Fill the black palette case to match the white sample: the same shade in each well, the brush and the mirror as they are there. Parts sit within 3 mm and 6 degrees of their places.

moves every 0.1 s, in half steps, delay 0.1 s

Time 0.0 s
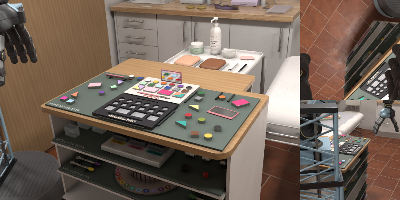C525 R402580486500600500501500600152t500408676i530590678m500590678r470590678e336444556

hold
Ri500503499r500503499
Ri500513494r500513494
Ri500520490r500520490
Ri500528483r500528483
Ri500521485r500521485
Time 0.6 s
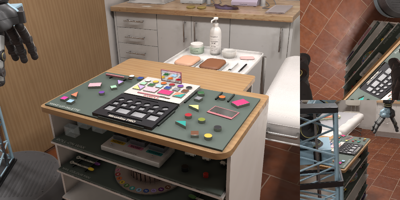C525 R402580486500600500501500600152t500408676i530606671m500590678r470606671e336444556

Ri500511491r500511491
Ri500505496r500505496
hold
Ri500507494r500507494
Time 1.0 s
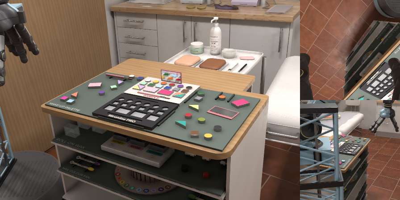C525 R402580486500600500501500600152t500407676i530620661m500590678r470620661e336444556

R506506508500498500500t500504500m500497500
R514514522500494500500t500507500i500503497m500493500r500503497
R529528546502490501500t500510500m500490500
R544542568502484501500t500510499m500490499
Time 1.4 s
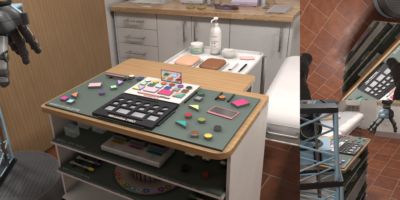C525 R404582489500600500498500600148t500413676i530624658m500584679r470624658e337444556

R554552582502480501500t500510499m500490499
R557554587502480501500t500508500m500490500
R555552586502480501500t500507500m500490500
R556554584502478501500t500506500m500489500
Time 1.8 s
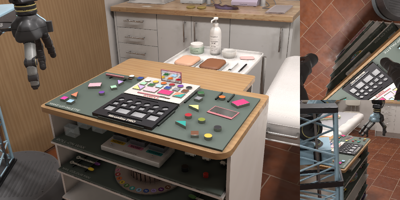C525 R416594508499600502483498599122t500425676i530625657m500570678r470625657e346447556

R556554584504478499500t500507500m500489500
R556554584504480499500t500507500m500489500
R555552586502480501500t500508500m500489500
R557554587502480501500t500508500m500489500
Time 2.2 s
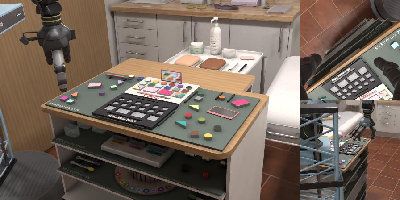C525 R426604523499600504470496595103t500431676i530625657m500558678r470625657e353450556

R558552585502480501500t500509499m500495500
R556554584502480501500t500509499m500495500
R547544573502482501500t500509500m500496500
R534532556503486499500t500509500
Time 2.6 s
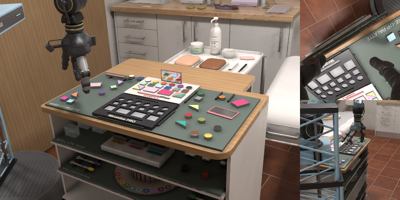C525 R438615540497600505457495590086t500441676i530625657m500550678r470625657e366456557

R518518529t500509500
R507508511t500501500i500498502m500495500r500498502
R503500503500500500500t500501500i500501500m500499500r500501500
Rt500503500
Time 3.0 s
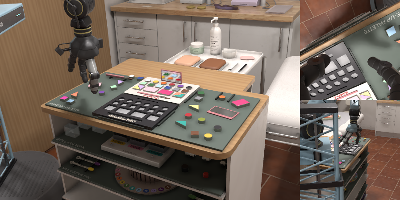C525 R442618546497600505453494588074t500448676i530624657m500545678r470624657e372459558

Rt500503500i500499501m500498500r500499501
R500500500t500501500i500499500m500501500r500499500
R501500503t500501500m500499500
Rt500501500i500502498m500502500r500502498 B500500499
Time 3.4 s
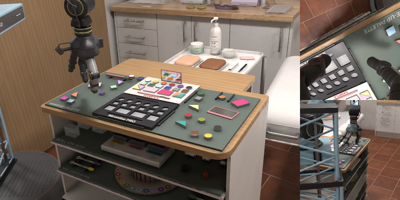C525 R442618546497600505453494588072t500450676i530621660m500545678r470621660e372459558

Ri500503497r500503497 B500500498
Rt500501500i500503497r500503497 B500500497
R502500501500498500500i500505496r500505496
R502500505i500503497r500503497 B500500497
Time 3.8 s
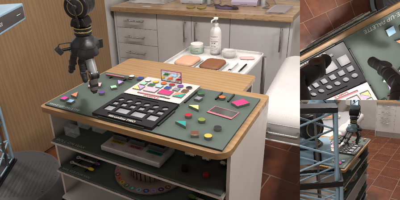C525 R441618545497600505453494588073t500450676i530620661m500546678r470620661e372459558

R504500508 B500500496
R502500505i500505496r500505496 B500500495
R502500505500498500500i500503497r500503497 B500500495
R504500508 B500500495
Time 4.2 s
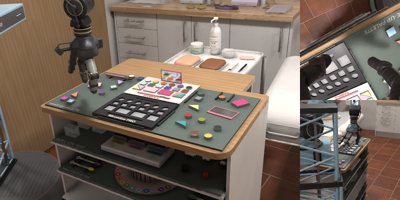C525 R441618545497600505453494588073t500451676i530621660m500547678r470621660e371459557

R507498511500498500500i500505496r500505496 B500500495
R507498511500498500500i500505496r500505496 B500500494
R507500511 B500500493
R506500513500498500500 B500500493
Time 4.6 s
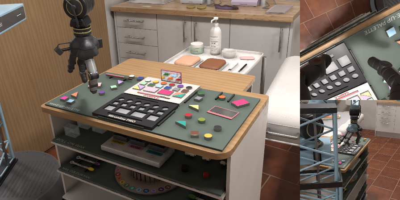C525 R441618545497600505453494588073t500451676i530623659m500547678r470623659e371459557

R506500513 B500500492
R507500515500496500500 B500500492
R509500516 B500500491
R511500517500496500500 B500500491
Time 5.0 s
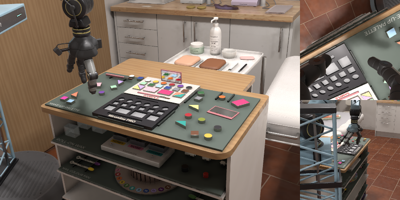C525 R441618544497600505453494588073t500451676i530624657m500547678r470624657e371459556

R511500517500496500500 B500500490
R509500518 B500500490
R511500518500496500500 B500500490
R512500521500496500500 B500500489
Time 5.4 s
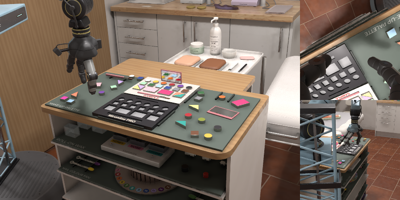C525 R440618544497600505454494589073t500451676i530624657m500547678r470624657e371459556

R513500523500496500500 B500500488
R514500522500496500500 B500500488
R514498522500494500500 B500500488
R515498524 B500500487
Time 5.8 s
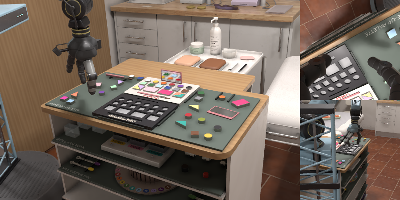C525 R440618543497600505454494589073t500451676i530624657m500547678r470624657e370459555

R514500526500496500500 B500500487
R514500526500494500500 B500500486
R516500529500494500500 B500500486
R518500529500494500500 B500500485
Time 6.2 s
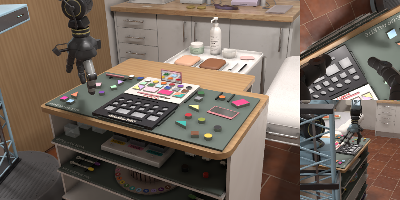C525 R440618543497600505454494589073t500451676i530624657m500547678r470624657e370459554

R518500529501494498500 B500500485
R518500527501494498500 B500500484
R518498529500494500500 B500500484
R521500532500494500500 B500500484
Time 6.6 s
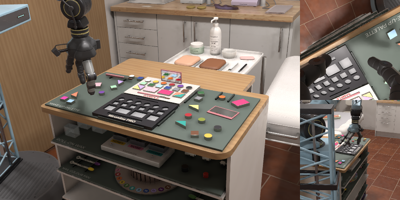C525 R440618543497600505454494589073t500451676i530624657m500547678r470624657e369459553

R520500534500494500500 B500500484
R519500532500494500500 B500500483
R519498532500494500500 B500500482
R519500532500494500500 B500500482
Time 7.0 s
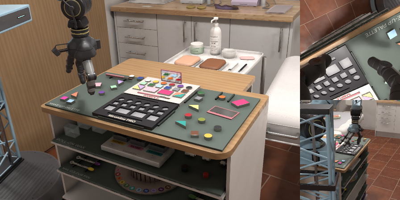C525 R440618542497600505455494589073t500451676i530624657m500547678r470624657e369459552

R522500535500492500500 B500500482
R523500537500492500500 B500500481
R523500537500492500500 B500500481
R521500537502494501500 B500500480
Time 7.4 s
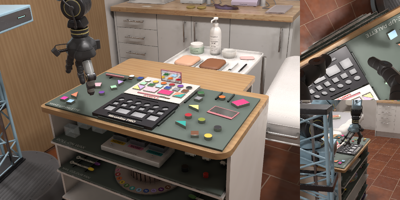C525 R439618542497600505454494589073t500451676i530624657m500547678r470624657e369459551

R523500539502494501500 B500500480
R523500539500492500500 B500500480
R526500543500490500500 B500500480
R526498543500492500500 B500500479
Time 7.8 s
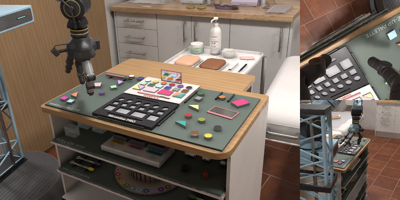C525 R439618542497600505455494589073t500451676i530624657m500547678r470624657e368460550

R524500540500492500500 B500500478
R523500539500492500500 B500500478
R526500543500492500500 B500500478
R527500545500492500500 B500500478
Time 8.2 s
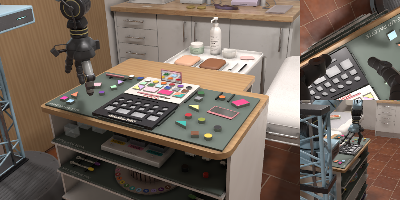C525 R439618542497600505455494589073t500451676i530624657m500547678r470624657e367460548

R529500546500490500500 B500500478
R527500545500490500500 B500500478
R527500545501490498500 B500500477
R527500545501492498500 B500500476
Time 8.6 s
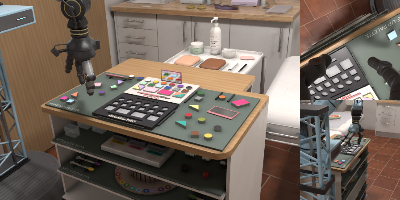C525 R439618542497600505455494589073t500451676i530624657m500547678r470624657e367460548

R527498545500492500500 B500500476
R528500548500490500500 B500500477
R530500548500490500500 B500500476
R530500548500490500500 B500500476
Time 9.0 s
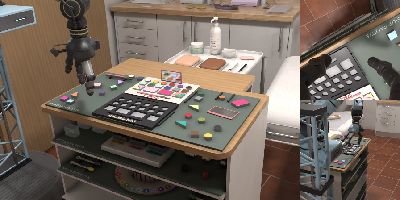C525 R439618542497600505455494589073t500451676i530624657m500547678r470624657e366460546

R528498548500490500500 B500500475
R527500550500490500500 B500500475
R529500550500490500500 B500500475
R531500551500490500500 B500500475
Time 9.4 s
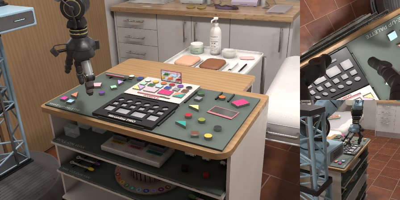C525 R439618541497600505455494589073t500451676i530624657m500547678r470624657e366461545

R531500551500490500500 B500500475
R529500550500490500500 B500500474
R531498551500490500500 B500500474
R531498551500490500500 B500500474
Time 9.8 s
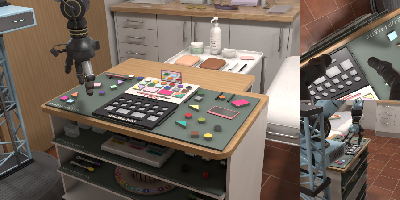C525 R439618541497600505455494589073t500451676i530624657m500547678r470624657e365461544

R533500551503490499500 B500500474
R531500553503490499500 B500500474
R531500551500490500500 B500500474
R533498553500490500500 B500500474
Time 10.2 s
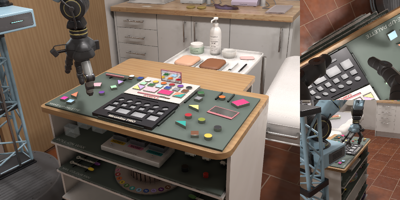C525 R439618541497600506455494589073t500451676i530624657m500547678r470624657e364462542

R533500553500490500500 B500500473
R531500553500488500500 B500500473
R531500553500488500500 B500500473
R534500556500488500500 B500500473
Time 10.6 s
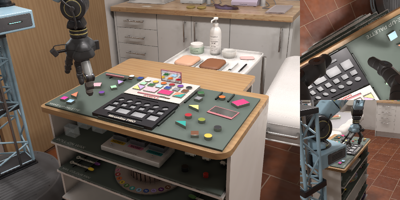C525 R439618541497600505455494589073t500451676i530624657m500547678r470624657e363462541

R532500555500490500500 B500500473
R533500553500490500500 B500500473
R532500555500490500500 B500500473
R534500556500490500500 B500500473
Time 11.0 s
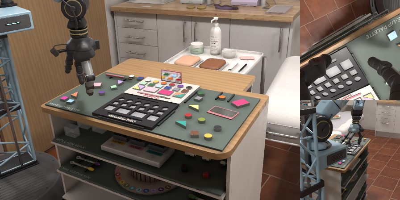C525 R439618541497600505455494589073t500451676i530624657m500547678r470624657e363463540

R534500556501488498500 B500500473
R533498553501488498500 B500500473
R533500553500488500500 B500500472
R534500556500490500500 B500500472
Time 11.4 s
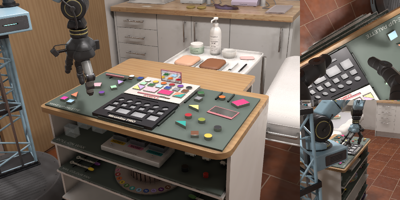C525 R439618541497600505455494589073t500451676i530624657m500547678r470624657e362464539

R534500556500490500500 B500500473
R532498555500488500500 B500500473
R532498555500488500500 B500500473
R532500555500490500500 B500500472
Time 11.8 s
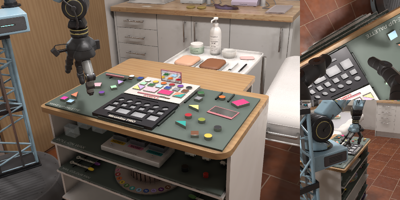C525 R439618542497600505455494589073t500451676i530624657m500547678r470624657e362464538

R534500556500490500500 B500500473
R532500555500488500500 B500500473
R534500556502488501500 B500500473
R534500556500490500500 B500500473
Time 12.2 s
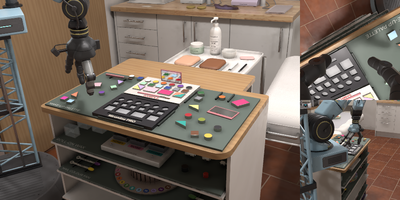C525 R439618542497600505455494589073t500451676i530624657m500547678r470624657e361466536

R533500553501490498500 B500500473
R532498555501488498500 B500500473
R532500555500488500500 B500500473
R532500555500490500500 B500500473
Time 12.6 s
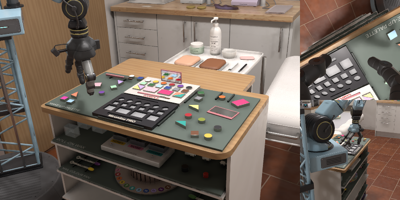C525 R439618542497600505454494589073t500451676i530624657m500547678r470624657e360466535

R532500555500490500500 B500500473
R531498553500490500500 B500500473
R533498553500488500500 B500500474
R534500556500488500500 B500500474
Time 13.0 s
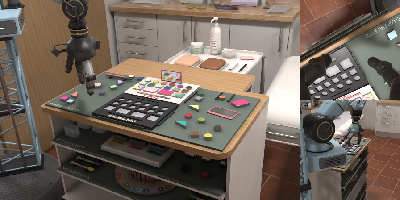C525 R439618542497600505455494589073t500451676i530624657m500547678r470624657e359467534

R532500555500490500500 B500500474
R531500553500490500500 B500500474
R531500553501490498500 B500500474
R531500553501490498500 B500500474
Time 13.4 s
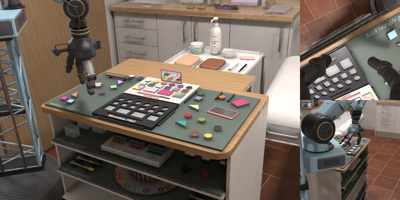C525 R440618543497600505454494589073t500451676i530624657m500547678r470624657e359468533

R531498553500490500500 B500500474
R531498553500488500500 B500500475
R531500553500488500500 B500500475
R529500552500490500500 B500500475
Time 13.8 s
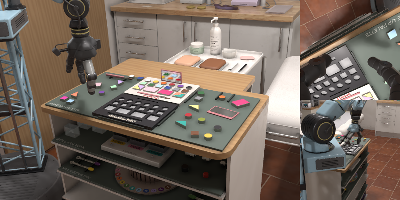C525 R440618543497600505454494589073t500451676i530624657m500547678r470624657e358469533

R529500552500490500500 B500500475
R531500551500490500500 B500500476
R531498551500490500500 B500500476
R529498550500490500500 B500500476
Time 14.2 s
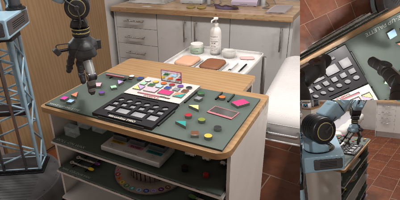C525 R440618543497600505454494588073t500451676i530624657m500547678r470624657e357470532

R527500550501490498500 B500500476
R527500550503490499500 B500500477
R528500548502492501500 B500500477
R528500548500492500500 B500500477
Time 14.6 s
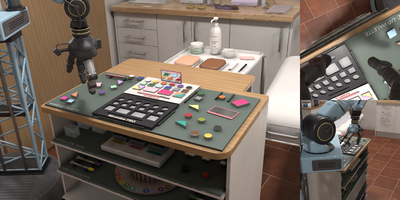C525 R440618544497600506454494588073t500451676i530624657m500547678r470624657e356471531

R527500550500490500500 B500500477
R526498547500490500500 B500500478
R525498544500490500500 B500500478
R527500545500492500500 B500500479
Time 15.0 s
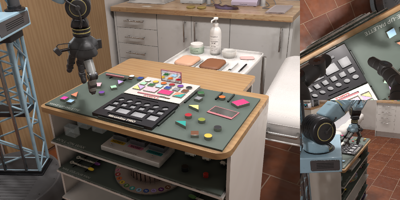C525 R441618544497600505453494588073t500451676i530624657m500547678r470624657e356473531

R525500544500492500500 B500500479
R527500545500492500500 B500500479
R525498544501490498500 B500500479
R523498544501490498500 B500500480
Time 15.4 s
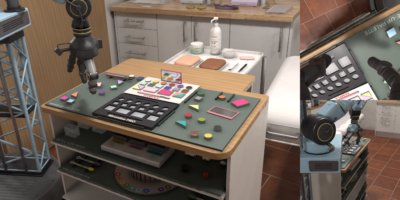C525 R441618545497600506453494588073t500451676i530624657m500547678r470624657e355474531

R522500541500492500500 B500500480
R524500542500492500500 B500500480
R524500542500492500500 B500500480
R522498541500492500500 B500500481
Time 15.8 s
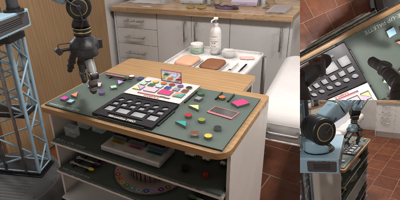C525 R441618545497600505453494588073t500451676i530624657m500547678r470624657e355474530

R522500541500492500500 B500500482
R523500539500492500500 B500500482
R523500539500492500500 B500500482
R521498537500494500500 B500500483
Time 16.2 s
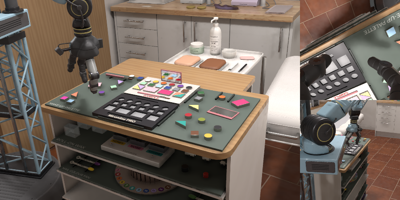C525 R441618545497600505452494588073t500451676i530624657m500547678r470624657e355475530

R521498537500494500500 B500500483
R521500537500492500500 B500500483
R520500534501492498500 B500500484
R518500534501494498500 B500500485
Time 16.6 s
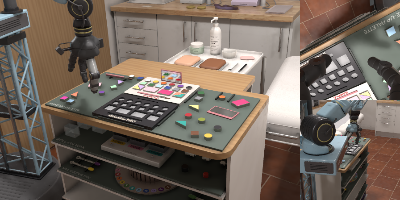C525 R442618546496600505452494588073t500451676i530624657m500547678r470624657e355476530

R516498533500494500500 B500500485
R518500534500494500500 B500500485
R519500532500494500500 B500500485
R518500529500494500500 B500500486
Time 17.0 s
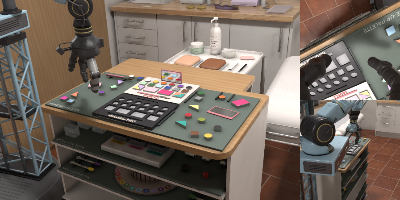C525 R442618546497600506452494588073t500451676i530624657m500547678r470624657e354477530

R516498529500494500500 B500500486
R515498530500494500500 B500500487
R514500528500494500500 B500500487
R516500529500494500500 B500500488
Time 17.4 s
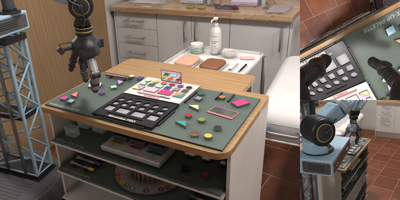C525 R442618547497600505452494587073t500451676i530624657m500547678r470624657e354477530

R516500529500494500500 B500500489
R514498526 B500500489
R513498523500496500500 B500500489
R512500521500496500500 B500500489
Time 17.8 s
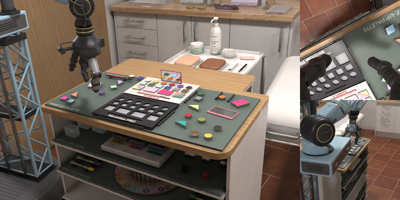C525 R443618547496600505452494587073t500451676i530624657m500547678r470624657e354478530

R511500523500496500500 B500500490
R513500523501496498500 B500500491
R513498523501494498500 B500500492
R510500520 B500500492
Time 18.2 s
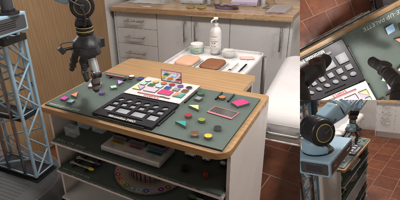C525 R443618548497600506451494587073t500451676i530624657m500547678r470624657e354478530

R509500518500496500500 B500500492
R507500515 B500500492
R509498516500498500500 B500500493
R509498518500496500500 B500500494
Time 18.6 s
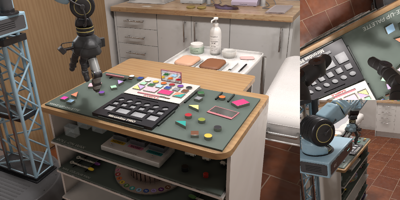C525 R443618548497600506451494587073t500451676i530624657m500547678r470624657e354479530

R509500518 B500500494
R506500513 B500500495
R505500510500498500500 B500500495
R504498512 B500500496
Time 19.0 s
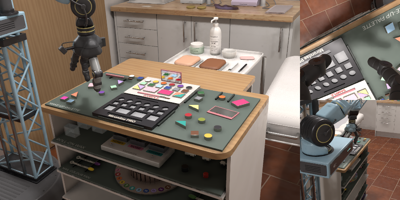C525 R444618549497600506451494587073t500451676i530624657m500547678r470624657e354479531

R504500512500498500500 B500500496
R505500510500498500500 B500500497
R504500508 B500500497
R504498506 B500500498
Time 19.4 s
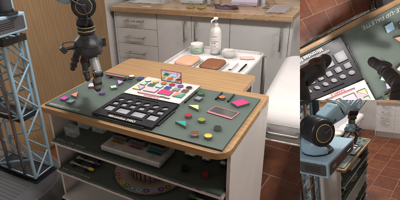C525 R444618549497600506450494587073t500451676i530624657m500547678r470624657e354479531

R502498505500498500500 B500500498
R502500507
R502500507
R498500499
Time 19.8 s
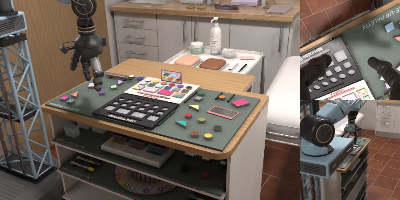C525 R444618550497600506450493586073t500451676i530624657m500547678r470624657e355480531

R493498489500502500500
R489498482500504500500
R489500482500504500500 B501500501
R490500486500504500500 B502500502
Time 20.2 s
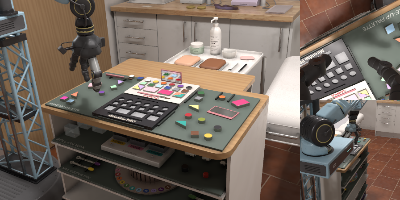C525 R443618547497600506451494587073t500451676i530624657m500547678r470624657e354479530

B502500503
B502500503
B503500503
R500500500 B503500503
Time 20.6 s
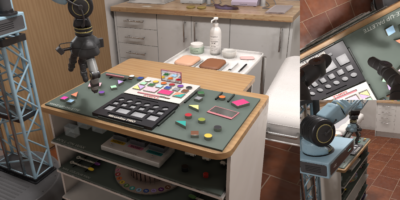C525 R442618546497600506452493587073t500451676i530624657m500547678r470624657e353479529

R499500497500502500500 B503500504
B504500504
B504500505
R498498499500502500500 B504500505
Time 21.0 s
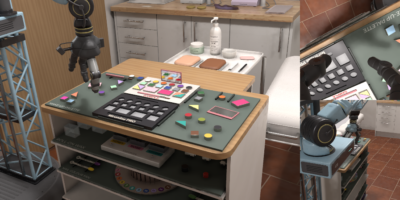C525 R442618547497600506452493587073t500451676i530624657m500547678r470624657e353479529

B505500506
R497500501498502499500 B506500506
B506500506
R497500497500502500500 B506500506
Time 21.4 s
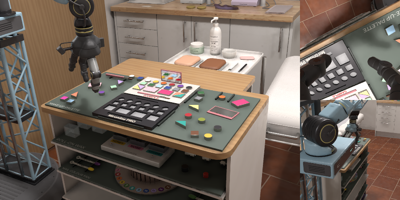C525 R442618547497600505452494587073t500451676i530624657m500547678r470624657e354478528

R499498497500504500500 B506500507
B506500508
R497500501500502500500e496504494 B507500508
R497500501500502500500 B507500509
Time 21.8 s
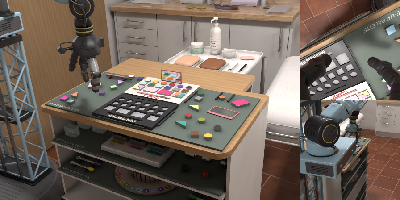C525 R443618547497600505451494587073t500451676i530624657m500547678r470624657e354478527

R497500497500504500500 B508500509
R499498497500504500500 B508500509
R497498497500504500500 B508500510
R496500494500504500500 B509500510
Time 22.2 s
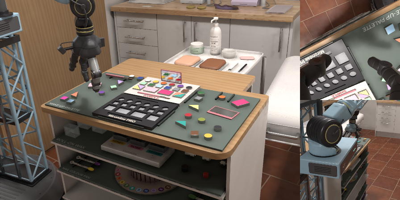C525 R443618548497600505451494587073t500451676i530624657m500547678r470624657e355478525

R497500497500504500500 B509500510
R497500497500504500500 B510500511
R497498497500504500500 B510500511
R496498499500504500500 B510500512
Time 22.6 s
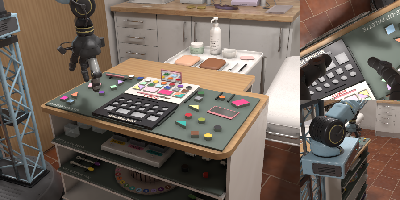C525 R443618548497600505451494587073t500451676i530624657m500547678r470624657e355478524

R495500496500504500500 B510500512
R497500497500504500500 B511500513
R496500494500504500500 B511500513
R494500494500506500500 B511500513
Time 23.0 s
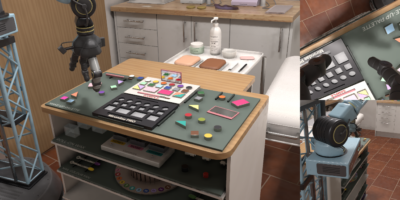C525 R443618549497600505451494587073t500451676i530624657m500547678r470624657e357478522

R495500496500506500500 B512500513
R496498494500504500500 B512500514
R496498494500504500500 B512500514
R496500494500506500500 B512500514
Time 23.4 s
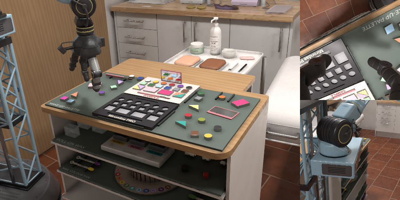C525 R443618549497600505451494587073t500451676i530624657m500547678r470624657e358477519

R495500496500506500500 B513500515
R494500494500506500500 B513500515
R494498494500506500500 B514500516
R494498494500506500500 B514500516
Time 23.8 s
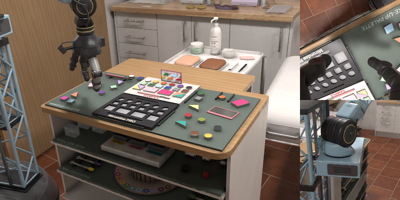C525 R443618549497600505451494587073t500451676i530624657m500547678r470624657e359476517

R494500494500506500500 B514500516
R494500492500506500500 B514500516
R494500494500506500500 B514500517
R494498494500506500500 B515500517
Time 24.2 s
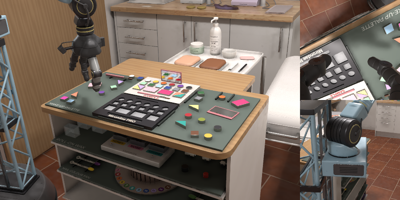C525 R443618549497600505451494587073t500451676i530624657m500547678r470624657e361475514

R494500494500506500500 B515500517
R494500492500506500500 B515500518
R494500494500506500500 B515500518
R494498494500508500500 B516500518
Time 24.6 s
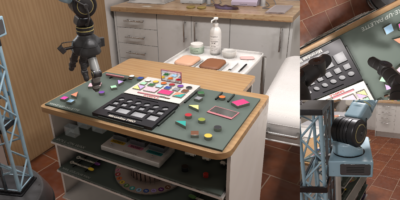C525 R443618550497600505450494586073t500451676i530624657m500547678r470624657e362475512

R492498491500508500500 B516500518
R492500491500508500500 B516500519
R494500494500506500500 B516500519
R494500494500506500500 B517500519
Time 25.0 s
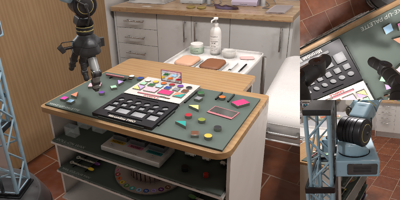C525 R443618550497600505450494587073t500451676i530624657m500547678r470624657e365473509

R493500489500508500500 B517500519
R491500489500508500500 B517500520
R492498491500508500500 B517500520
R494498494500508500500 B517500520
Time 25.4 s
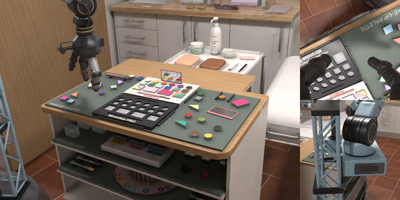C525 R442618550497600505450494587073t500451676i530624657m500547678r470624657e366473507

R492500491500508500500 B517501520
R492500491500508500500 B518501521
R492500491500508500500 B518501520
R492500487500508500500 B518500519
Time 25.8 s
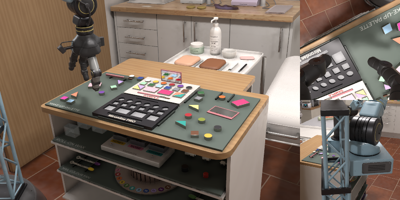C525 R442618551497600505450494587073t500451676i530624657m500547678r470624657e369471505

R492500487500508500500 B518500520
R491498489500508500500 B518501521
R492498493500508500500 B518501522
R492498493500508500500 B518501520
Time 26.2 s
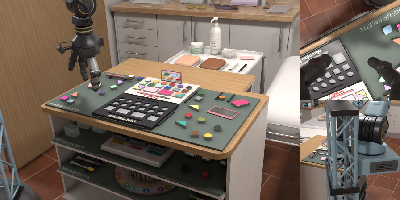C525 R442618550497600505450494586073t500451676i530624657m500547678r470624657e372470502

R492500487500508500500 B519501520
R491500484500508500500 B519501520
R492500487500508500500 B519501520
R492500491500508500500 B518500520
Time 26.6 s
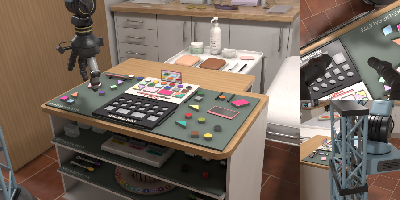C525 R441618550497600505450494586073t500451676i530624657m500547678r470624657e374469499

R492500491500508500500 B518501521
R492500491500508500500 B519501522
R492498493500508500500 B519501521
R492498487500510500500 B519500520
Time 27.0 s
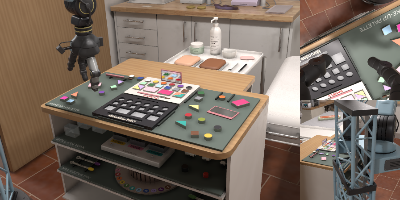C525 R441618550497600505450494586073t500451676i530624657m500547678r470624657e378467497

R490498486500510500500 B519500520
R491500489500508500500 B519501522
R492500493500508500500 B519501523
R492500493500508500500 B519501521
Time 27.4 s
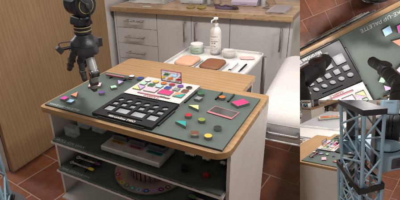C525 R441618550497600505450494586073t500451676i530624657m500547678r470624657e381466494

R492500487500508500500 B519501520
R491500484500510500500 B519501521
R491500489500510500500 B519501521
R491498489500508500500 B519501521
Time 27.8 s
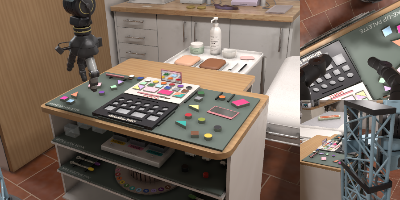C525 R441618550497600505451494587073t500451676i530624657m500547678r470624657e384464493

R492498487500508500500 B519501521
R492500487500508500500 B519501521
R491500489500508500500 B519500520
R491500489500510500500 B519500520
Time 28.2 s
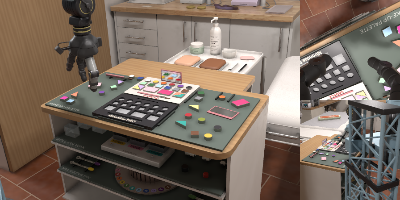C525 R440618549497600505450494586073t500451676i530624657m500547678r470624657e388462491

R491500489500510500500 B519501522
R492500493500508500500 B519501523
R492498493500508500500 B518501521
R492498487500508500500 B518501520
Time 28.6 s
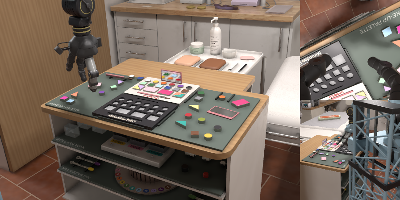C525 R440618549497600505450494587073t500451676i530624657m500547678r470624657e392460489

R491500484500508500500 B518501520
R492500487500508500500 B519501520
R494500487500508500500 B519501520
R493498489500508500500 B518501520
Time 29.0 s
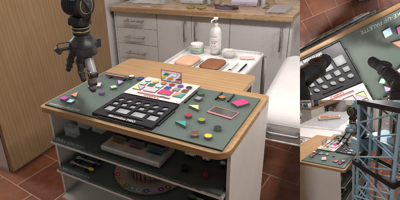C525 R440618548497600505450494587073t500451676i530624657m500547678r470624657e396459488

R491500489500508500500 B518500520
R491500490500510500500 B518501520
R493500489500510500500 B518501521
R492500491500508500500 B517501520
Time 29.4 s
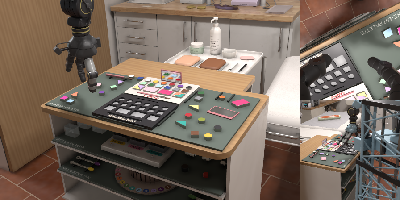C525 R440618548497600505451494587073t500451676i530624657m500547678r470624657e398458487

R491500489500508500500 B517500519
R492500487500508500500 B518500519
R494498487500508500500 B518501520
R492498491499508502500 B517501520
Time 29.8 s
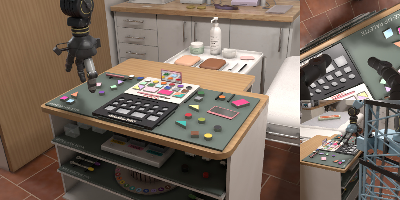C525 R440618547497600505451494587073t500451676i530624657m500547678r470624657e402456486

R492498491500508500500 B516501519
R494500487500508500500 B517500518
R494500487500508500500 B517501519
R494500487500506500500 B516501519
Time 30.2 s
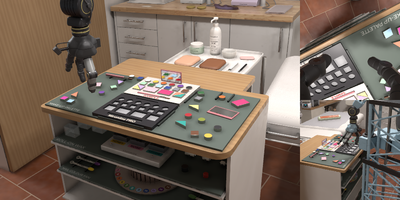C525 R440618547497600505451494587073t500451676i530624657m500547678r470624657e406455486

R492500491500506500500 B516501518
R493500489500508500500 B516500517
R494500487500508500500 B516500517
R493500489500508500500 B516500518
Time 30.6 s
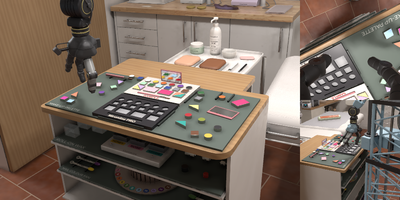C525 R440618546497600505451494587073t500451676i530624657m500547678r470624657e409453486

R492498493500508500500 B515501519
R492498491500506500500 B515501518
R495500490500506500500 B515500516
R496500488500508500500 B515500515
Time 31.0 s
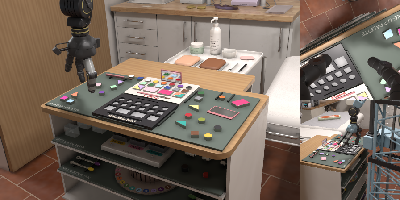C525 R440618547497600505451494587073t500451676i530624657m500547678r470624657e412452486

R496500486500508500500 B514500516
R492500491500506500500 B514501517
R492500493500506500500 B514501517
R494500494500506500500 B514501516
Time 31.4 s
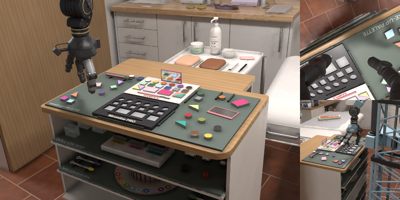C525 R439618546497600506451494587073t500451676i530624657m500547678r470624657e414451486

R495498490500506500500 B513500514
R496498488500506500500 B513500514
R496500488500506500500 B513501515
R494500492500506500500 B513501516
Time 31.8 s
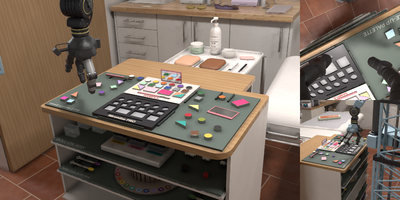C525 R440618545497600506452494587073t500451676i530624657m500547678r470624657e417450486

R494500494500506500500 B512500514
R494498492500506500500 B512500513
R497500490500506500500 B511500513
R496500492500506500500 B511501513
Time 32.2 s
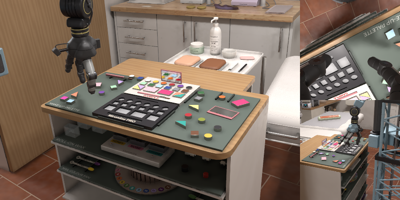C525 R440618545497600506452494588073t500451676i530624657m500547678r470624657e420449487

R496500494500506500500 B511501513
R494500494 B511501513
R497500490499504502500 B510500511
R497500490499506502500 B510500511
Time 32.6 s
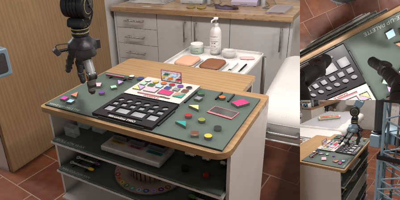C525 R440618545497600506452494587073t500451676i530624657m500547678r470624657e422448487

R497498490500506500500 B510500512
R496500494 B510500512
R496500494500504500500 B509500511
R498500493500506500500 B509500510
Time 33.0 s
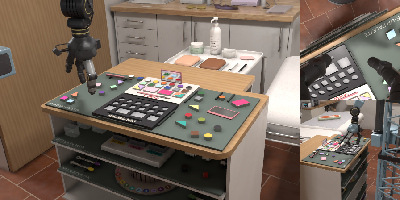C525 R440618545497600506452494587073t500451676i530624657m500547678r470624657e424447487

R498498493 B508500510
R498498493500504500500 B508500509
R496500494 B508500509
R496500494500504500500 B508500509
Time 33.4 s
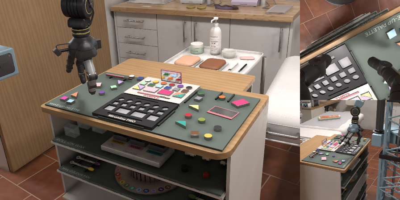C525 R441618544497600506453494588073t500451676i530624657m500547678r470624657e425447487

R498500495 B507500509
R498500495500504500500 B506500508
R498500495500504500500 B506500508
R498500493 B506500507
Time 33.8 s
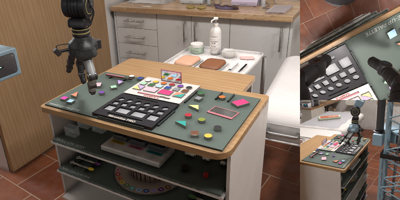C525 R441618544497600506453493588073t500451676i530624657m500547678r470624657e427446488

R499500496500502500500 B506500507
R499500496500504500500 B505500506
R499500496 B505500506
R499498496500502500500 B504500505
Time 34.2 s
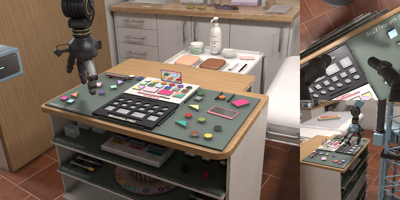C525 R441618543497600506453493588073t500451676i530624657m500547678r470624657e428446488

R499498496500502500500 B504500505
R499500496 B504500505
R499500497500502500500 B504500505
R499500496 B503500503
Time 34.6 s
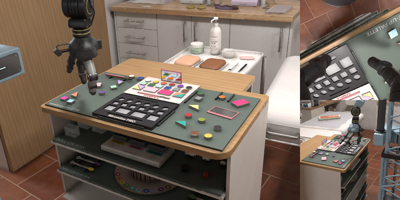C525 R441618543497600506453494588073t500451676i530624657m500547678r470624657e429446488

R499498496500502500500 B502500503
R499500496 B502500503
R499500497500502500500
R501500498 B502500502
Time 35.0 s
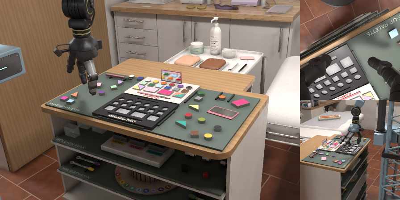C525 R441618543497600506454493588073t500451676i530624657m500547678r470624657e429445488

R501498498
hold
R500500500
R499500515498498499500 B500500501
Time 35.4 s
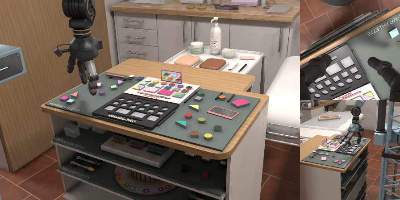C525 R442618543497600506454493588073t500451676i530624657m500547678r470624657e429445488

R501500522
R501500517500498500500 B501500503
B501500504
R499500496 B501500505
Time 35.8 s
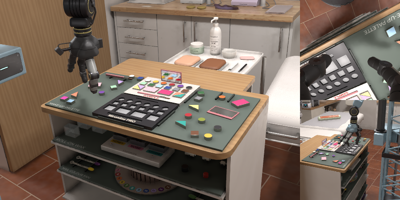C525 R441618546497600505452494588073t500451676i530624657m500547678r470624657e430446490

R502500494500502500500 B502500506
R502500494 B502500508
R504500493500502500500 B502500509
R503500492500504500500 B502500509
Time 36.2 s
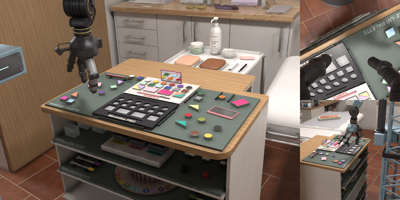C525 R441618547496600505451494587073t500451676i530624657m500547678r470624657e430446491

R504498493 B503500510
R506498489500504500500 B503500512
R506500487500504500500 B503500513
R506500487501504498500 B504500514
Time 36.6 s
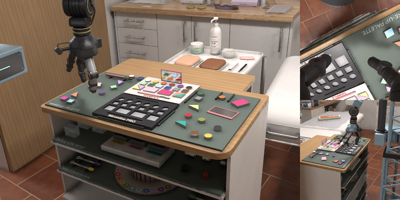C525 R440618547496600505451494587073t500451676i530624657m500547678r470624657e430446492

R509500486501504498500 B504500515
R510498484500506500500 B504501516
R510500482500508500500 B504501516
R510500482500506500500 B505501517
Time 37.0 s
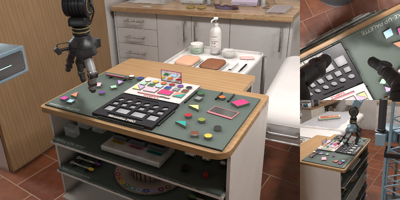C525 R440618548497600505450494587073t500451676i530624657m500547678r470624657e430445494

R511500480500506500500 B505501518
R512500479500508500500 B505501519
R512500479500508500500 B505501520
R513500479500508500500 B505501521
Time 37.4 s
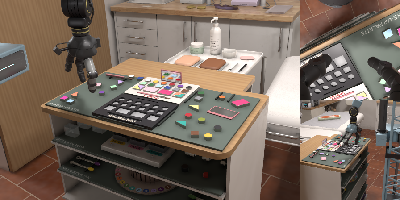C525 R439618548497600505450494587073t500451676i530624657m500547678r470624657e430444495

R516500478500508500500 B505501521
R514500477500508500500 B506501522
R515498475500508500500 B506501523
R515500474500508500500 B506501523
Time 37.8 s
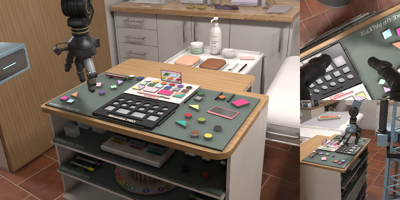C525 R439618549497600506450494586073t500451676i530624657m500547678r470624657e431444496

R516500472500510500500 B506501523
R516500472500510500500 B506501524
R518498472500510500500 B506501525
R518498472500510500500 B506501525
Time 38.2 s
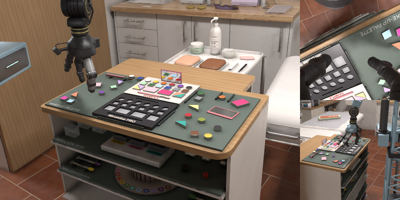C525 R439618548497600506450493586073t500451676i530624657m500547678r470624657e432443498

R518500472498510499500 B507501525
R519500470498510499500 B507501525
R519500470500510500500 B507501525
R519500470500510500500 B506501526
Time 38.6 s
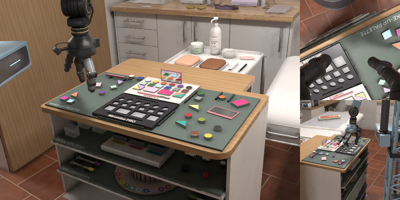C525 R439618548497600505450494586073t500451676i530624657m500547678r470624657e433442500

R519500470500510500500 B506501526
R520500471500512500500 B506501527
R520500471500512500500 B507501527
R519500469500510500500 B507501526
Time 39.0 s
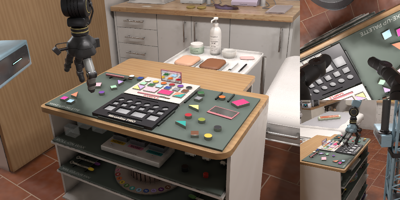C525 R439618548497600505450494586073t500451676i530624657m500547678r470624657e433441502

R519500469500510500500 B507501525
R522500467500510500500 B506501525
R521498469500512500500 B506501526
R519498470500510500500 B506501526
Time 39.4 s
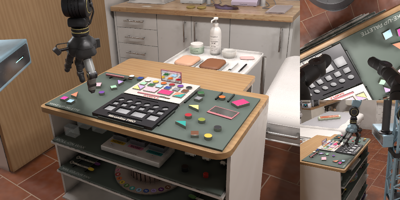C525 R439618548497600506450493586073t500451676i530624657m500547678r470624657e434441503

R518500472498510499500 B507501526
R519500470498510499500 B506501525
R520500471500510500500 B506501524
R521500469500512500500 B506501524
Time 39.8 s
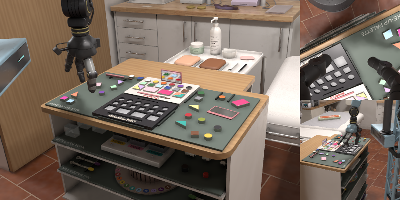C525 R439618548497600505450494586073t500451676i530624657m500547678r470624657e435440506

R519500470500510500500 B506501524
R518500472500510500500 B506501522
R518500472500510500500 B505501522
R518500472500510500500 B505501522
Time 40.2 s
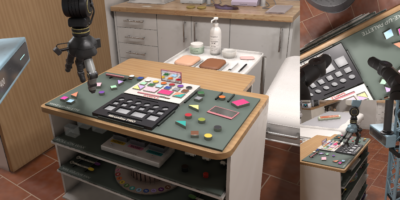C525 R440618547497600505451494587073t500451676i530624657m500547678r470624657e436439507

R517500474500508500500 B505501522
R517498476500508500500 B505501521
R517500476500508500500 B505501519
R517500476500510500500 B505501519
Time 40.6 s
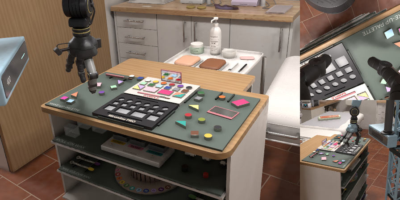C525 R440618547496600506451493587073t500451676i530624657m500547678r470624657e437438508

R516500478498508499500 B504501518
R516500478498508499500 B504501517
R514498477500508500500 B504501517
R513500481500508500500 B504501515
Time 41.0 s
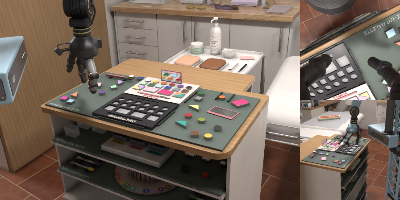C525 R441618546497600505452494587073t500451676i530624657m500547678r470624657e437438510

R515500482500506500500 B503501514
R512500483500506500500 B503501513
R512500483500506500500 B503501513
R510500484500506500500 B503501512
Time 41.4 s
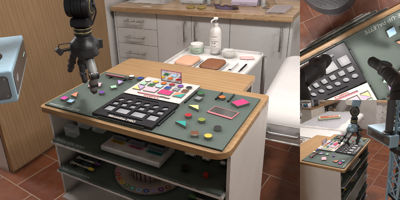C525 R442618546497600505452494588073t500451676i530624657m500547678r470624657e438437510

R509500486 B502501510
R509500486500504500500 B502501509
R509500486500504500500 B502501509
R508500490500504500500 B502501507
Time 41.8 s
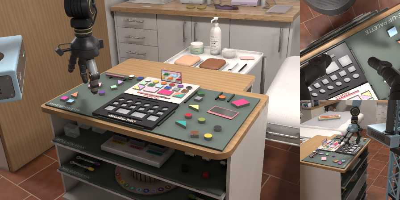C525 R442618545497600505453494588073t500451676i530624657m500547678r470624657e439437511

R507500492500504500500 B501501505
R507498492 B500501504
R506498494500502500500 B500501504
R503500497
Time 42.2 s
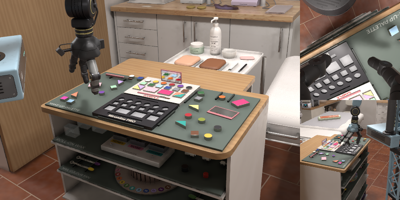C525 R443618544497600506454493588073t500451676i530624657m500547678r470624657e440437510

R503500499
R503500497500502500500
hold
hold
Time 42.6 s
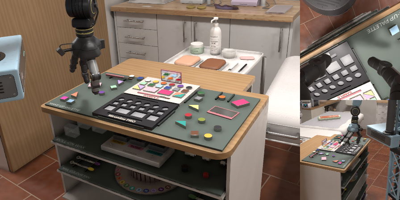C525 R444618544497600506454494589073t500451676i530624657m500547678r470624657e440437510

R502500501
hold
R501500498
hold
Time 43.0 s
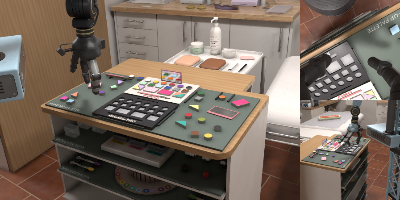C525 R444618544497600506455494589073t500451676i530624657m500547678r470624657e440437510

hold
R501500503m500500499 B500500500
R503504516500506500500t500504495m500496494
R505508534500512500500t500507490m500493489
R508514556500518500500t500510486m500491486
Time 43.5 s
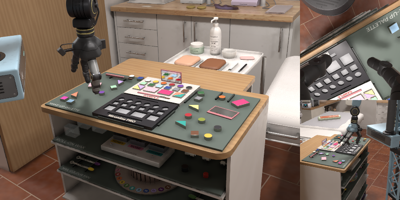C525 R444619547497600506458493591064t500455672i530624657m500542672r470624657e440438512

R512518572500524500500t500510486m500491488
R515522592500530500500t500509491m500490493
R516526607500536500500t500506495m500490497
R518528616501538498500t500504498m500490499
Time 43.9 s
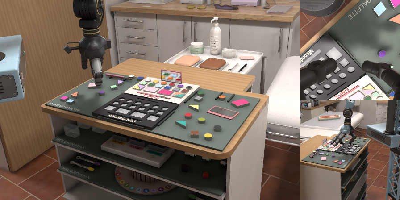C525 R447623562497600506474494596042t500466659i530624657m500531661r470624657e440442520

R518528614501538498500t500503500m500494500
R518528614501538498500t500503501m500495500
R520528615503538499500t500505502m500495500
R519528617503538499500t500506501
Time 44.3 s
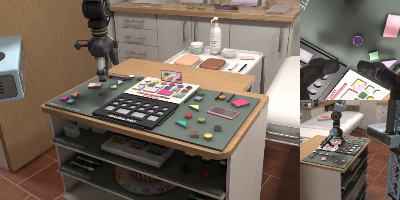C525 R451630589500600506506494600028t500470658i530624657m500522660r470624657e437454539

R518526614501538498500
R518526614501538498500t500504500
R518526614503538499500t500504500
R518520603503534499500t500499500
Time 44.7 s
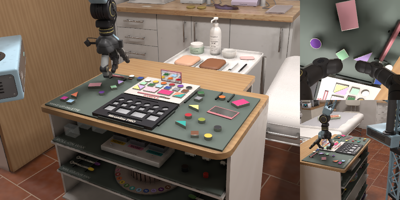C525 R455635612501600505533495594021t500476658i530624657m500519660r470624657e433466553

R516512590501530498500t500500499i500498501m500498499r500498501
R512506570501522498500t500501499i500500499m500501500r500500499
R508506551503516499500i500500499m500498499r500500499
R509510530503510499500t500503500i500502498m500501500r500502498
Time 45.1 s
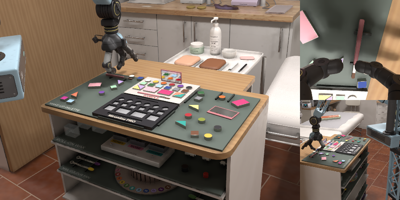C525 R458637627502600504547495588020t500476658i530623658m500519660r470623658e430473560

R503516516503506499500t500502500i500501500r500501500
R500512506
R501504503
hold
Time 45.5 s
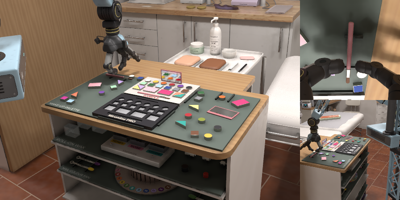C525 R458640630503600505551494586018t500478658i530625657m500519660r470625657e429477563

Rt500501500m500499500
hold
Ri500497502m500498499r500497502
Rt500499500i500500499m500500501r500500499
Rt500501499i500498501m500498499r500498501
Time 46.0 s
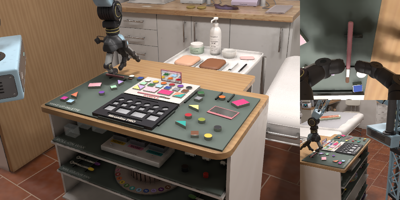C525 R459640630503600505551494586017t500479658i530622659m500518659r470622659e429477563

Rt500501500i500503498m500500501r500503498
Rt500501500i500501500m500498500r500501500
Rt500501500i500496503m500498500r500496503
Ri500499500m500499500r500499500
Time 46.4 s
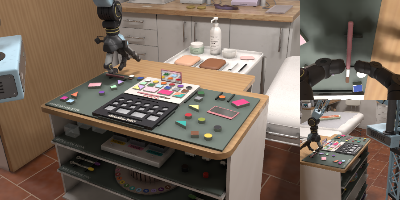C525 R459640630503600505551494586015t500479657i530623659m500517660r470623659e429477563

Ri500502498m500501500r500502498
hold
R500502500t500501500
R500512500500502500500
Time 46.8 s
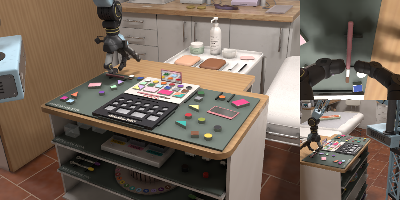C525 R459640630503600505551494586015t500479658i530625657m500518660r470625657e429477563

R500524500
R498526499
R500520500t500501500m500499500
R500510500t500505500m500495500
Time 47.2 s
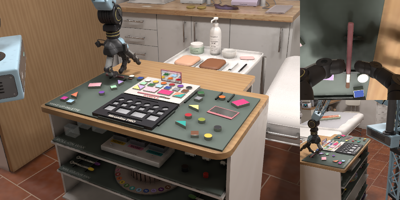C525 R458644630503600505552494585014t500480658i530625656m500518660r470625656e430480565

R501506498
Rm500495500
Rt500504500m500495500
Rm500495500
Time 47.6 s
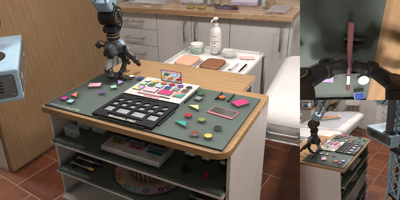C525 R459645630503600505552494585005t500485658i530625656m500513660r470625656e430481565

Rt500504500m500495500
Rt500500499i500498502m500498498r500498502
Ri500494505m500497497r500494505
Ri500493506r500493506
R500490500i500493505m500498499r500493505
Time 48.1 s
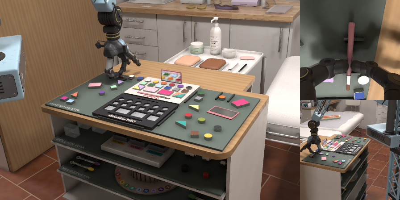C525 R459645630503600505552494585003t500485658i530623658m500511660r470623658e430481565

R499478496t500502499i500494505r500494505
R502464482
R505458460
R511468436
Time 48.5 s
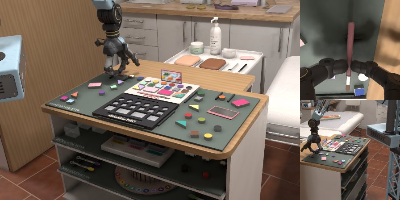C525 R459640628503600505552494585003t500485658i530615665m500511660r470615665e430475561

R513484413
R514494391
R517498375
R518498367
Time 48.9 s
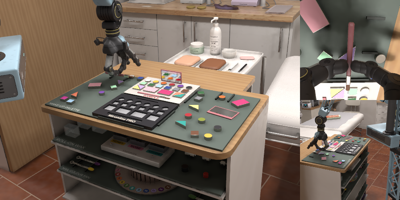C525 R461637612503600506551493585003t500485658i530614665m500511660r470614665e433468555

R518500367
R518500367
R520500367
R520498367
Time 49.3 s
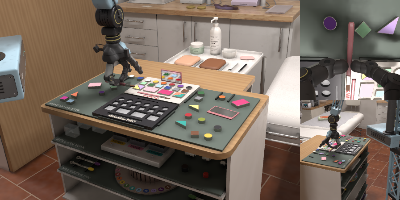C525 R464637585503600506552493585003t500485658i530614666m500511660r470614666e440460543

R518498367
R518500367
R517500369
R518500379
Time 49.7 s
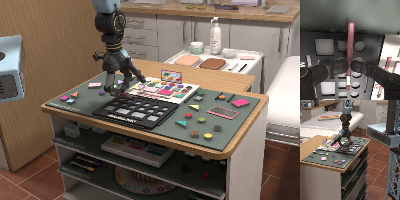C525 R469637554503600506551493585003t500485658i530614666m500511660r470614666e452454527

R515500395
R511510419
R508520439
R507524462
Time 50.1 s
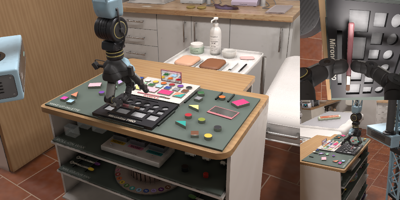C525 R471638534503600506552493585003t500485658i530614666m500511660r470614666e459454518

R503520478
R501512490
R499506497498500499500
R500500500
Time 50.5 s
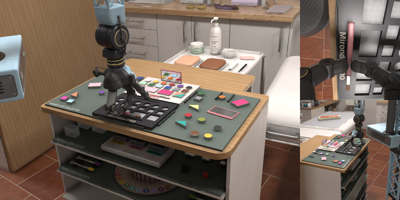C525 R472642530503600505552494585003t500485658i530614666m500511660r470614666e462457519

hold
hold
hold
R501506503
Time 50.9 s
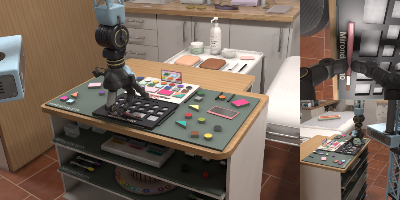C525 R472642530503600505552494585003t500485658i530614666m500511660r470614666e461457519

R501514503
R502514501
R500510500
R500506500
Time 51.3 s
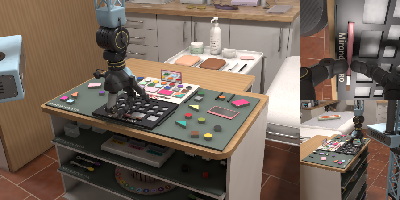C525 R472644530503600505552494585003t500485658i530614666m500511660r470614666e463459521

hold
R501502498
R499500497
R499500497
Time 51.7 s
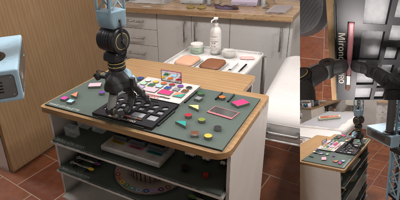C525 R472645530503600505552494586003t500485658i530614666m500511660r470614666e463460521

R498502499
R500504500t500501500m500499500
Rt500499500m500501500
hold
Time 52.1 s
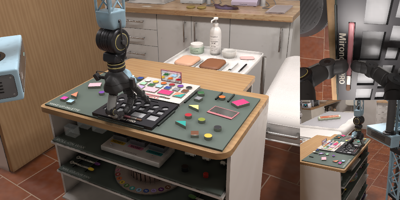C525 R472645530503600505552494586003t500485658i530614666m500511660r470614666e463460522

R500500500t500498500m500501500
Rt500497500i500505496m500504500r500505496
Rt500498500i500507494m500503500r500507494
Rt500499500i500508493r500508493
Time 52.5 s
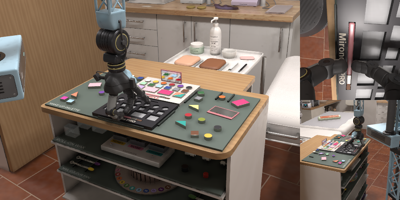C525 R472645530503600505552494586007t500483658i530617664m500514660r470617664e463460522

Ri500506495r500506495
R500498500
R500488500i500502498r500502498
R503474499t500499500m500502500
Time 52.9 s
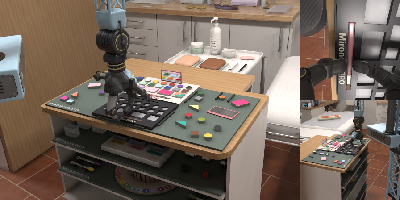C525 R472645530503600505552494586009t500483658i530624658m500515660r470624658e463459521

R517462493500502500500t500495500m500505500
R534460486500506500500t500492500m500508500
R560472480502512501500t500492500m500507500
R579486474499516502500t500495500
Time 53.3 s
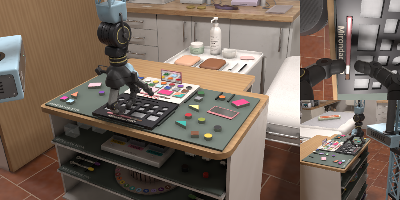C525 R476638529504600505553494585017t500479658i530624657m500519660r470624657e461454516

R600496467499520502500
R613500465500522500500
R621500461501522498500
R622500459500522500500
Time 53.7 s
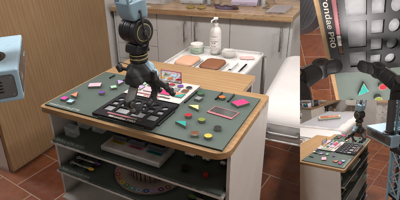C525 R498637521504600504565494575026t500474658i530624657m500523660r470624657e472456499

R622500459500524500500
R622500459501524498500
R622500459501524498500
R619500462501522498500
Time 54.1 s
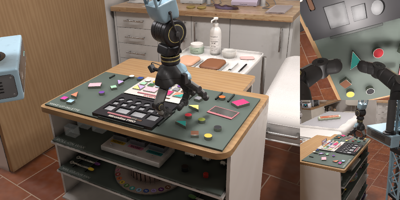C525 R523637513504600504577495564026t500474658i530624657m500524660r470624657e481461488

R609500465501520498500
R595502469501518498500
R574508475501514498500
R555518481499510497500
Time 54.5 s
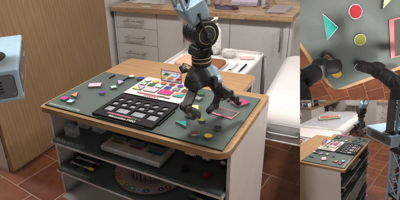C525 R544637506505600503585494552026t500474658i530624657m500524660r470624657e487468482

R534522488498506499500
R518520496500504500500
R507512498501502498500
hold
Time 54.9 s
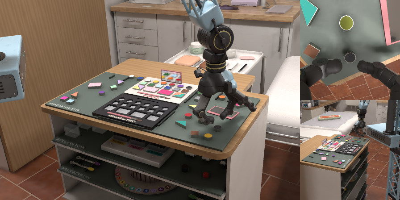C525 R551641503504600503587495548026t500474658i530624657m500524660r470624657e491473482

hold
hold
R502514501
R502524501
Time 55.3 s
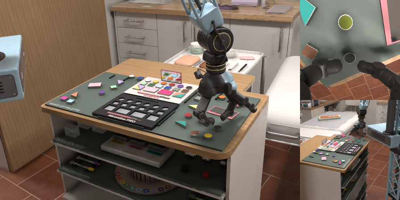C525 R551642503505600503587494548026t500474658i530624657m500524660r470624657e490473483

R501528503
R502520501t500503500m500498499
R500512500t500506500m500494499
Rm500495500
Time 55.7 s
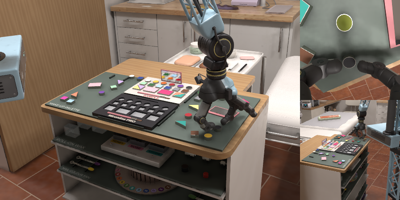C525 R551646503505600503587494548026t500474658i530624657m500523660r470624657e493476483

R498502499t500504500m500495500
Rt500498500m500499500
Rt500499499i500497503m500497498r500497503
Ri500495504r500495504
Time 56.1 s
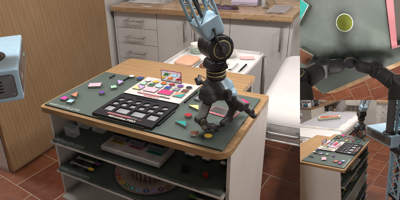C525 R551647503505600503587494548018t500478658i530624657m500520661r470624657e493477483

Rt500502499i500494505m500497499r500494505
Ri500493505r500493505
R500498500i500495504r500495504
R500490500i500496504r500496504
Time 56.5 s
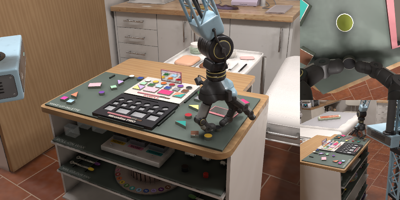C525 R551647503505600503587494548018t500477658i530618662m500519660r470618662e493477483

R499478504i500497503r500497503
R487464513
R472458526i500501499r500501499
R454462543i500501499r500501499
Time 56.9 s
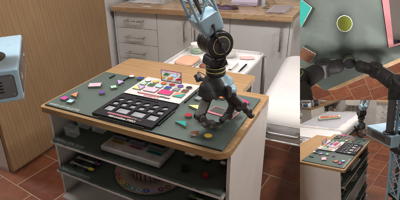C525 R550642505506600503587494548018t500477658i530614666m500519660r470614666e489471485

R439472555
R423484571i500499501r500499501
R411494582
R405498588
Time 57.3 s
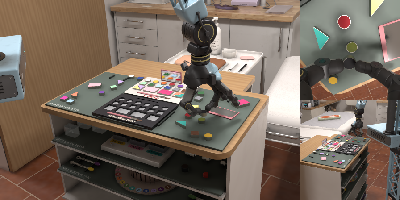C525 R536637518506600503587494548018t500477658i530615665m500519660r470615665e481464496

R405500586i500501499r500501499
R414500578
R426502568
R442512552i500499500r500499500
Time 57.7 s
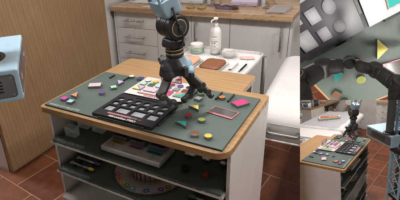C525 R520637533506600503587494548018t500477658i530615665m500519660r470615665e474462508

R457520538
R473524524
R487520514
R494512506
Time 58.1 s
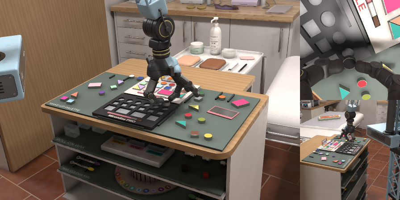C525 R510641542506600502587494548018t500477658i530614665m500519660r470614665e470464518

hold
hold
R501500498
hold
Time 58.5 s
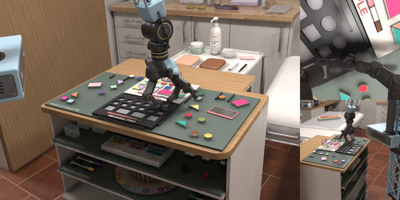C525 R509642543506600503587494548018t500477658i530614665m500519660r470614665e470464518

hold
hold
R500506500
R499510502
R498512499
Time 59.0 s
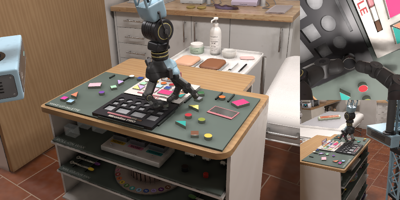C525 R509643543505600503587494548018t500477658i530614665m500519660r470614665e471465518

R500508500
R501506498
R500506500t500501500i500499501m500498499r500499501
R500506500i500500501m500499500r500500501
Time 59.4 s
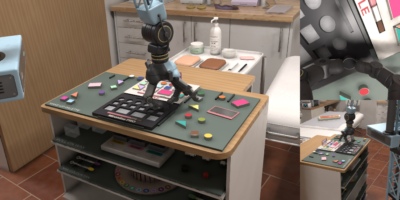C525 R509644543505600503587494548018t500477658i530614665m500519660r470614665e472466519

Rt500499500i500500499m500501500r500500499
R500502500i500499500r500499500
Rt500498500i500500499r500500499
Rt500498500i500506496m500503500r500506496
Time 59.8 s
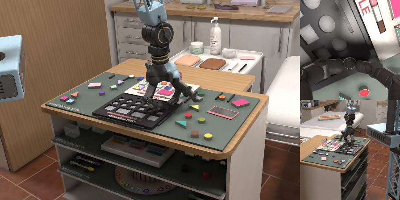C525 R509645543505600503587494548020t500477658i530613666m500520660r470613666e472467519

Ri500508495r500508495
Ri500508494r500508494
Ri500505496r500505496
R500498500i500503497r500503497
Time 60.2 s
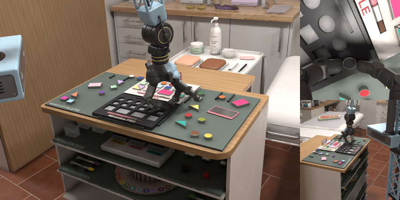C525 R509645543505600503587494548024t500475658i530621660m500522660r470621660e472467519

R500488500i500505496r500505496
R504474495t500499500m500501500
R531462477i500503497m500502500r500503497
R562460454t500499500
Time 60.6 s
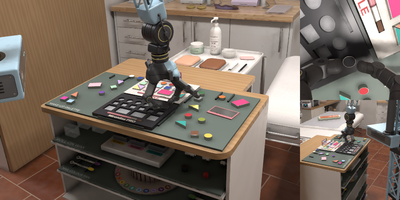C525 R510642542506600503587494548025t500475658i530624657m500523660r470624657e471464516

R585482438
R587506437
R564520454
R539520473
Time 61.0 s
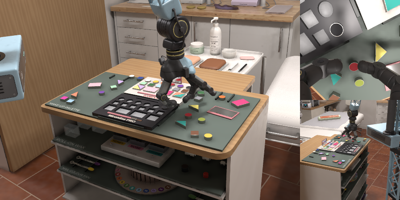C525 R527639530505600503587494548027t500474658i530625657m500524660r470625657e479466504

R515512488
hold
hold
hold
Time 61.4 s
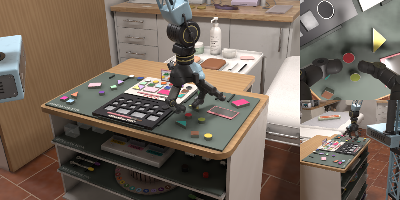C525 R530642528505600503587494548027t500474658i530625657m500524660r470625657e481468503

R499512502
R500524500
R498528499
R500520500t500502500m500498499
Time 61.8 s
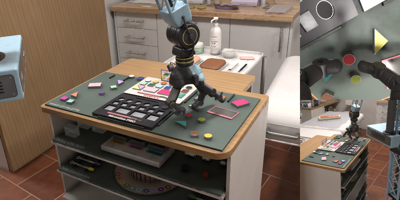C525 R530645528505600503587494548027t500474658i530625657m500524660r470625657e483470504

R498510499t500505500m500494499
R500506500m500495500
Rt500504500m500495500
Rt500503500m500495500
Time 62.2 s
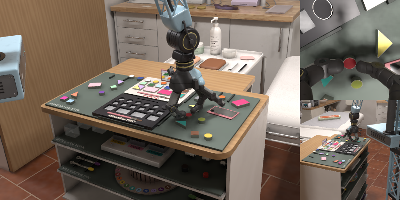C525 R529647528505600503587494548019t500478658i530625657m500520660r470625657e483472505

Rt500499500i500498501m500498499r500498501
Rt500499499i500494505m500498498r500494505
Rt500501499i500494505m500496498r500494505
Rt500502499m500497499
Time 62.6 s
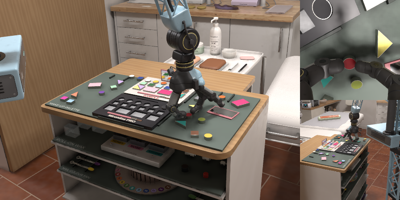C525 R529647528505600503587494548018t500477658i530621660m500519660r470621660e483472505

R500498500i500495504r500495504
R500490500i500495504r500495504
R497478501
R484466509i500497502r500497502
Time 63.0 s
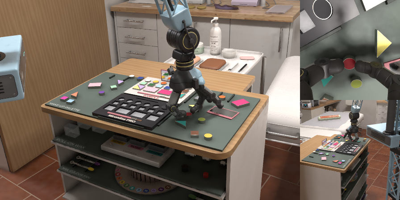C525 R530646528506600503587494548018t500477658i530615664m500519660r470615664e483471504

R468458521
R445462536
R429472548
R410486560
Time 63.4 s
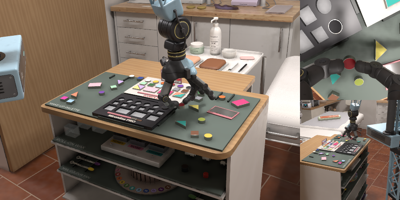C525 R519638535506600503587494548018t500477658i530613666m500519660r470613666e474463509

R401494568
R402498566
R413500557
R433510543
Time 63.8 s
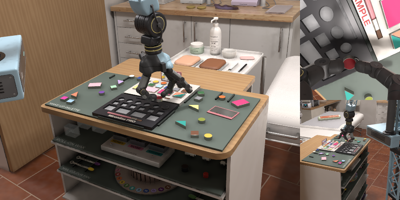C525 R500637548506600503587494548018t500477658i530613666m500519660r470613666e462459522

R451520532
R469524521
R481520513
R492512504
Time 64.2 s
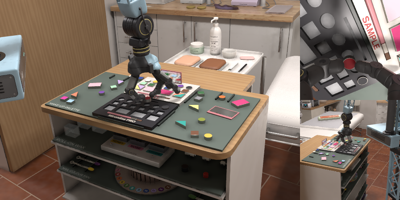C525 R493641553506600502587494548018t500477658i530613666m500519660r470613666e459462529

R497506501502500501500
hold
hold
R501498498
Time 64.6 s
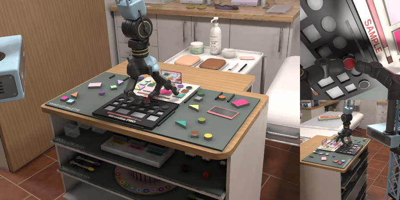C525 R492642553505600503587494548018t500477658i530613666m500519660r470613666e460462528

hold
hold
R500500500
hold
R499506502
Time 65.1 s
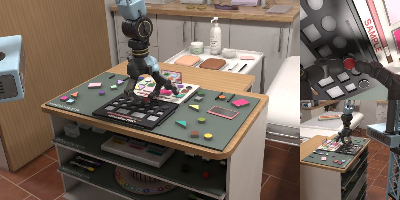C525 R492642553505600503587494548018t500477658i530613666m500519660r470613666e460462528

R499510502
R500510500
R501508498
R501506498
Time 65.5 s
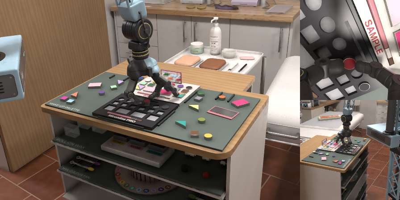C525 R492643553505600503587494548018t500477658i530613666m500519660r470613666e461463529

R500508500m500498499
R500506500t500501500m500499500
R498504499t500499500m500501500
R500502500
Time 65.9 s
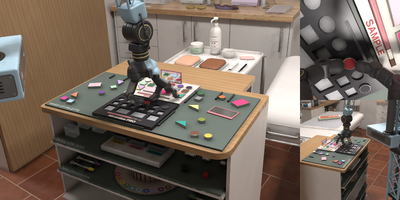C525 R492645553505600503587494548018t500478658i530613666m500519660r470613666e462465529

Rt500498500m500502500
Rt500497500i500504497m500503500r500504497
Rt500498500i500507495m500503500r500507495
Rt500499500i500508494r500508494
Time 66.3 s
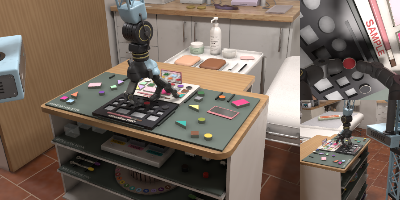C525 R492645553505600503587494548023t500475658i530616663m500522660r470616663e462465530

Ri500506495r500506495
R500498500i500505496r500505496
R500486500
R501474496t500499500m500501500r500502498
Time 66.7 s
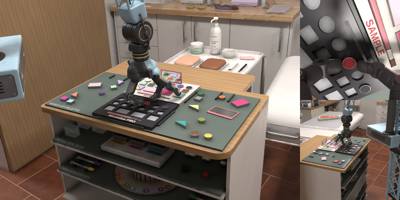C525 R492644553505600503587494548025t500475658i530624658m500523660r470624658e461464529

R510464484
R520460471m500501500
R537472453
R550488439i500500499
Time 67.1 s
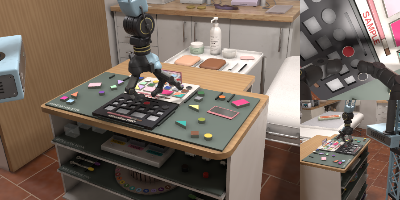C525 R496637548506600503587493548026t500474658i530624657m500524660r470624657e461458522

R564498423
R573500411i500501499
R577500404
R577500404
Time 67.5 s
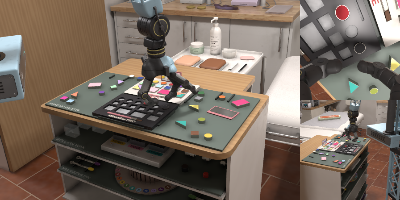C525 R510637530505600503587494548026t500474658i530625656m500524660r470624657e471459507

R577500406
R577500406
R577500406
R577500406
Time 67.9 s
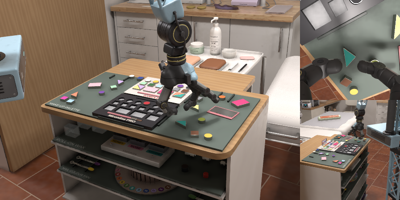C525 R526637511505600503587494548026t500474658i530625657m500524660r470624657e480461490

R570500414
R559502425
R547508442
R536516457
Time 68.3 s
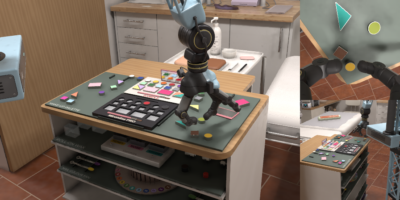C525 R538637496505600503587494548026t500474658i530625657m500524660r470624657e485464479

R522522474
R513520486
R504514495
hold
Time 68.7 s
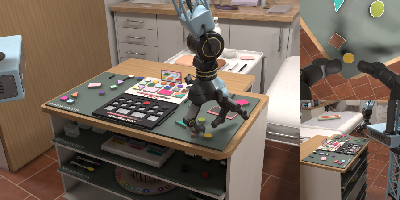C525 R542641491505600503587494548026t500474658i530625657m500524660r470624657e488468474

hold
R498498499
R498500499
R500512500
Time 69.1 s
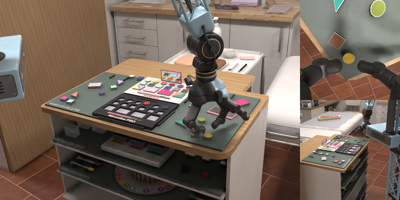C525 R542642491505600503587494548026t500474658i530625657m500524660r470624657e489468474

R500524500
R500526500
R501518498t500502500m500498500
R500512500t500505500m500494500
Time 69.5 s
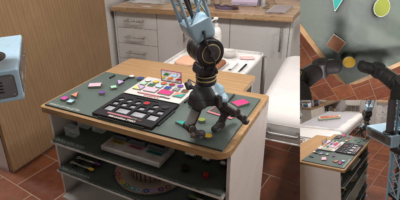C525 R542646491505600503587494548026t500474658i530625657m500524660r470624657e491471474

hold
R500502500t500504500m500494500
Rt500499500m500498500
Rt500500499i500497502m500497498r500498502
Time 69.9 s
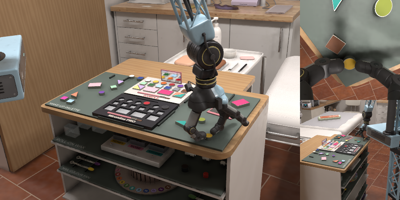C525 R542647491505600503587494548018t500478658i530625657m500519661r470624657e491472475

Ri500494505r500496504
Rt500502499i500494505m500496498r500495504
Rm500497499r500493506
Ri500495504r500493505
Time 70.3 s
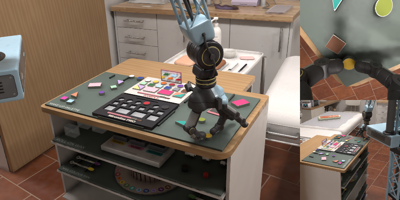C525 R542647491505600503587494548018t500477658i530619662m500518660r470619662e491472475

R500490500i500495504r500495504
R497478501
R487464513
R473460529
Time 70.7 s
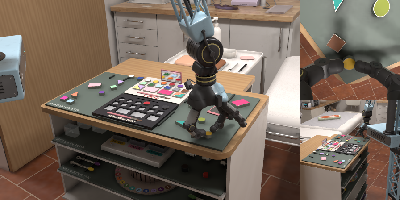C525 R541643492505600503587494548018t500477658i530614665m500518660r470614665e489469475

R458462549
R443472563
R427484577
R417494590
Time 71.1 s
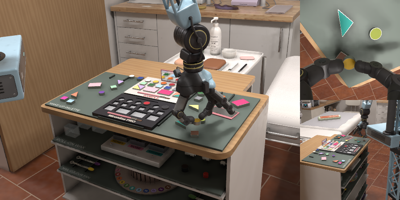C525 R530637504506600503587493548018t500477658i530614666m500518660r470614665e482462485

R412498597
R410500596
R411500594
R410500596
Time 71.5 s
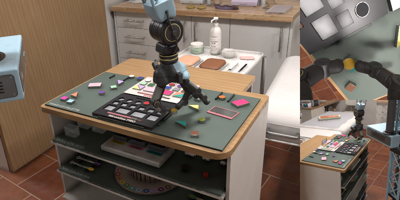C525 R512637524506600503587493548018t500477658i530614666m500518660r470614666e473458503

R410500596
R411500594
R411500594
R413500595
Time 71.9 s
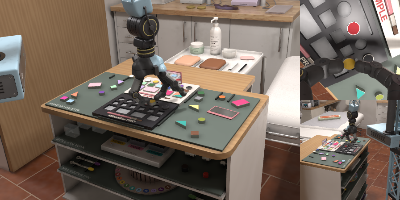C525 R496637541506600503587494548018t500477658i530614666m500518660r470614666e464457516

R420498587
R430500575
R445510557
R460520543
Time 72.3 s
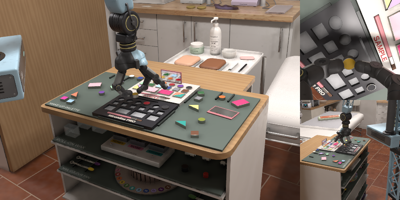C525 R480637559506600503587494548018t500477658i530614666m500518660r470614666e451457532

R476524528
R487520514
R494512504
hold
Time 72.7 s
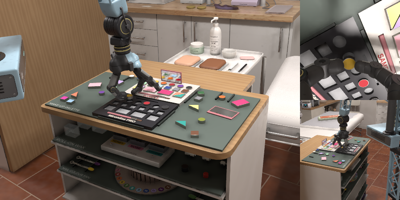C525 R475642564505600503587494548018t500477658i530614666m500518660r470614666e448461539

R500500500
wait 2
R500506500
R499510502
R500512500
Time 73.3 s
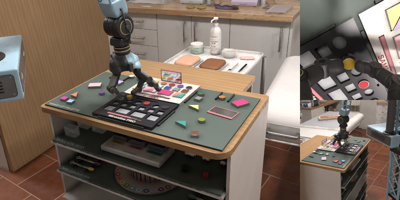C525 R475642564505600503587494548018t500477658i530614666m500518660r470614666e448461539

R500508500
R501506498
R500506500i500499500m500498499r500499501
R500506500t500501500i500499500m500499500r500499500
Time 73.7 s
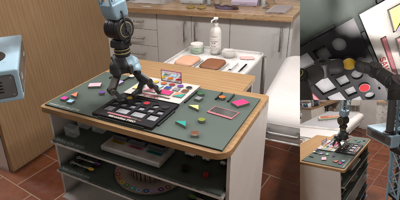C525 R475644564505600503587494548018t500477658i530614666m500518660r470614666e449463540

R500506500t500499500i500501500m500501500r500500499
Rr500501499
Rt500498500m500502500
Rt500498500i500504497m500504500r500505497
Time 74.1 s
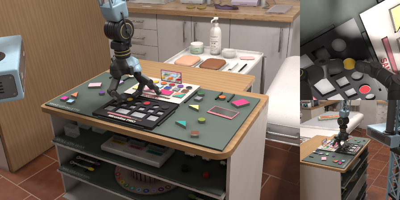C525 R475645564505600503587494548019t500476658i530615665m500519661r470614665e449464541

Rt500499500i500506495m500503500r500507495
Ri500506495r500508494
Ri500505496r500506495
R498498499i500505496
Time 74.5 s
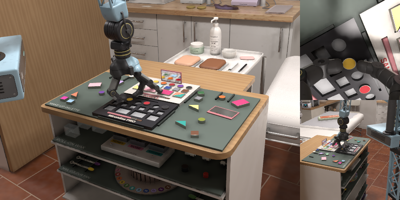C525 R475645564505600503587494548024t500475658i530619662m500522661r470621660e449464541

R498486499i500505496r500501499
R499474502500498500500t500499500m500501499r500502498
R501462517500494500500m500502500
R498460535500488500500m500502500
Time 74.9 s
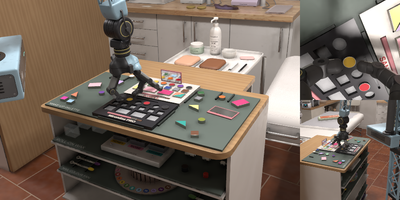C525 R475642564505600503587494549024t500475658i530624658m500522660r470623659e447460539

R498472561500480500500t500499500r500503497
R496488579498474499500
R497498601498468499500
R496500617500462500500
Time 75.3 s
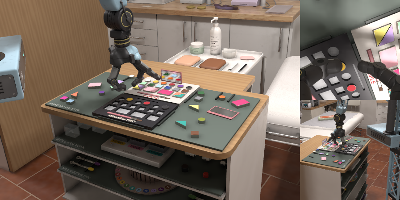C525 R475637575505600504580494559027t500474658i530624657m500524660r470623659e443459541

R497500621500458500500
R497500621500458500500
R496500623502460501500
R496500623502460501500
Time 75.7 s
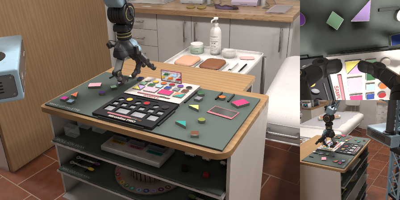C525 R474637603504600504557495582027t500474658i530625657m500524660r470622659e442468550

R496500611502464501500
R497500596503468499500
R498508575503474499500
R498516554502482501500
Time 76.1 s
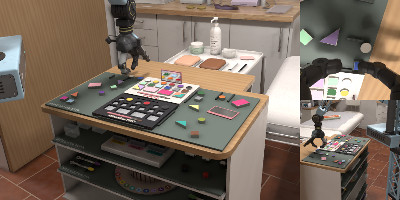C525 R473637625502600505535495594027t500474658i530625657m500524660r470622659e444478556

R499522534502490501500
R502520520503494499500
R500512506
hold
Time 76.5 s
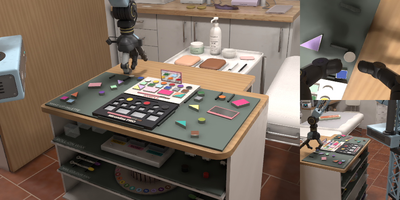C525 R473641631502600505528495596027t500474658i530625657m500524660r470622659e445482558

R501500498
hold
R500502500
R500512500
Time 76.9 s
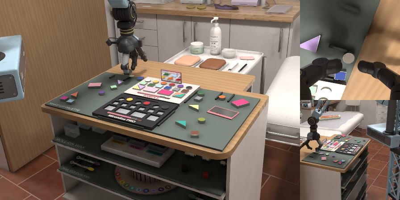C525 R473642632502600506528494596027t500474658i530625657m500524660r470622659e445483559

R500522500
R501526498
R501520498t500502500m500498500r500502498
R501512498t500505500m500495500
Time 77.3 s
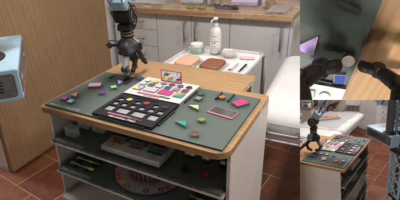C525 R473645632502600506528494596027t500474658i530625657m500524660r470622659e445485560

R500506500t500505500m500495500
Rt500504500m500495500r500503497
Rt500503500m500495500
Rt500499500i500499500m500498499r500503497
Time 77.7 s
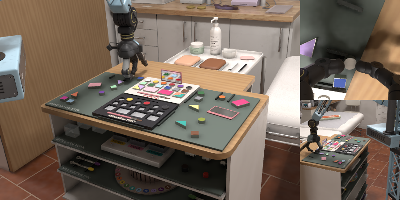C525 R473647631502600506528494596019t500478658i530625657m500520661r470621660e446487560

Rt500500499i500496503m500497498r500501499
Ri500493506r500499500
Rt500502499i500495504m500497499r500499501
R500498500i500494505
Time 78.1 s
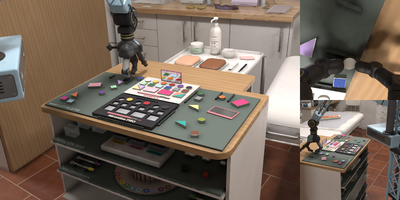C525 R473647632502600506528494596018t500477658i530621660m500519660r470619662e446487560

R500488500i500495504r500502499
R499478497
R498464482
R497460465i500498501r500498501
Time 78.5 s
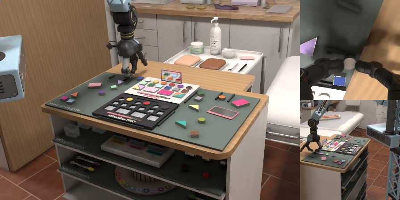C525 R473644631502600506528494596018t500477658i530614665m500519661r470618663e445483559

R496462444
R494470426r500496503
R490484406
R488494392
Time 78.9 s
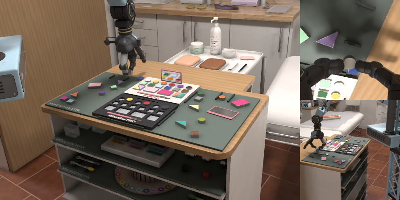C525 R472638621502600506528493596018t500478658i530612666m500519661r470616664e445475553

R489500384
R489500384
R489500384
R487498388
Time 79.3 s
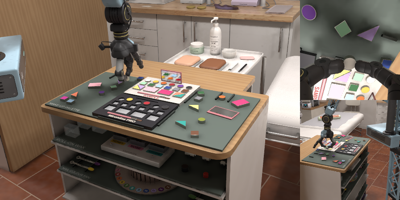C525 R470637595502600507528493596018t500478658i530613666m500519661r470614666e446463542

R491500397
R490502410
R494510430
R495518447
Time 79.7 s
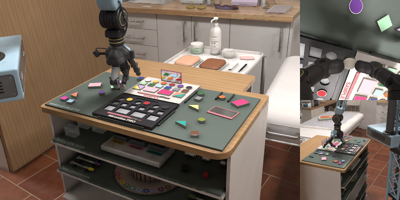C525 R468637577502600507528493596018t500478658i530613666m500519661r470614666e448459537

R497524465
R498522480497500501500
R498512493
hold
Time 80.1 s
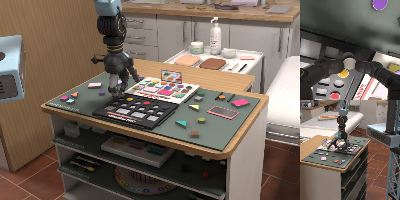C525 R467641569502600506528494596018t500478658i530613666m500519661r470614666e450460536

R500500500
hold
hold
hold
R497506501
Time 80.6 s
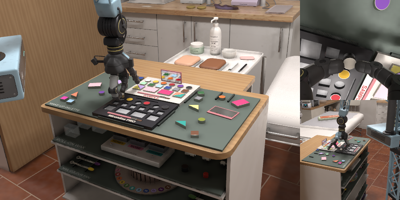C525 R467642569502600505528494596018t500478658i530613666m500519661r470614666e450461537

R497510501
R500512500
R503508499
R501506498
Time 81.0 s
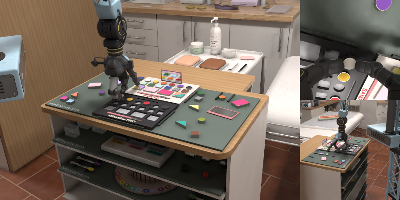C525 R467644569502600505528494596018t500478658i530613666m500519661r470614666e451463538

R500506500t500501499
R500506500t500501500m500499500
R500504500t500499500m500501500
R500502500
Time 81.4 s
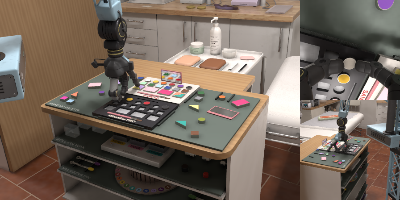C525 R467645569502600505528494596018t500477658i530613666m500519661r470614666e451463539

Rt500498500m500502500
Rt500498500m500502500
Rt500498500m500502500
Rt500499500
hold
R500498500
R500488500
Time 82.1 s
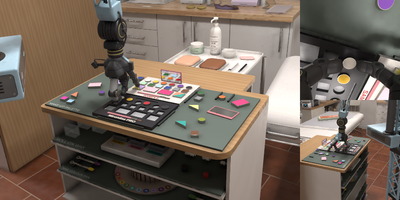C525 R466645569502600506528494596023t500475658i530613666m500522661r470614666e451464539

R499474502500498500500t500499500m500501500
R494462519500490500500t500498500i500505497m500503500r500504497
R485460539500478500500i500508494r500507494
R475472568500464500500t500499500i500509493m500502499r500509493
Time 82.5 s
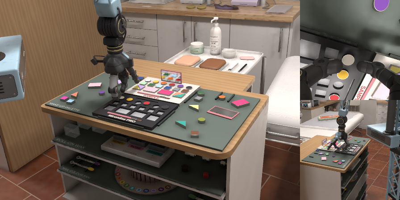C525 R466641570502600506525494597025t500475658i530614665m500523661r470614665e450460536

R468486586500454500500i500507494m500500499r500507494
R462498599500448500500
R461502601500446500500r500501499
R469508585500454500500r500505496
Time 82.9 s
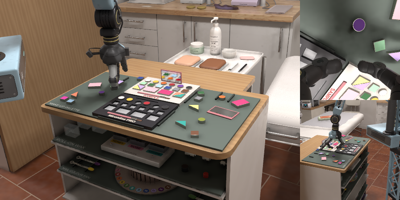C525 R459637590500600506490494599027t500474658i530623658m500524660r470621660e447462541

R479518562502466501500i500501499r500505496
R486522540502480501500r500502498
R490520522502490501500
R495512509r500501499
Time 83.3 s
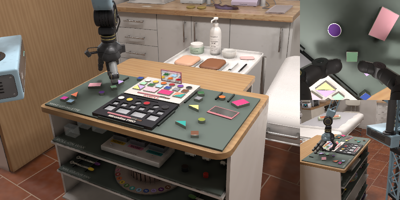C525 R455640601498600505469494595027t500474658i530624657m500524660r470625657e448467545

hold
R501500498500500500500
hold
hold
R504512501
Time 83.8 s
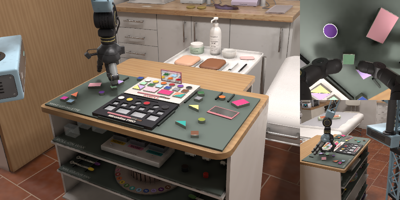C525 R454642602498600505468494594027t500474658i530624657m500524660r470624658e448469546

R506524502500502500500
R504526501
R500520500500502500500t500502500m500498500r500501499
R499510497t500505500m500495500
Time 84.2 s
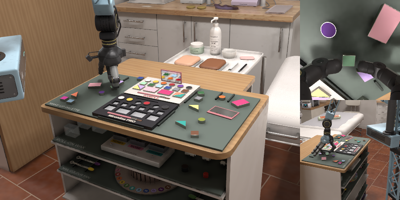C525 R455646602498600505468494595027t500474658i530624657m500524660r470624658e449472548

R501506498
Rt500504500m500495500
Rt500503500m500495500
Rt500499500m500499500
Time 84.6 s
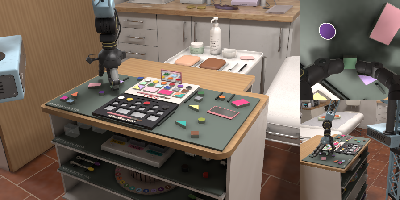C525 R455647602498600505469494595018t500478658i530624657m500519661r470623659e449473549

Rt500500499i500496504m500498498r500499500
Rt500501499i500494505m500496498r500498502
Rt500502499i500493506r500498502
R500498500m500497499r500499500
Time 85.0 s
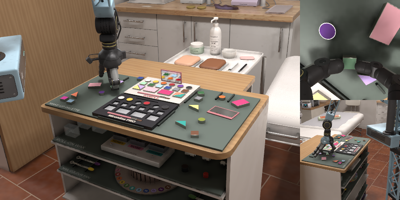C525 R455647602498600505469494595018t500477658i530620661m500519660r470619662e449473549

R500490500i500495504r500499500
R501478496r500499501
R502464482502492501500r500496503
R506458464502482501500
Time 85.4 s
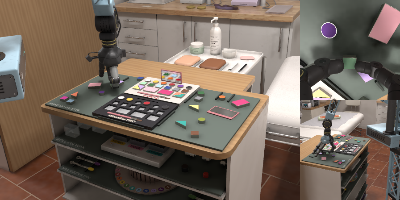C525 R455643601498600506467494594018t500477658i530615665m500519660r470618663e449469546

R509462442500470500500r500498501
R514472422500462500500r500498501
R516486402500452500500
R522496387498444499500
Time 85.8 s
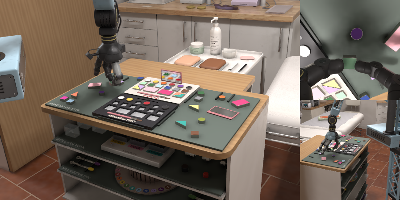C525 R458637586497600506443494582018t500477658i530614665m500519660r470613666e455462534

R520500393497446501500
R515502406499452502500
R513510426499464502500
R509518444500474500500
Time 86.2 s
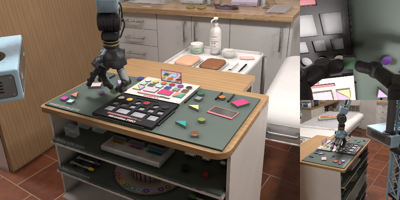C525 R461638566495600504419493558018t500477658i530614665m500519660r470613666e463460522

R505522466498484499500
R502522482498490499500
R503514492
hold
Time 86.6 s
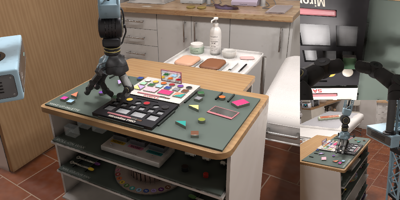C525 R462642561495600503414494551018t500477658i530614665m500519660r470613666e464462523

hold
hold
hold
R498504499
R499510497
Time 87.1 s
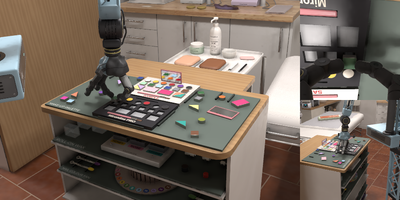C525 R462642561495600503414494551018t500477658i530614665m500519660r470613666e464462523

R498512499
R502508501
R502506501
R501506498m500498499
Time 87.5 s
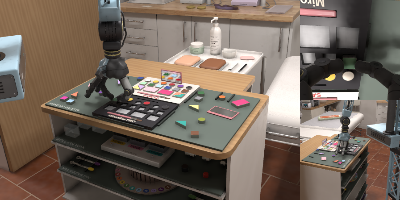C525 R462644561495600503414494551018t500477658i530614665m500519660r470613666e464464525

R500508500t500501500m500499500
Rt500499500m500500499
R498504499m500501500
R498500499t500498500
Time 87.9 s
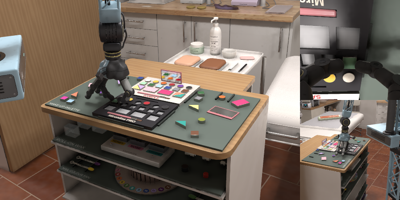C525 R462645561495600503414494551019t500477658i530614665m500519660r470613666e464464526

Rt500497500i500503497m500504500r500504497
Rt500499500i500507495m500503500r500508495
Ri500508493r500509493
Ri500507495r500507494
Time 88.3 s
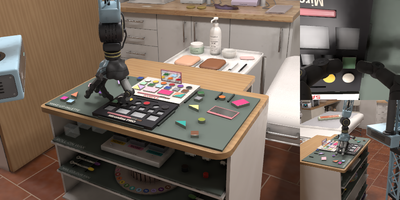C525 R462645561495600503414494551024t500475658i530619662m500522660r470619662e464464526

R500498500
R501488498i500503498r500503498
R499476502t500499500m500502500
R490462516500508500500
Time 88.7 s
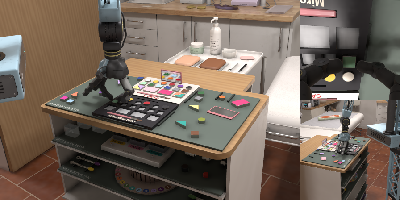C525 R461643561495600503414494551024t500475658i530625657m500523660r470625657e464463524

R478458533500520500500
R462470555500532500500t500499500i500501499
R452488572500540500500
R446498585499544502500
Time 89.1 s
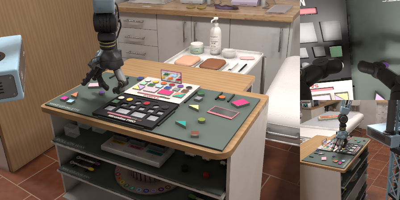C525 R455637571496600504426494567027t500474658i530623658m500524660r470624657e456459528

R446502585500544500500i500502498
R455508569500538500500
R465516554502530501500
R478522533502518501500
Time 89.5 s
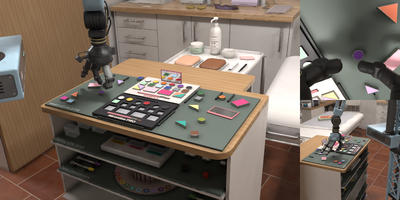C525 R445639586497600505448494585027t500474658i530623659m500524660r470624657e446461540

R490520518502510501500
R494512506
hold
hold
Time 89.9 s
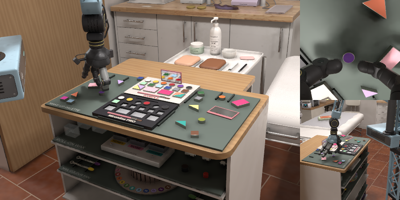C525 R444641589497600506452493587027t500474658i530623659m500524660r470624657e445463544

hold
R500512500
R500524500499500497500
R500528500
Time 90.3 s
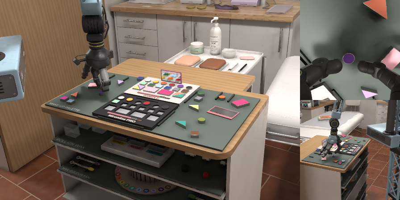C525 R444643589497600506452493587027t500474658i530623659m500524660r470624657e445464544

R500520500t500502500i500502498m500498500
R503510499t500505500m500495500
R501506498m500495500
Rt500504500m500495500
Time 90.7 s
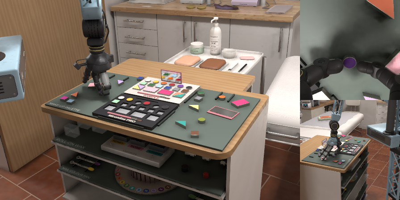C525 R444647589498600505452494587020t500478658i530622659m500520660r470624657e443467548

Rt500503500m500495500
Rt500499500m500498499
Rt500499499i500500499m500497498r500498502
Ri500498501r500496503
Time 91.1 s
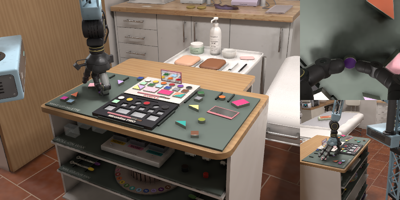C525 R444647589498600505452494587018t500477658i530621660m500519660r470624658e443467549

Rt500502499i500498501m500497499r500495504
R500498500r500496503
R500490500i500503498r500494505
R503478499r500494505
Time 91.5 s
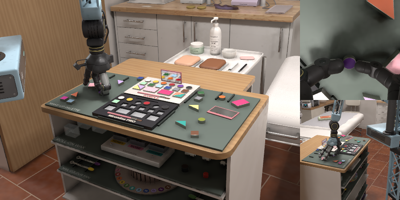C525 R444646589498600505452494587018t500477658i530614666m500519660r470618662e443467548

R517464489502502501500i500504497
R531458479501504503500r500499501
R551462462499506502500
R567472451500508500500r500501499
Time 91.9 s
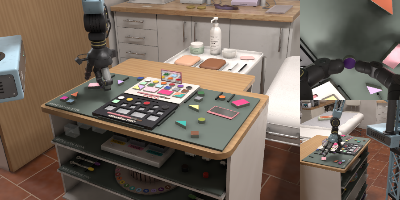C525 R448640586497600506453494588018t500478658i530618663m500519660r470615665e446463542

R585484442500512500500r500503498
R599494432500514500500
R605500426499514502500r500500499
R604500425500514500500r500499500
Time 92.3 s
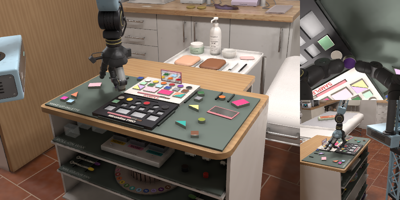C525 R466637573498600506461494592018t500478658i530618663m500519660r470617663e456459530

R604500425500514500500r500498501
R602500429498514499500r500498502
R595500433498512499500
R581502443500510500500
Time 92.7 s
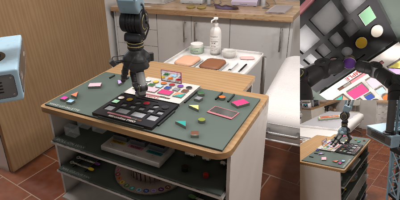C525 R489637556498600506471494595018t500478658i530618663m500519660r470614665e471461511

R564510454500508500500
R550518466501508498500
R530522481r500501499
R516520491
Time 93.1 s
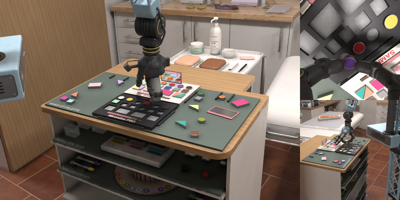C525 R500640549499600506476494597018t500478658i530618663m500519660r470613666e478464504

R506514494
Rr500499500
hold
hold
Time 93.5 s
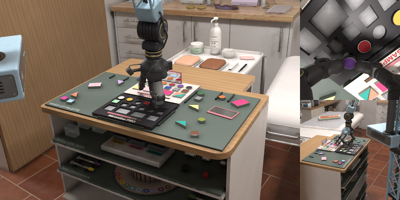C525 R501642548499600506476494597018t500478658i530618663m500519660r470613666e479466504

hold
R500504500
R498510499
R498512499499500502500
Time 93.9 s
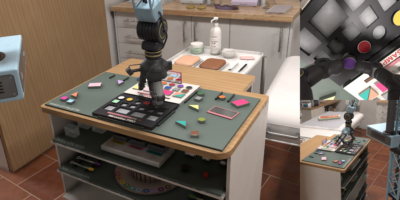C525 R501642548499600506476494597018t500478658i530618663m500519660r470613666e479466505

R500508500
R503506499
R500508500
R498508499t500501500m500499500
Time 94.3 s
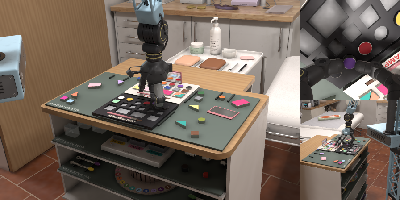C525 R501644548498600506476494597018t500478658i530618663m500519660r470613666e480467505

R500506500t500499500m500501500
R500502500
Rt500498500m500502500
Rt500498500i500503498m500503500r500505496
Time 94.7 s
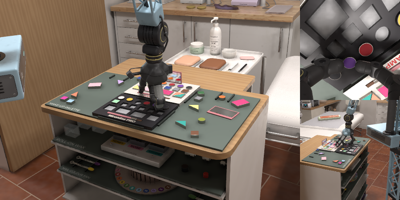C525 R501645548498600506476494597019t500477658i530618663m500519661r470613666e480468506

Ri500505496r500508494
Ri500505495r500508494
Ri500504496r500506496
R500498500i500503497r500505497
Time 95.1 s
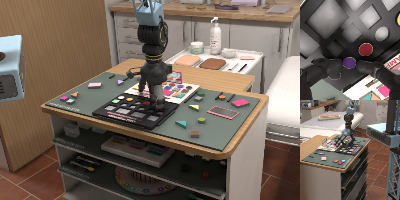C525 R501645548498600506476494597023t500475658i530622659m500522661r470622659e480468506

R500488500
R502474501t500499500m500501499r500501499
R516462503500504500500t500498500m500502499
R534460505500508500500
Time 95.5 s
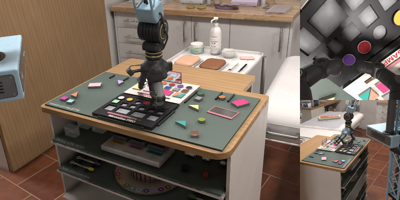C525 R502641549499600506476494597025t500475658i530624657m500523660r470623659e479465503

R557472511500514500500t500499500r500502498
R576488518500518500500
R596498522500522500500r500503497
R610500525500526500500
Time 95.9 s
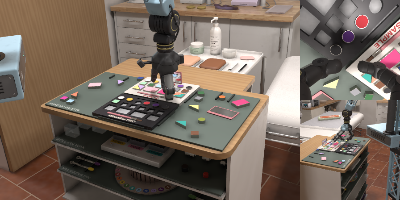C525 R517637552499600506488494599027t500474658i530624657m500524660r470622659e482468500

R616500525500528500500
R618500525500528500500
R618500525501528498500
R616500527501526498500
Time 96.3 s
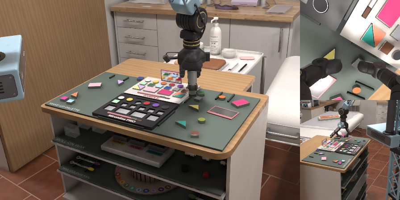C525 R538637556499600506506495600027t500474658i530624657m500524660r470622659e488475499

R605500525501524498500
R592502521501522498500
R571510516501516498500
R553518512501512496500
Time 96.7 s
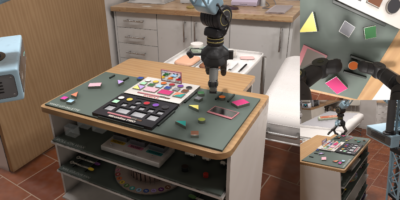C525 R560638561500600505524495597027t500474658i530624657m500524660r470622659e494489502

R533522507501508498500
R518520504501504498500
R508512503
hold
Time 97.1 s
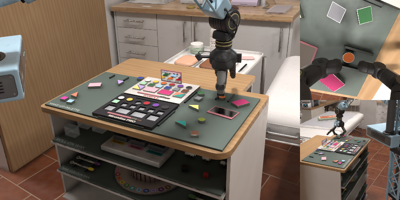C525 R565641562501600506527494596027t500474658i530624657m500524660r470622659e496495504

R500500500
hold
R499502497
R498512499
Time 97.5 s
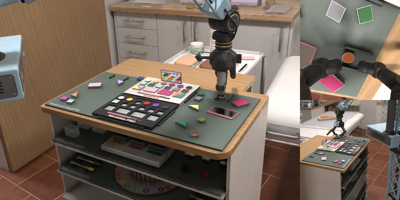C525 R565642562502600506527494596027t500474658i530624657m500524660r470622659e496495504

R500524500
R500526500
R500520500t500502500m500499500r500502498
R500510500t500505500m500495500
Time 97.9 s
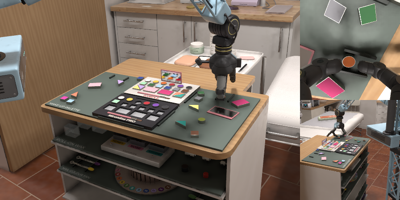C525 R565646562502600506527494596027t500474658i530624657m500524660r470622659e497498505

R500506500
Rt500504500m500495500r500503497
Rt500503500m500495500
Rt500499500m500499500
Rt500499499i500496503m500498499r500501499
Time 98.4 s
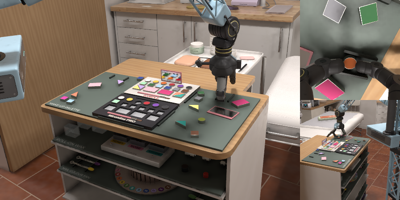C525 R565647562502600506527494596018t500478658i530624657m500519661r470621661e498499505

Rt500501499i500494505m500496498r500499500
Ri500494505r500499501
Ri500495504m500497499
R500490500t500502499i500495504r500502498
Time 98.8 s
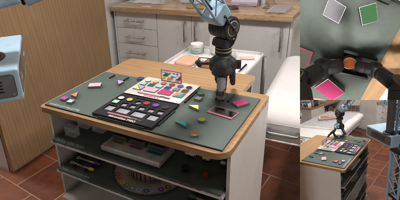C525 R565647562502600506527494596018t500477658i530618662m500519660r470617664e498499505

R496478499i500496503r500501499
R482464498
R463458498i500498501r500497502
R439460498
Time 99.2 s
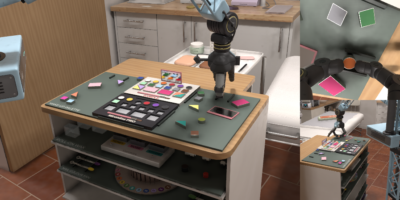C525 R563642562502600506527494596018t500477658i530614665m500519660r470618663e496495504

R419470496
R398484495r500497502
R384494494
R375500493
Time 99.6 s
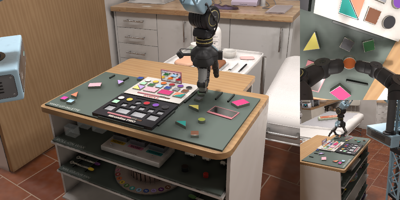C525 R542637561502600506527494596018t500477658i530613666m500519660r470614666e487478506

R374500493
R374500491
R374498493
R375500493
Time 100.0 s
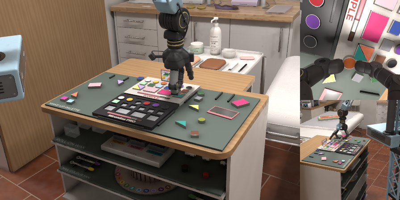C525 R516637560502600506527493596018t500477658i530613666m500519660r470613666e477467511

R377500494
R388500494
R401500494
R423508497
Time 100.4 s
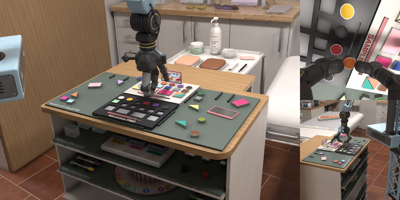C525 R493637559502600506527493596018t500477658i530613666m500519660r470613666e466460519

R444518498
R465524498
R482522498
R492512499
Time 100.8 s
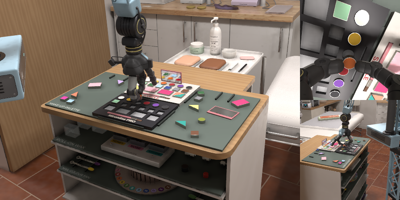C525 R484641559502600506527494596018t500477658i530613666m500519660r470613666e463461523

R498504499
hold
hold
hold
R500506500
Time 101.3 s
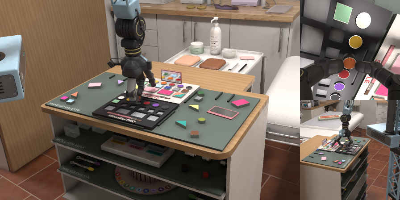C525 R484642558502600506527494596018t500477658i530613666m500519660r470613666e463462525

R497510501
R500510500
R502508501
R501506498
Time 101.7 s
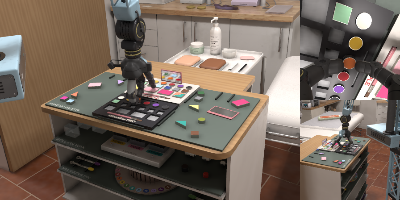C525 R484643559502600506527494596018t500477658i530613666m500519660r470613666e463463526

R500506500m500498499
R498506499t500501500m500499500
R500506500t500499500m500501500
hold
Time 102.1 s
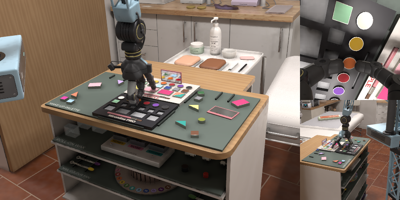C525 R484645558502600506527494596018t500477658i530613666m500519660r470613666e464464526

Rt500498500m500502500
Rt500498500
Rt500498500m500502500
Rt500499500
hold
R500498500
R500488500
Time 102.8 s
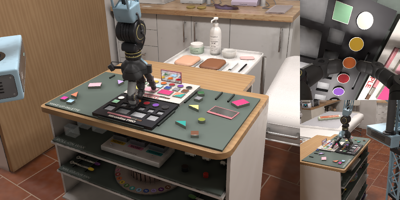C525 R484645559502600506527494596023t500475658i530613666m500521660r470613666e464464527

R503474499500502500500t500499500i500502499m500502500r500502499
R516462495500506500500t500498500i500507495m500503500r500507495
R535460491500512500500i500509494r500508493
R560472485500518500500i500508494r500507494
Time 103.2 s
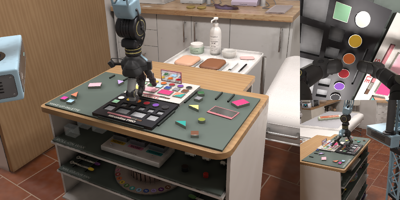C525 R485640558502600506529494596025t500474658i530615664m500523660r470616664e463461524

R579488478500526500500i500505496r500505495
R600498473500532500500i500502498r500504497
R615500472500536500500
R622500470500540500500i500501499
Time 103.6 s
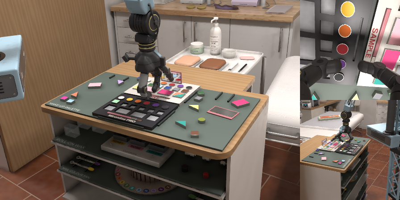C525 R503637553503600505548494588028t500473658i530623658m500524661r470624657e470462514

R620500469500540500500
R609500472500536500500
R595502475501530498500
R574508481501524498500
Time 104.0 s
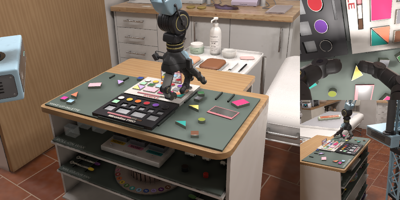C525 R524637548503600504568495574028t500473658i530625657m500524661r470625657e477467510

R555518487501518498500
R535522491501510498500
R519522494501506498500
R507512498
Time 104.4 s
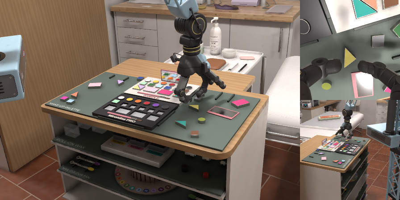C525 R537640545504600504577494564028t500473658i530625657m500524661r470625657e482472509

hold
hold
hold
R500512500
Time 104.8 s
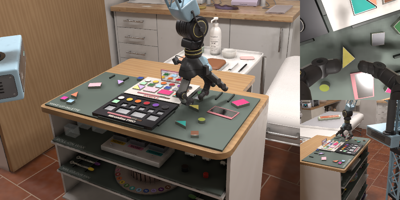C525 R538642544505600504578494563028t500473658i530625657m500524661r470625657e483474509

R500524500
R500526500
R502518501t500502500m500498500
R502510501500500500500t500505500m500494500
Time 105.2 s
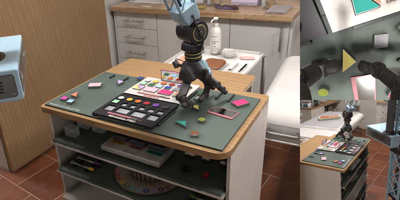C525 R538645544505600504578494563028t500473658i530625657m500524661r470625657e484476510

R500506500
R500504500t500504500m500494500
Rt500499500m500498500
Rt500500499i500498502m500497498r500499501
Ri500494505r500496503
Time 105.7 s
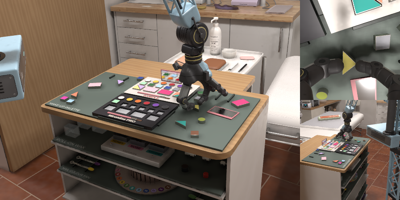C525 R538647545505600504578494563020t500476658i530625657m500520661r470625657e485478510

Rt500502499m500496498r500495504
Ri500495504r500495504
R500498500i500495504r500493505
R500490500i500495504
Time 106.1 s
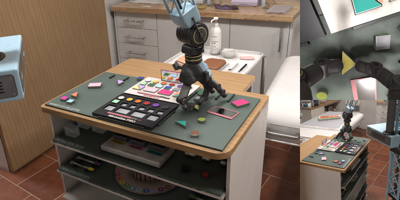C525 R538647544505600504578494563020t500476658i530619662m500519660r470620661e485478510

R498478499500498500500
R492464499500490500500
R481458500500482500500
R468462502500472500500
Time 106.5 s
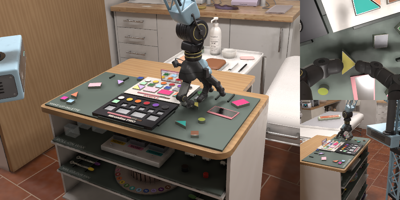C525 R537643544505600504576494565020t500476658i530614666m500519660r470614665e483475509

R457472502500462500500
R446484503499450502500
R438494502499442502500
R434500503500440500500
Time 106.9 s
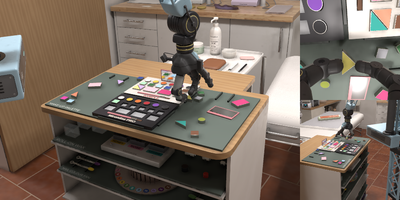C525 R527637545503600505552494585020t500476658i530614666m500519660r470614665e480467504

R434500503500440500500
R434498503500440500500
R434500503499440502500
R434502503499440502500
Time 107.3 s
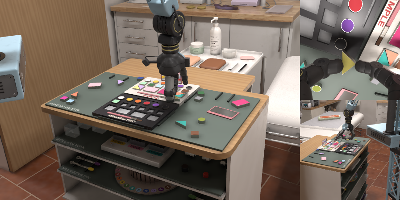C525 R514637546501600506510494599020t500476658i530614666m500519660r470614665e478464501

R433500505499438502500
R434498503499438502500
R435498503499440502500
R435500503500440500500
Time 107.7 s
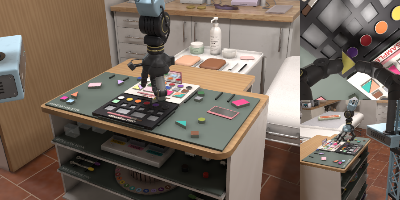C525 R500637547498600505466494594020t500476658i530614666m500519660r470614665e477462500

R434502503500440500500
R431500504499440502500
R433500505499440502500
R434500503499440502500
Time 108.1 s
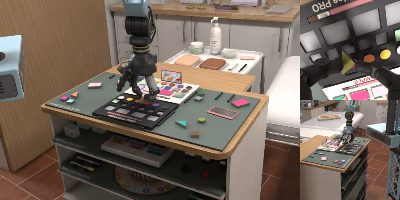C525 R486637548496600504430494571020t500476658i530614666m500519660r470614665e475461502

R434500503500440500500
R434500503500440500500
R433500505499440502500
R435500505499440502500
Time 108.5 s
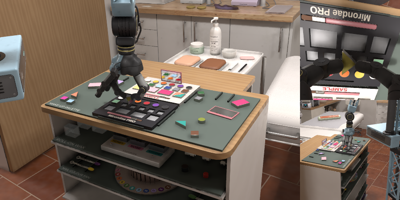C525 R474637548495600502408495539020t500476658i530614666m500519660r470614665e473460505

R435500503499440502500
R440498503502446501500
R446500503502454501500
R459510503500464500500
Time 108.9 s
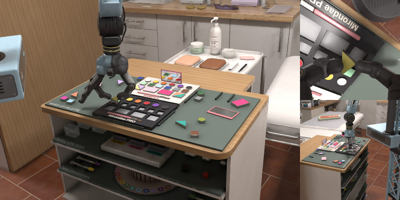C525 R461637549494600500400494498020t500476658i530614666m500519660r470614665e471459509

R470520502499472502500
R480524502499484502500
R489520501500492500500
R496512501500496500500
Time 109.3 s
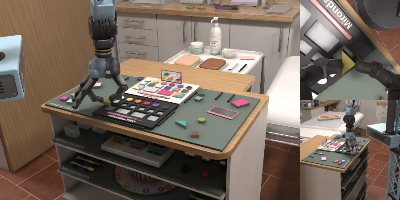C525 R454640550494600499403493477020t500476658i530614666m500519660r470614665e469461515

R498504499
hold
hold
hold
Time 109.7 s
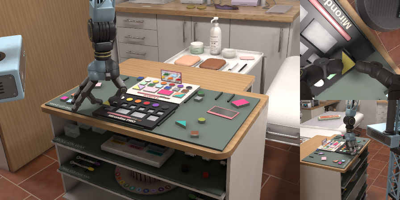C525 R453642550493600499403493476020t500476658i530614666m500519660r470614665e469462517

hold
hold
R502506501
R502512501
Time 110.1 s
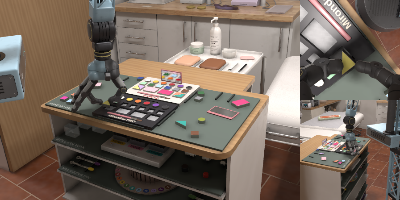C525 R453642550494600499403493476020t500476658i530614666m500519660r470614665e469462517

R502512501
R500508500
R500506500501502498500i500499500m500497500r500499501
R500508500t500502499m500498499
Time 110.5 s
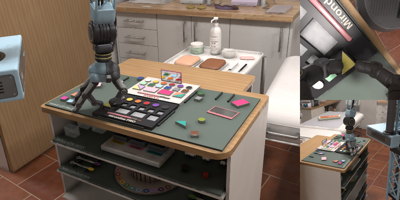C525 R453644550494600499403493476020t500476658i530614666m500519660r470614665e469464520

R498506499t500501500i500501500m500499500
R499504497t500499500m500500499r500500499
Rm500501499r500501499
Rt500498500m500502500
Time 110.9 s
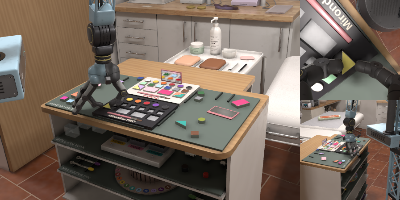C525 R453645550494600499403494476020t500476658i530615665m500519661r470613666e467464522

Rt500497500i500503497m500504500r500503498
Rt500499500i500505496r500506496
Ri500510492r500508494
Ri500509493r500507495
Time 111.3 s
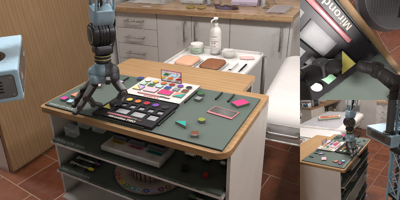C525 R453645550494600499403494476025t500474658i530613666m500522660r470616663e467464522

R500498500i500508493r500505496
R500488500
R499474502t500499500i500503497m500502500
R501462515r500501499
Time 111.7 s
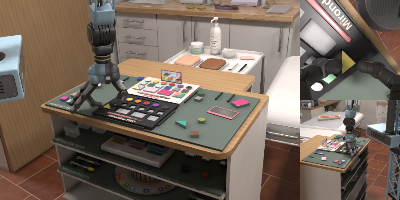C525 R453644550494600499403494476026t500474658i530623658m500523660r470624658e467462519

R505460534
R508472558
R510488577499502502500
R511500599499504502500r500502498
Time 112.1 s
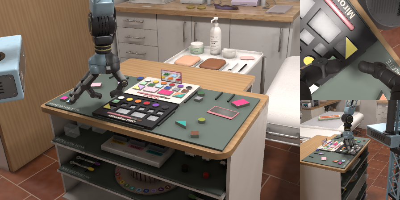C525 R454637558494600499403494476028t500473658i530625657m500525660r470623658e471462514

R514502613500504500500
R514500619500504500500
R514500619501504498500
R516500620503504499500
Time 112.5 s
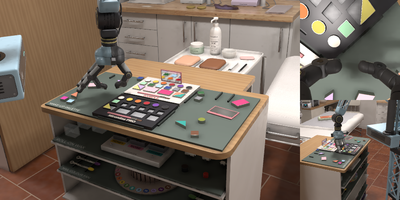C525 R457637578494600498402493479029t500473658i530625657m500525660r470623659e474469519

R514500619503504499500e509552543
R514500608e507550541
R513502593503504499500
R509508573
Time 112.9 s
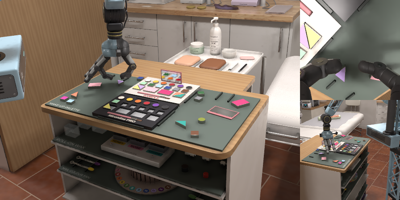C525 R461637604494600498402493482029t500473658i530625657m500525660r470623659e475482530

R507516555
R505522534
R502522518500502500500
R500512506
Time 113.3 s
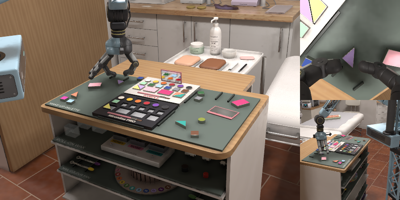C525 R462640614494600499402494483029t500473658i530625657m500525660r470623659e475487535

R501504503
hold
hold
R501512498
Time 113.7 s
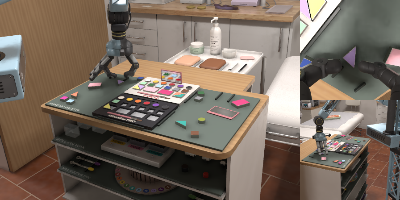C525 R462642615494600499402494484029t500473658i530625657m500525660r470623659e475489536

R501524498
R501526498
R500520500t500502500m500498500r500502498
R498510499t500505500m500495500
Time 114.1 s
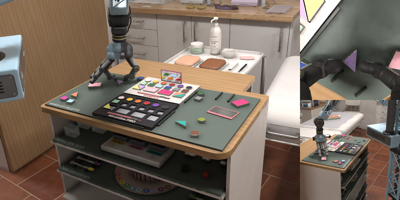C525 R462646615494600498402494484029t500473658i530625657m500525660r470623659e476491537

R498506499m500495500
Rt500504500m500495500
Rt500503500m500495500
Rt500499500i500499501m500498499
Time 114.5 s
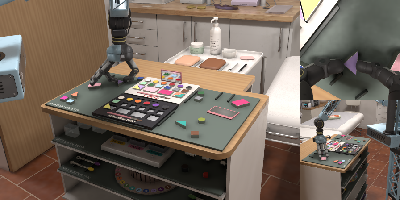C525 R462647615494600499402494484020t500477658i530625657m500521660r470622660e476492538

Rt500499499i500495504m500497498r500500499
Ri500493506r500498501
Rt500502499i500493506m500497499r500498501
R500498500i500494505r500501500
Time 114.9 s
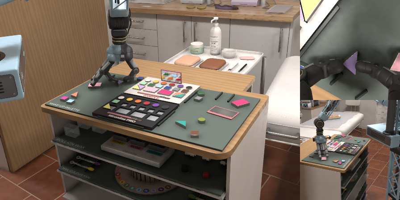C525 R462647615494600499402494484020t500476658i530619661m500519660r470617664e476492538

R500490500i500495503
R501478496i500497502
R499464483500498500500i500498501r500499500
R499458466r500496503
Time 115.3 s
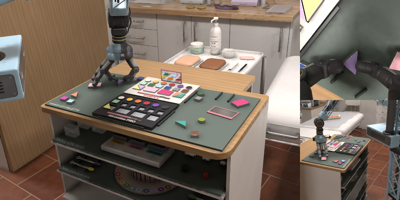C525 R462644615494600499402494484020t500477658i530614665m500520661r470618663e475489536

R500462445
R501470424499498502500
R499484403499496502500
R499494390499496502500
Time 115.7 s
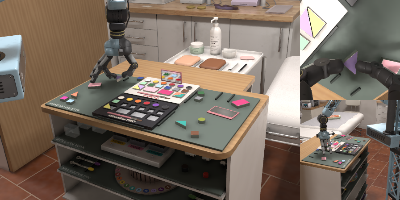C525 R462638605494600499402494482020t500477658i530613666m500520661r470614665e476481529

R497500385499496502500
R499500386499496504500
R498500383
R500500384499498504500
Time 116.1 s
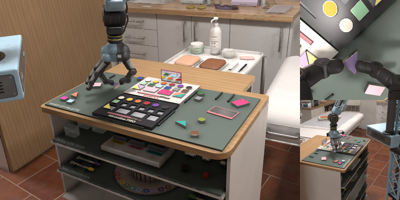C525 R461637579493600499402493479020t500477658i530613666m500520661r470614666e477470515

R498500396499496502500
R499502409
R499510430497498501500
R499518447
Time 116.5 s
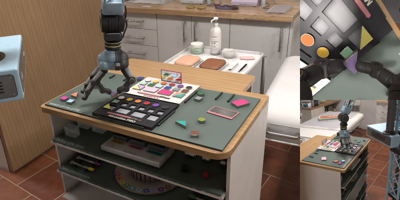C525 R461637560492600499403492477020t500477658i530613666m500520661r470614666e476465508

R501522466
R500520481
R498512493499498502500
hold
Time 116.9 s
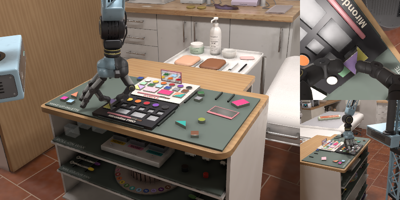C525 R460641552491600498403491477020t500477658i530613666m500520661r470614666e478466508

R501500498500500500500
R500500500
hold
hold
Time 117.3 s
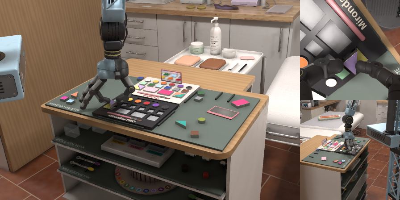C525 R460642551491600498403491477020t500477658i530613666m500520661r470614666e478466508

hold
hold
R501506498
R501510498e506510502
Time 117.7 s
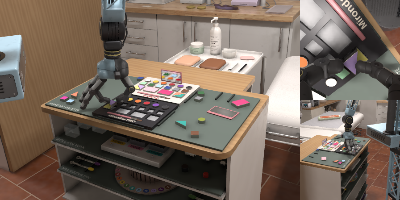C525 R460642552491600498403491477020t500477658i530613666m500520661r470614666e478466508

R500512500500502500500
R499508502
R500506500
R500504500t500501500r500499500
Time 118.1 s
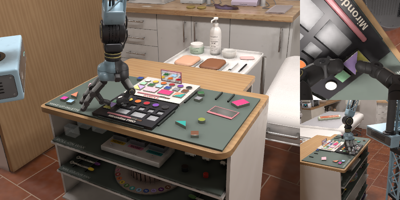C525 R460644552491600498403491478020t500477658i530613666m500520661r470614666e479468509

Rm500499500
R500502500t500499500m500501500r500501500
hold
Rt500498500m500502500
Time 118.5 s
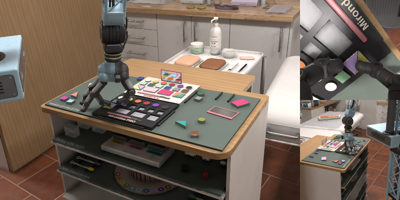C525 R460645552491600498403491477021t500476658i530613666m500520661r470615665e479469510

Rt500498500i500505496m500503500r500503497
Rt500499500i500508494r500505496
Ri500509494r500509492
Ri500507495
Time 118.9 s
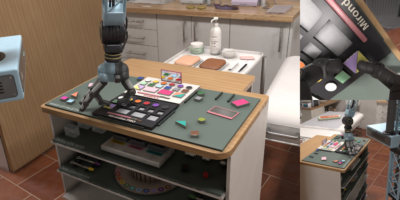C525 R461645552491600498403491477025t500475658i530620661m500523661r470618663e479469510

R500498500i500504497r500505496
R500488500m500500499
R497474501t500499500i500501499m500501499r500505496
R486464510t500498500m500502500
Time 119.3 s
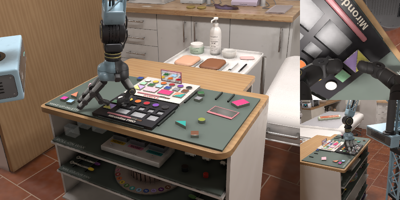C525 R460642552491600498403491478025t500474658i530624657m500523660r470622659e478467508

R469462521500502500500m500502500r500502498
R449474538500506500500t500499500r500502498
R433490549501508498500
R418500561501508498500i500502498r500503497
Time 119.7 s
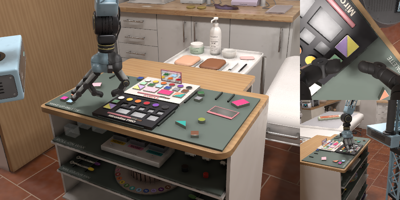C525 R453637557491600499402491480028t500473658i530623658m500525660r470622659e474463509

R407500570499508497500
R400498576501510498500
R398500575501510498500
R407500570501510498500r500504496
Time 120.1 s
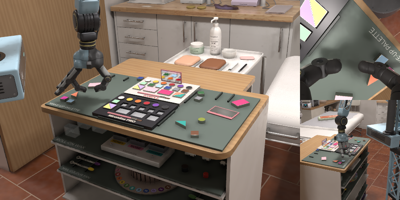C525 R434637572493600499401493487029t500473658i530623659m500525660r470622659e460462527

R416500560501508498500
R433506547500506500500
R450516536500504500500
R471522524502504501500
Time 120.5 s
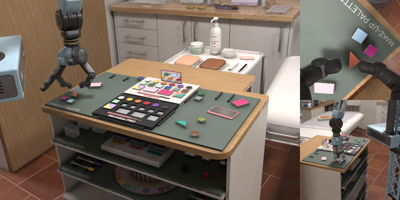C525 R417639584494600499400494493029t500473658i530623659m500525660r470622659e446464543

R483522513
R494512504
R499504502
hold
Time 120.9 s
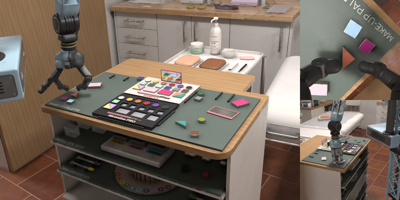C525 R415642586494600500400494494029t500473658i530623659m500525660r470622659e443466547

hold
R500512500
R500524500
R500526500498502499500
R501520498t500502500i500502498m500498500r500502498
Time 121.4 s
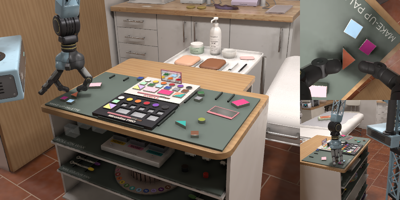C525 R415645586494600500400494494029t500473658i530623659m500525660r470622659e443469550

R501510498t500505500m500495500
R501506498
Rt500504500m500495500r500503497
Rt500503500m500495500
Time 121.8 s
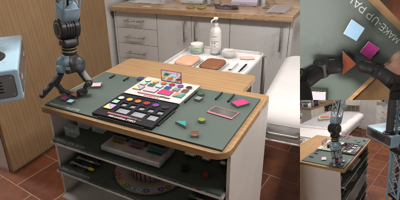C525 R415647586494600499400494495021t500477658i530622659m500521660r470621660e442470551

Rt500499499m500499499
Ri500500499m500497498r500502498
Rt500501499i500499501m500496498r500500499
Ri500498501m500497499r500499500
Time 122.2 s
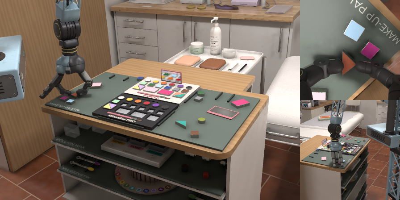C525 R415647586494600499400494495020t500476658i530620661m500520660r470620662e442470551

R500498500
R500490500i500499500r500502498
R501478498i500495504
R515464488500506500500r500504497
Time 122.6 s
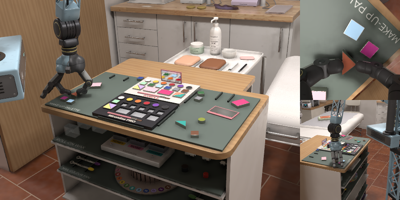C525 R415645586494600499400494495020t500476658i530618663m500519660r470613666e442468550

R531458477500514500500
R553462463500526500500
R571472452500534500500
R589486437500542500500
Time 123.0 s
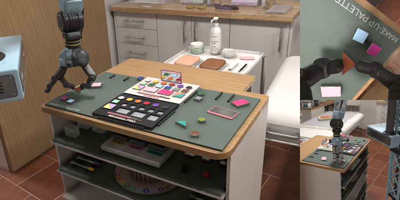C525 R425638579494600501401494511020t500476658i530614666m500519660r470617664e446461540

R602496429500548500500
R608500425500552500500
R610500425500552500500
R610498425500552500500
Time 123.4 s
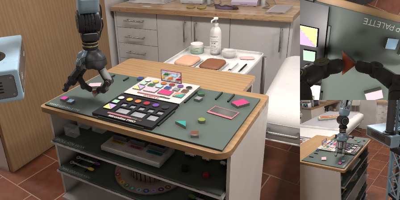C525 R446637565495600503411494545020t500476658i530614666m500519660r470617664e455457528

R610498425500552500500
R608500425498552499500
R607500427498552499500
R609500427501552498500
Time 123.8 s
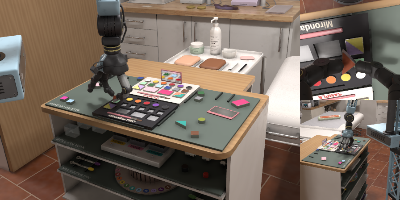C525 R469637549496600504434494575020t500476658i530614666m500519660r470617664e466457513

R607498427501552498500
R597498432500546500500
R585502442500540500500
R568512456501532498500
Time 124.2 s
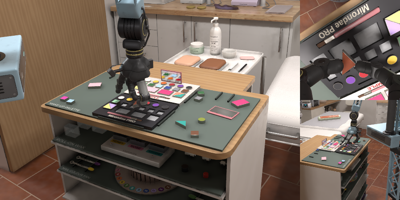C525 R487637537497600506459494591020t500476658i530614666m500519660r470617664e473457500

R550520466499524497500
R531522479498514499500
R517520489500508500500
R508512496
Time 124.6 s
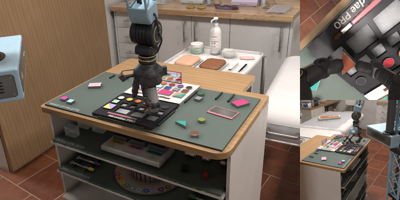C525 R496641530498600506474494596020t500476658i530614666m500519660r470617664e478461495

hold
R500500500
hold
hold
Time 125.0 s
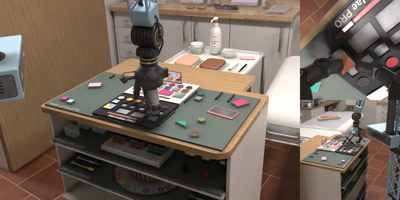C525 R497642530499600506475494597020t500476658i530614666m500519660r470617664e479462495

hold
R498504499500502500500
R499510497
R499512497
R503510499
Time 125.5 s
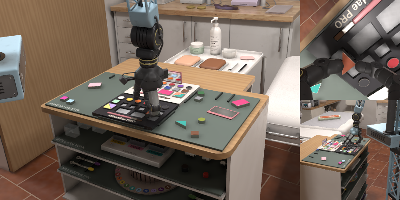C525 R497643529499600506475494597020t500476658i530614666m500519660r470617664e480463496

R500506500
R500506500m500498499
R497506501t500501500m500499500
R499504502t500499500m500501500r500501500
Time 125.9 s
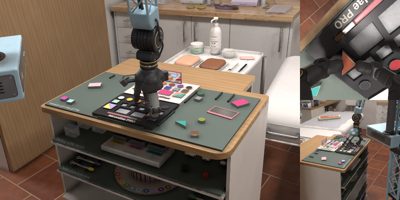C525 R497644529499600506475494597020t500476658i530614666m500519660r470617664e480464497

R499502502
Rt500498500m500502500
Rt500497500i500503498m500503500r500502498
Rt500498500m500503500r500501499
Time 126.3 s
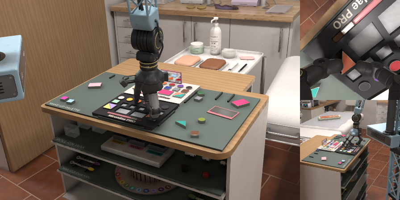C525 R497645530499600506475494597023t500475658i530614666m500521660r470617663e480464497

Rt500499500i500504497r500502498
Ri500505496r500504497
R500498500i500506495r500505496
R500488500t500501500i500506495r500505496
R503474499t500499500m500502500
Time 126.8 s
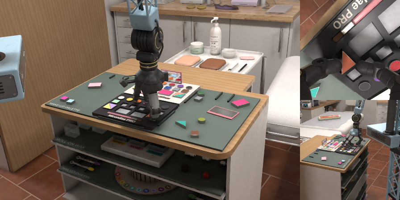C525 R497645530499600506475494597027t500474658i530621660m500523660r470622659e480464497

R518462502500498500500t500496500m500505500
R537460508t500493500i500501499m500507500
R563472515500496500500i500501499m500506500
R582488520500494500500
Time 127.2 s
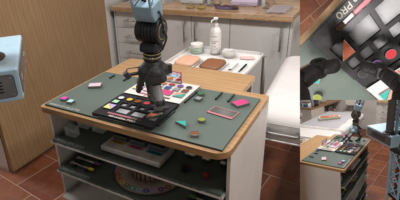C525 R504637531499600506474494596038t500469658i530623658m500529660r470624657e480461489

R604498523500494500500i500502498
R620500526500494500500
R626500528500492500500
R627500531502492501500
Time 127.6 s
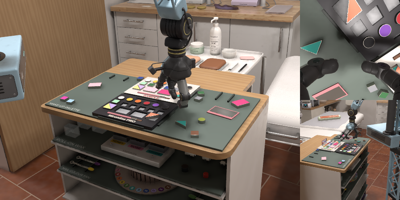C525 R524637536498600505470494595041t500467658i530623659m500531660r470624657e487468483

R628500529503492499500
R628500529501492498500
R628500529501492498500
R625500530501492498500
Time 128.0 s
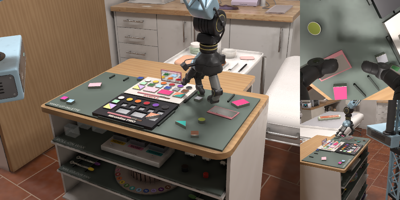C525 R550637541497600505464494593041t500467658i530623659m500531660r470624657e496481479

R614500526501494498500
R600502523501494498500e528572512
R578510520e523566514
R559520512499496496500e516556514
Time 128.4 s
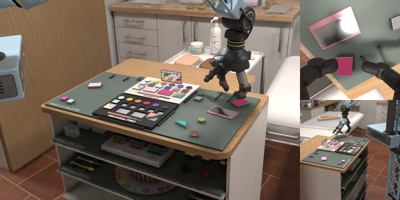C525 R572637546496600505460494591041t500467658i530623659m500531660r470624657e503498480

R535524510e511540512
R519520506e506524508
R506512502501500498500e502510505
Re501502503
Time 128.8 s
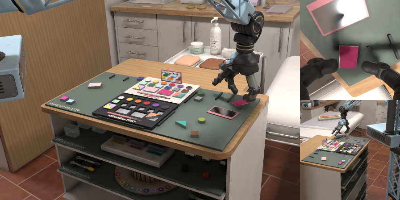C525 R579641548498600505458494591041t500467658i530623659m500531660r470624657e506507482

hold
hold
R500514500
R500524500
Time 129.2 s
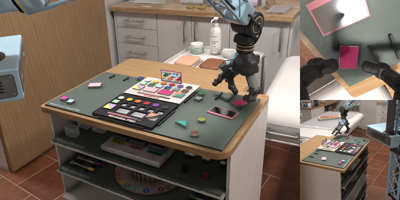C525 R579642548498600505458494591041t500467658i530623659m500531660r470624657e506508483

R500528500
R500520500t500503500i500502498m500498500
R500512500t500506500m500495500
R500506500t500506500m500495500
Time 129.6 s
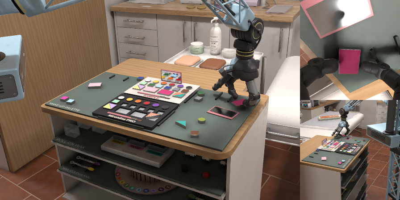C525 R579647548498600505458494591037t500469658i530622659m500529660r470624657e507511483

Rm500495500
Rt500503500m500495500
Rt500499500i500502498m500497499
Rt500500499i500499501m500496498r500496503
Ri500497502r500494505
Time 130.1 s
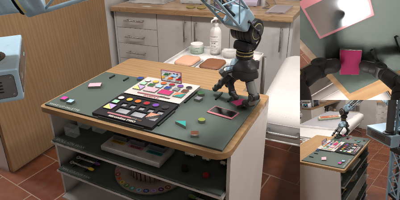C525 R579647548498600505458494591032t500471658i530621660m500526661r470624657e507511483

Rt500502499i500497503m500496498r500492506
R501498498i500497502r500492506
R500488500i500495504r500492506
R498478499r500494504
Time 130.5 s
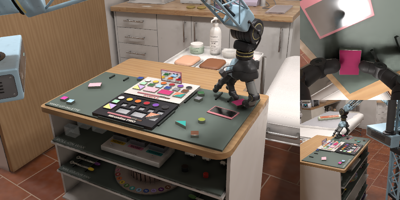C525 R579647547498600505458494591032t500471658i530617664m500526660r470614666e507511483

R488464498500492500500i500495503
R474458495499482502500
R458460494499472502500
R442470491500464500500i500498501
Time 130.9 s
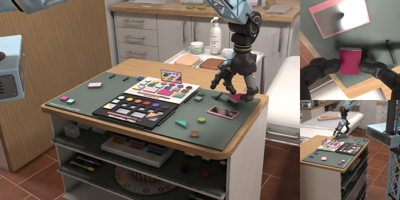C525 R576640547497600505451494587032t500471658i530611667m500526660r470610668e506506482

R426484487500454500500
R415494488501446503500
R412500487499442502500
R412500485499440502500
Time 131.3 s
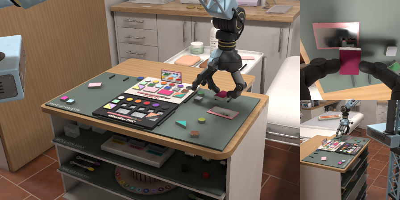C525 R560637545496600504424494565032t500471658i530610668m500526660r470610668e503495476

R412498487499440502500
R412500487499442502500
R412500487499442502500
R412500487499442502500e491478476
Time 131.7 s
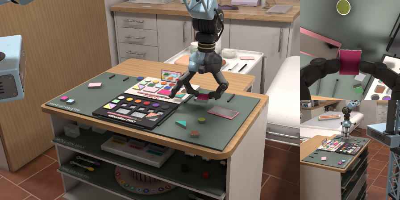C525 R542637542495600502404495528032t500471658i530610668m500526660r470610668e500488471

R412500485499444502500
R412500487499444502500
R411500489499442502500
R409498488499442502500
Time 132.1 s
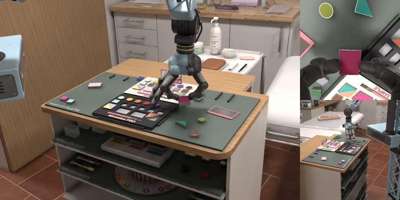C525 R521637539495600499402495481032t500471658i530610668m500526660r470610668e497481468

R410500486499442502500
R412500485499442502500
R410500486499442502500e491484497
R413500487499444502500e491486501
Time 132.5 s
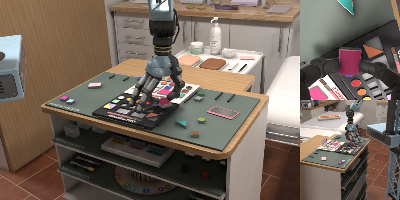C525 R505637537495600497416494447032t500471658i530610668m500526660r470610668e495478468

R420498487499450502500e492486506
R429500491499456502500e492488510
R444510491500464500500e498498512
R460520493499474502500e504508514
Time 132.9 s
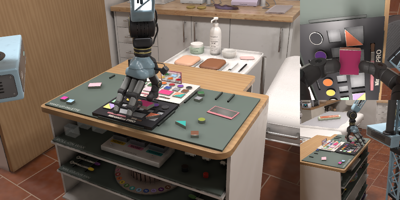C525 R489637535497600495439494421032t500471658i530610668m500526660r470610668e493474469

R474522495499484502500e506512515
R485520499499492502500e507512511
R494512500500496500500e506510506
hold
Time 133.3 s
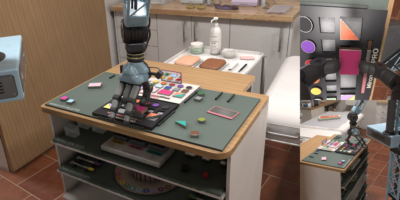C525 R484641534497600495448494415032t500471658i530610668m500526660r470610668e494476472

hold
hold
hold
R501504498
R501510498
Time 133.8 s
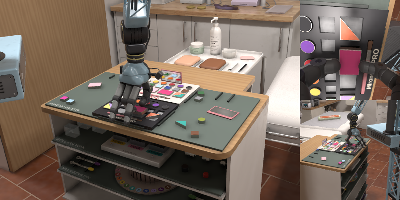C525 R485642534497600495448494415032t500471658i530610668m500526660r470610668e495477472

R500510500
R500508500
R498506499
R498508499t500502499m500497499
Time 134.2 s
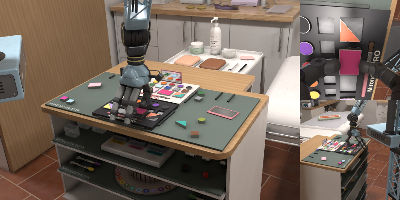C525 R485644534497600495448494415032t500471658i530610668m500526660r470610668e495478473

R500506500t500501500m500499500
R500506500t500499500m500501500
hold
Rt500498500m500501500
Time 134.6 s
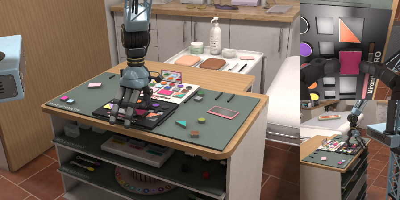C525 R484645534497600495448494415032t500471658i530610668m500526660r470610668e496479474

Rt500498500i500505496m500503500r500505496
Ri500510493r500510493
Ri500510493r500510493
Ri500509493r500508494
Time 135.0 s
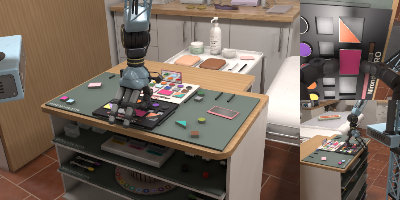C525 R485645534497600495448494415037t500469658i530618662m500529660r470618662e496479474

R500498500r500506496
R500488500i500504497
R503474499t500502500m500498500r500502498
R515462493500504500500t500501500m500499499
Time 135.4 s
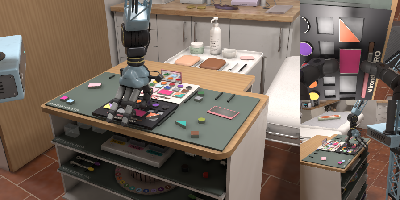C525 R485643534497600495448494415038t500469658i530625657m500529660r470624658e495479474

R533460484500510500500t500502500i500498502m500497499r500499501
R556472473500514500500t500501500i500500499m500498500r500503497
R574488464502518501500t500499500i500500499m500499500
R596498454500524500500t500501499i500499500m500498499r500501498
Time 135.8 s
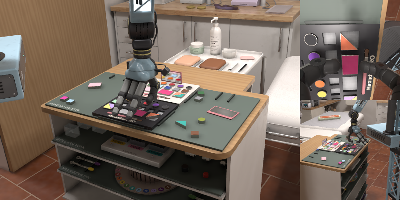C525 R495637529497600495441494420033t500470658i530621660m500527660r470621660e493474464

R607500448500528500500t500501500i500503497m500499500r500503497e511522432
R603500451500528500500t500501500
R591502455500524500500t500501500i500504497m500498500r500503497
R571510465500518500500t500501500i500505495m500499500r500505495
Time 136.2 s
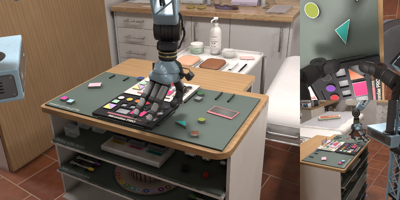C525 R516637519495600496427494432032t500471658i530620661m500525660r470619662e495478451

R553518476501514498500i500504496m500499500r500505496
R533522484t500502500i500499500m500498500r500503497
R518520491499504497500t500501500i500502498m500500501r500505495
R505514498t500502500i500499501m500498500r500503498
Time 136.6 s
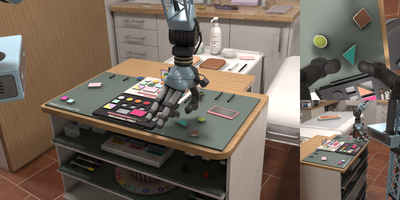C525 R523641515495600496422494437029t500472658i530622659m500524660r470619662e497483449

Rt500501500i500503498m500501500r500506495
hold
R500498500
hold
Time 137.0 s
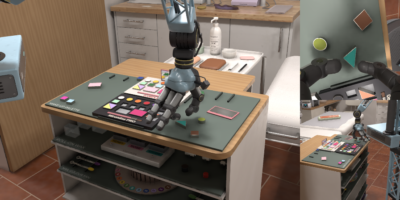C525 R524641515495600496422494438029t500473658i530625657m500525660r470624658e497483449

hold
R500512500
R500524500
R500528500
R500520500t500502500m500498500
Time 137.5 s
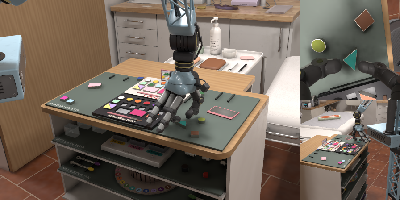C525 R524645515495600496422494438029t500473658i530625657m500525660r470624657e498485450

R499512497t500505500m500495500
R501506498
Rt500504500m500495500
Rt500503500m500495500
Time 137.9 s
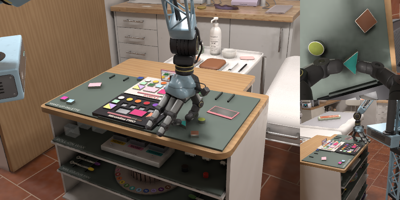C525 R524647515495600496422494438021t500477658i530625657m500521660r470624657e499486451

Rt500499500m500499500
Rt500500499i500497502m500498498r500498501
Ri500496504r500496503
Rt500502499i500495504m500497499r500496504
R500498500i500493505r500493505
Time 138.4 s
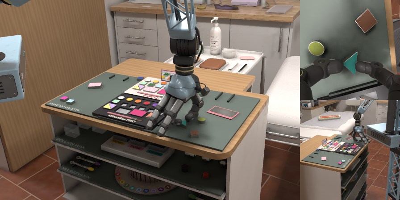C525 R524647515496600496422494438020t500476658i530622659m500520660r470622659e499486451

R500490500r500493505
R497478501502502501500i500495504
R496466501502510501500r500498502
R493458502500518500500
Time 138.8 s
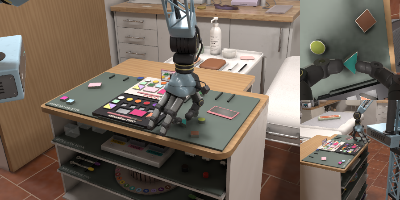C525 R523644515495600497421494439020t500476658i530615665m500519660r470614665e498484450

R488462504499528502500e484470499
R481472506499538502500e486474504
R479484506499548502500e487476513
R477494507500556500500e488476521
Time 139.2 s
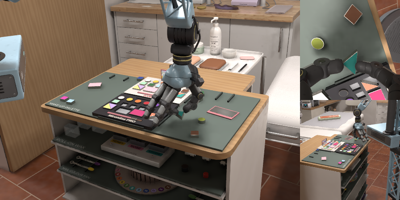C525 R521637516494600498409494458020t500476658i530614666m500519660r470614666e494477451

R474500508500558500500
R474500508499558502500
R472498507499558502500
R474498508500560500500
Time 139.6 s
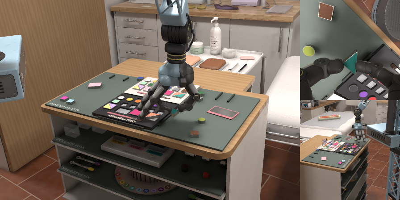C525 R516637517494600500400494493020t500476658i530614666m500519660r470614666e493474455

R472500507500560500500
R472500507501558503500
R475500506501558503500
R475500506500558500500
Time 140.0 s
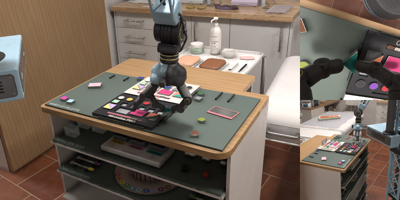C525 R511637519494600503407493536020t500476658i530614666m500519660r470614666e489468463

R472500507500558500500
R471498509500558500500
R474498508499560502500
R474500508499558502500
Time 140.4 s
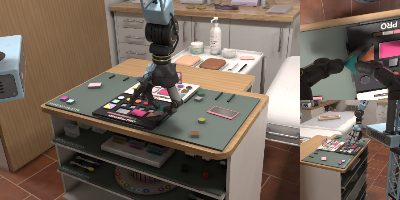C525 R505637521496600506434493575020t500476658i530614666m500519660r470614666e484462475

R475500506500552500500
R479500506500544500500
R482508504500536500500
R488518504500526500500
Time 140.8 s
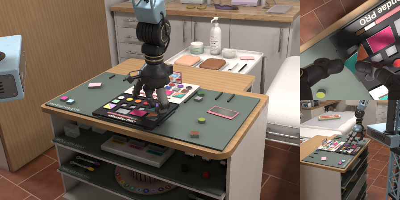C525 R500637522497600507462492592020t500476658i530614666m500519660r470614666e481459482

R493522502500516500500
R496520501500508500500
R497512501
R498506499500502500500
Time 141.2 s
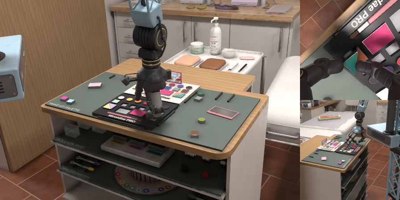C525 R499641523498600507475492597020t500476658i530614666m500519660r470614666e481461488

hold
hold
hold
R500504500
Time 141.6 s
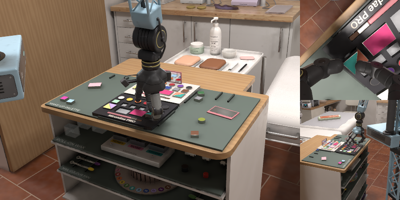C525 R498642523498600507476492597020t500476658i530614666m500519660r470614666e481461489

R497510501
R499512502
R501508503
R502504501
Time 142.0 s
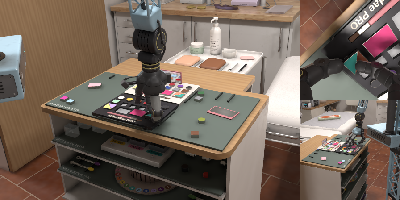C525 R498644523498600507476492597020t500476658i530614666m500519660r470614666e482463490

R501504498i500499500
R500504500t500501500i500499500m500499500
R500504500t500499500i500501500m500501500
hold
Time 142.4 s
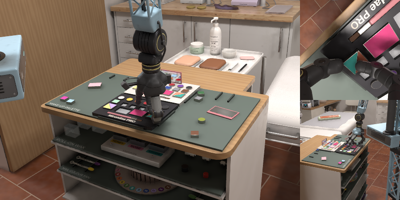C525 R498644523498600508476492597020t500476658i530614666m500520661r470614666e482464490

Rt500498500m500502500
Rt500497500i500502498m500503500r500504497
Rt500499500i500505496r500507494
Rr500508493
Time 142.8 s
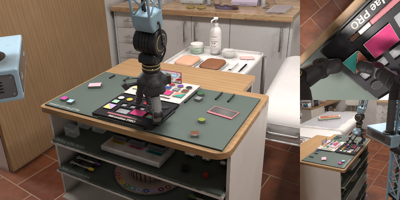C525 R498645523498600507476492597024t500474658i530614666m500522661r470615665e482464490

Rr500507494
R500498500i500505496r500505496
R500488500i500505495
R502474501500502500500t500499500i500505495m500501500
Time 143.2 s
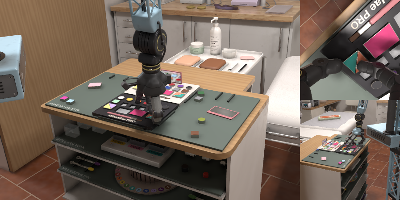C525 R498644523498600507476492597025t500474658i530621661m500523661r470624657e482463490

R513462511500508500500i500505496
R527462526500518500500
R547476543500530500500
R563490557500540500500
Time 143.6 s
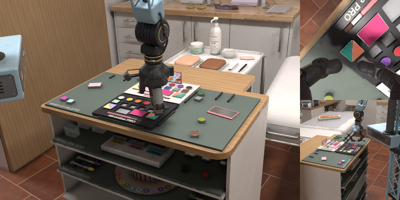C525 R504637527499600508488492599027t500474658i530624657m500524661r470624657e479460488

R580498574500550500500
R592500584500558500500
R596500590498562499500
R597500588498562499500
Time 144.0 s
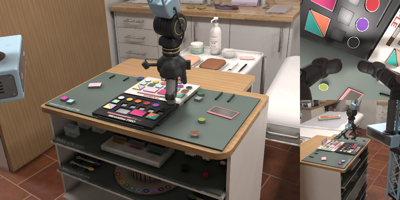C525 R519637541501600507522493597027t500474658i530625657m500524661r470624657e481464495

R589500581500556500500
R578502569501548498500
R560508554501538498500
R545516543499528497500
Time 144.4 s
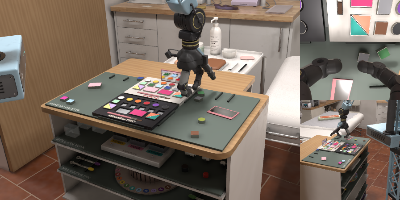C525 R538637558503600505559494580027t500474658i530625657m500524661r470624657e483475511

R528522524499516497500
R516520514501508498500
R507512504
hold
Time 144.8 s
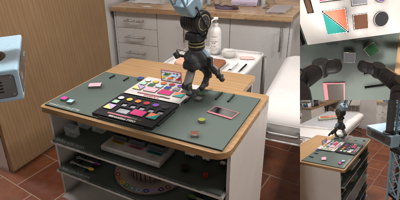C525 R542641562504600504566494575027t500474658i530625657m500524661r470624657e484479515

hold
R499500497
hold
hold
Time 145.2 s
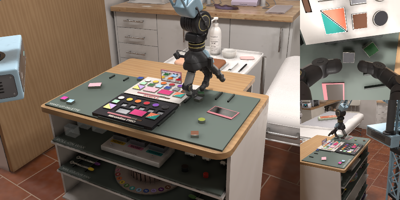C525 R542641562504600505566494575027t500474658i530625657m500524661r470624657e484480515

R500512500
R500524500500502500500
R500528500
R500520500t500502500m500498500
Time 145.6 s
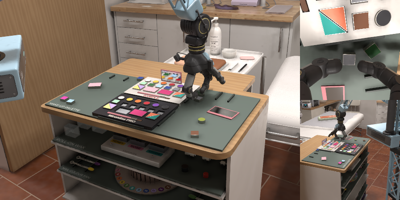C525 R542645562504600504566494575027t500474658i530625657m500524661r470624657e485483516

R500510500t500506500m500494500
R500506500
Rm500494500
Rt500499500m500498500
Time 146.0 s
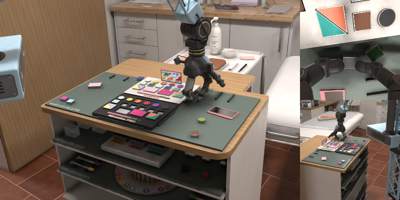C525 R542647562504600505566494575018t500478658i530625657m500519661r470624657e485484516

Rt500500499i500497503m500496498r500498502
Ri500494505r500494505
Rt500502499m500496498r500494505
Ri500496503r500495504
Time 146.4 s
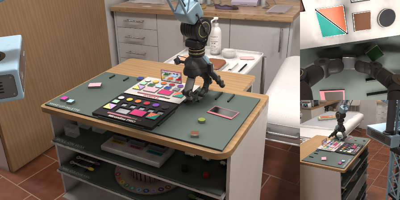C525 R542647562504600505566494575018t500477658i530620661m500518661r470620661e485484516

R500498500i500495504r500495504
R500490500i500495504r500495504
R498478499500498500500
R491466495500490500500
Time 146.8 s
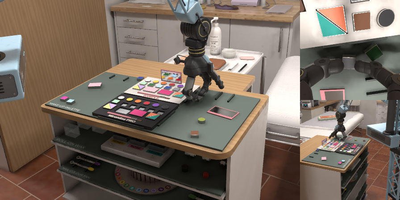C525 R542646562504600505566494575018t500477658i530615665m500518661r470615665e485483516

R484458492500482500500
R475462487500472500500
R465470484500464500500
R455486478500452500500
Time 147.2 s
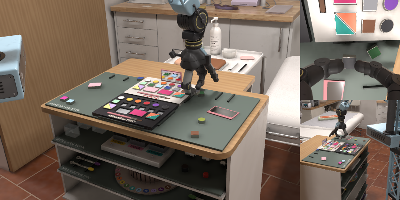C525 R537638560504600505551493586018t500477658i530614665m500518661r470614666e483475511

R450494474499446502500
R446500473499442502500
R448500474499442502500
R445500475500442500500
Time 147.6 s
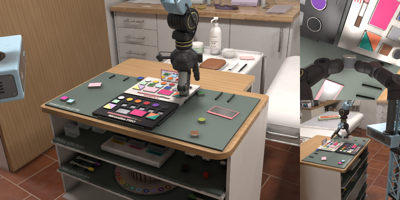C525 R527637555501600506512494599018t500477658i530614665m500518661r470614666e483470503

R446500473500442500500
R446500473499442502500
R447500476499442502500
R448500474499442502500
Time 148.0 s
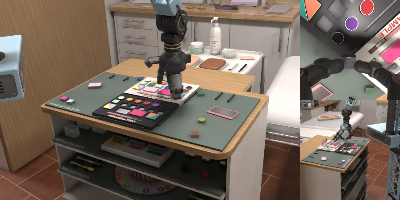C525 R515637549499600506471494595018t500477658i530614665m500518661r470614666e483467496

R446500473500442500500
R446500473500442500500
R448500474499444502500
R453500478499448502500
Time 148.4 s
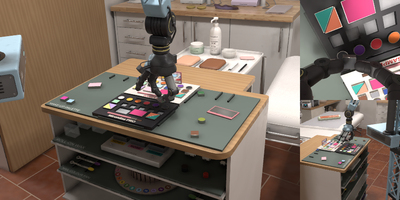C525 R505637545497600505438494578018t500477658i530614665m500518661r470614666e483466492

R458502479500454500500
R465508486500464500500
R474516489499474502500
R486522493499486502500
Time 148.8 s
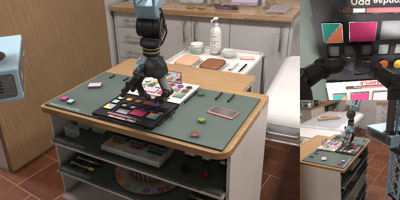C525 R497638541496600504417494556018t500477658i530614665m500518661r470614666e483464490

R493522496499492502500
R496512499
R498504499
R501500498
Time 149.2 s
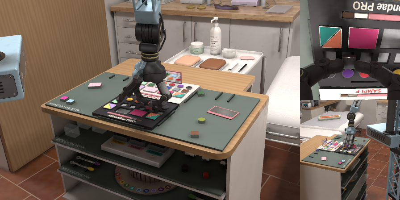C525 R496641540494600503414493551018t500477658i530614665m500518661r470614666e485467490

hold
R500500500501500498500
hold
hold
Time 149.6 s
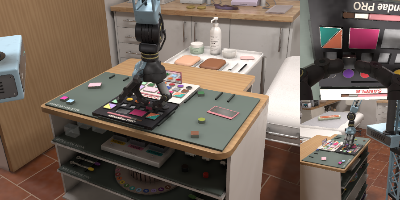C525 R496641540495600503414494551018t500477658i530614665m500518661r470614666e485467491

hold
R501506498
R499510497
R500512500
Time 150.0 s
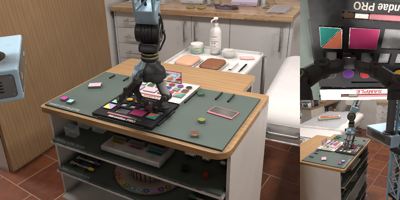C525 R496643540495600504414494551018t500477658i530614665m500518661r470614666e485468492

R500508500
R500506500
R500506500t500502499i500499501m500498499
R500506500t500501500i500499500m500499500
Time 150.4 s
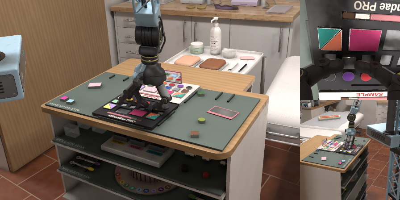C525 R496644540495600504414494551018t500477658i530614666m500518661r470614666e485469493

R500506500t500499500i500500499m500501500
Ri500501499
Rt500498500m500502500
Ri500505497m500504500r500505496
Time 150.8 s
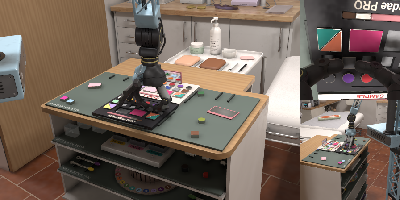C525 R496645540495600503414494551020t500476658i530615665m500519661r470614666e486469493

Rt500500499i500507495r500508494
Ri500507494m500502499r500508493
Ri500505496r500506495
R500498500i500504497
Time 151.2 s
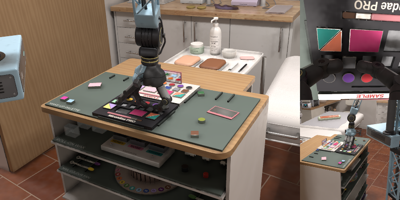C525 R496645540495600504414494551023t500476658i530622659m500522660r470622659e486469493

R500488500r500503498
R503476497t500498500m500502500
R511462485500496500500i500501499
R523460470499492502500i500502498r500501499
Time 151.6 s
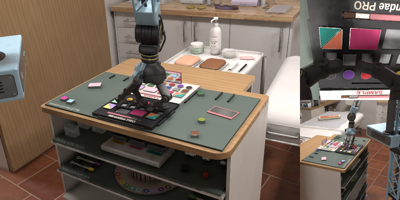C525 R496642540495600504414494551025t500475657i530623659m500523660r470623658e485468492

R540472452499486502500r500502498
R554490436500482500500
R566500419500478500500i500503497
R575500409500474500500
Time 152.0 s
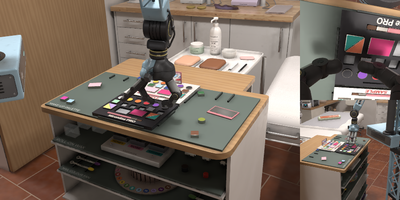C525 R505637529495600503409494541027t500474657i530622659m500524660r470623659e486465478

R580500401500472500500
R580500403500474500500
R572500413500476500500
R564502425500478500500
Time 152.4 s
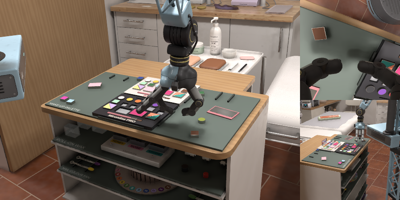C525 R521637509494600502403494523027t500474657i530622659m500524660r470623659e490470456

R550510441500484500500
R536518455498488499500
R522522472499492497500
R513520486
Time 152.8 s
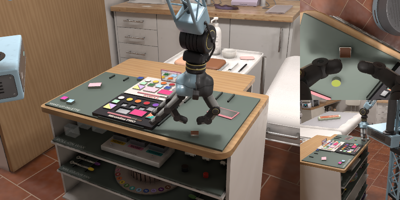C525 R531640497493600501401493511027t500474657i530622659m500524660r470623659e493477443

R506514494
R503504499500500500500
hold
R498498499
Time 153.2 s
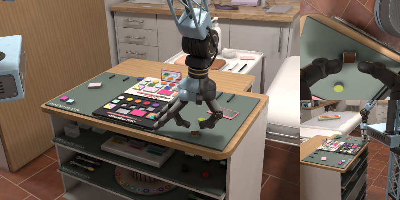C525 R531642496494600501401494510027t500474657i530622659m500524660r470623659e493478443

hold
hold
R500512500
R500524500
R500528500
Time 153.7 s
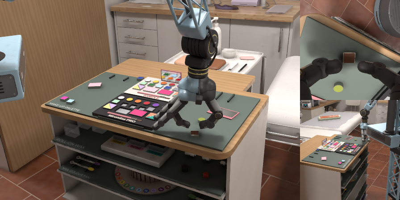C525 R531643496494600501401494510027t500474657i530622659m500524660r470623659e494480443

R500520500t500502500i500503498m500498500r500502498
R500512500t500505500m500495500
R500506500
Rm500495500
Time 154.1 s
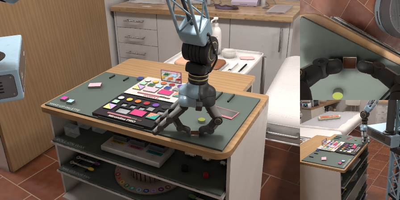C525 R531647496494600501401494510023t500476657i530623658m500522660r470622659e496482444

Rt500503500m500495500
Rt500499500m500498499
Ri500495504m500498498r500500499
Ri500494505r500498501
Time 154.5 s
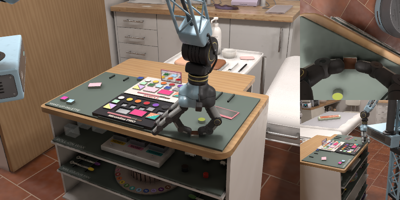C525 R531647496494600501401494510019t500477658i530624658m500519660r470621660e496482444

Rt500502499i500494505m500497499r500498501
Ri500495504r500501499
R500490500i500494504r500503498
R499478504i500495504
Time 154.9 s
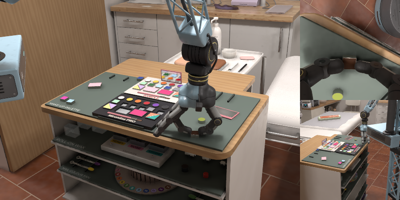C525 R531647496494600501401494510018t500477658i530616664m500519660r470615665e495481444

R492464512500504500500
R481460525500508500500r500501499
R469462542500514500500e483466526
R460470556500518500500e486468540
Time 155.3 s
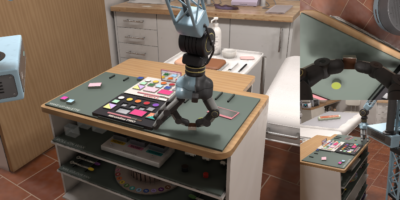C525 R528639501494600501401494516018t500477658i530613666m500519660r470618663e492475447

R448484571500522500500r500498501e490474560
R443494580500526500500e493478578
R439500587499526502500r500497502
R439500585499526502500r500497502
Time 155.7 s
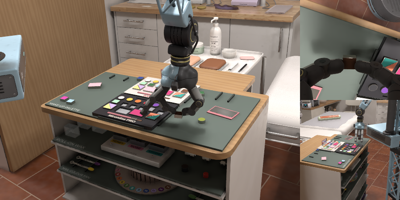C525 R518637515495600502405494531018t500477658i530613666m500519660r470616664e491471457

R444500578500524500500
R451500568500522500500
R461508552500518500500
R473518537500512500500
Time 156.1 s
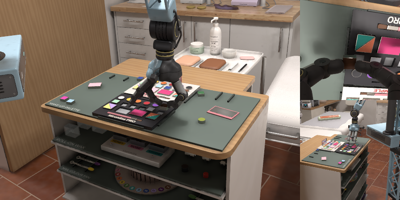C525 R507637530495600503412494547018t500477658i530613666m500519660r470613666e488467474

R483524524502506501500
R491522514502504501500
R497512503
hold
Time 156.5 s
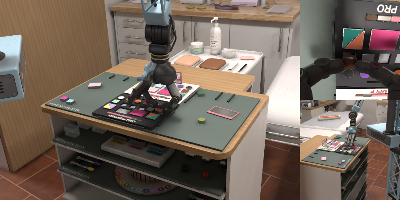C525 R504642535495600503414494551018t500477658i530613666m500519660r470613666e488469482

hold
R500500500
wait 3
R498504499
R498510499
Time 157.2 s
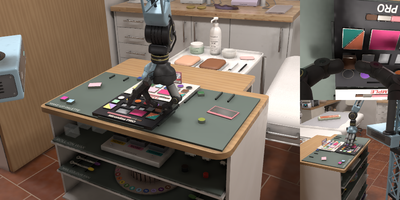C525 R504642535495600504414494551018t500477658i530613666m500519660r470613666e488469483

R500512500
R502508501
R502506501
R500506500m500498499
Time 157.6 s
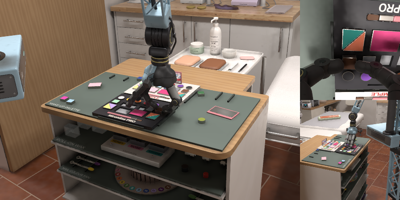C525 R504644535495600503414494551018t500477658i530613666m500519660r470613666e489471484

R500506500t500501500m500499500
Rt500499500m500501500
hold
Rt500498500m500502500
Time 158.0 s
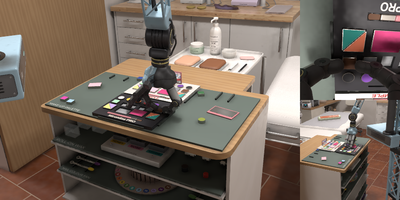C525 R504645535495600503414494551019t500477658i530613666m500519660r470613666e490472484

Rt500498500i500505496m500504500r500505496
Ri500508494m500503500r500508494
Ri500509493r500509493
Ri500507495r500507495
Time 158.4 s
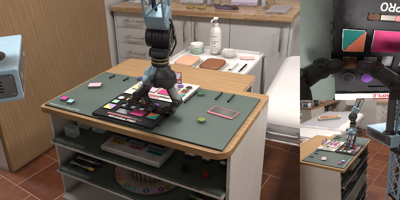C525 R504645535495600503414494551024t500475658i530617663m500522660r470617663e490472484

hold
R500488500i500502498r500502498
R500476500t500499500m500501500
R498462499i500502498m500502500
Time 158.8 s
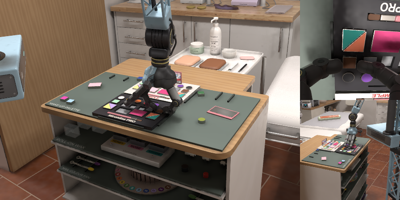C525 R504644535495600503414494551024t500475658i530623659m500522660r470624658e489471484

R500456500500502500500i500503497
R511452510498508499500
R523450520499516502500
R536456536499524502500i500504496
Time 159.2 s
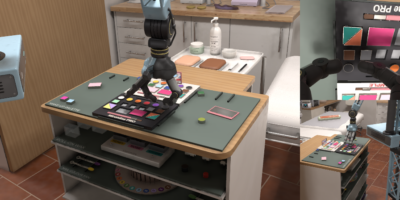C525 R506634536496600503416495554027t500474658i530622660m500524660r470624657e485464480

R550464547500534500500
R560480560500542500500
R569492570500548500500
R575500570500552500500
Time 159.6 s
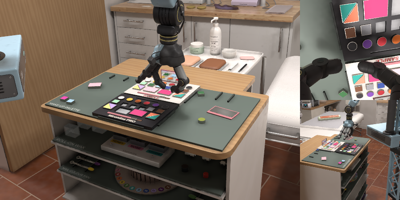C525 R516628546496600504433494574027t500474658i530622659m500524660r470624657e486466485

R577500573500552500500
R575500572501552498500
R575500572501552498500
R568504566501548498500
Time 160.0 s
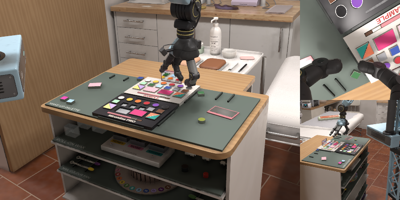C525 R532628561497600505465494593027t500474658i530622659m500524660r470624657e488474496

R558512558501542498500
R547530543501532498500
R533546532501524498500
R521552518501514498500
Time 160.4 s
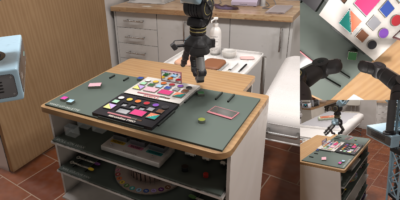C525 R544632572499600506492494600027t500474658i530622659m500524660r470624657e491484505

R511544510501508498500
R506534502
R502524501
R500514500
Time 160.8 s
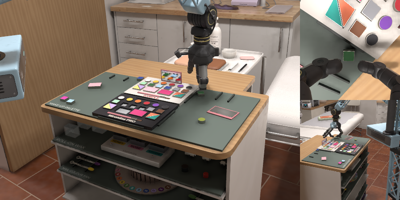C525 R546640574499600506498494600027t500474658i530622659m500524660r470624657e492489508

R498504499
hold
hold
R500512500
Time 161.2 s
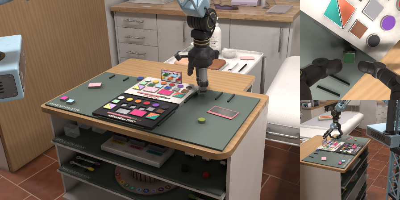C525 R546642574500600506498494600027t500474658i530622659m500524660r470624657e493490508

R500524500
R500526500
R501520498t500502500i500503497m500498499
R501510498t500505500m500494499
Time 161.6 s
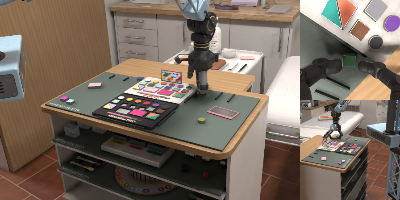C525 R546646574499600506498494600027t500474658i530622659m500524660r470624657e493493509

R500506500m500495500
Rt500504500i500503497m500495500
Rt500503500m500495500
R501500498t500499500i500503497m500498499r500499501
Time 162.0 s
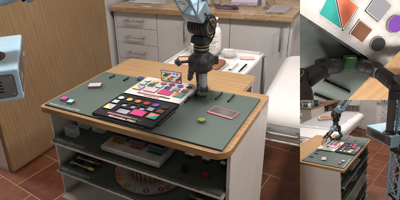C525 R546647574500600506498494600018t500478658i530621661m500520661r470624657e494494510

Rt500499499i500501499m500498498r500495504
Ri500499500r500494505
Rt500502499i500499500m500497499r500494505
R500498500r500495504
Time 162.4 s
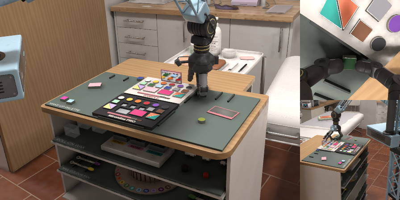C525 R546647574500600506498494600019t500477658i530617664m500519659r470620661e494494509

R500488500i500503498r500495504
R500478500r500496503
R500464500i500504497
R498456499
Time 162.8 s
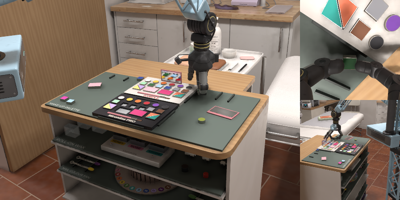C525 R546643574500600506498494600018t500477658i530617664m500519660r470614665e493491509

R498450499
R496444499500498500500
R484438497500494500500
R467434493500488500500
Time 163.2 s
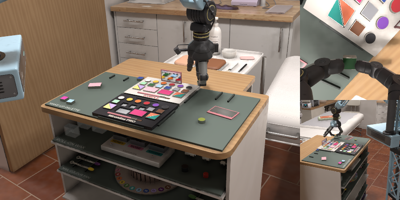C525 R545632574500600506496494600018t500477658i530618663m500519660r470614665e490482506

R443432487500478500500
R424436481499470502500
R405456474499464502500
R391480471497458501500
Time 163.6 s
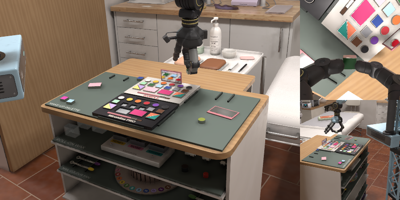C525 R533620571499600506480494598018t500477658i530618663m500519660r470614665e484471501

R383496471497456501500
R383500471499456502500
R384500469499456502500e475466479
R384500469499456502500
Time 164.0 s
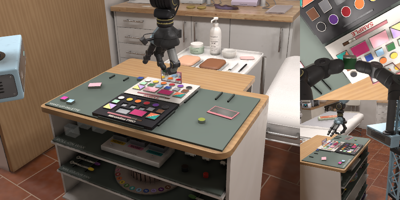C525 R509619565498600506451494587018t500477658i530618663m500519660r470614665e477460497

R383500471499456502500
R385504471499456502500
R395514475499460502500
R408530477499464502500
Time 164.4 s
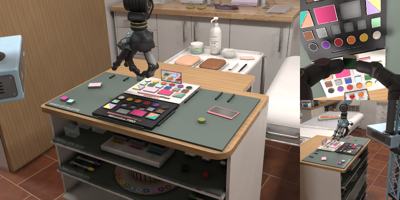C525 R483620559496600504424494565018t500477658i530618663m500519660r470614665e469452497

R430550482499472502500
R448564486499480502500
R467564491499488502500
R481556494500494500500
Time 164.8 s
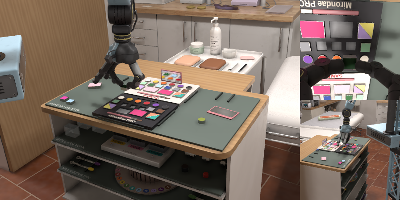C525 R471632556495600503415494552018t500477658i530618663m500519660r470614665e470457506

R492546497500498500500
R496538499
R501530503
R500522500
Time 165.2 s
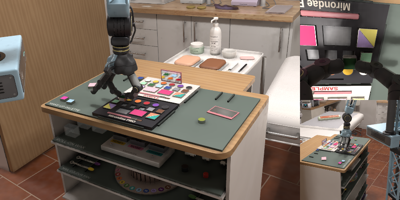C525 R470640556494600503414494551018t500477658i530618663m500519660r470614665e472462513

R500512500
hold
hold
hold
hold
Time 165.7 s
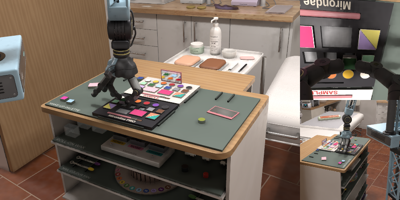C525 R470642556495600503414494551018t500477658i530618663m500519660r470614665e472463514

R501506498
R499510497
R500510500
R500508500
R500508500
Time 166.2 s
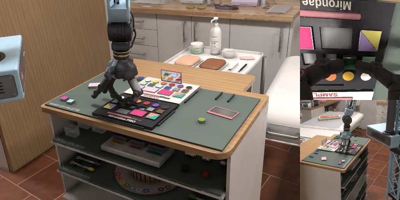C525 R470644556495600503414494551018t500477658i530618663m500519660r470614665e472465516

R500506500r500499501
R500504500t500501500m500499500r500499500
R500504500t500499500m500501500r500500499
R500502500r500501499
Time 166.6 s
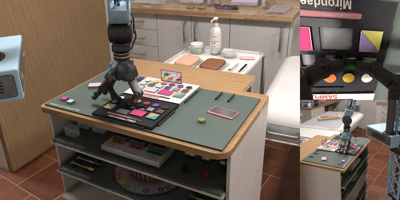C525 R470645556495600503414494551018t500477658i530618663m500519660r470613666e472465517

Rt500498500m500502500
Rt500498500i500503497m500503500r500505497
Ri500505496r500507495
Rr500508494
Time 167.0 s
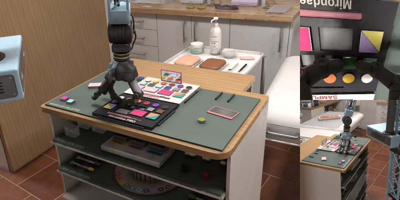C525 R470645556495600503414494551023t500476658i530618663m500521660r470617663e472466517

Rr500506495
R500498500i500505496r500504497
R500488500
R501474503t500499500m500501500r500501499
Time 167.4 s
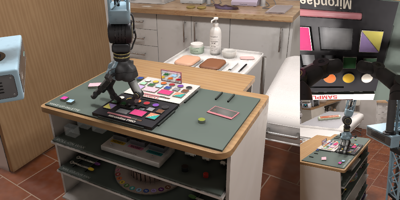C525 R470644556495600503414494551024t500475658i530623658m500522660r470625657e472465516

R502462513500508500500t500498500m500502500
R506460527500518500500
R510474550500530500500t500499500r500503497
R513490568500540500500
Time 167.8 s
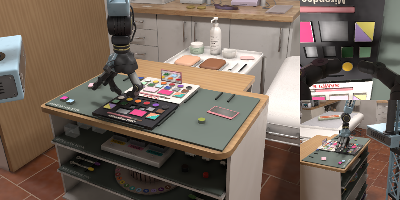C525 R471637560495600504419494558027t500474658i530624657m500524661r470622660e470461513

R515500585500552500500
R518500597500558500500
R520498604500562500500
R520500604500562500500
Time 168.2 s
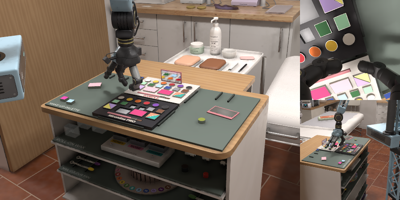C525 R475637578497600505446494584027t500474658i530624657m500524661r470622659e467464521

R519500606501562498500
R519500606501562498500
R520498604501562498500
R520500602503560499500
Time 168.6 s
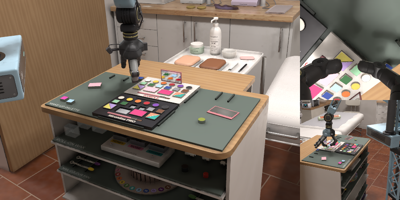C525 R479637599499600505488495599027t500474658i530624657m500524661r470622659e461469535

R516500594503556499500
R515502581501548498500
R512508563501538498500
R509516547501528498500
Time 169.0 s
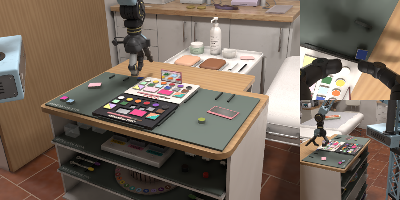C525 R483638619502600505529495595027t500474658i530624657m500524661r470622659e453477549

R507522528503518499500
R503520516503508499500
R502512505
hold
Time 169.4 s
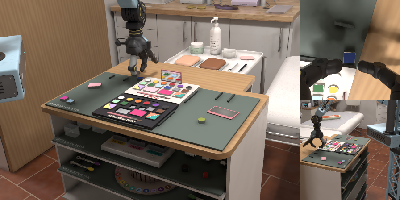C525 R484641623502600505537494593027t500474658i530624657m500524661r470622659e452481553

hold
R499500497500500500500
hold
R500500500
R500506500
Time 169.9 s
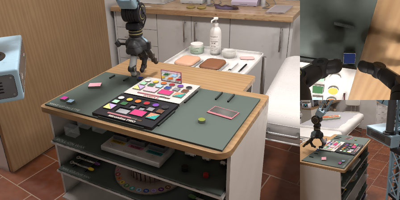C525 R483642623502600505537494593027t500474658i530624657m500524661r470622659e452482553

R500518500
R500524500
R502522501
R500516500t500504500m500496499r500503498
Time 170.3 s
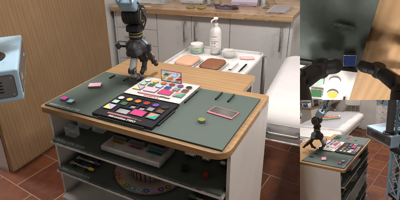C525 R484645623502600505537494593027t500474658i530624657m500524661r470622659e453484554

Rt500505500m500494499
R500504500t500505500
R500500500t500504500m500495500
Rt500498500m500500501
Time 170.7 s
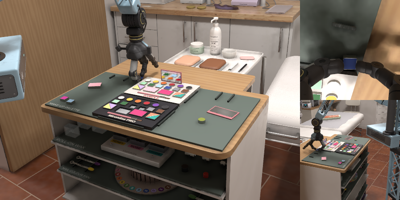C525 R484647623502600505537494593019t500478658i530624657m500520660r470624657e453486555

Rt500499499i500498502m500497499r500497502
Ri500496504r500494505
Rt500501500i500495504m500497499r500494505
Rt500502500i500496503
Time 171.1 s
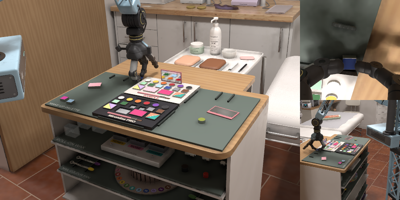C525 R484647624502600505537494593019t500477657i530621661m500519660r470620661e453486555

R500494500i500497503r500495504
R500484500i500495504r500495504
R500470500
R501460498i500498502
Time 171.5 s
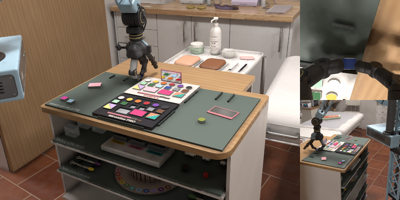C525 R484644624503600506537494593018t500477658i530616665m500519660r470614665e453484554

R501452492500504500500
R501446479500512500500
R500444462500524500500i500502498
R503444448500534500500
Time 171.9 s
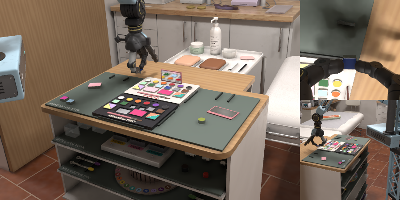C525 R484635621503600506543493590018t500477658i530616665m500519660r470613666e451477551

R504456434500542500500
R506478420497550501500i500497502
R505496411497556501500
R506502409499558502500
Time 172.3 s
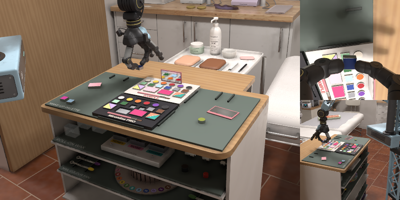C525 R484628606504600504569494572018t500477658i530616664m500519660r470613666e446466545

R504500408500556500500
R506498407498556499500
R504500408498558499500
R506500409500558500500
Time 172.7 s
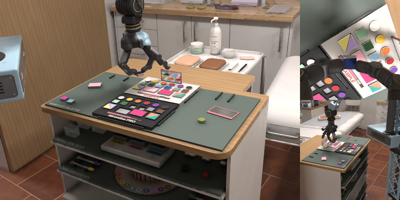C525 R486628585506600502594493533018t500477658i530614666m500519660r470613666e441458541

R506500409500556500500
R506498409497556501500
R504500408497558501500
R506500409498558499500
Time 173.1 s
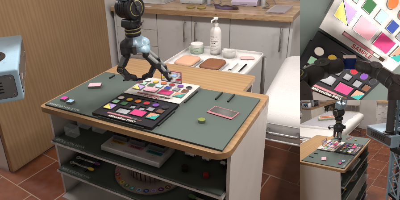C525 R486628566506600500600494492018t500477658i530614666m500519660r470613666e441454537

R506504413500554500500
R505512424500548500500
R505526436498540499500
R502540450498530499500
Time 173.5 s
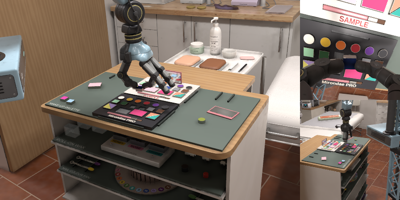C525 R487631550506600498591493458018t500477658i530614666m500519660r470613666e443454534

R501546466500520500500
R501546479500512500500
R501536490
R501528498
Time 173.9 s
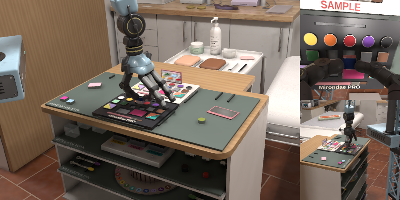C525 R488640545506600497586493449018t500477658i530614666m500519660r470613666e450460536

R500518500500500500500
hold
hold
hold
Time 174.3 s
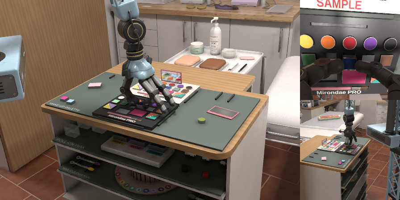C525 R488642545506600497586493449018t500477658i530614666m500519660r470613666e451462537

hold
hold
R500504500
R500510500
R500512500
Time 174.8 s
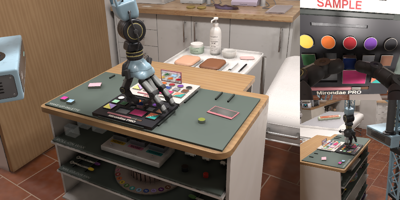C525 R488643545506600497586493449018t500477658i530614666m500519660r470613666e452462537

R500508500
R501504498
R501506498m500498499
R500506500t500501500m500499500
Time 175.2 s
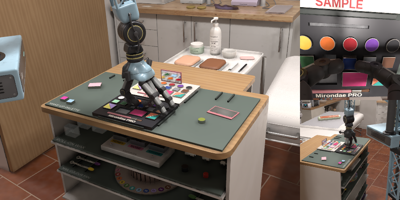C525 R488644545506600497586493449018t500477658i530614666m500519660r470613666e453464537

Rt500499500m500501500
hold
Rt500498500m500502500
Rt500498500i500504497m500503500r500505497
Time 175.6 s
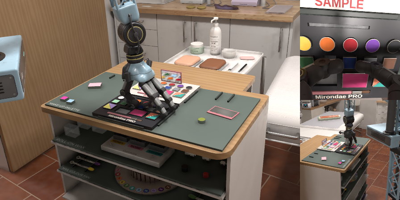C525 R488645545506600497586493449020t500476658i530614666m500520660r470613666e453464537

Rt500499500i500507494r500508494
Ri500508493r500508494
Ri500507495r500506495
Ri500505496
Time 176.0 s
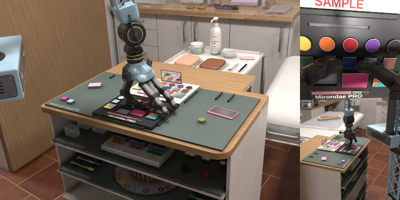C525 R488645545506600497586493449023t500475658i530622659m500522661r470623659e453464537

R500488500r500502498
R498474499t500499500m500501500
R488462504500494500500m500502500
R474460508500484500500r500503497
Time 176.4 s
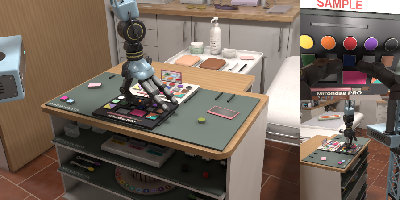C525 R487641545506600497586493449024t500475658i530624657m500523661r470622659e452462537

R457472515500472500500t500499500r500503497
R445488519500464500500
R431498523499454502500
R421500526499448502500
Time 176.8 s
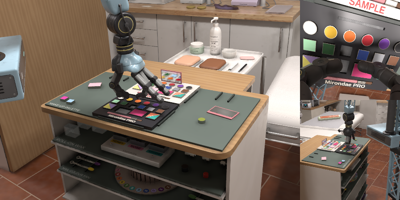C525 R478637549506600498595493468026t500474658i530624657m500524661r470622659e445456536

R416500529500444500500r500504496
R414500528500444500500
R414500528500444500500
R415500526500446500500
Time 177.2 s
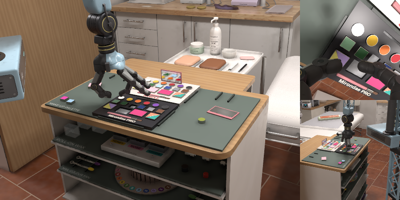C525 R461637555507600500599493508027t500474658i530624657m500524661r470622659e438454539

R416500529499446502500
R416500530499444502500
R416500530500444500500
R414500528500444500500
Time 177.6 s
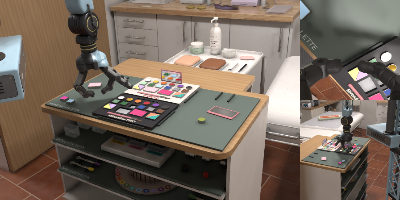C525 R444637561506600503588494546027t500474658i530624657m500524661r470622659e428453544

R414500528499446502500
R419500527499446502500
R426500525502450501500
R433500522502456501500
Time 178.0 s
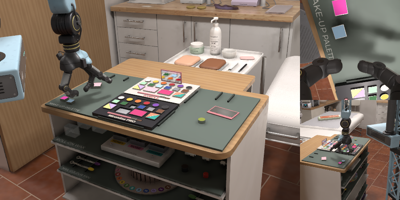C525 R424637568504600505560494580027t500474658i530624657m500524661r470622659e413453549

R448508516499466502500
R462518512499476502500
R476522509500486500500
R485520506500492500500
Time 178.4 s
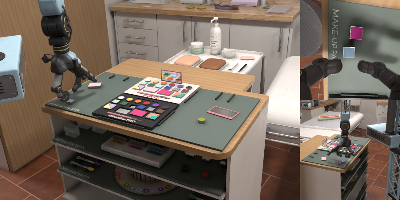C525 R416639570503600505545494589027t500474658i530624657m500524661r470622659e409454552

hold
R500504500
R503500499502500501500
hold
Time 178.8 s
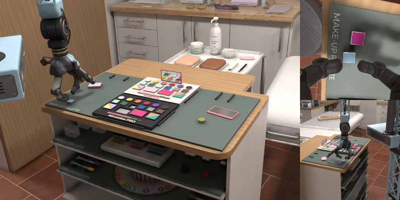C525 R415641571503600505543494590027t500474658i530624657m500524661r470622659e408457555

hold
R499512502
R497524501
R500528500
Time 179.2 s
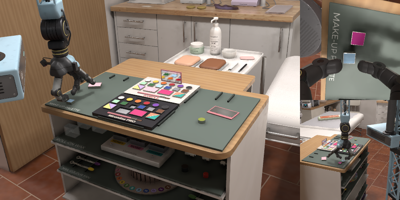C525 R415644571503600506543494590027t500474658i530624657m500524661r470622659e408459556

R501520498t500502500m500498500r500503498
R501510498t500505500m500494500
R501506498
R500504500t500504500m500494499
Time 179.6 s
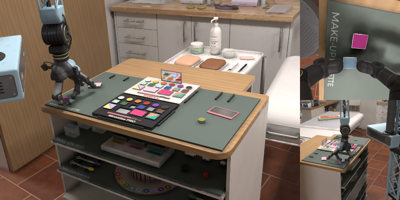C525 R415647571503600506543494590019t500478658i530624657m500520661r470624657e408462559

Rt500503500m500494499
Rt500500499i500498502m500497498r500498502
Ri500494505r500494505
Ri500493506r500493506
Ri500493506r500493506
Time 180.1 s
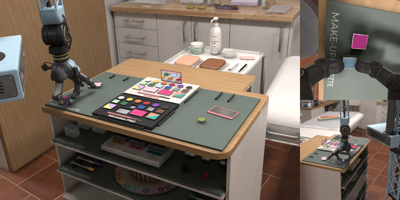C525 R415647571503600506543494590019t500477658i530622659m500519660r470622659e408462559

R501498498i500494504m500498499r500494504
R501488498
R503476499
R515464494
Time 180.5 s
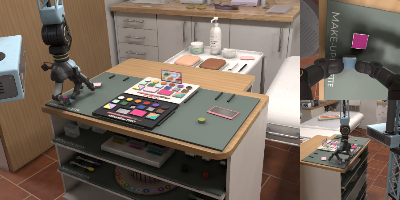C525 R415646571503600506543494590019t500477658i530614665m500519660r470614665e408460557

R534460488500502500500i500499501r500499501
R557464481
R577472478500504500500
R596484472500504500500
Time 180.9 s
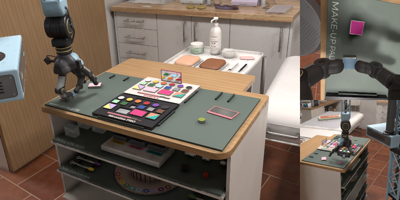C525 R421639569503600506543493590019t500477658i530613666m500519660r470613666e413455551

R608494467500506500500
R617500462500506500500
R619500462501506498500
R618500464501506498500
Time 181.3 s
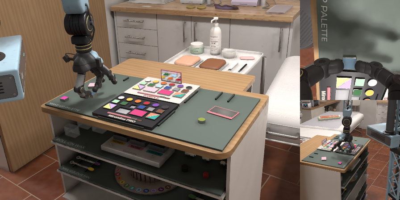C525 R443637562503600506546493588019t500477658i530613666m500519660r470613666e432453541

R613500465501506498500
R606500467501506498500
R593500470501506498500
R571508478
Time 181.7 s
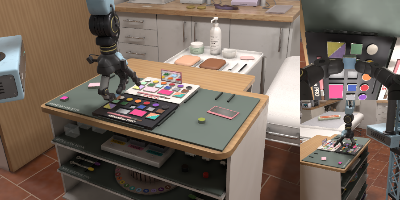C525 R469637554504600506550492586019t500477658i530613666m500519660r470613666e452455527

R554518485500502500500
R533524490500502500500
R519522494
hold
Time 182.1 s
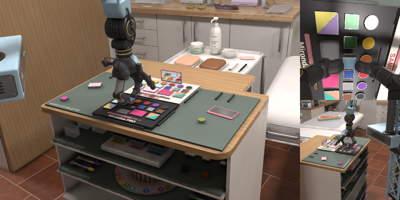C525 R478641551504600506552493585019t500477658i530613666m500519660r470613666e459459525

R503504499
hold
hold
hold
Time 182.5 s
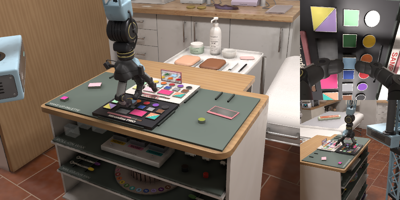C525 R479642551504600506552492585019t500477658i530613666m500519660r470613666e460459526

R498504499
R498510499
R500512500
R500508500502498501500
R500506500
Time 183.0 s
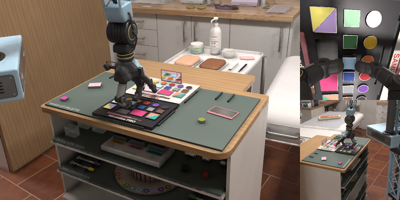C525 R479644550504600506552492585019t500477658i530613666m500519660r470613666e461461526

R500506500t500501499m500498500
Rt500501500m500499500
R500502500t500499500m500501500
hold
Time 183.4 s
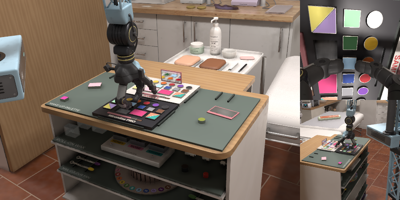C525 R479645551504600507551492586019t500477658i530613666m500519660r470613666e461462527

Rt500498500m500502500
Rt500498500i500505496m500504500r500505496
Ri500509494r500508494
Ri500509493r500509493
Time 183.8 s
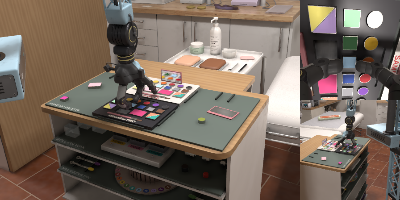C525 R479645551504600507551492586022t500475658i530613666m500521660r470613666e461462527

Ri500507495r500507495
Ri500504497r500505496
R500488500
R497474501t500499500m500502500
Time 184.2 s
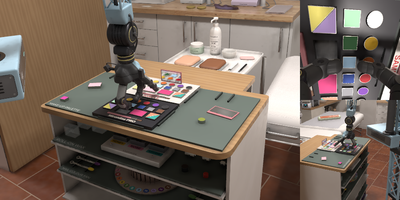C525 R479645551504600507551492586025t500475658i530624657m500523660r470624658e461461526

R490462511500498500500t500495500m500505500r500502498
R479462525500494500500t500492500i500501499m500508500
R466474545498488499500
R454490560497486501500i500502498
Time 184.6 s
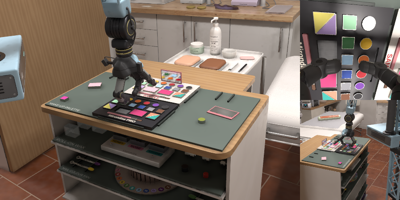C525 R477638553504600507550492586033t500471657i530623658m500527660r470622659e457457524

R443500576499482502500
R435500586500478500500
R431498591500476500500e458508549
R428498594500478500500e461510546
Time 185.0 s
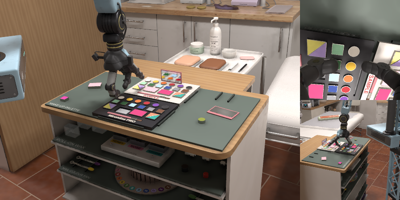C525 R466637568503600507538493592041t500467657i530623659m500531660r470622659e449457533

R432500593500478500500i500503497e462514544
R431500591500476500500e460516543
R429500592500476500500
R431500591500478500500
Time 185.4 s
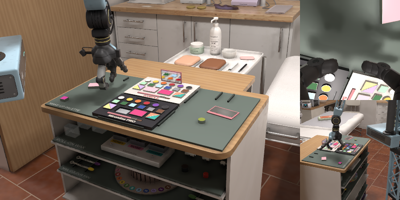C525 R452637587502600506523493597041t500467657i530623659m500531660r470622659e441459542

R436500582500480500500
R444500572500482500500
R458508555500486500500
R469516542502490501500
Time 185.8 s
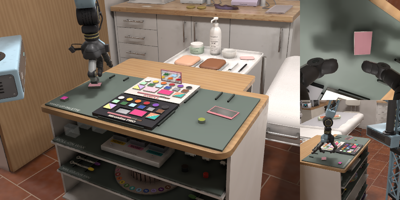C525 R437637606501600506507494600042t500466657i530622659m500531660r470622659e433464552

R481522525502494501500
R489520513502496501500
R496512505
hold
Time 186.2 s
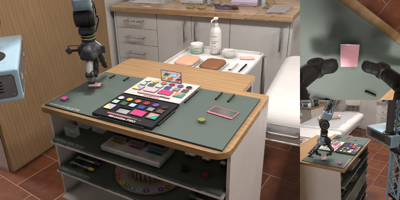C525 R434641611501600506503494600042t500466657i530622659m500531660r470622659e432467555

hold
hold
hold
R500512500
R498524499
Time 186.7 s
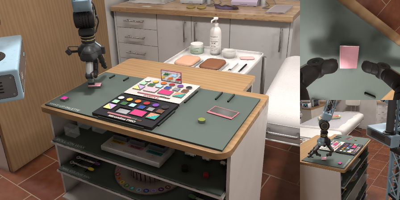C525 R434642611500600507503493600042t500466657i530622659m500531660r470622659e432468556

R498528499
R500520500t500503501i500502498m500498500r500502498
R503512499t500506501m500495500
R502506501m500495500
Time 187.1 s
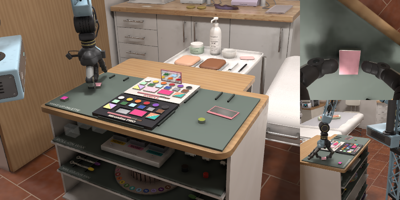C525 R433647611500600506503494600038t500469658i530622660m500529660r470622660e432472558

Rt500504500m500495500r500503497
Rt500498500m500495500
Rt500499499m500498499r500503497
Rt500500498i500499500m500497498r500499500
Rt500503499i500498502m500497499r500498502
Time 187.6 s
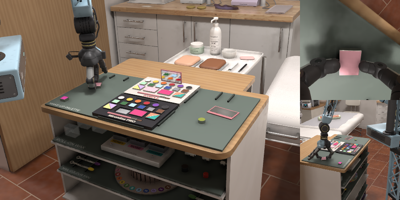C525 R434647611500600507503493600033t500470658i530621660m500526660r470621660e432472558

Ri500498502m500497499r500498502
R501498498i500499500
R501490498i500499501r500499500
R501478496i500498501
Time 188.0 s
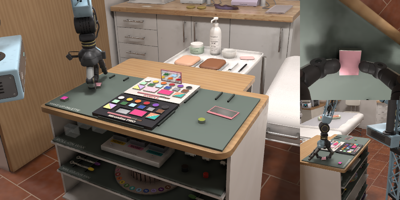C525 R434647611500600507503493600032t500471658i530617664m500526660r470617663e432471558

R507464486500504500500i500496503r500498501
R517458470497508501500i500499501r500494504
R528462448497512501500
R536472432500514500500
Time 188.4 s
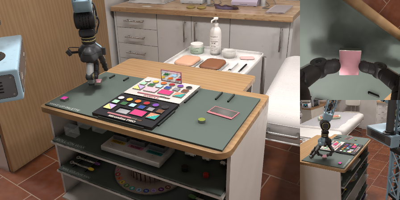C525 R435641608501600506505494600032t500471658i530611668m500526660r470614665e432466554

R546484414500518500500
R552494404498520499500
R558500397497522501500
R556500397497524501500
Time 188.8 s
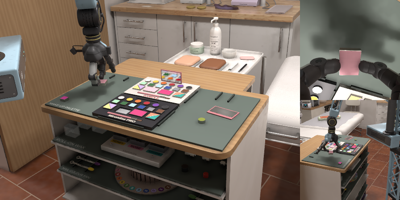C525 R445637589501600506519494598032t500471658i530616665m500526660r470610668e438458544

R557500395497524501500
R556500397498522499500
R558498397498522499500
R556498399500522500500
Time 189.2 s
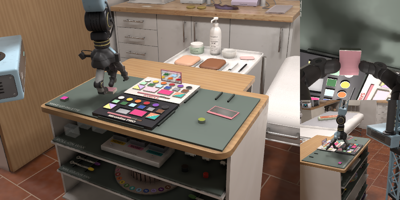C525 R457637567502600505535495594032t500471658i530616665m500526660r470610668e445455535

R551500405497520501500
R545502418497518501500
R534510438498514499500
R524518453498510499500
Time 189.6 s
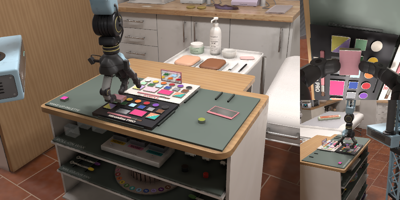C525 R467637549502600504548496588032t500471658i530616665m500526660r470610668e453454526

R516524472498506499500
R510522484500504500500
R504512493
hold
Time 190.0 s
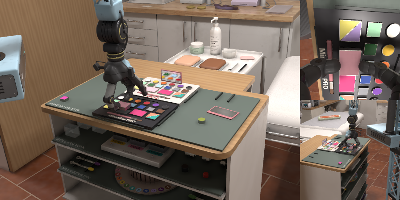C525 R470641544502600504551496586032t500471658i530616665m500526660r470610668e457457526

hold
R500500500
hold
hold
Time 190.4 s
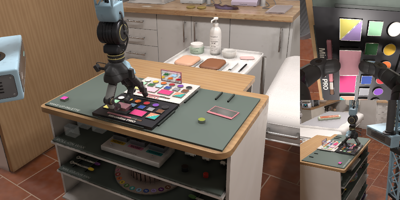C525 R470642543502600504552496586032t500471658i530616665m500526660r470610668e457458526

hold
R498504499
R498510499
R498510499
R500508500
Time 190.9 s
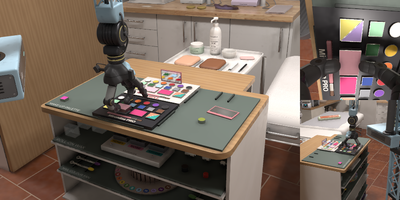C525 R470643543502600503552496586032t500471658i530616665m500526660r470610668e457459528

R501506498
R500506500t500501500
R500504500m500499500
R500502500t500499500m500501500
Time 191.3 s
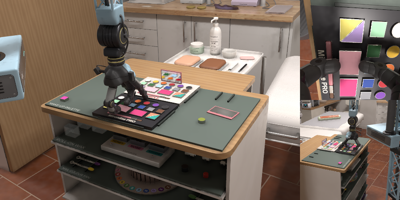C525 R470644543502600504552496586032t500471658i530616665m500526660r470610668e458460528

hold
Rt500498500m500502500
Rt500498500i500504497m500503500r500506496
R500500500i500506495r500510493
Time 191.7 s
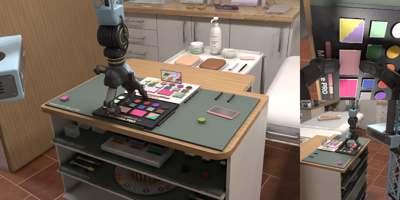C525 R470645543502600504552496586034t500470658i530616665m500527660r470610668e458460529

Rr500511491
Ri500505495r500508493
R500498500i500504496r500505495
R500488500i500504496r500504497
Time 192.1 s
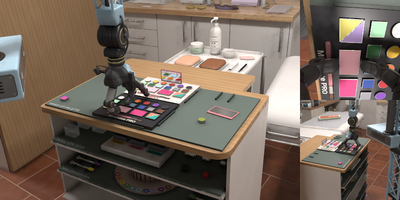C525 R470645543502600504552496586037t500469658i530620661m500529661r470622658e458460529

R503474499t500499500i500503497m500501500
R516464497t500496500m500505500
R535462495t500492504m500508504
R559474495500502500500t500491507i500503497m500509507
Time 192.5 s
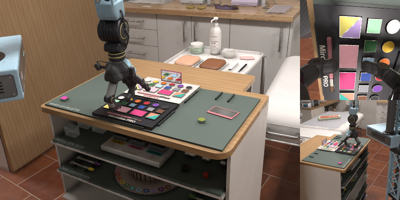C525 R472639543502600504551496586042t500467658i530618663m500532661r470625657e457457525

R578490493499504502500i500503497
R597500489499506502500i500503497
R614502488500506500500
R618500488500506500500t500499501i500505496
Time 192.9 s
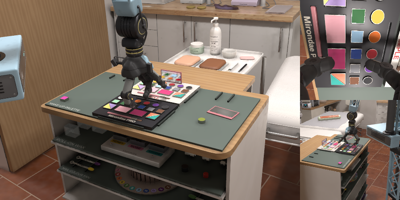C525 R489637541502600503554497584058t500459665i530616665m500540667r470625657e465456513

R620500488500506500500t500500499i500506495
R621500486500506500500t500500499e559534440
R622500489500506500500i500505496e555536445
R620500488500506500500i500505496e550540452
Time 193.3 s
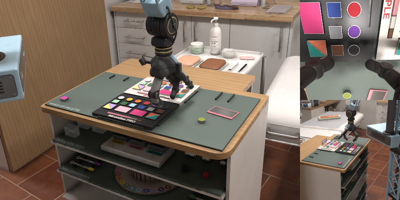C525 R517637538501600502558497582058t500458665i530619662m500540667r470625657e480464498

R620500488500506500500i500505496e545542460
R620500488500506500500i500504496e544544464
R618500488501506498500e542548470
R609500491501506498500i500503497e536546476
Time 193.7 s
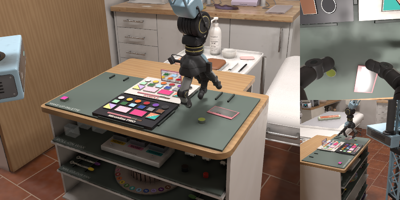C525 R539637536500600502561498579058t500459665i530622659m500540667r470625657e487471492

R594502492499506497500i500503497e531544483
R574512494e527542490
R554524495501502498500e524542498
R535528497
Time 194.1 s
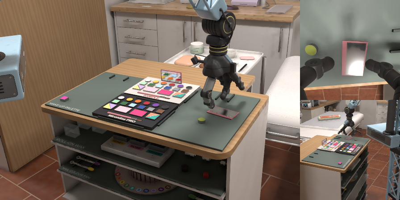C525 R558640534501600501564499577058t500458665i530620661m500540667r470625657e496483487

R520522498i500503497
hold
R502504501
R500500500500502500500i500503497
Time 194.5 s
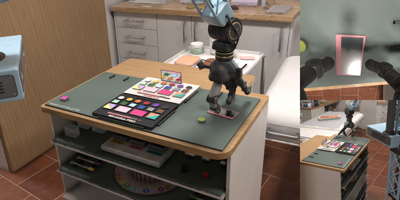C525 R561643533501600502564498577058t500458665i530619662m500540667r470625657e497486488

hold
R500500500500500500500i500503497
R498502499i500503497
R500512500i500503497
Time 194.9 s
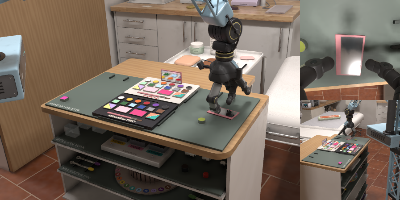C525 R561643533501600501564498577058t500458665i530617664m500540667r470625657e497486488

R502522501
R502522501i500505496
R500514500t500502497i500509492m500498497
R499508497t500502500i500508493m500497500r500499501
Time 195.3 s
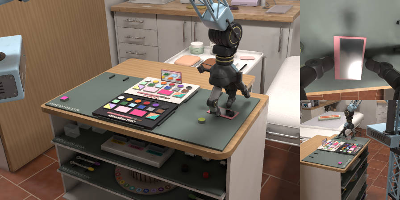C525 R561647534501600501564498577058t500458665i530617663m500540667r470625657e498489488

R499506497t500503499i500502498m500496499r500495505
R500506500t500502497i500505496m500498496r500500499
R502506501t500501499m500499499r500500499
R502506501t500501500i500502498m500498499r500499500
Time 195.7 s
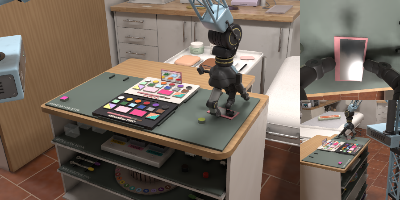C525 R561648533501600501564498577051t500462662i530621660m500535664r470620661e499490489

Rt500501500i500497502m500497499r500498502
R500502500i500495504r500498502
Rt500502500i500496503r500499501
Rt500502500i500496503m500499499r500498501
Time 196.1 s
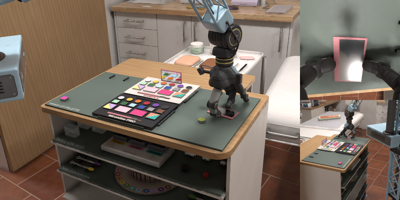C525 R561648534501600502564498577048t500462662i530618663m500533663r470617664e499490489

Rt500502499r500498502
Rm500498498
Rr500496503
Rr500497502
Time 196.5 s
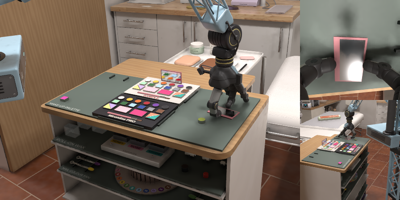C525 R561648534502600503564497577049t500462661i530616664m500534663r470614666e499490488

Rt500502499
hold
R497496497r500498501
R497490503497498501500
R501484534503492497500t500502499i500498501r500497501
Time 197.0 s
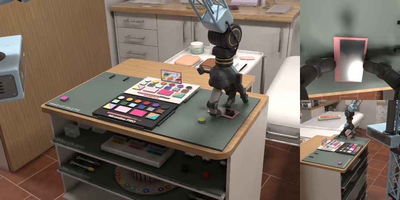C525 R561647534502600503564497577049t500462661i530614666m500534662r470610668e499490488

R503482571511486491500r500497502
R506482595517482487500r500497502
R505486597520482486500
R505498572514486490500
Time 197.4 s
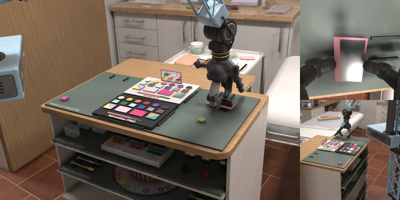C525 R562644551509599513554484583049t500462661i530608670m500534662r470606671e498489491

R504510544508492494500
R502514520505496498500
R500510506
hold
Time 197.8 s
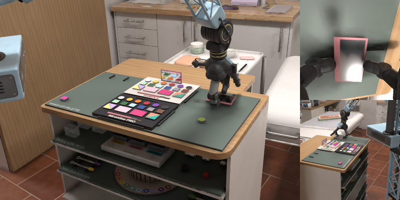C525 R563646556510598517550480584049t500462661i530608670m500534662r470606671e499491492

R500502500
hold
hold
Ri500505497
R500498500t500501500i500502499m500499500
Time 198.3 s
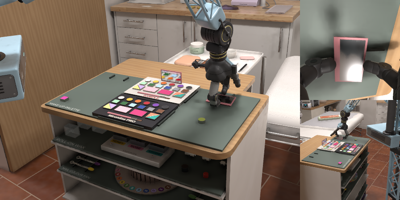C525 R563646557510598517550480584049t500462661i530608670m500534662r470606671e499492492

R500496500t500500501i500499500m500500501
Ri500498501
R501496498t500499501i500498501m500501501
R500496500t500499501i500501500m500501501r500503498
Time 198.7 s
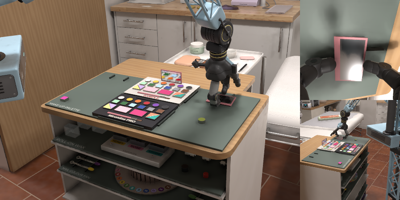C525 R563646557510598518550480584049t500462661i530608670m500535663r470606671e499491491

R500492500t500495506i500509493m500505506r500511493
R498488499t500498502i500513490m500503502r500514490
R498480499t500496505i500512491m500505505r500512490
R500474500500496500500t500499502i500509493m500501500r500505495
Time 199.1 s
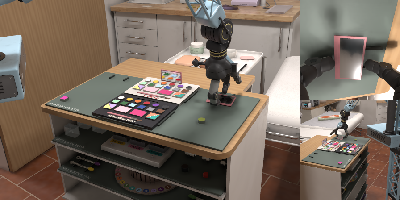C525 R563644557510598518550480584056t500459665i530614665m500539667r470616664e498490491

R502474501497478501500t500498504i500505496m500504506r500507494
R503478503495458502500t500495507m500505509
R505488504495448502500t500492507i500502498m500508508
R506494506495446502500t500490505m500510505
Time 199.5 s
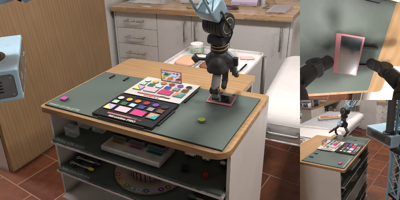C525 R563639557506598517533482593068t500454672i530624658m500545675r470622659e500490486

R504500506493446502500t500490502m500511502r500502498
R504500508494446500500t500488501i500502498m500511501
R504500508494446500500t500488500m500511500
R504500506494446500500t500490500m500508500r500503497
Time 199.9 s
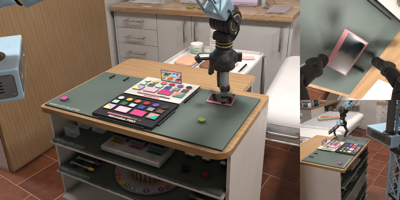C525 R564639558500599514495486599094t500441676i530623659m500558678r470623659e503497483

R504500508494446500500t500494500r500503497
R502500507494448498500e509526499
R504500508493448496500
R502500505493446496500
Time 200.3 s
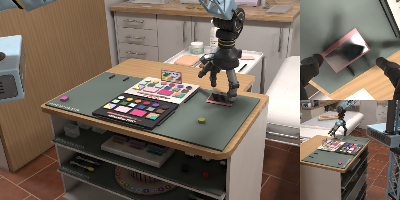C525 R564638559496600509462490592107t500434676i530623659m500564678r470622659e504501483

R504500508495446496500
R502500507495446496500
R502500505496446494500
R502500507496450494500
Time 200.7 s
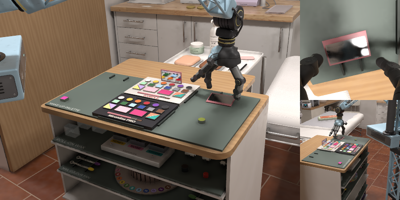C525 R565639560496600504429495570107t500434676i530623659m500564678r470622659e505505484

R501500504497468497500
hold
hold
hold
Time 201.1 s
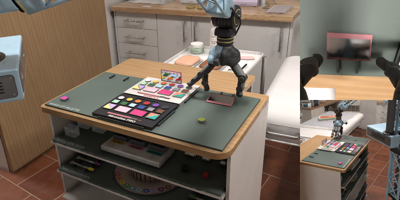C525 R565639561498600501414498551107t500434676i530623659m500564678r470622659e505506485

R500510500
R500522500
R500526500
R500522500
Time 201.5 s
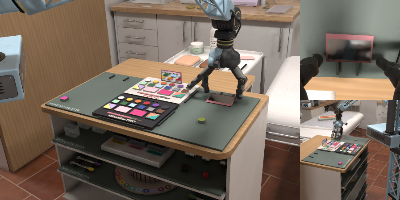C525 R565642561498600500414498552107t500434676i530623659m500564678r470622659e506508486

R500516500
R500510500
R500504500
hold
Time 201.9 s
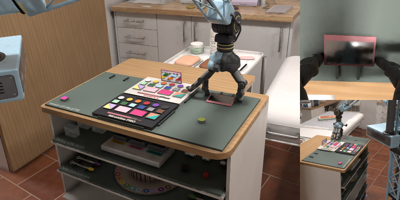C525 R565645561498600501414498552107t500434676i530623659m500564678r470622659e506510487

Rt500505500i500502498m500497500r500503498
Rt500507500m500496500
Rt500506500m500496500
Rt500503500m500496500
Rm500496500
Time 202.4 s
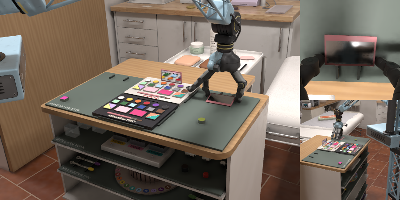C525 R565645561498600501414498552100t500438676i530622660m500561678r470624657e506509487

Rt500502500m500501500
Rt500499500i500502498m500498500r500499501
Ri500500499r500496504
Rt500501500i500499500m500496500r500494505
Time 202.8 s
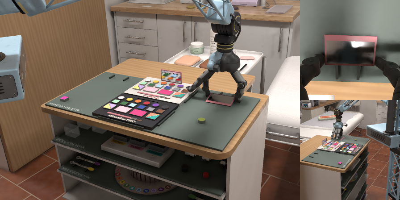C525 R565645561498600501414498552099t500438676i530620661m500560678r470624658e506509487

Rr500494505
Rt500502500i500502498r500497502
Rm500497500r500497502
Rt500502500i500504497
R500496500
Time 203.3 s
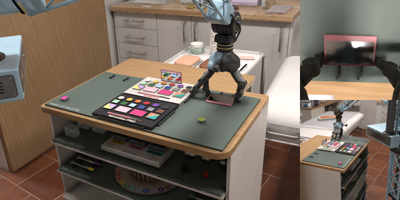C525 R565645561498600501414498552098t500438676i530615665m500559678r470618663e506509487

R499490497r500499501
R498480495
R494472492e498480480
R492466487
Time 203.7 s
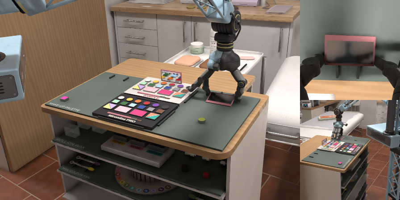C525 R565642561498600501414498552098t500438676i530619662m500559678r470616664e506507485

R490460480
R485454482
R481450494
R459452503
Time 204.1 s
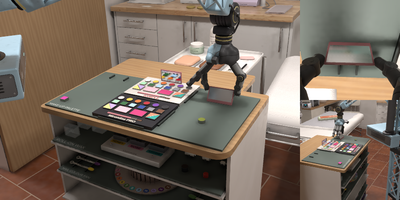C525 R563635557499600501414498552097t500438676i530619662m500559678r470616664e504501481

R422462511
R394474513
R385488514
R387498514
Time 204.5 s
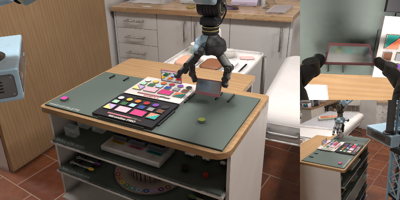C525 R546627560499600501414499552097t500438676i530619662m500559678r470616664e498485481

R387500514499502502500e471454516
R388498513e471456518
R386498512e471460524
R385502514
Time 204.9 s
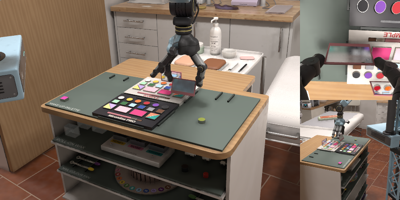C525 R523626563499600501415499553097t500438676i530619662m500559678r470616664e491475486

R385504514
R399504512
R418506510
R442506508
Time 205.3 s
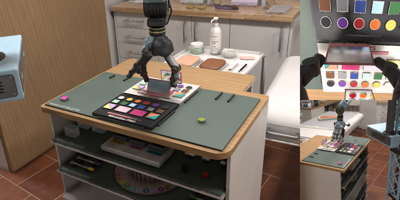C525 R503627565499600501415499553097t500438676i530619662m500559678r470616664e486469492

R465506503
R484504503
hold
hold
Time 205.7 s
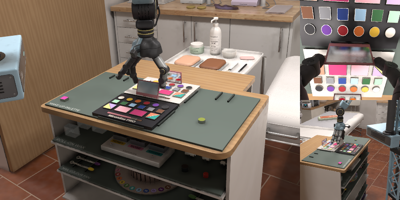C525 R494628567499600501415498552097t500438676i530619662m500559678r470616664e483467496

hold
hold
hold
R501504498501502503500
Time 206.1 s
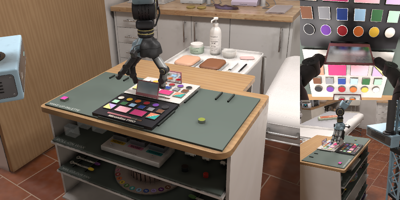C525 R494629567498600501415498552097t500438676i530619662m500559678r470616664e483468496

R501508496504504506500
R501512496504504508500
R501510496504502506500
R500510500505502504500
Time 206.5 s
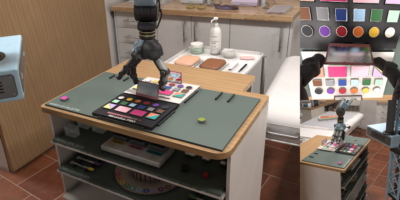C525 R495630566495600503416495554097t500438676i530619662m500559678r470616664e486470493

R503508503504502499500
R504508506505502498500
R505506510506502494500
R507508511512502489500
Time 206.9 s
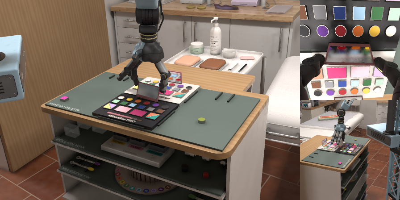C525 R495632567495600506417492555097t500438676i530619662m500559678r470616664e487471493

R506506508519502487500
R497504501522502486500
R496498492519500487500
R494496494514500490500
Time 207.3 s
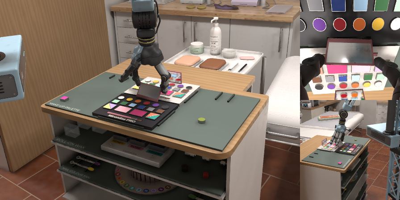C525 R496633568504598518417493555097t500438676i530619662m500559678r470616664e480464499

R498498493511500493500
R498500495508500494500e461478541
R496498494508500496500
R491502495505500498500
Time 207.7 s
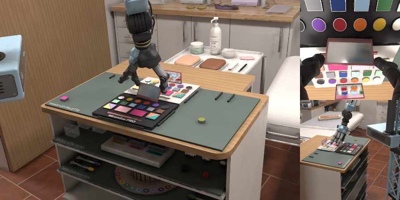C525 R496633567508596525417493555097t500438676i530619662m500559678r470616664e474460505

R492504493505500498500
R495502496506500496500
R501494498508500494500e428490581
R498492495513500492500
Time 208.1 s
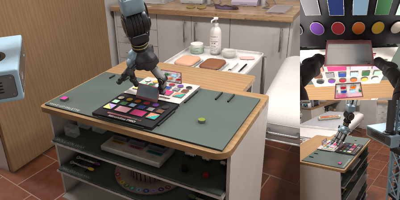C525 R494633566510595530416492554097t500438676i530619662m500558678r470616664e460457522

R494494492518500489500
R495496490520500486500
R498498489520502486500
R498500489517502487500
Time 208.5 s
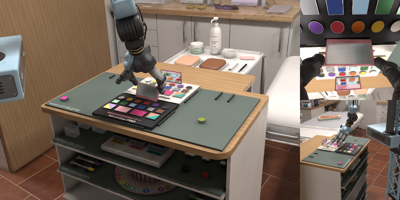C525 R494632566516590540416491553097t500438676i530619662m500558678r470616664e451458532

R496502492511500491500
hold
hold
hold
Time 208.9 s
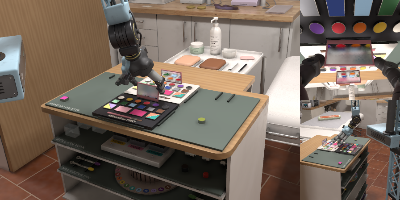C525 R493632564522585548415492553097t500438676i530619662m500558678r470616664e449461537

R500496500
R501492498
R501488498
R500486500497500501500
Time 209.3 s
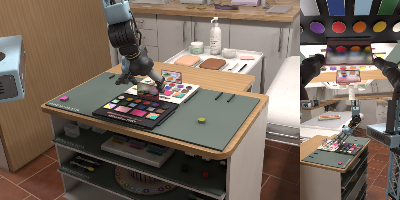C525 R493631564522585548415492553097t500438676i530619662m500558678r470616664e449460537

R501488504489500507500
R501492504481500513500
R501494504482500511500
R503496503485500507500
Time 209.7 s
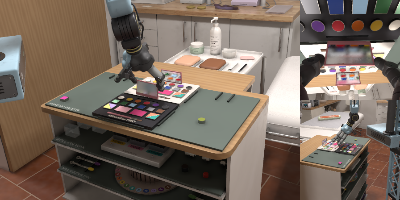C525 R493629565517591539416492554097t500438676i530619662m500558678r470616664e449455531

R501498503489500507500
R501498503491500508500
R498500499489498507500
R500498500490498505500e533496460
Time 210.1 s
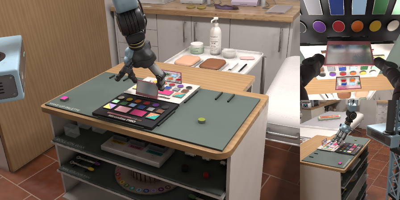C525 R493629565512594532416493554097t500438676i530619662m500558678r470616664e454453523

R505496504492500504500e518498479
R506498508494500504500e488502517
R504500506492500504500e460506550
R499500502490500505500e443506567
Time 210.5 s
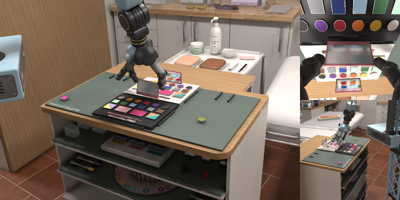C525 R494629566509596527416493554097t500438676i530619662m500558678r470616664e453454525

R497498501485500507500
R501496503482500509500e437516574
R501498504480500510500
R503500503480500508500e452526560
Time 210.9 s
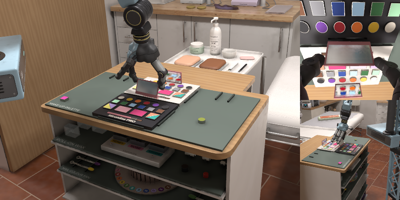C525 R494628566503599517416494554097t500438676i530619662m500558678r470616664e441457540

R501500503480500508500
R501500503480500510500e450538565
R501500504482500509500
R501500504
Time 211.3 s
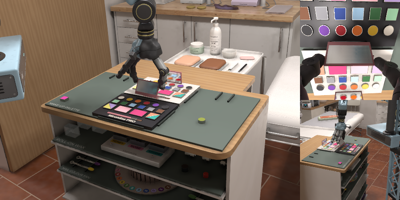C525 R494628566497600505416495555097t500438676i530619662m500558678r470616664e434461548

hold
hold
hold
hold
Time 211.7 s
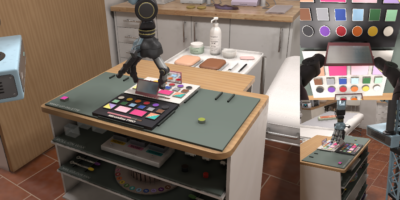C525 R494628567497600502417496555097t500438676i530619662m500558678r470616664e431464552

hold
hold
R502506501501500503500
R504512501504500506500
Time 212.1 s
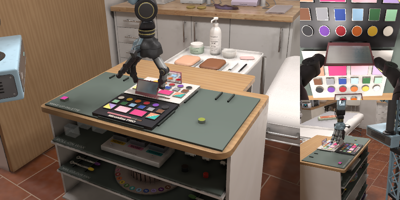C525 R494628567496600502417496555097t500438676i530619662m500558678r470616664e431464552

R506516500504500508500
R506514500504502506500
R501510503505502504500
R501508503504500499500
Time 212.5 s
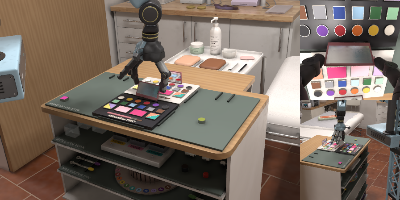C525 R495631567492600505417491555097t500438676i530619662m500558678r470616664e436466552

R504506501505500498500
R502506505508502494500
R502506507513502492500
R503504503519502487500
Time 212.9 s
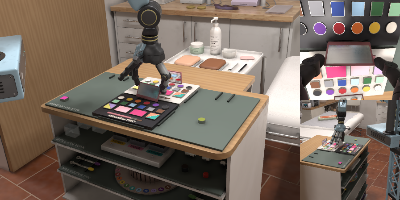C525 R496633568495599510417490556097t500438676i530619662m500558678r470616664e439466550

R499500497522502486500
R497496490521500488500e562468418
R496494492518500491500e554476428
R496496494513500492500
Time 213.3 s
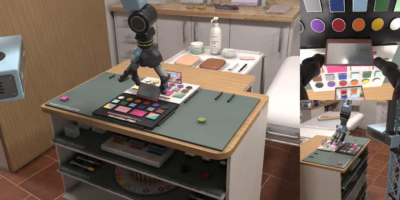C525 R496633568503597523417490555097t500438676i530619662m500558678r470616664e449460537

R496498494511500493500e543488443
R494498492510500495500
R496498492512500496500e517496474
R494498492513498494500e504498495
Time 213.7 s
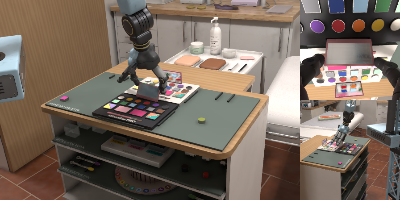C525 R495633567509595531417490554097t500438676i530619662m500558678r470616664e458457525

R493500489518498491500
R493498489521500488500
R495498490522500486500
R497498490520500486500
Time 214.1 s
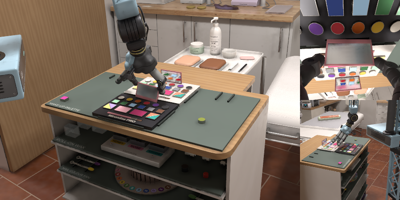C525 R494632565514590542416489553097t500438676i530619662m500558678r470616664e454458530

R498500489514500490500
hold
R501500498503500499500
hold
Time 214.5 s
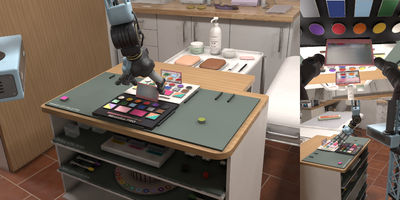C525 R493632564519585549415489552097t500438676i530619662m500558678r470616664e452460535

R500500500
R500500500
R501500498501502498500
R501502496
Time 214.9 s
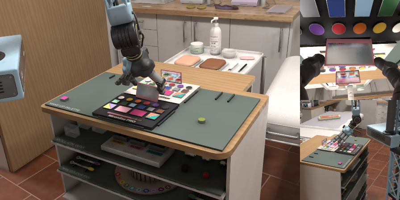C525 R494632564520585549415489552097t500438676i530619662m500558678r470616664e452461535

R499502497501500496500
R498502499
R496502499500498494500
R496502501498498493500
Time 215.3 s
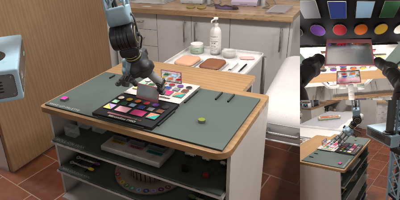C525 R494633563521584550415491552097t500438676i530619662m500558678r470616664e452462536

R496504501498500493500
R494502498499500496500
R492500491
R493500489
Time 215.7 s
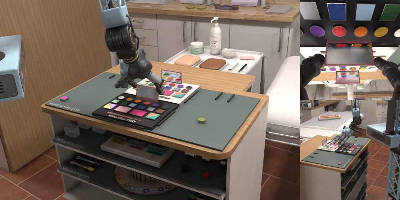C525 R492633563524584549414495551097t500438676i530619662m500558678r470616664e449463540

R493502489
R494504492
hold
R499502497
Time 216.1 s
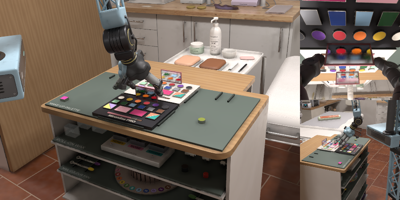C525 R491634561524584549414495551097t500438676i530619662m500558678r470616664e449463540

hold
hold
hold
R500500500
R501500503
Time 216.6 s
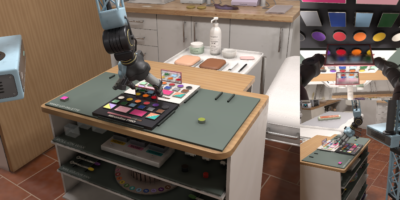C525 R491634561524584549414495551097t500438676i530619662m500558678r470616664e449463541

Rt500501500m500499500
R500500500t500499500m500501500
hold
Rt500499500m500501500
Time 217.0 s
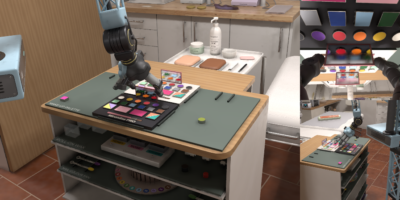C525 R491634561524584549414495551099t500437676i530619662m500559678r470616664e449463541

Rt500498500m500502500
Rt500496500m500503500
Rm500503500
Rt500498500i500503498m500503500r500504497
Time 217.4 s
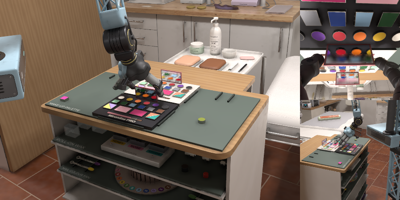C525 R491634561524584549414495551104t500434676i530619662m500562678r470616664e449463541

Ri500504497r500506495
Ri500504496r500507494
Ri500503497
R500498500t500499500m500501500r500503497
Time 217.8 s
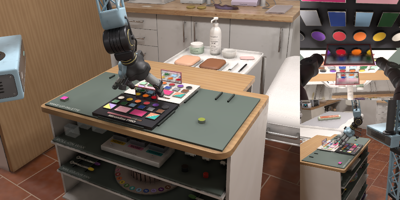C525 R491634561524584549414495551106t500434676i530622659m500563678r470622659e449463541

R499492497t500498500i500502498m500503500r500502498
R498480495
R496464492494500504500t500498500
R493452489487502508500
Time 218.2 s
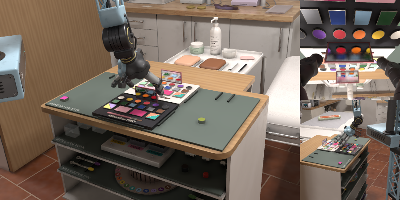C525 R491631561524584549414495551110t500433676i530624657m500566678r470624657e448462539

R492450487482502509500e462436451
R490452486482500509500e462444457
R489456488482500509500e475448449
R492458487482502511500e495448427
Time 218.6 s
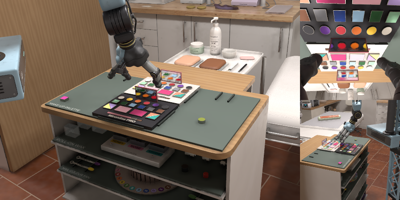C525 R489621558519591538415496553111t500432676i530625657m500566678r470624657e441447528

R492462487482502511500e511456417
R493472489487500508500e516470427
R494480492490500505500e519480445
R498486493492500504500e514488458
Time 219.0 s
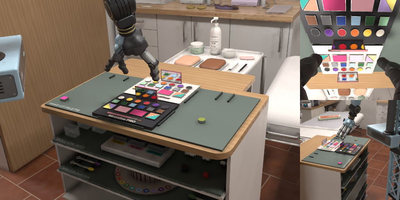C525 R487615555514595528416496554111t500432676i530625657m500566678r470624657e442440514

R501484496495500502500e498490480
R498486495494500504500e482492504
R495486496492500506500e469492517
R494488492490500505500e461494527
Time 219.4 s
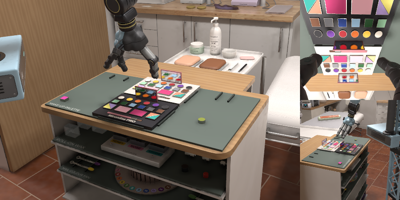C525 R487611554511596524416497554111t500432676i530625657m500566678r470624657e440438512

R495488490490500503500
R494486492492500504500
R496486494492502504500
R496486492490502505500
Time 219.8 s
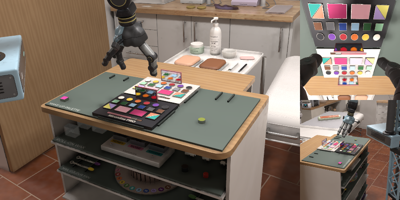C525 R486608552509598519416497554111t500432676i530625657m500566678r470624657e432437518

R496486494490500503500
R494484494490500503500
R492476487487500506500
R489468482482500509500
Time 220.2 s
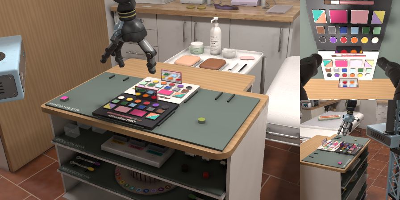C525 R485605550505599512416498554111t500432676i530625657m500566678r470624657e423437524

R489468483480500510500
R492476487485502507500
R497486490490502505500
R498494493493500502500
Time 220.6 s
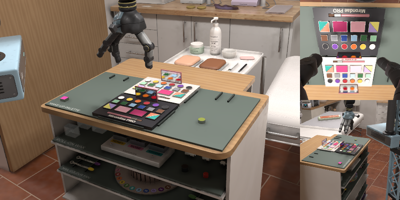C525 R483599547500600502417499555111t500432676i530625657m500566678r470624657e415437528

hold
hold
hold
hold
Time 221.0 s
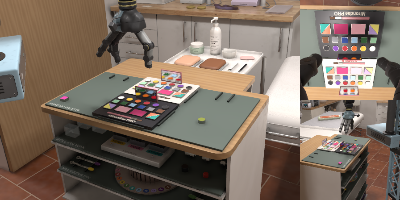C525 R482599547500600500416500555111t500432676i530625657m500566678r470624657e415437529

hold
hold
hold
hold
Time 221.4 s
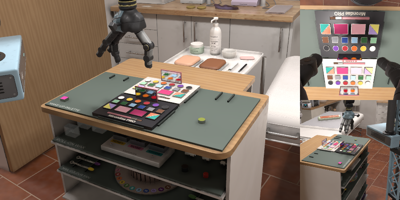C525 R482599547500600500416500555111t500432676i530625657m500566678r470624657e415437529

hold
hold
hold
hold
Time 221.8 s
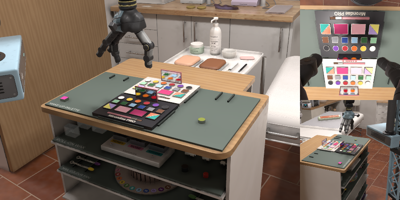C525 R482599547500600500416500555111t500432676i530625657m500566678r470624657e415437529

done
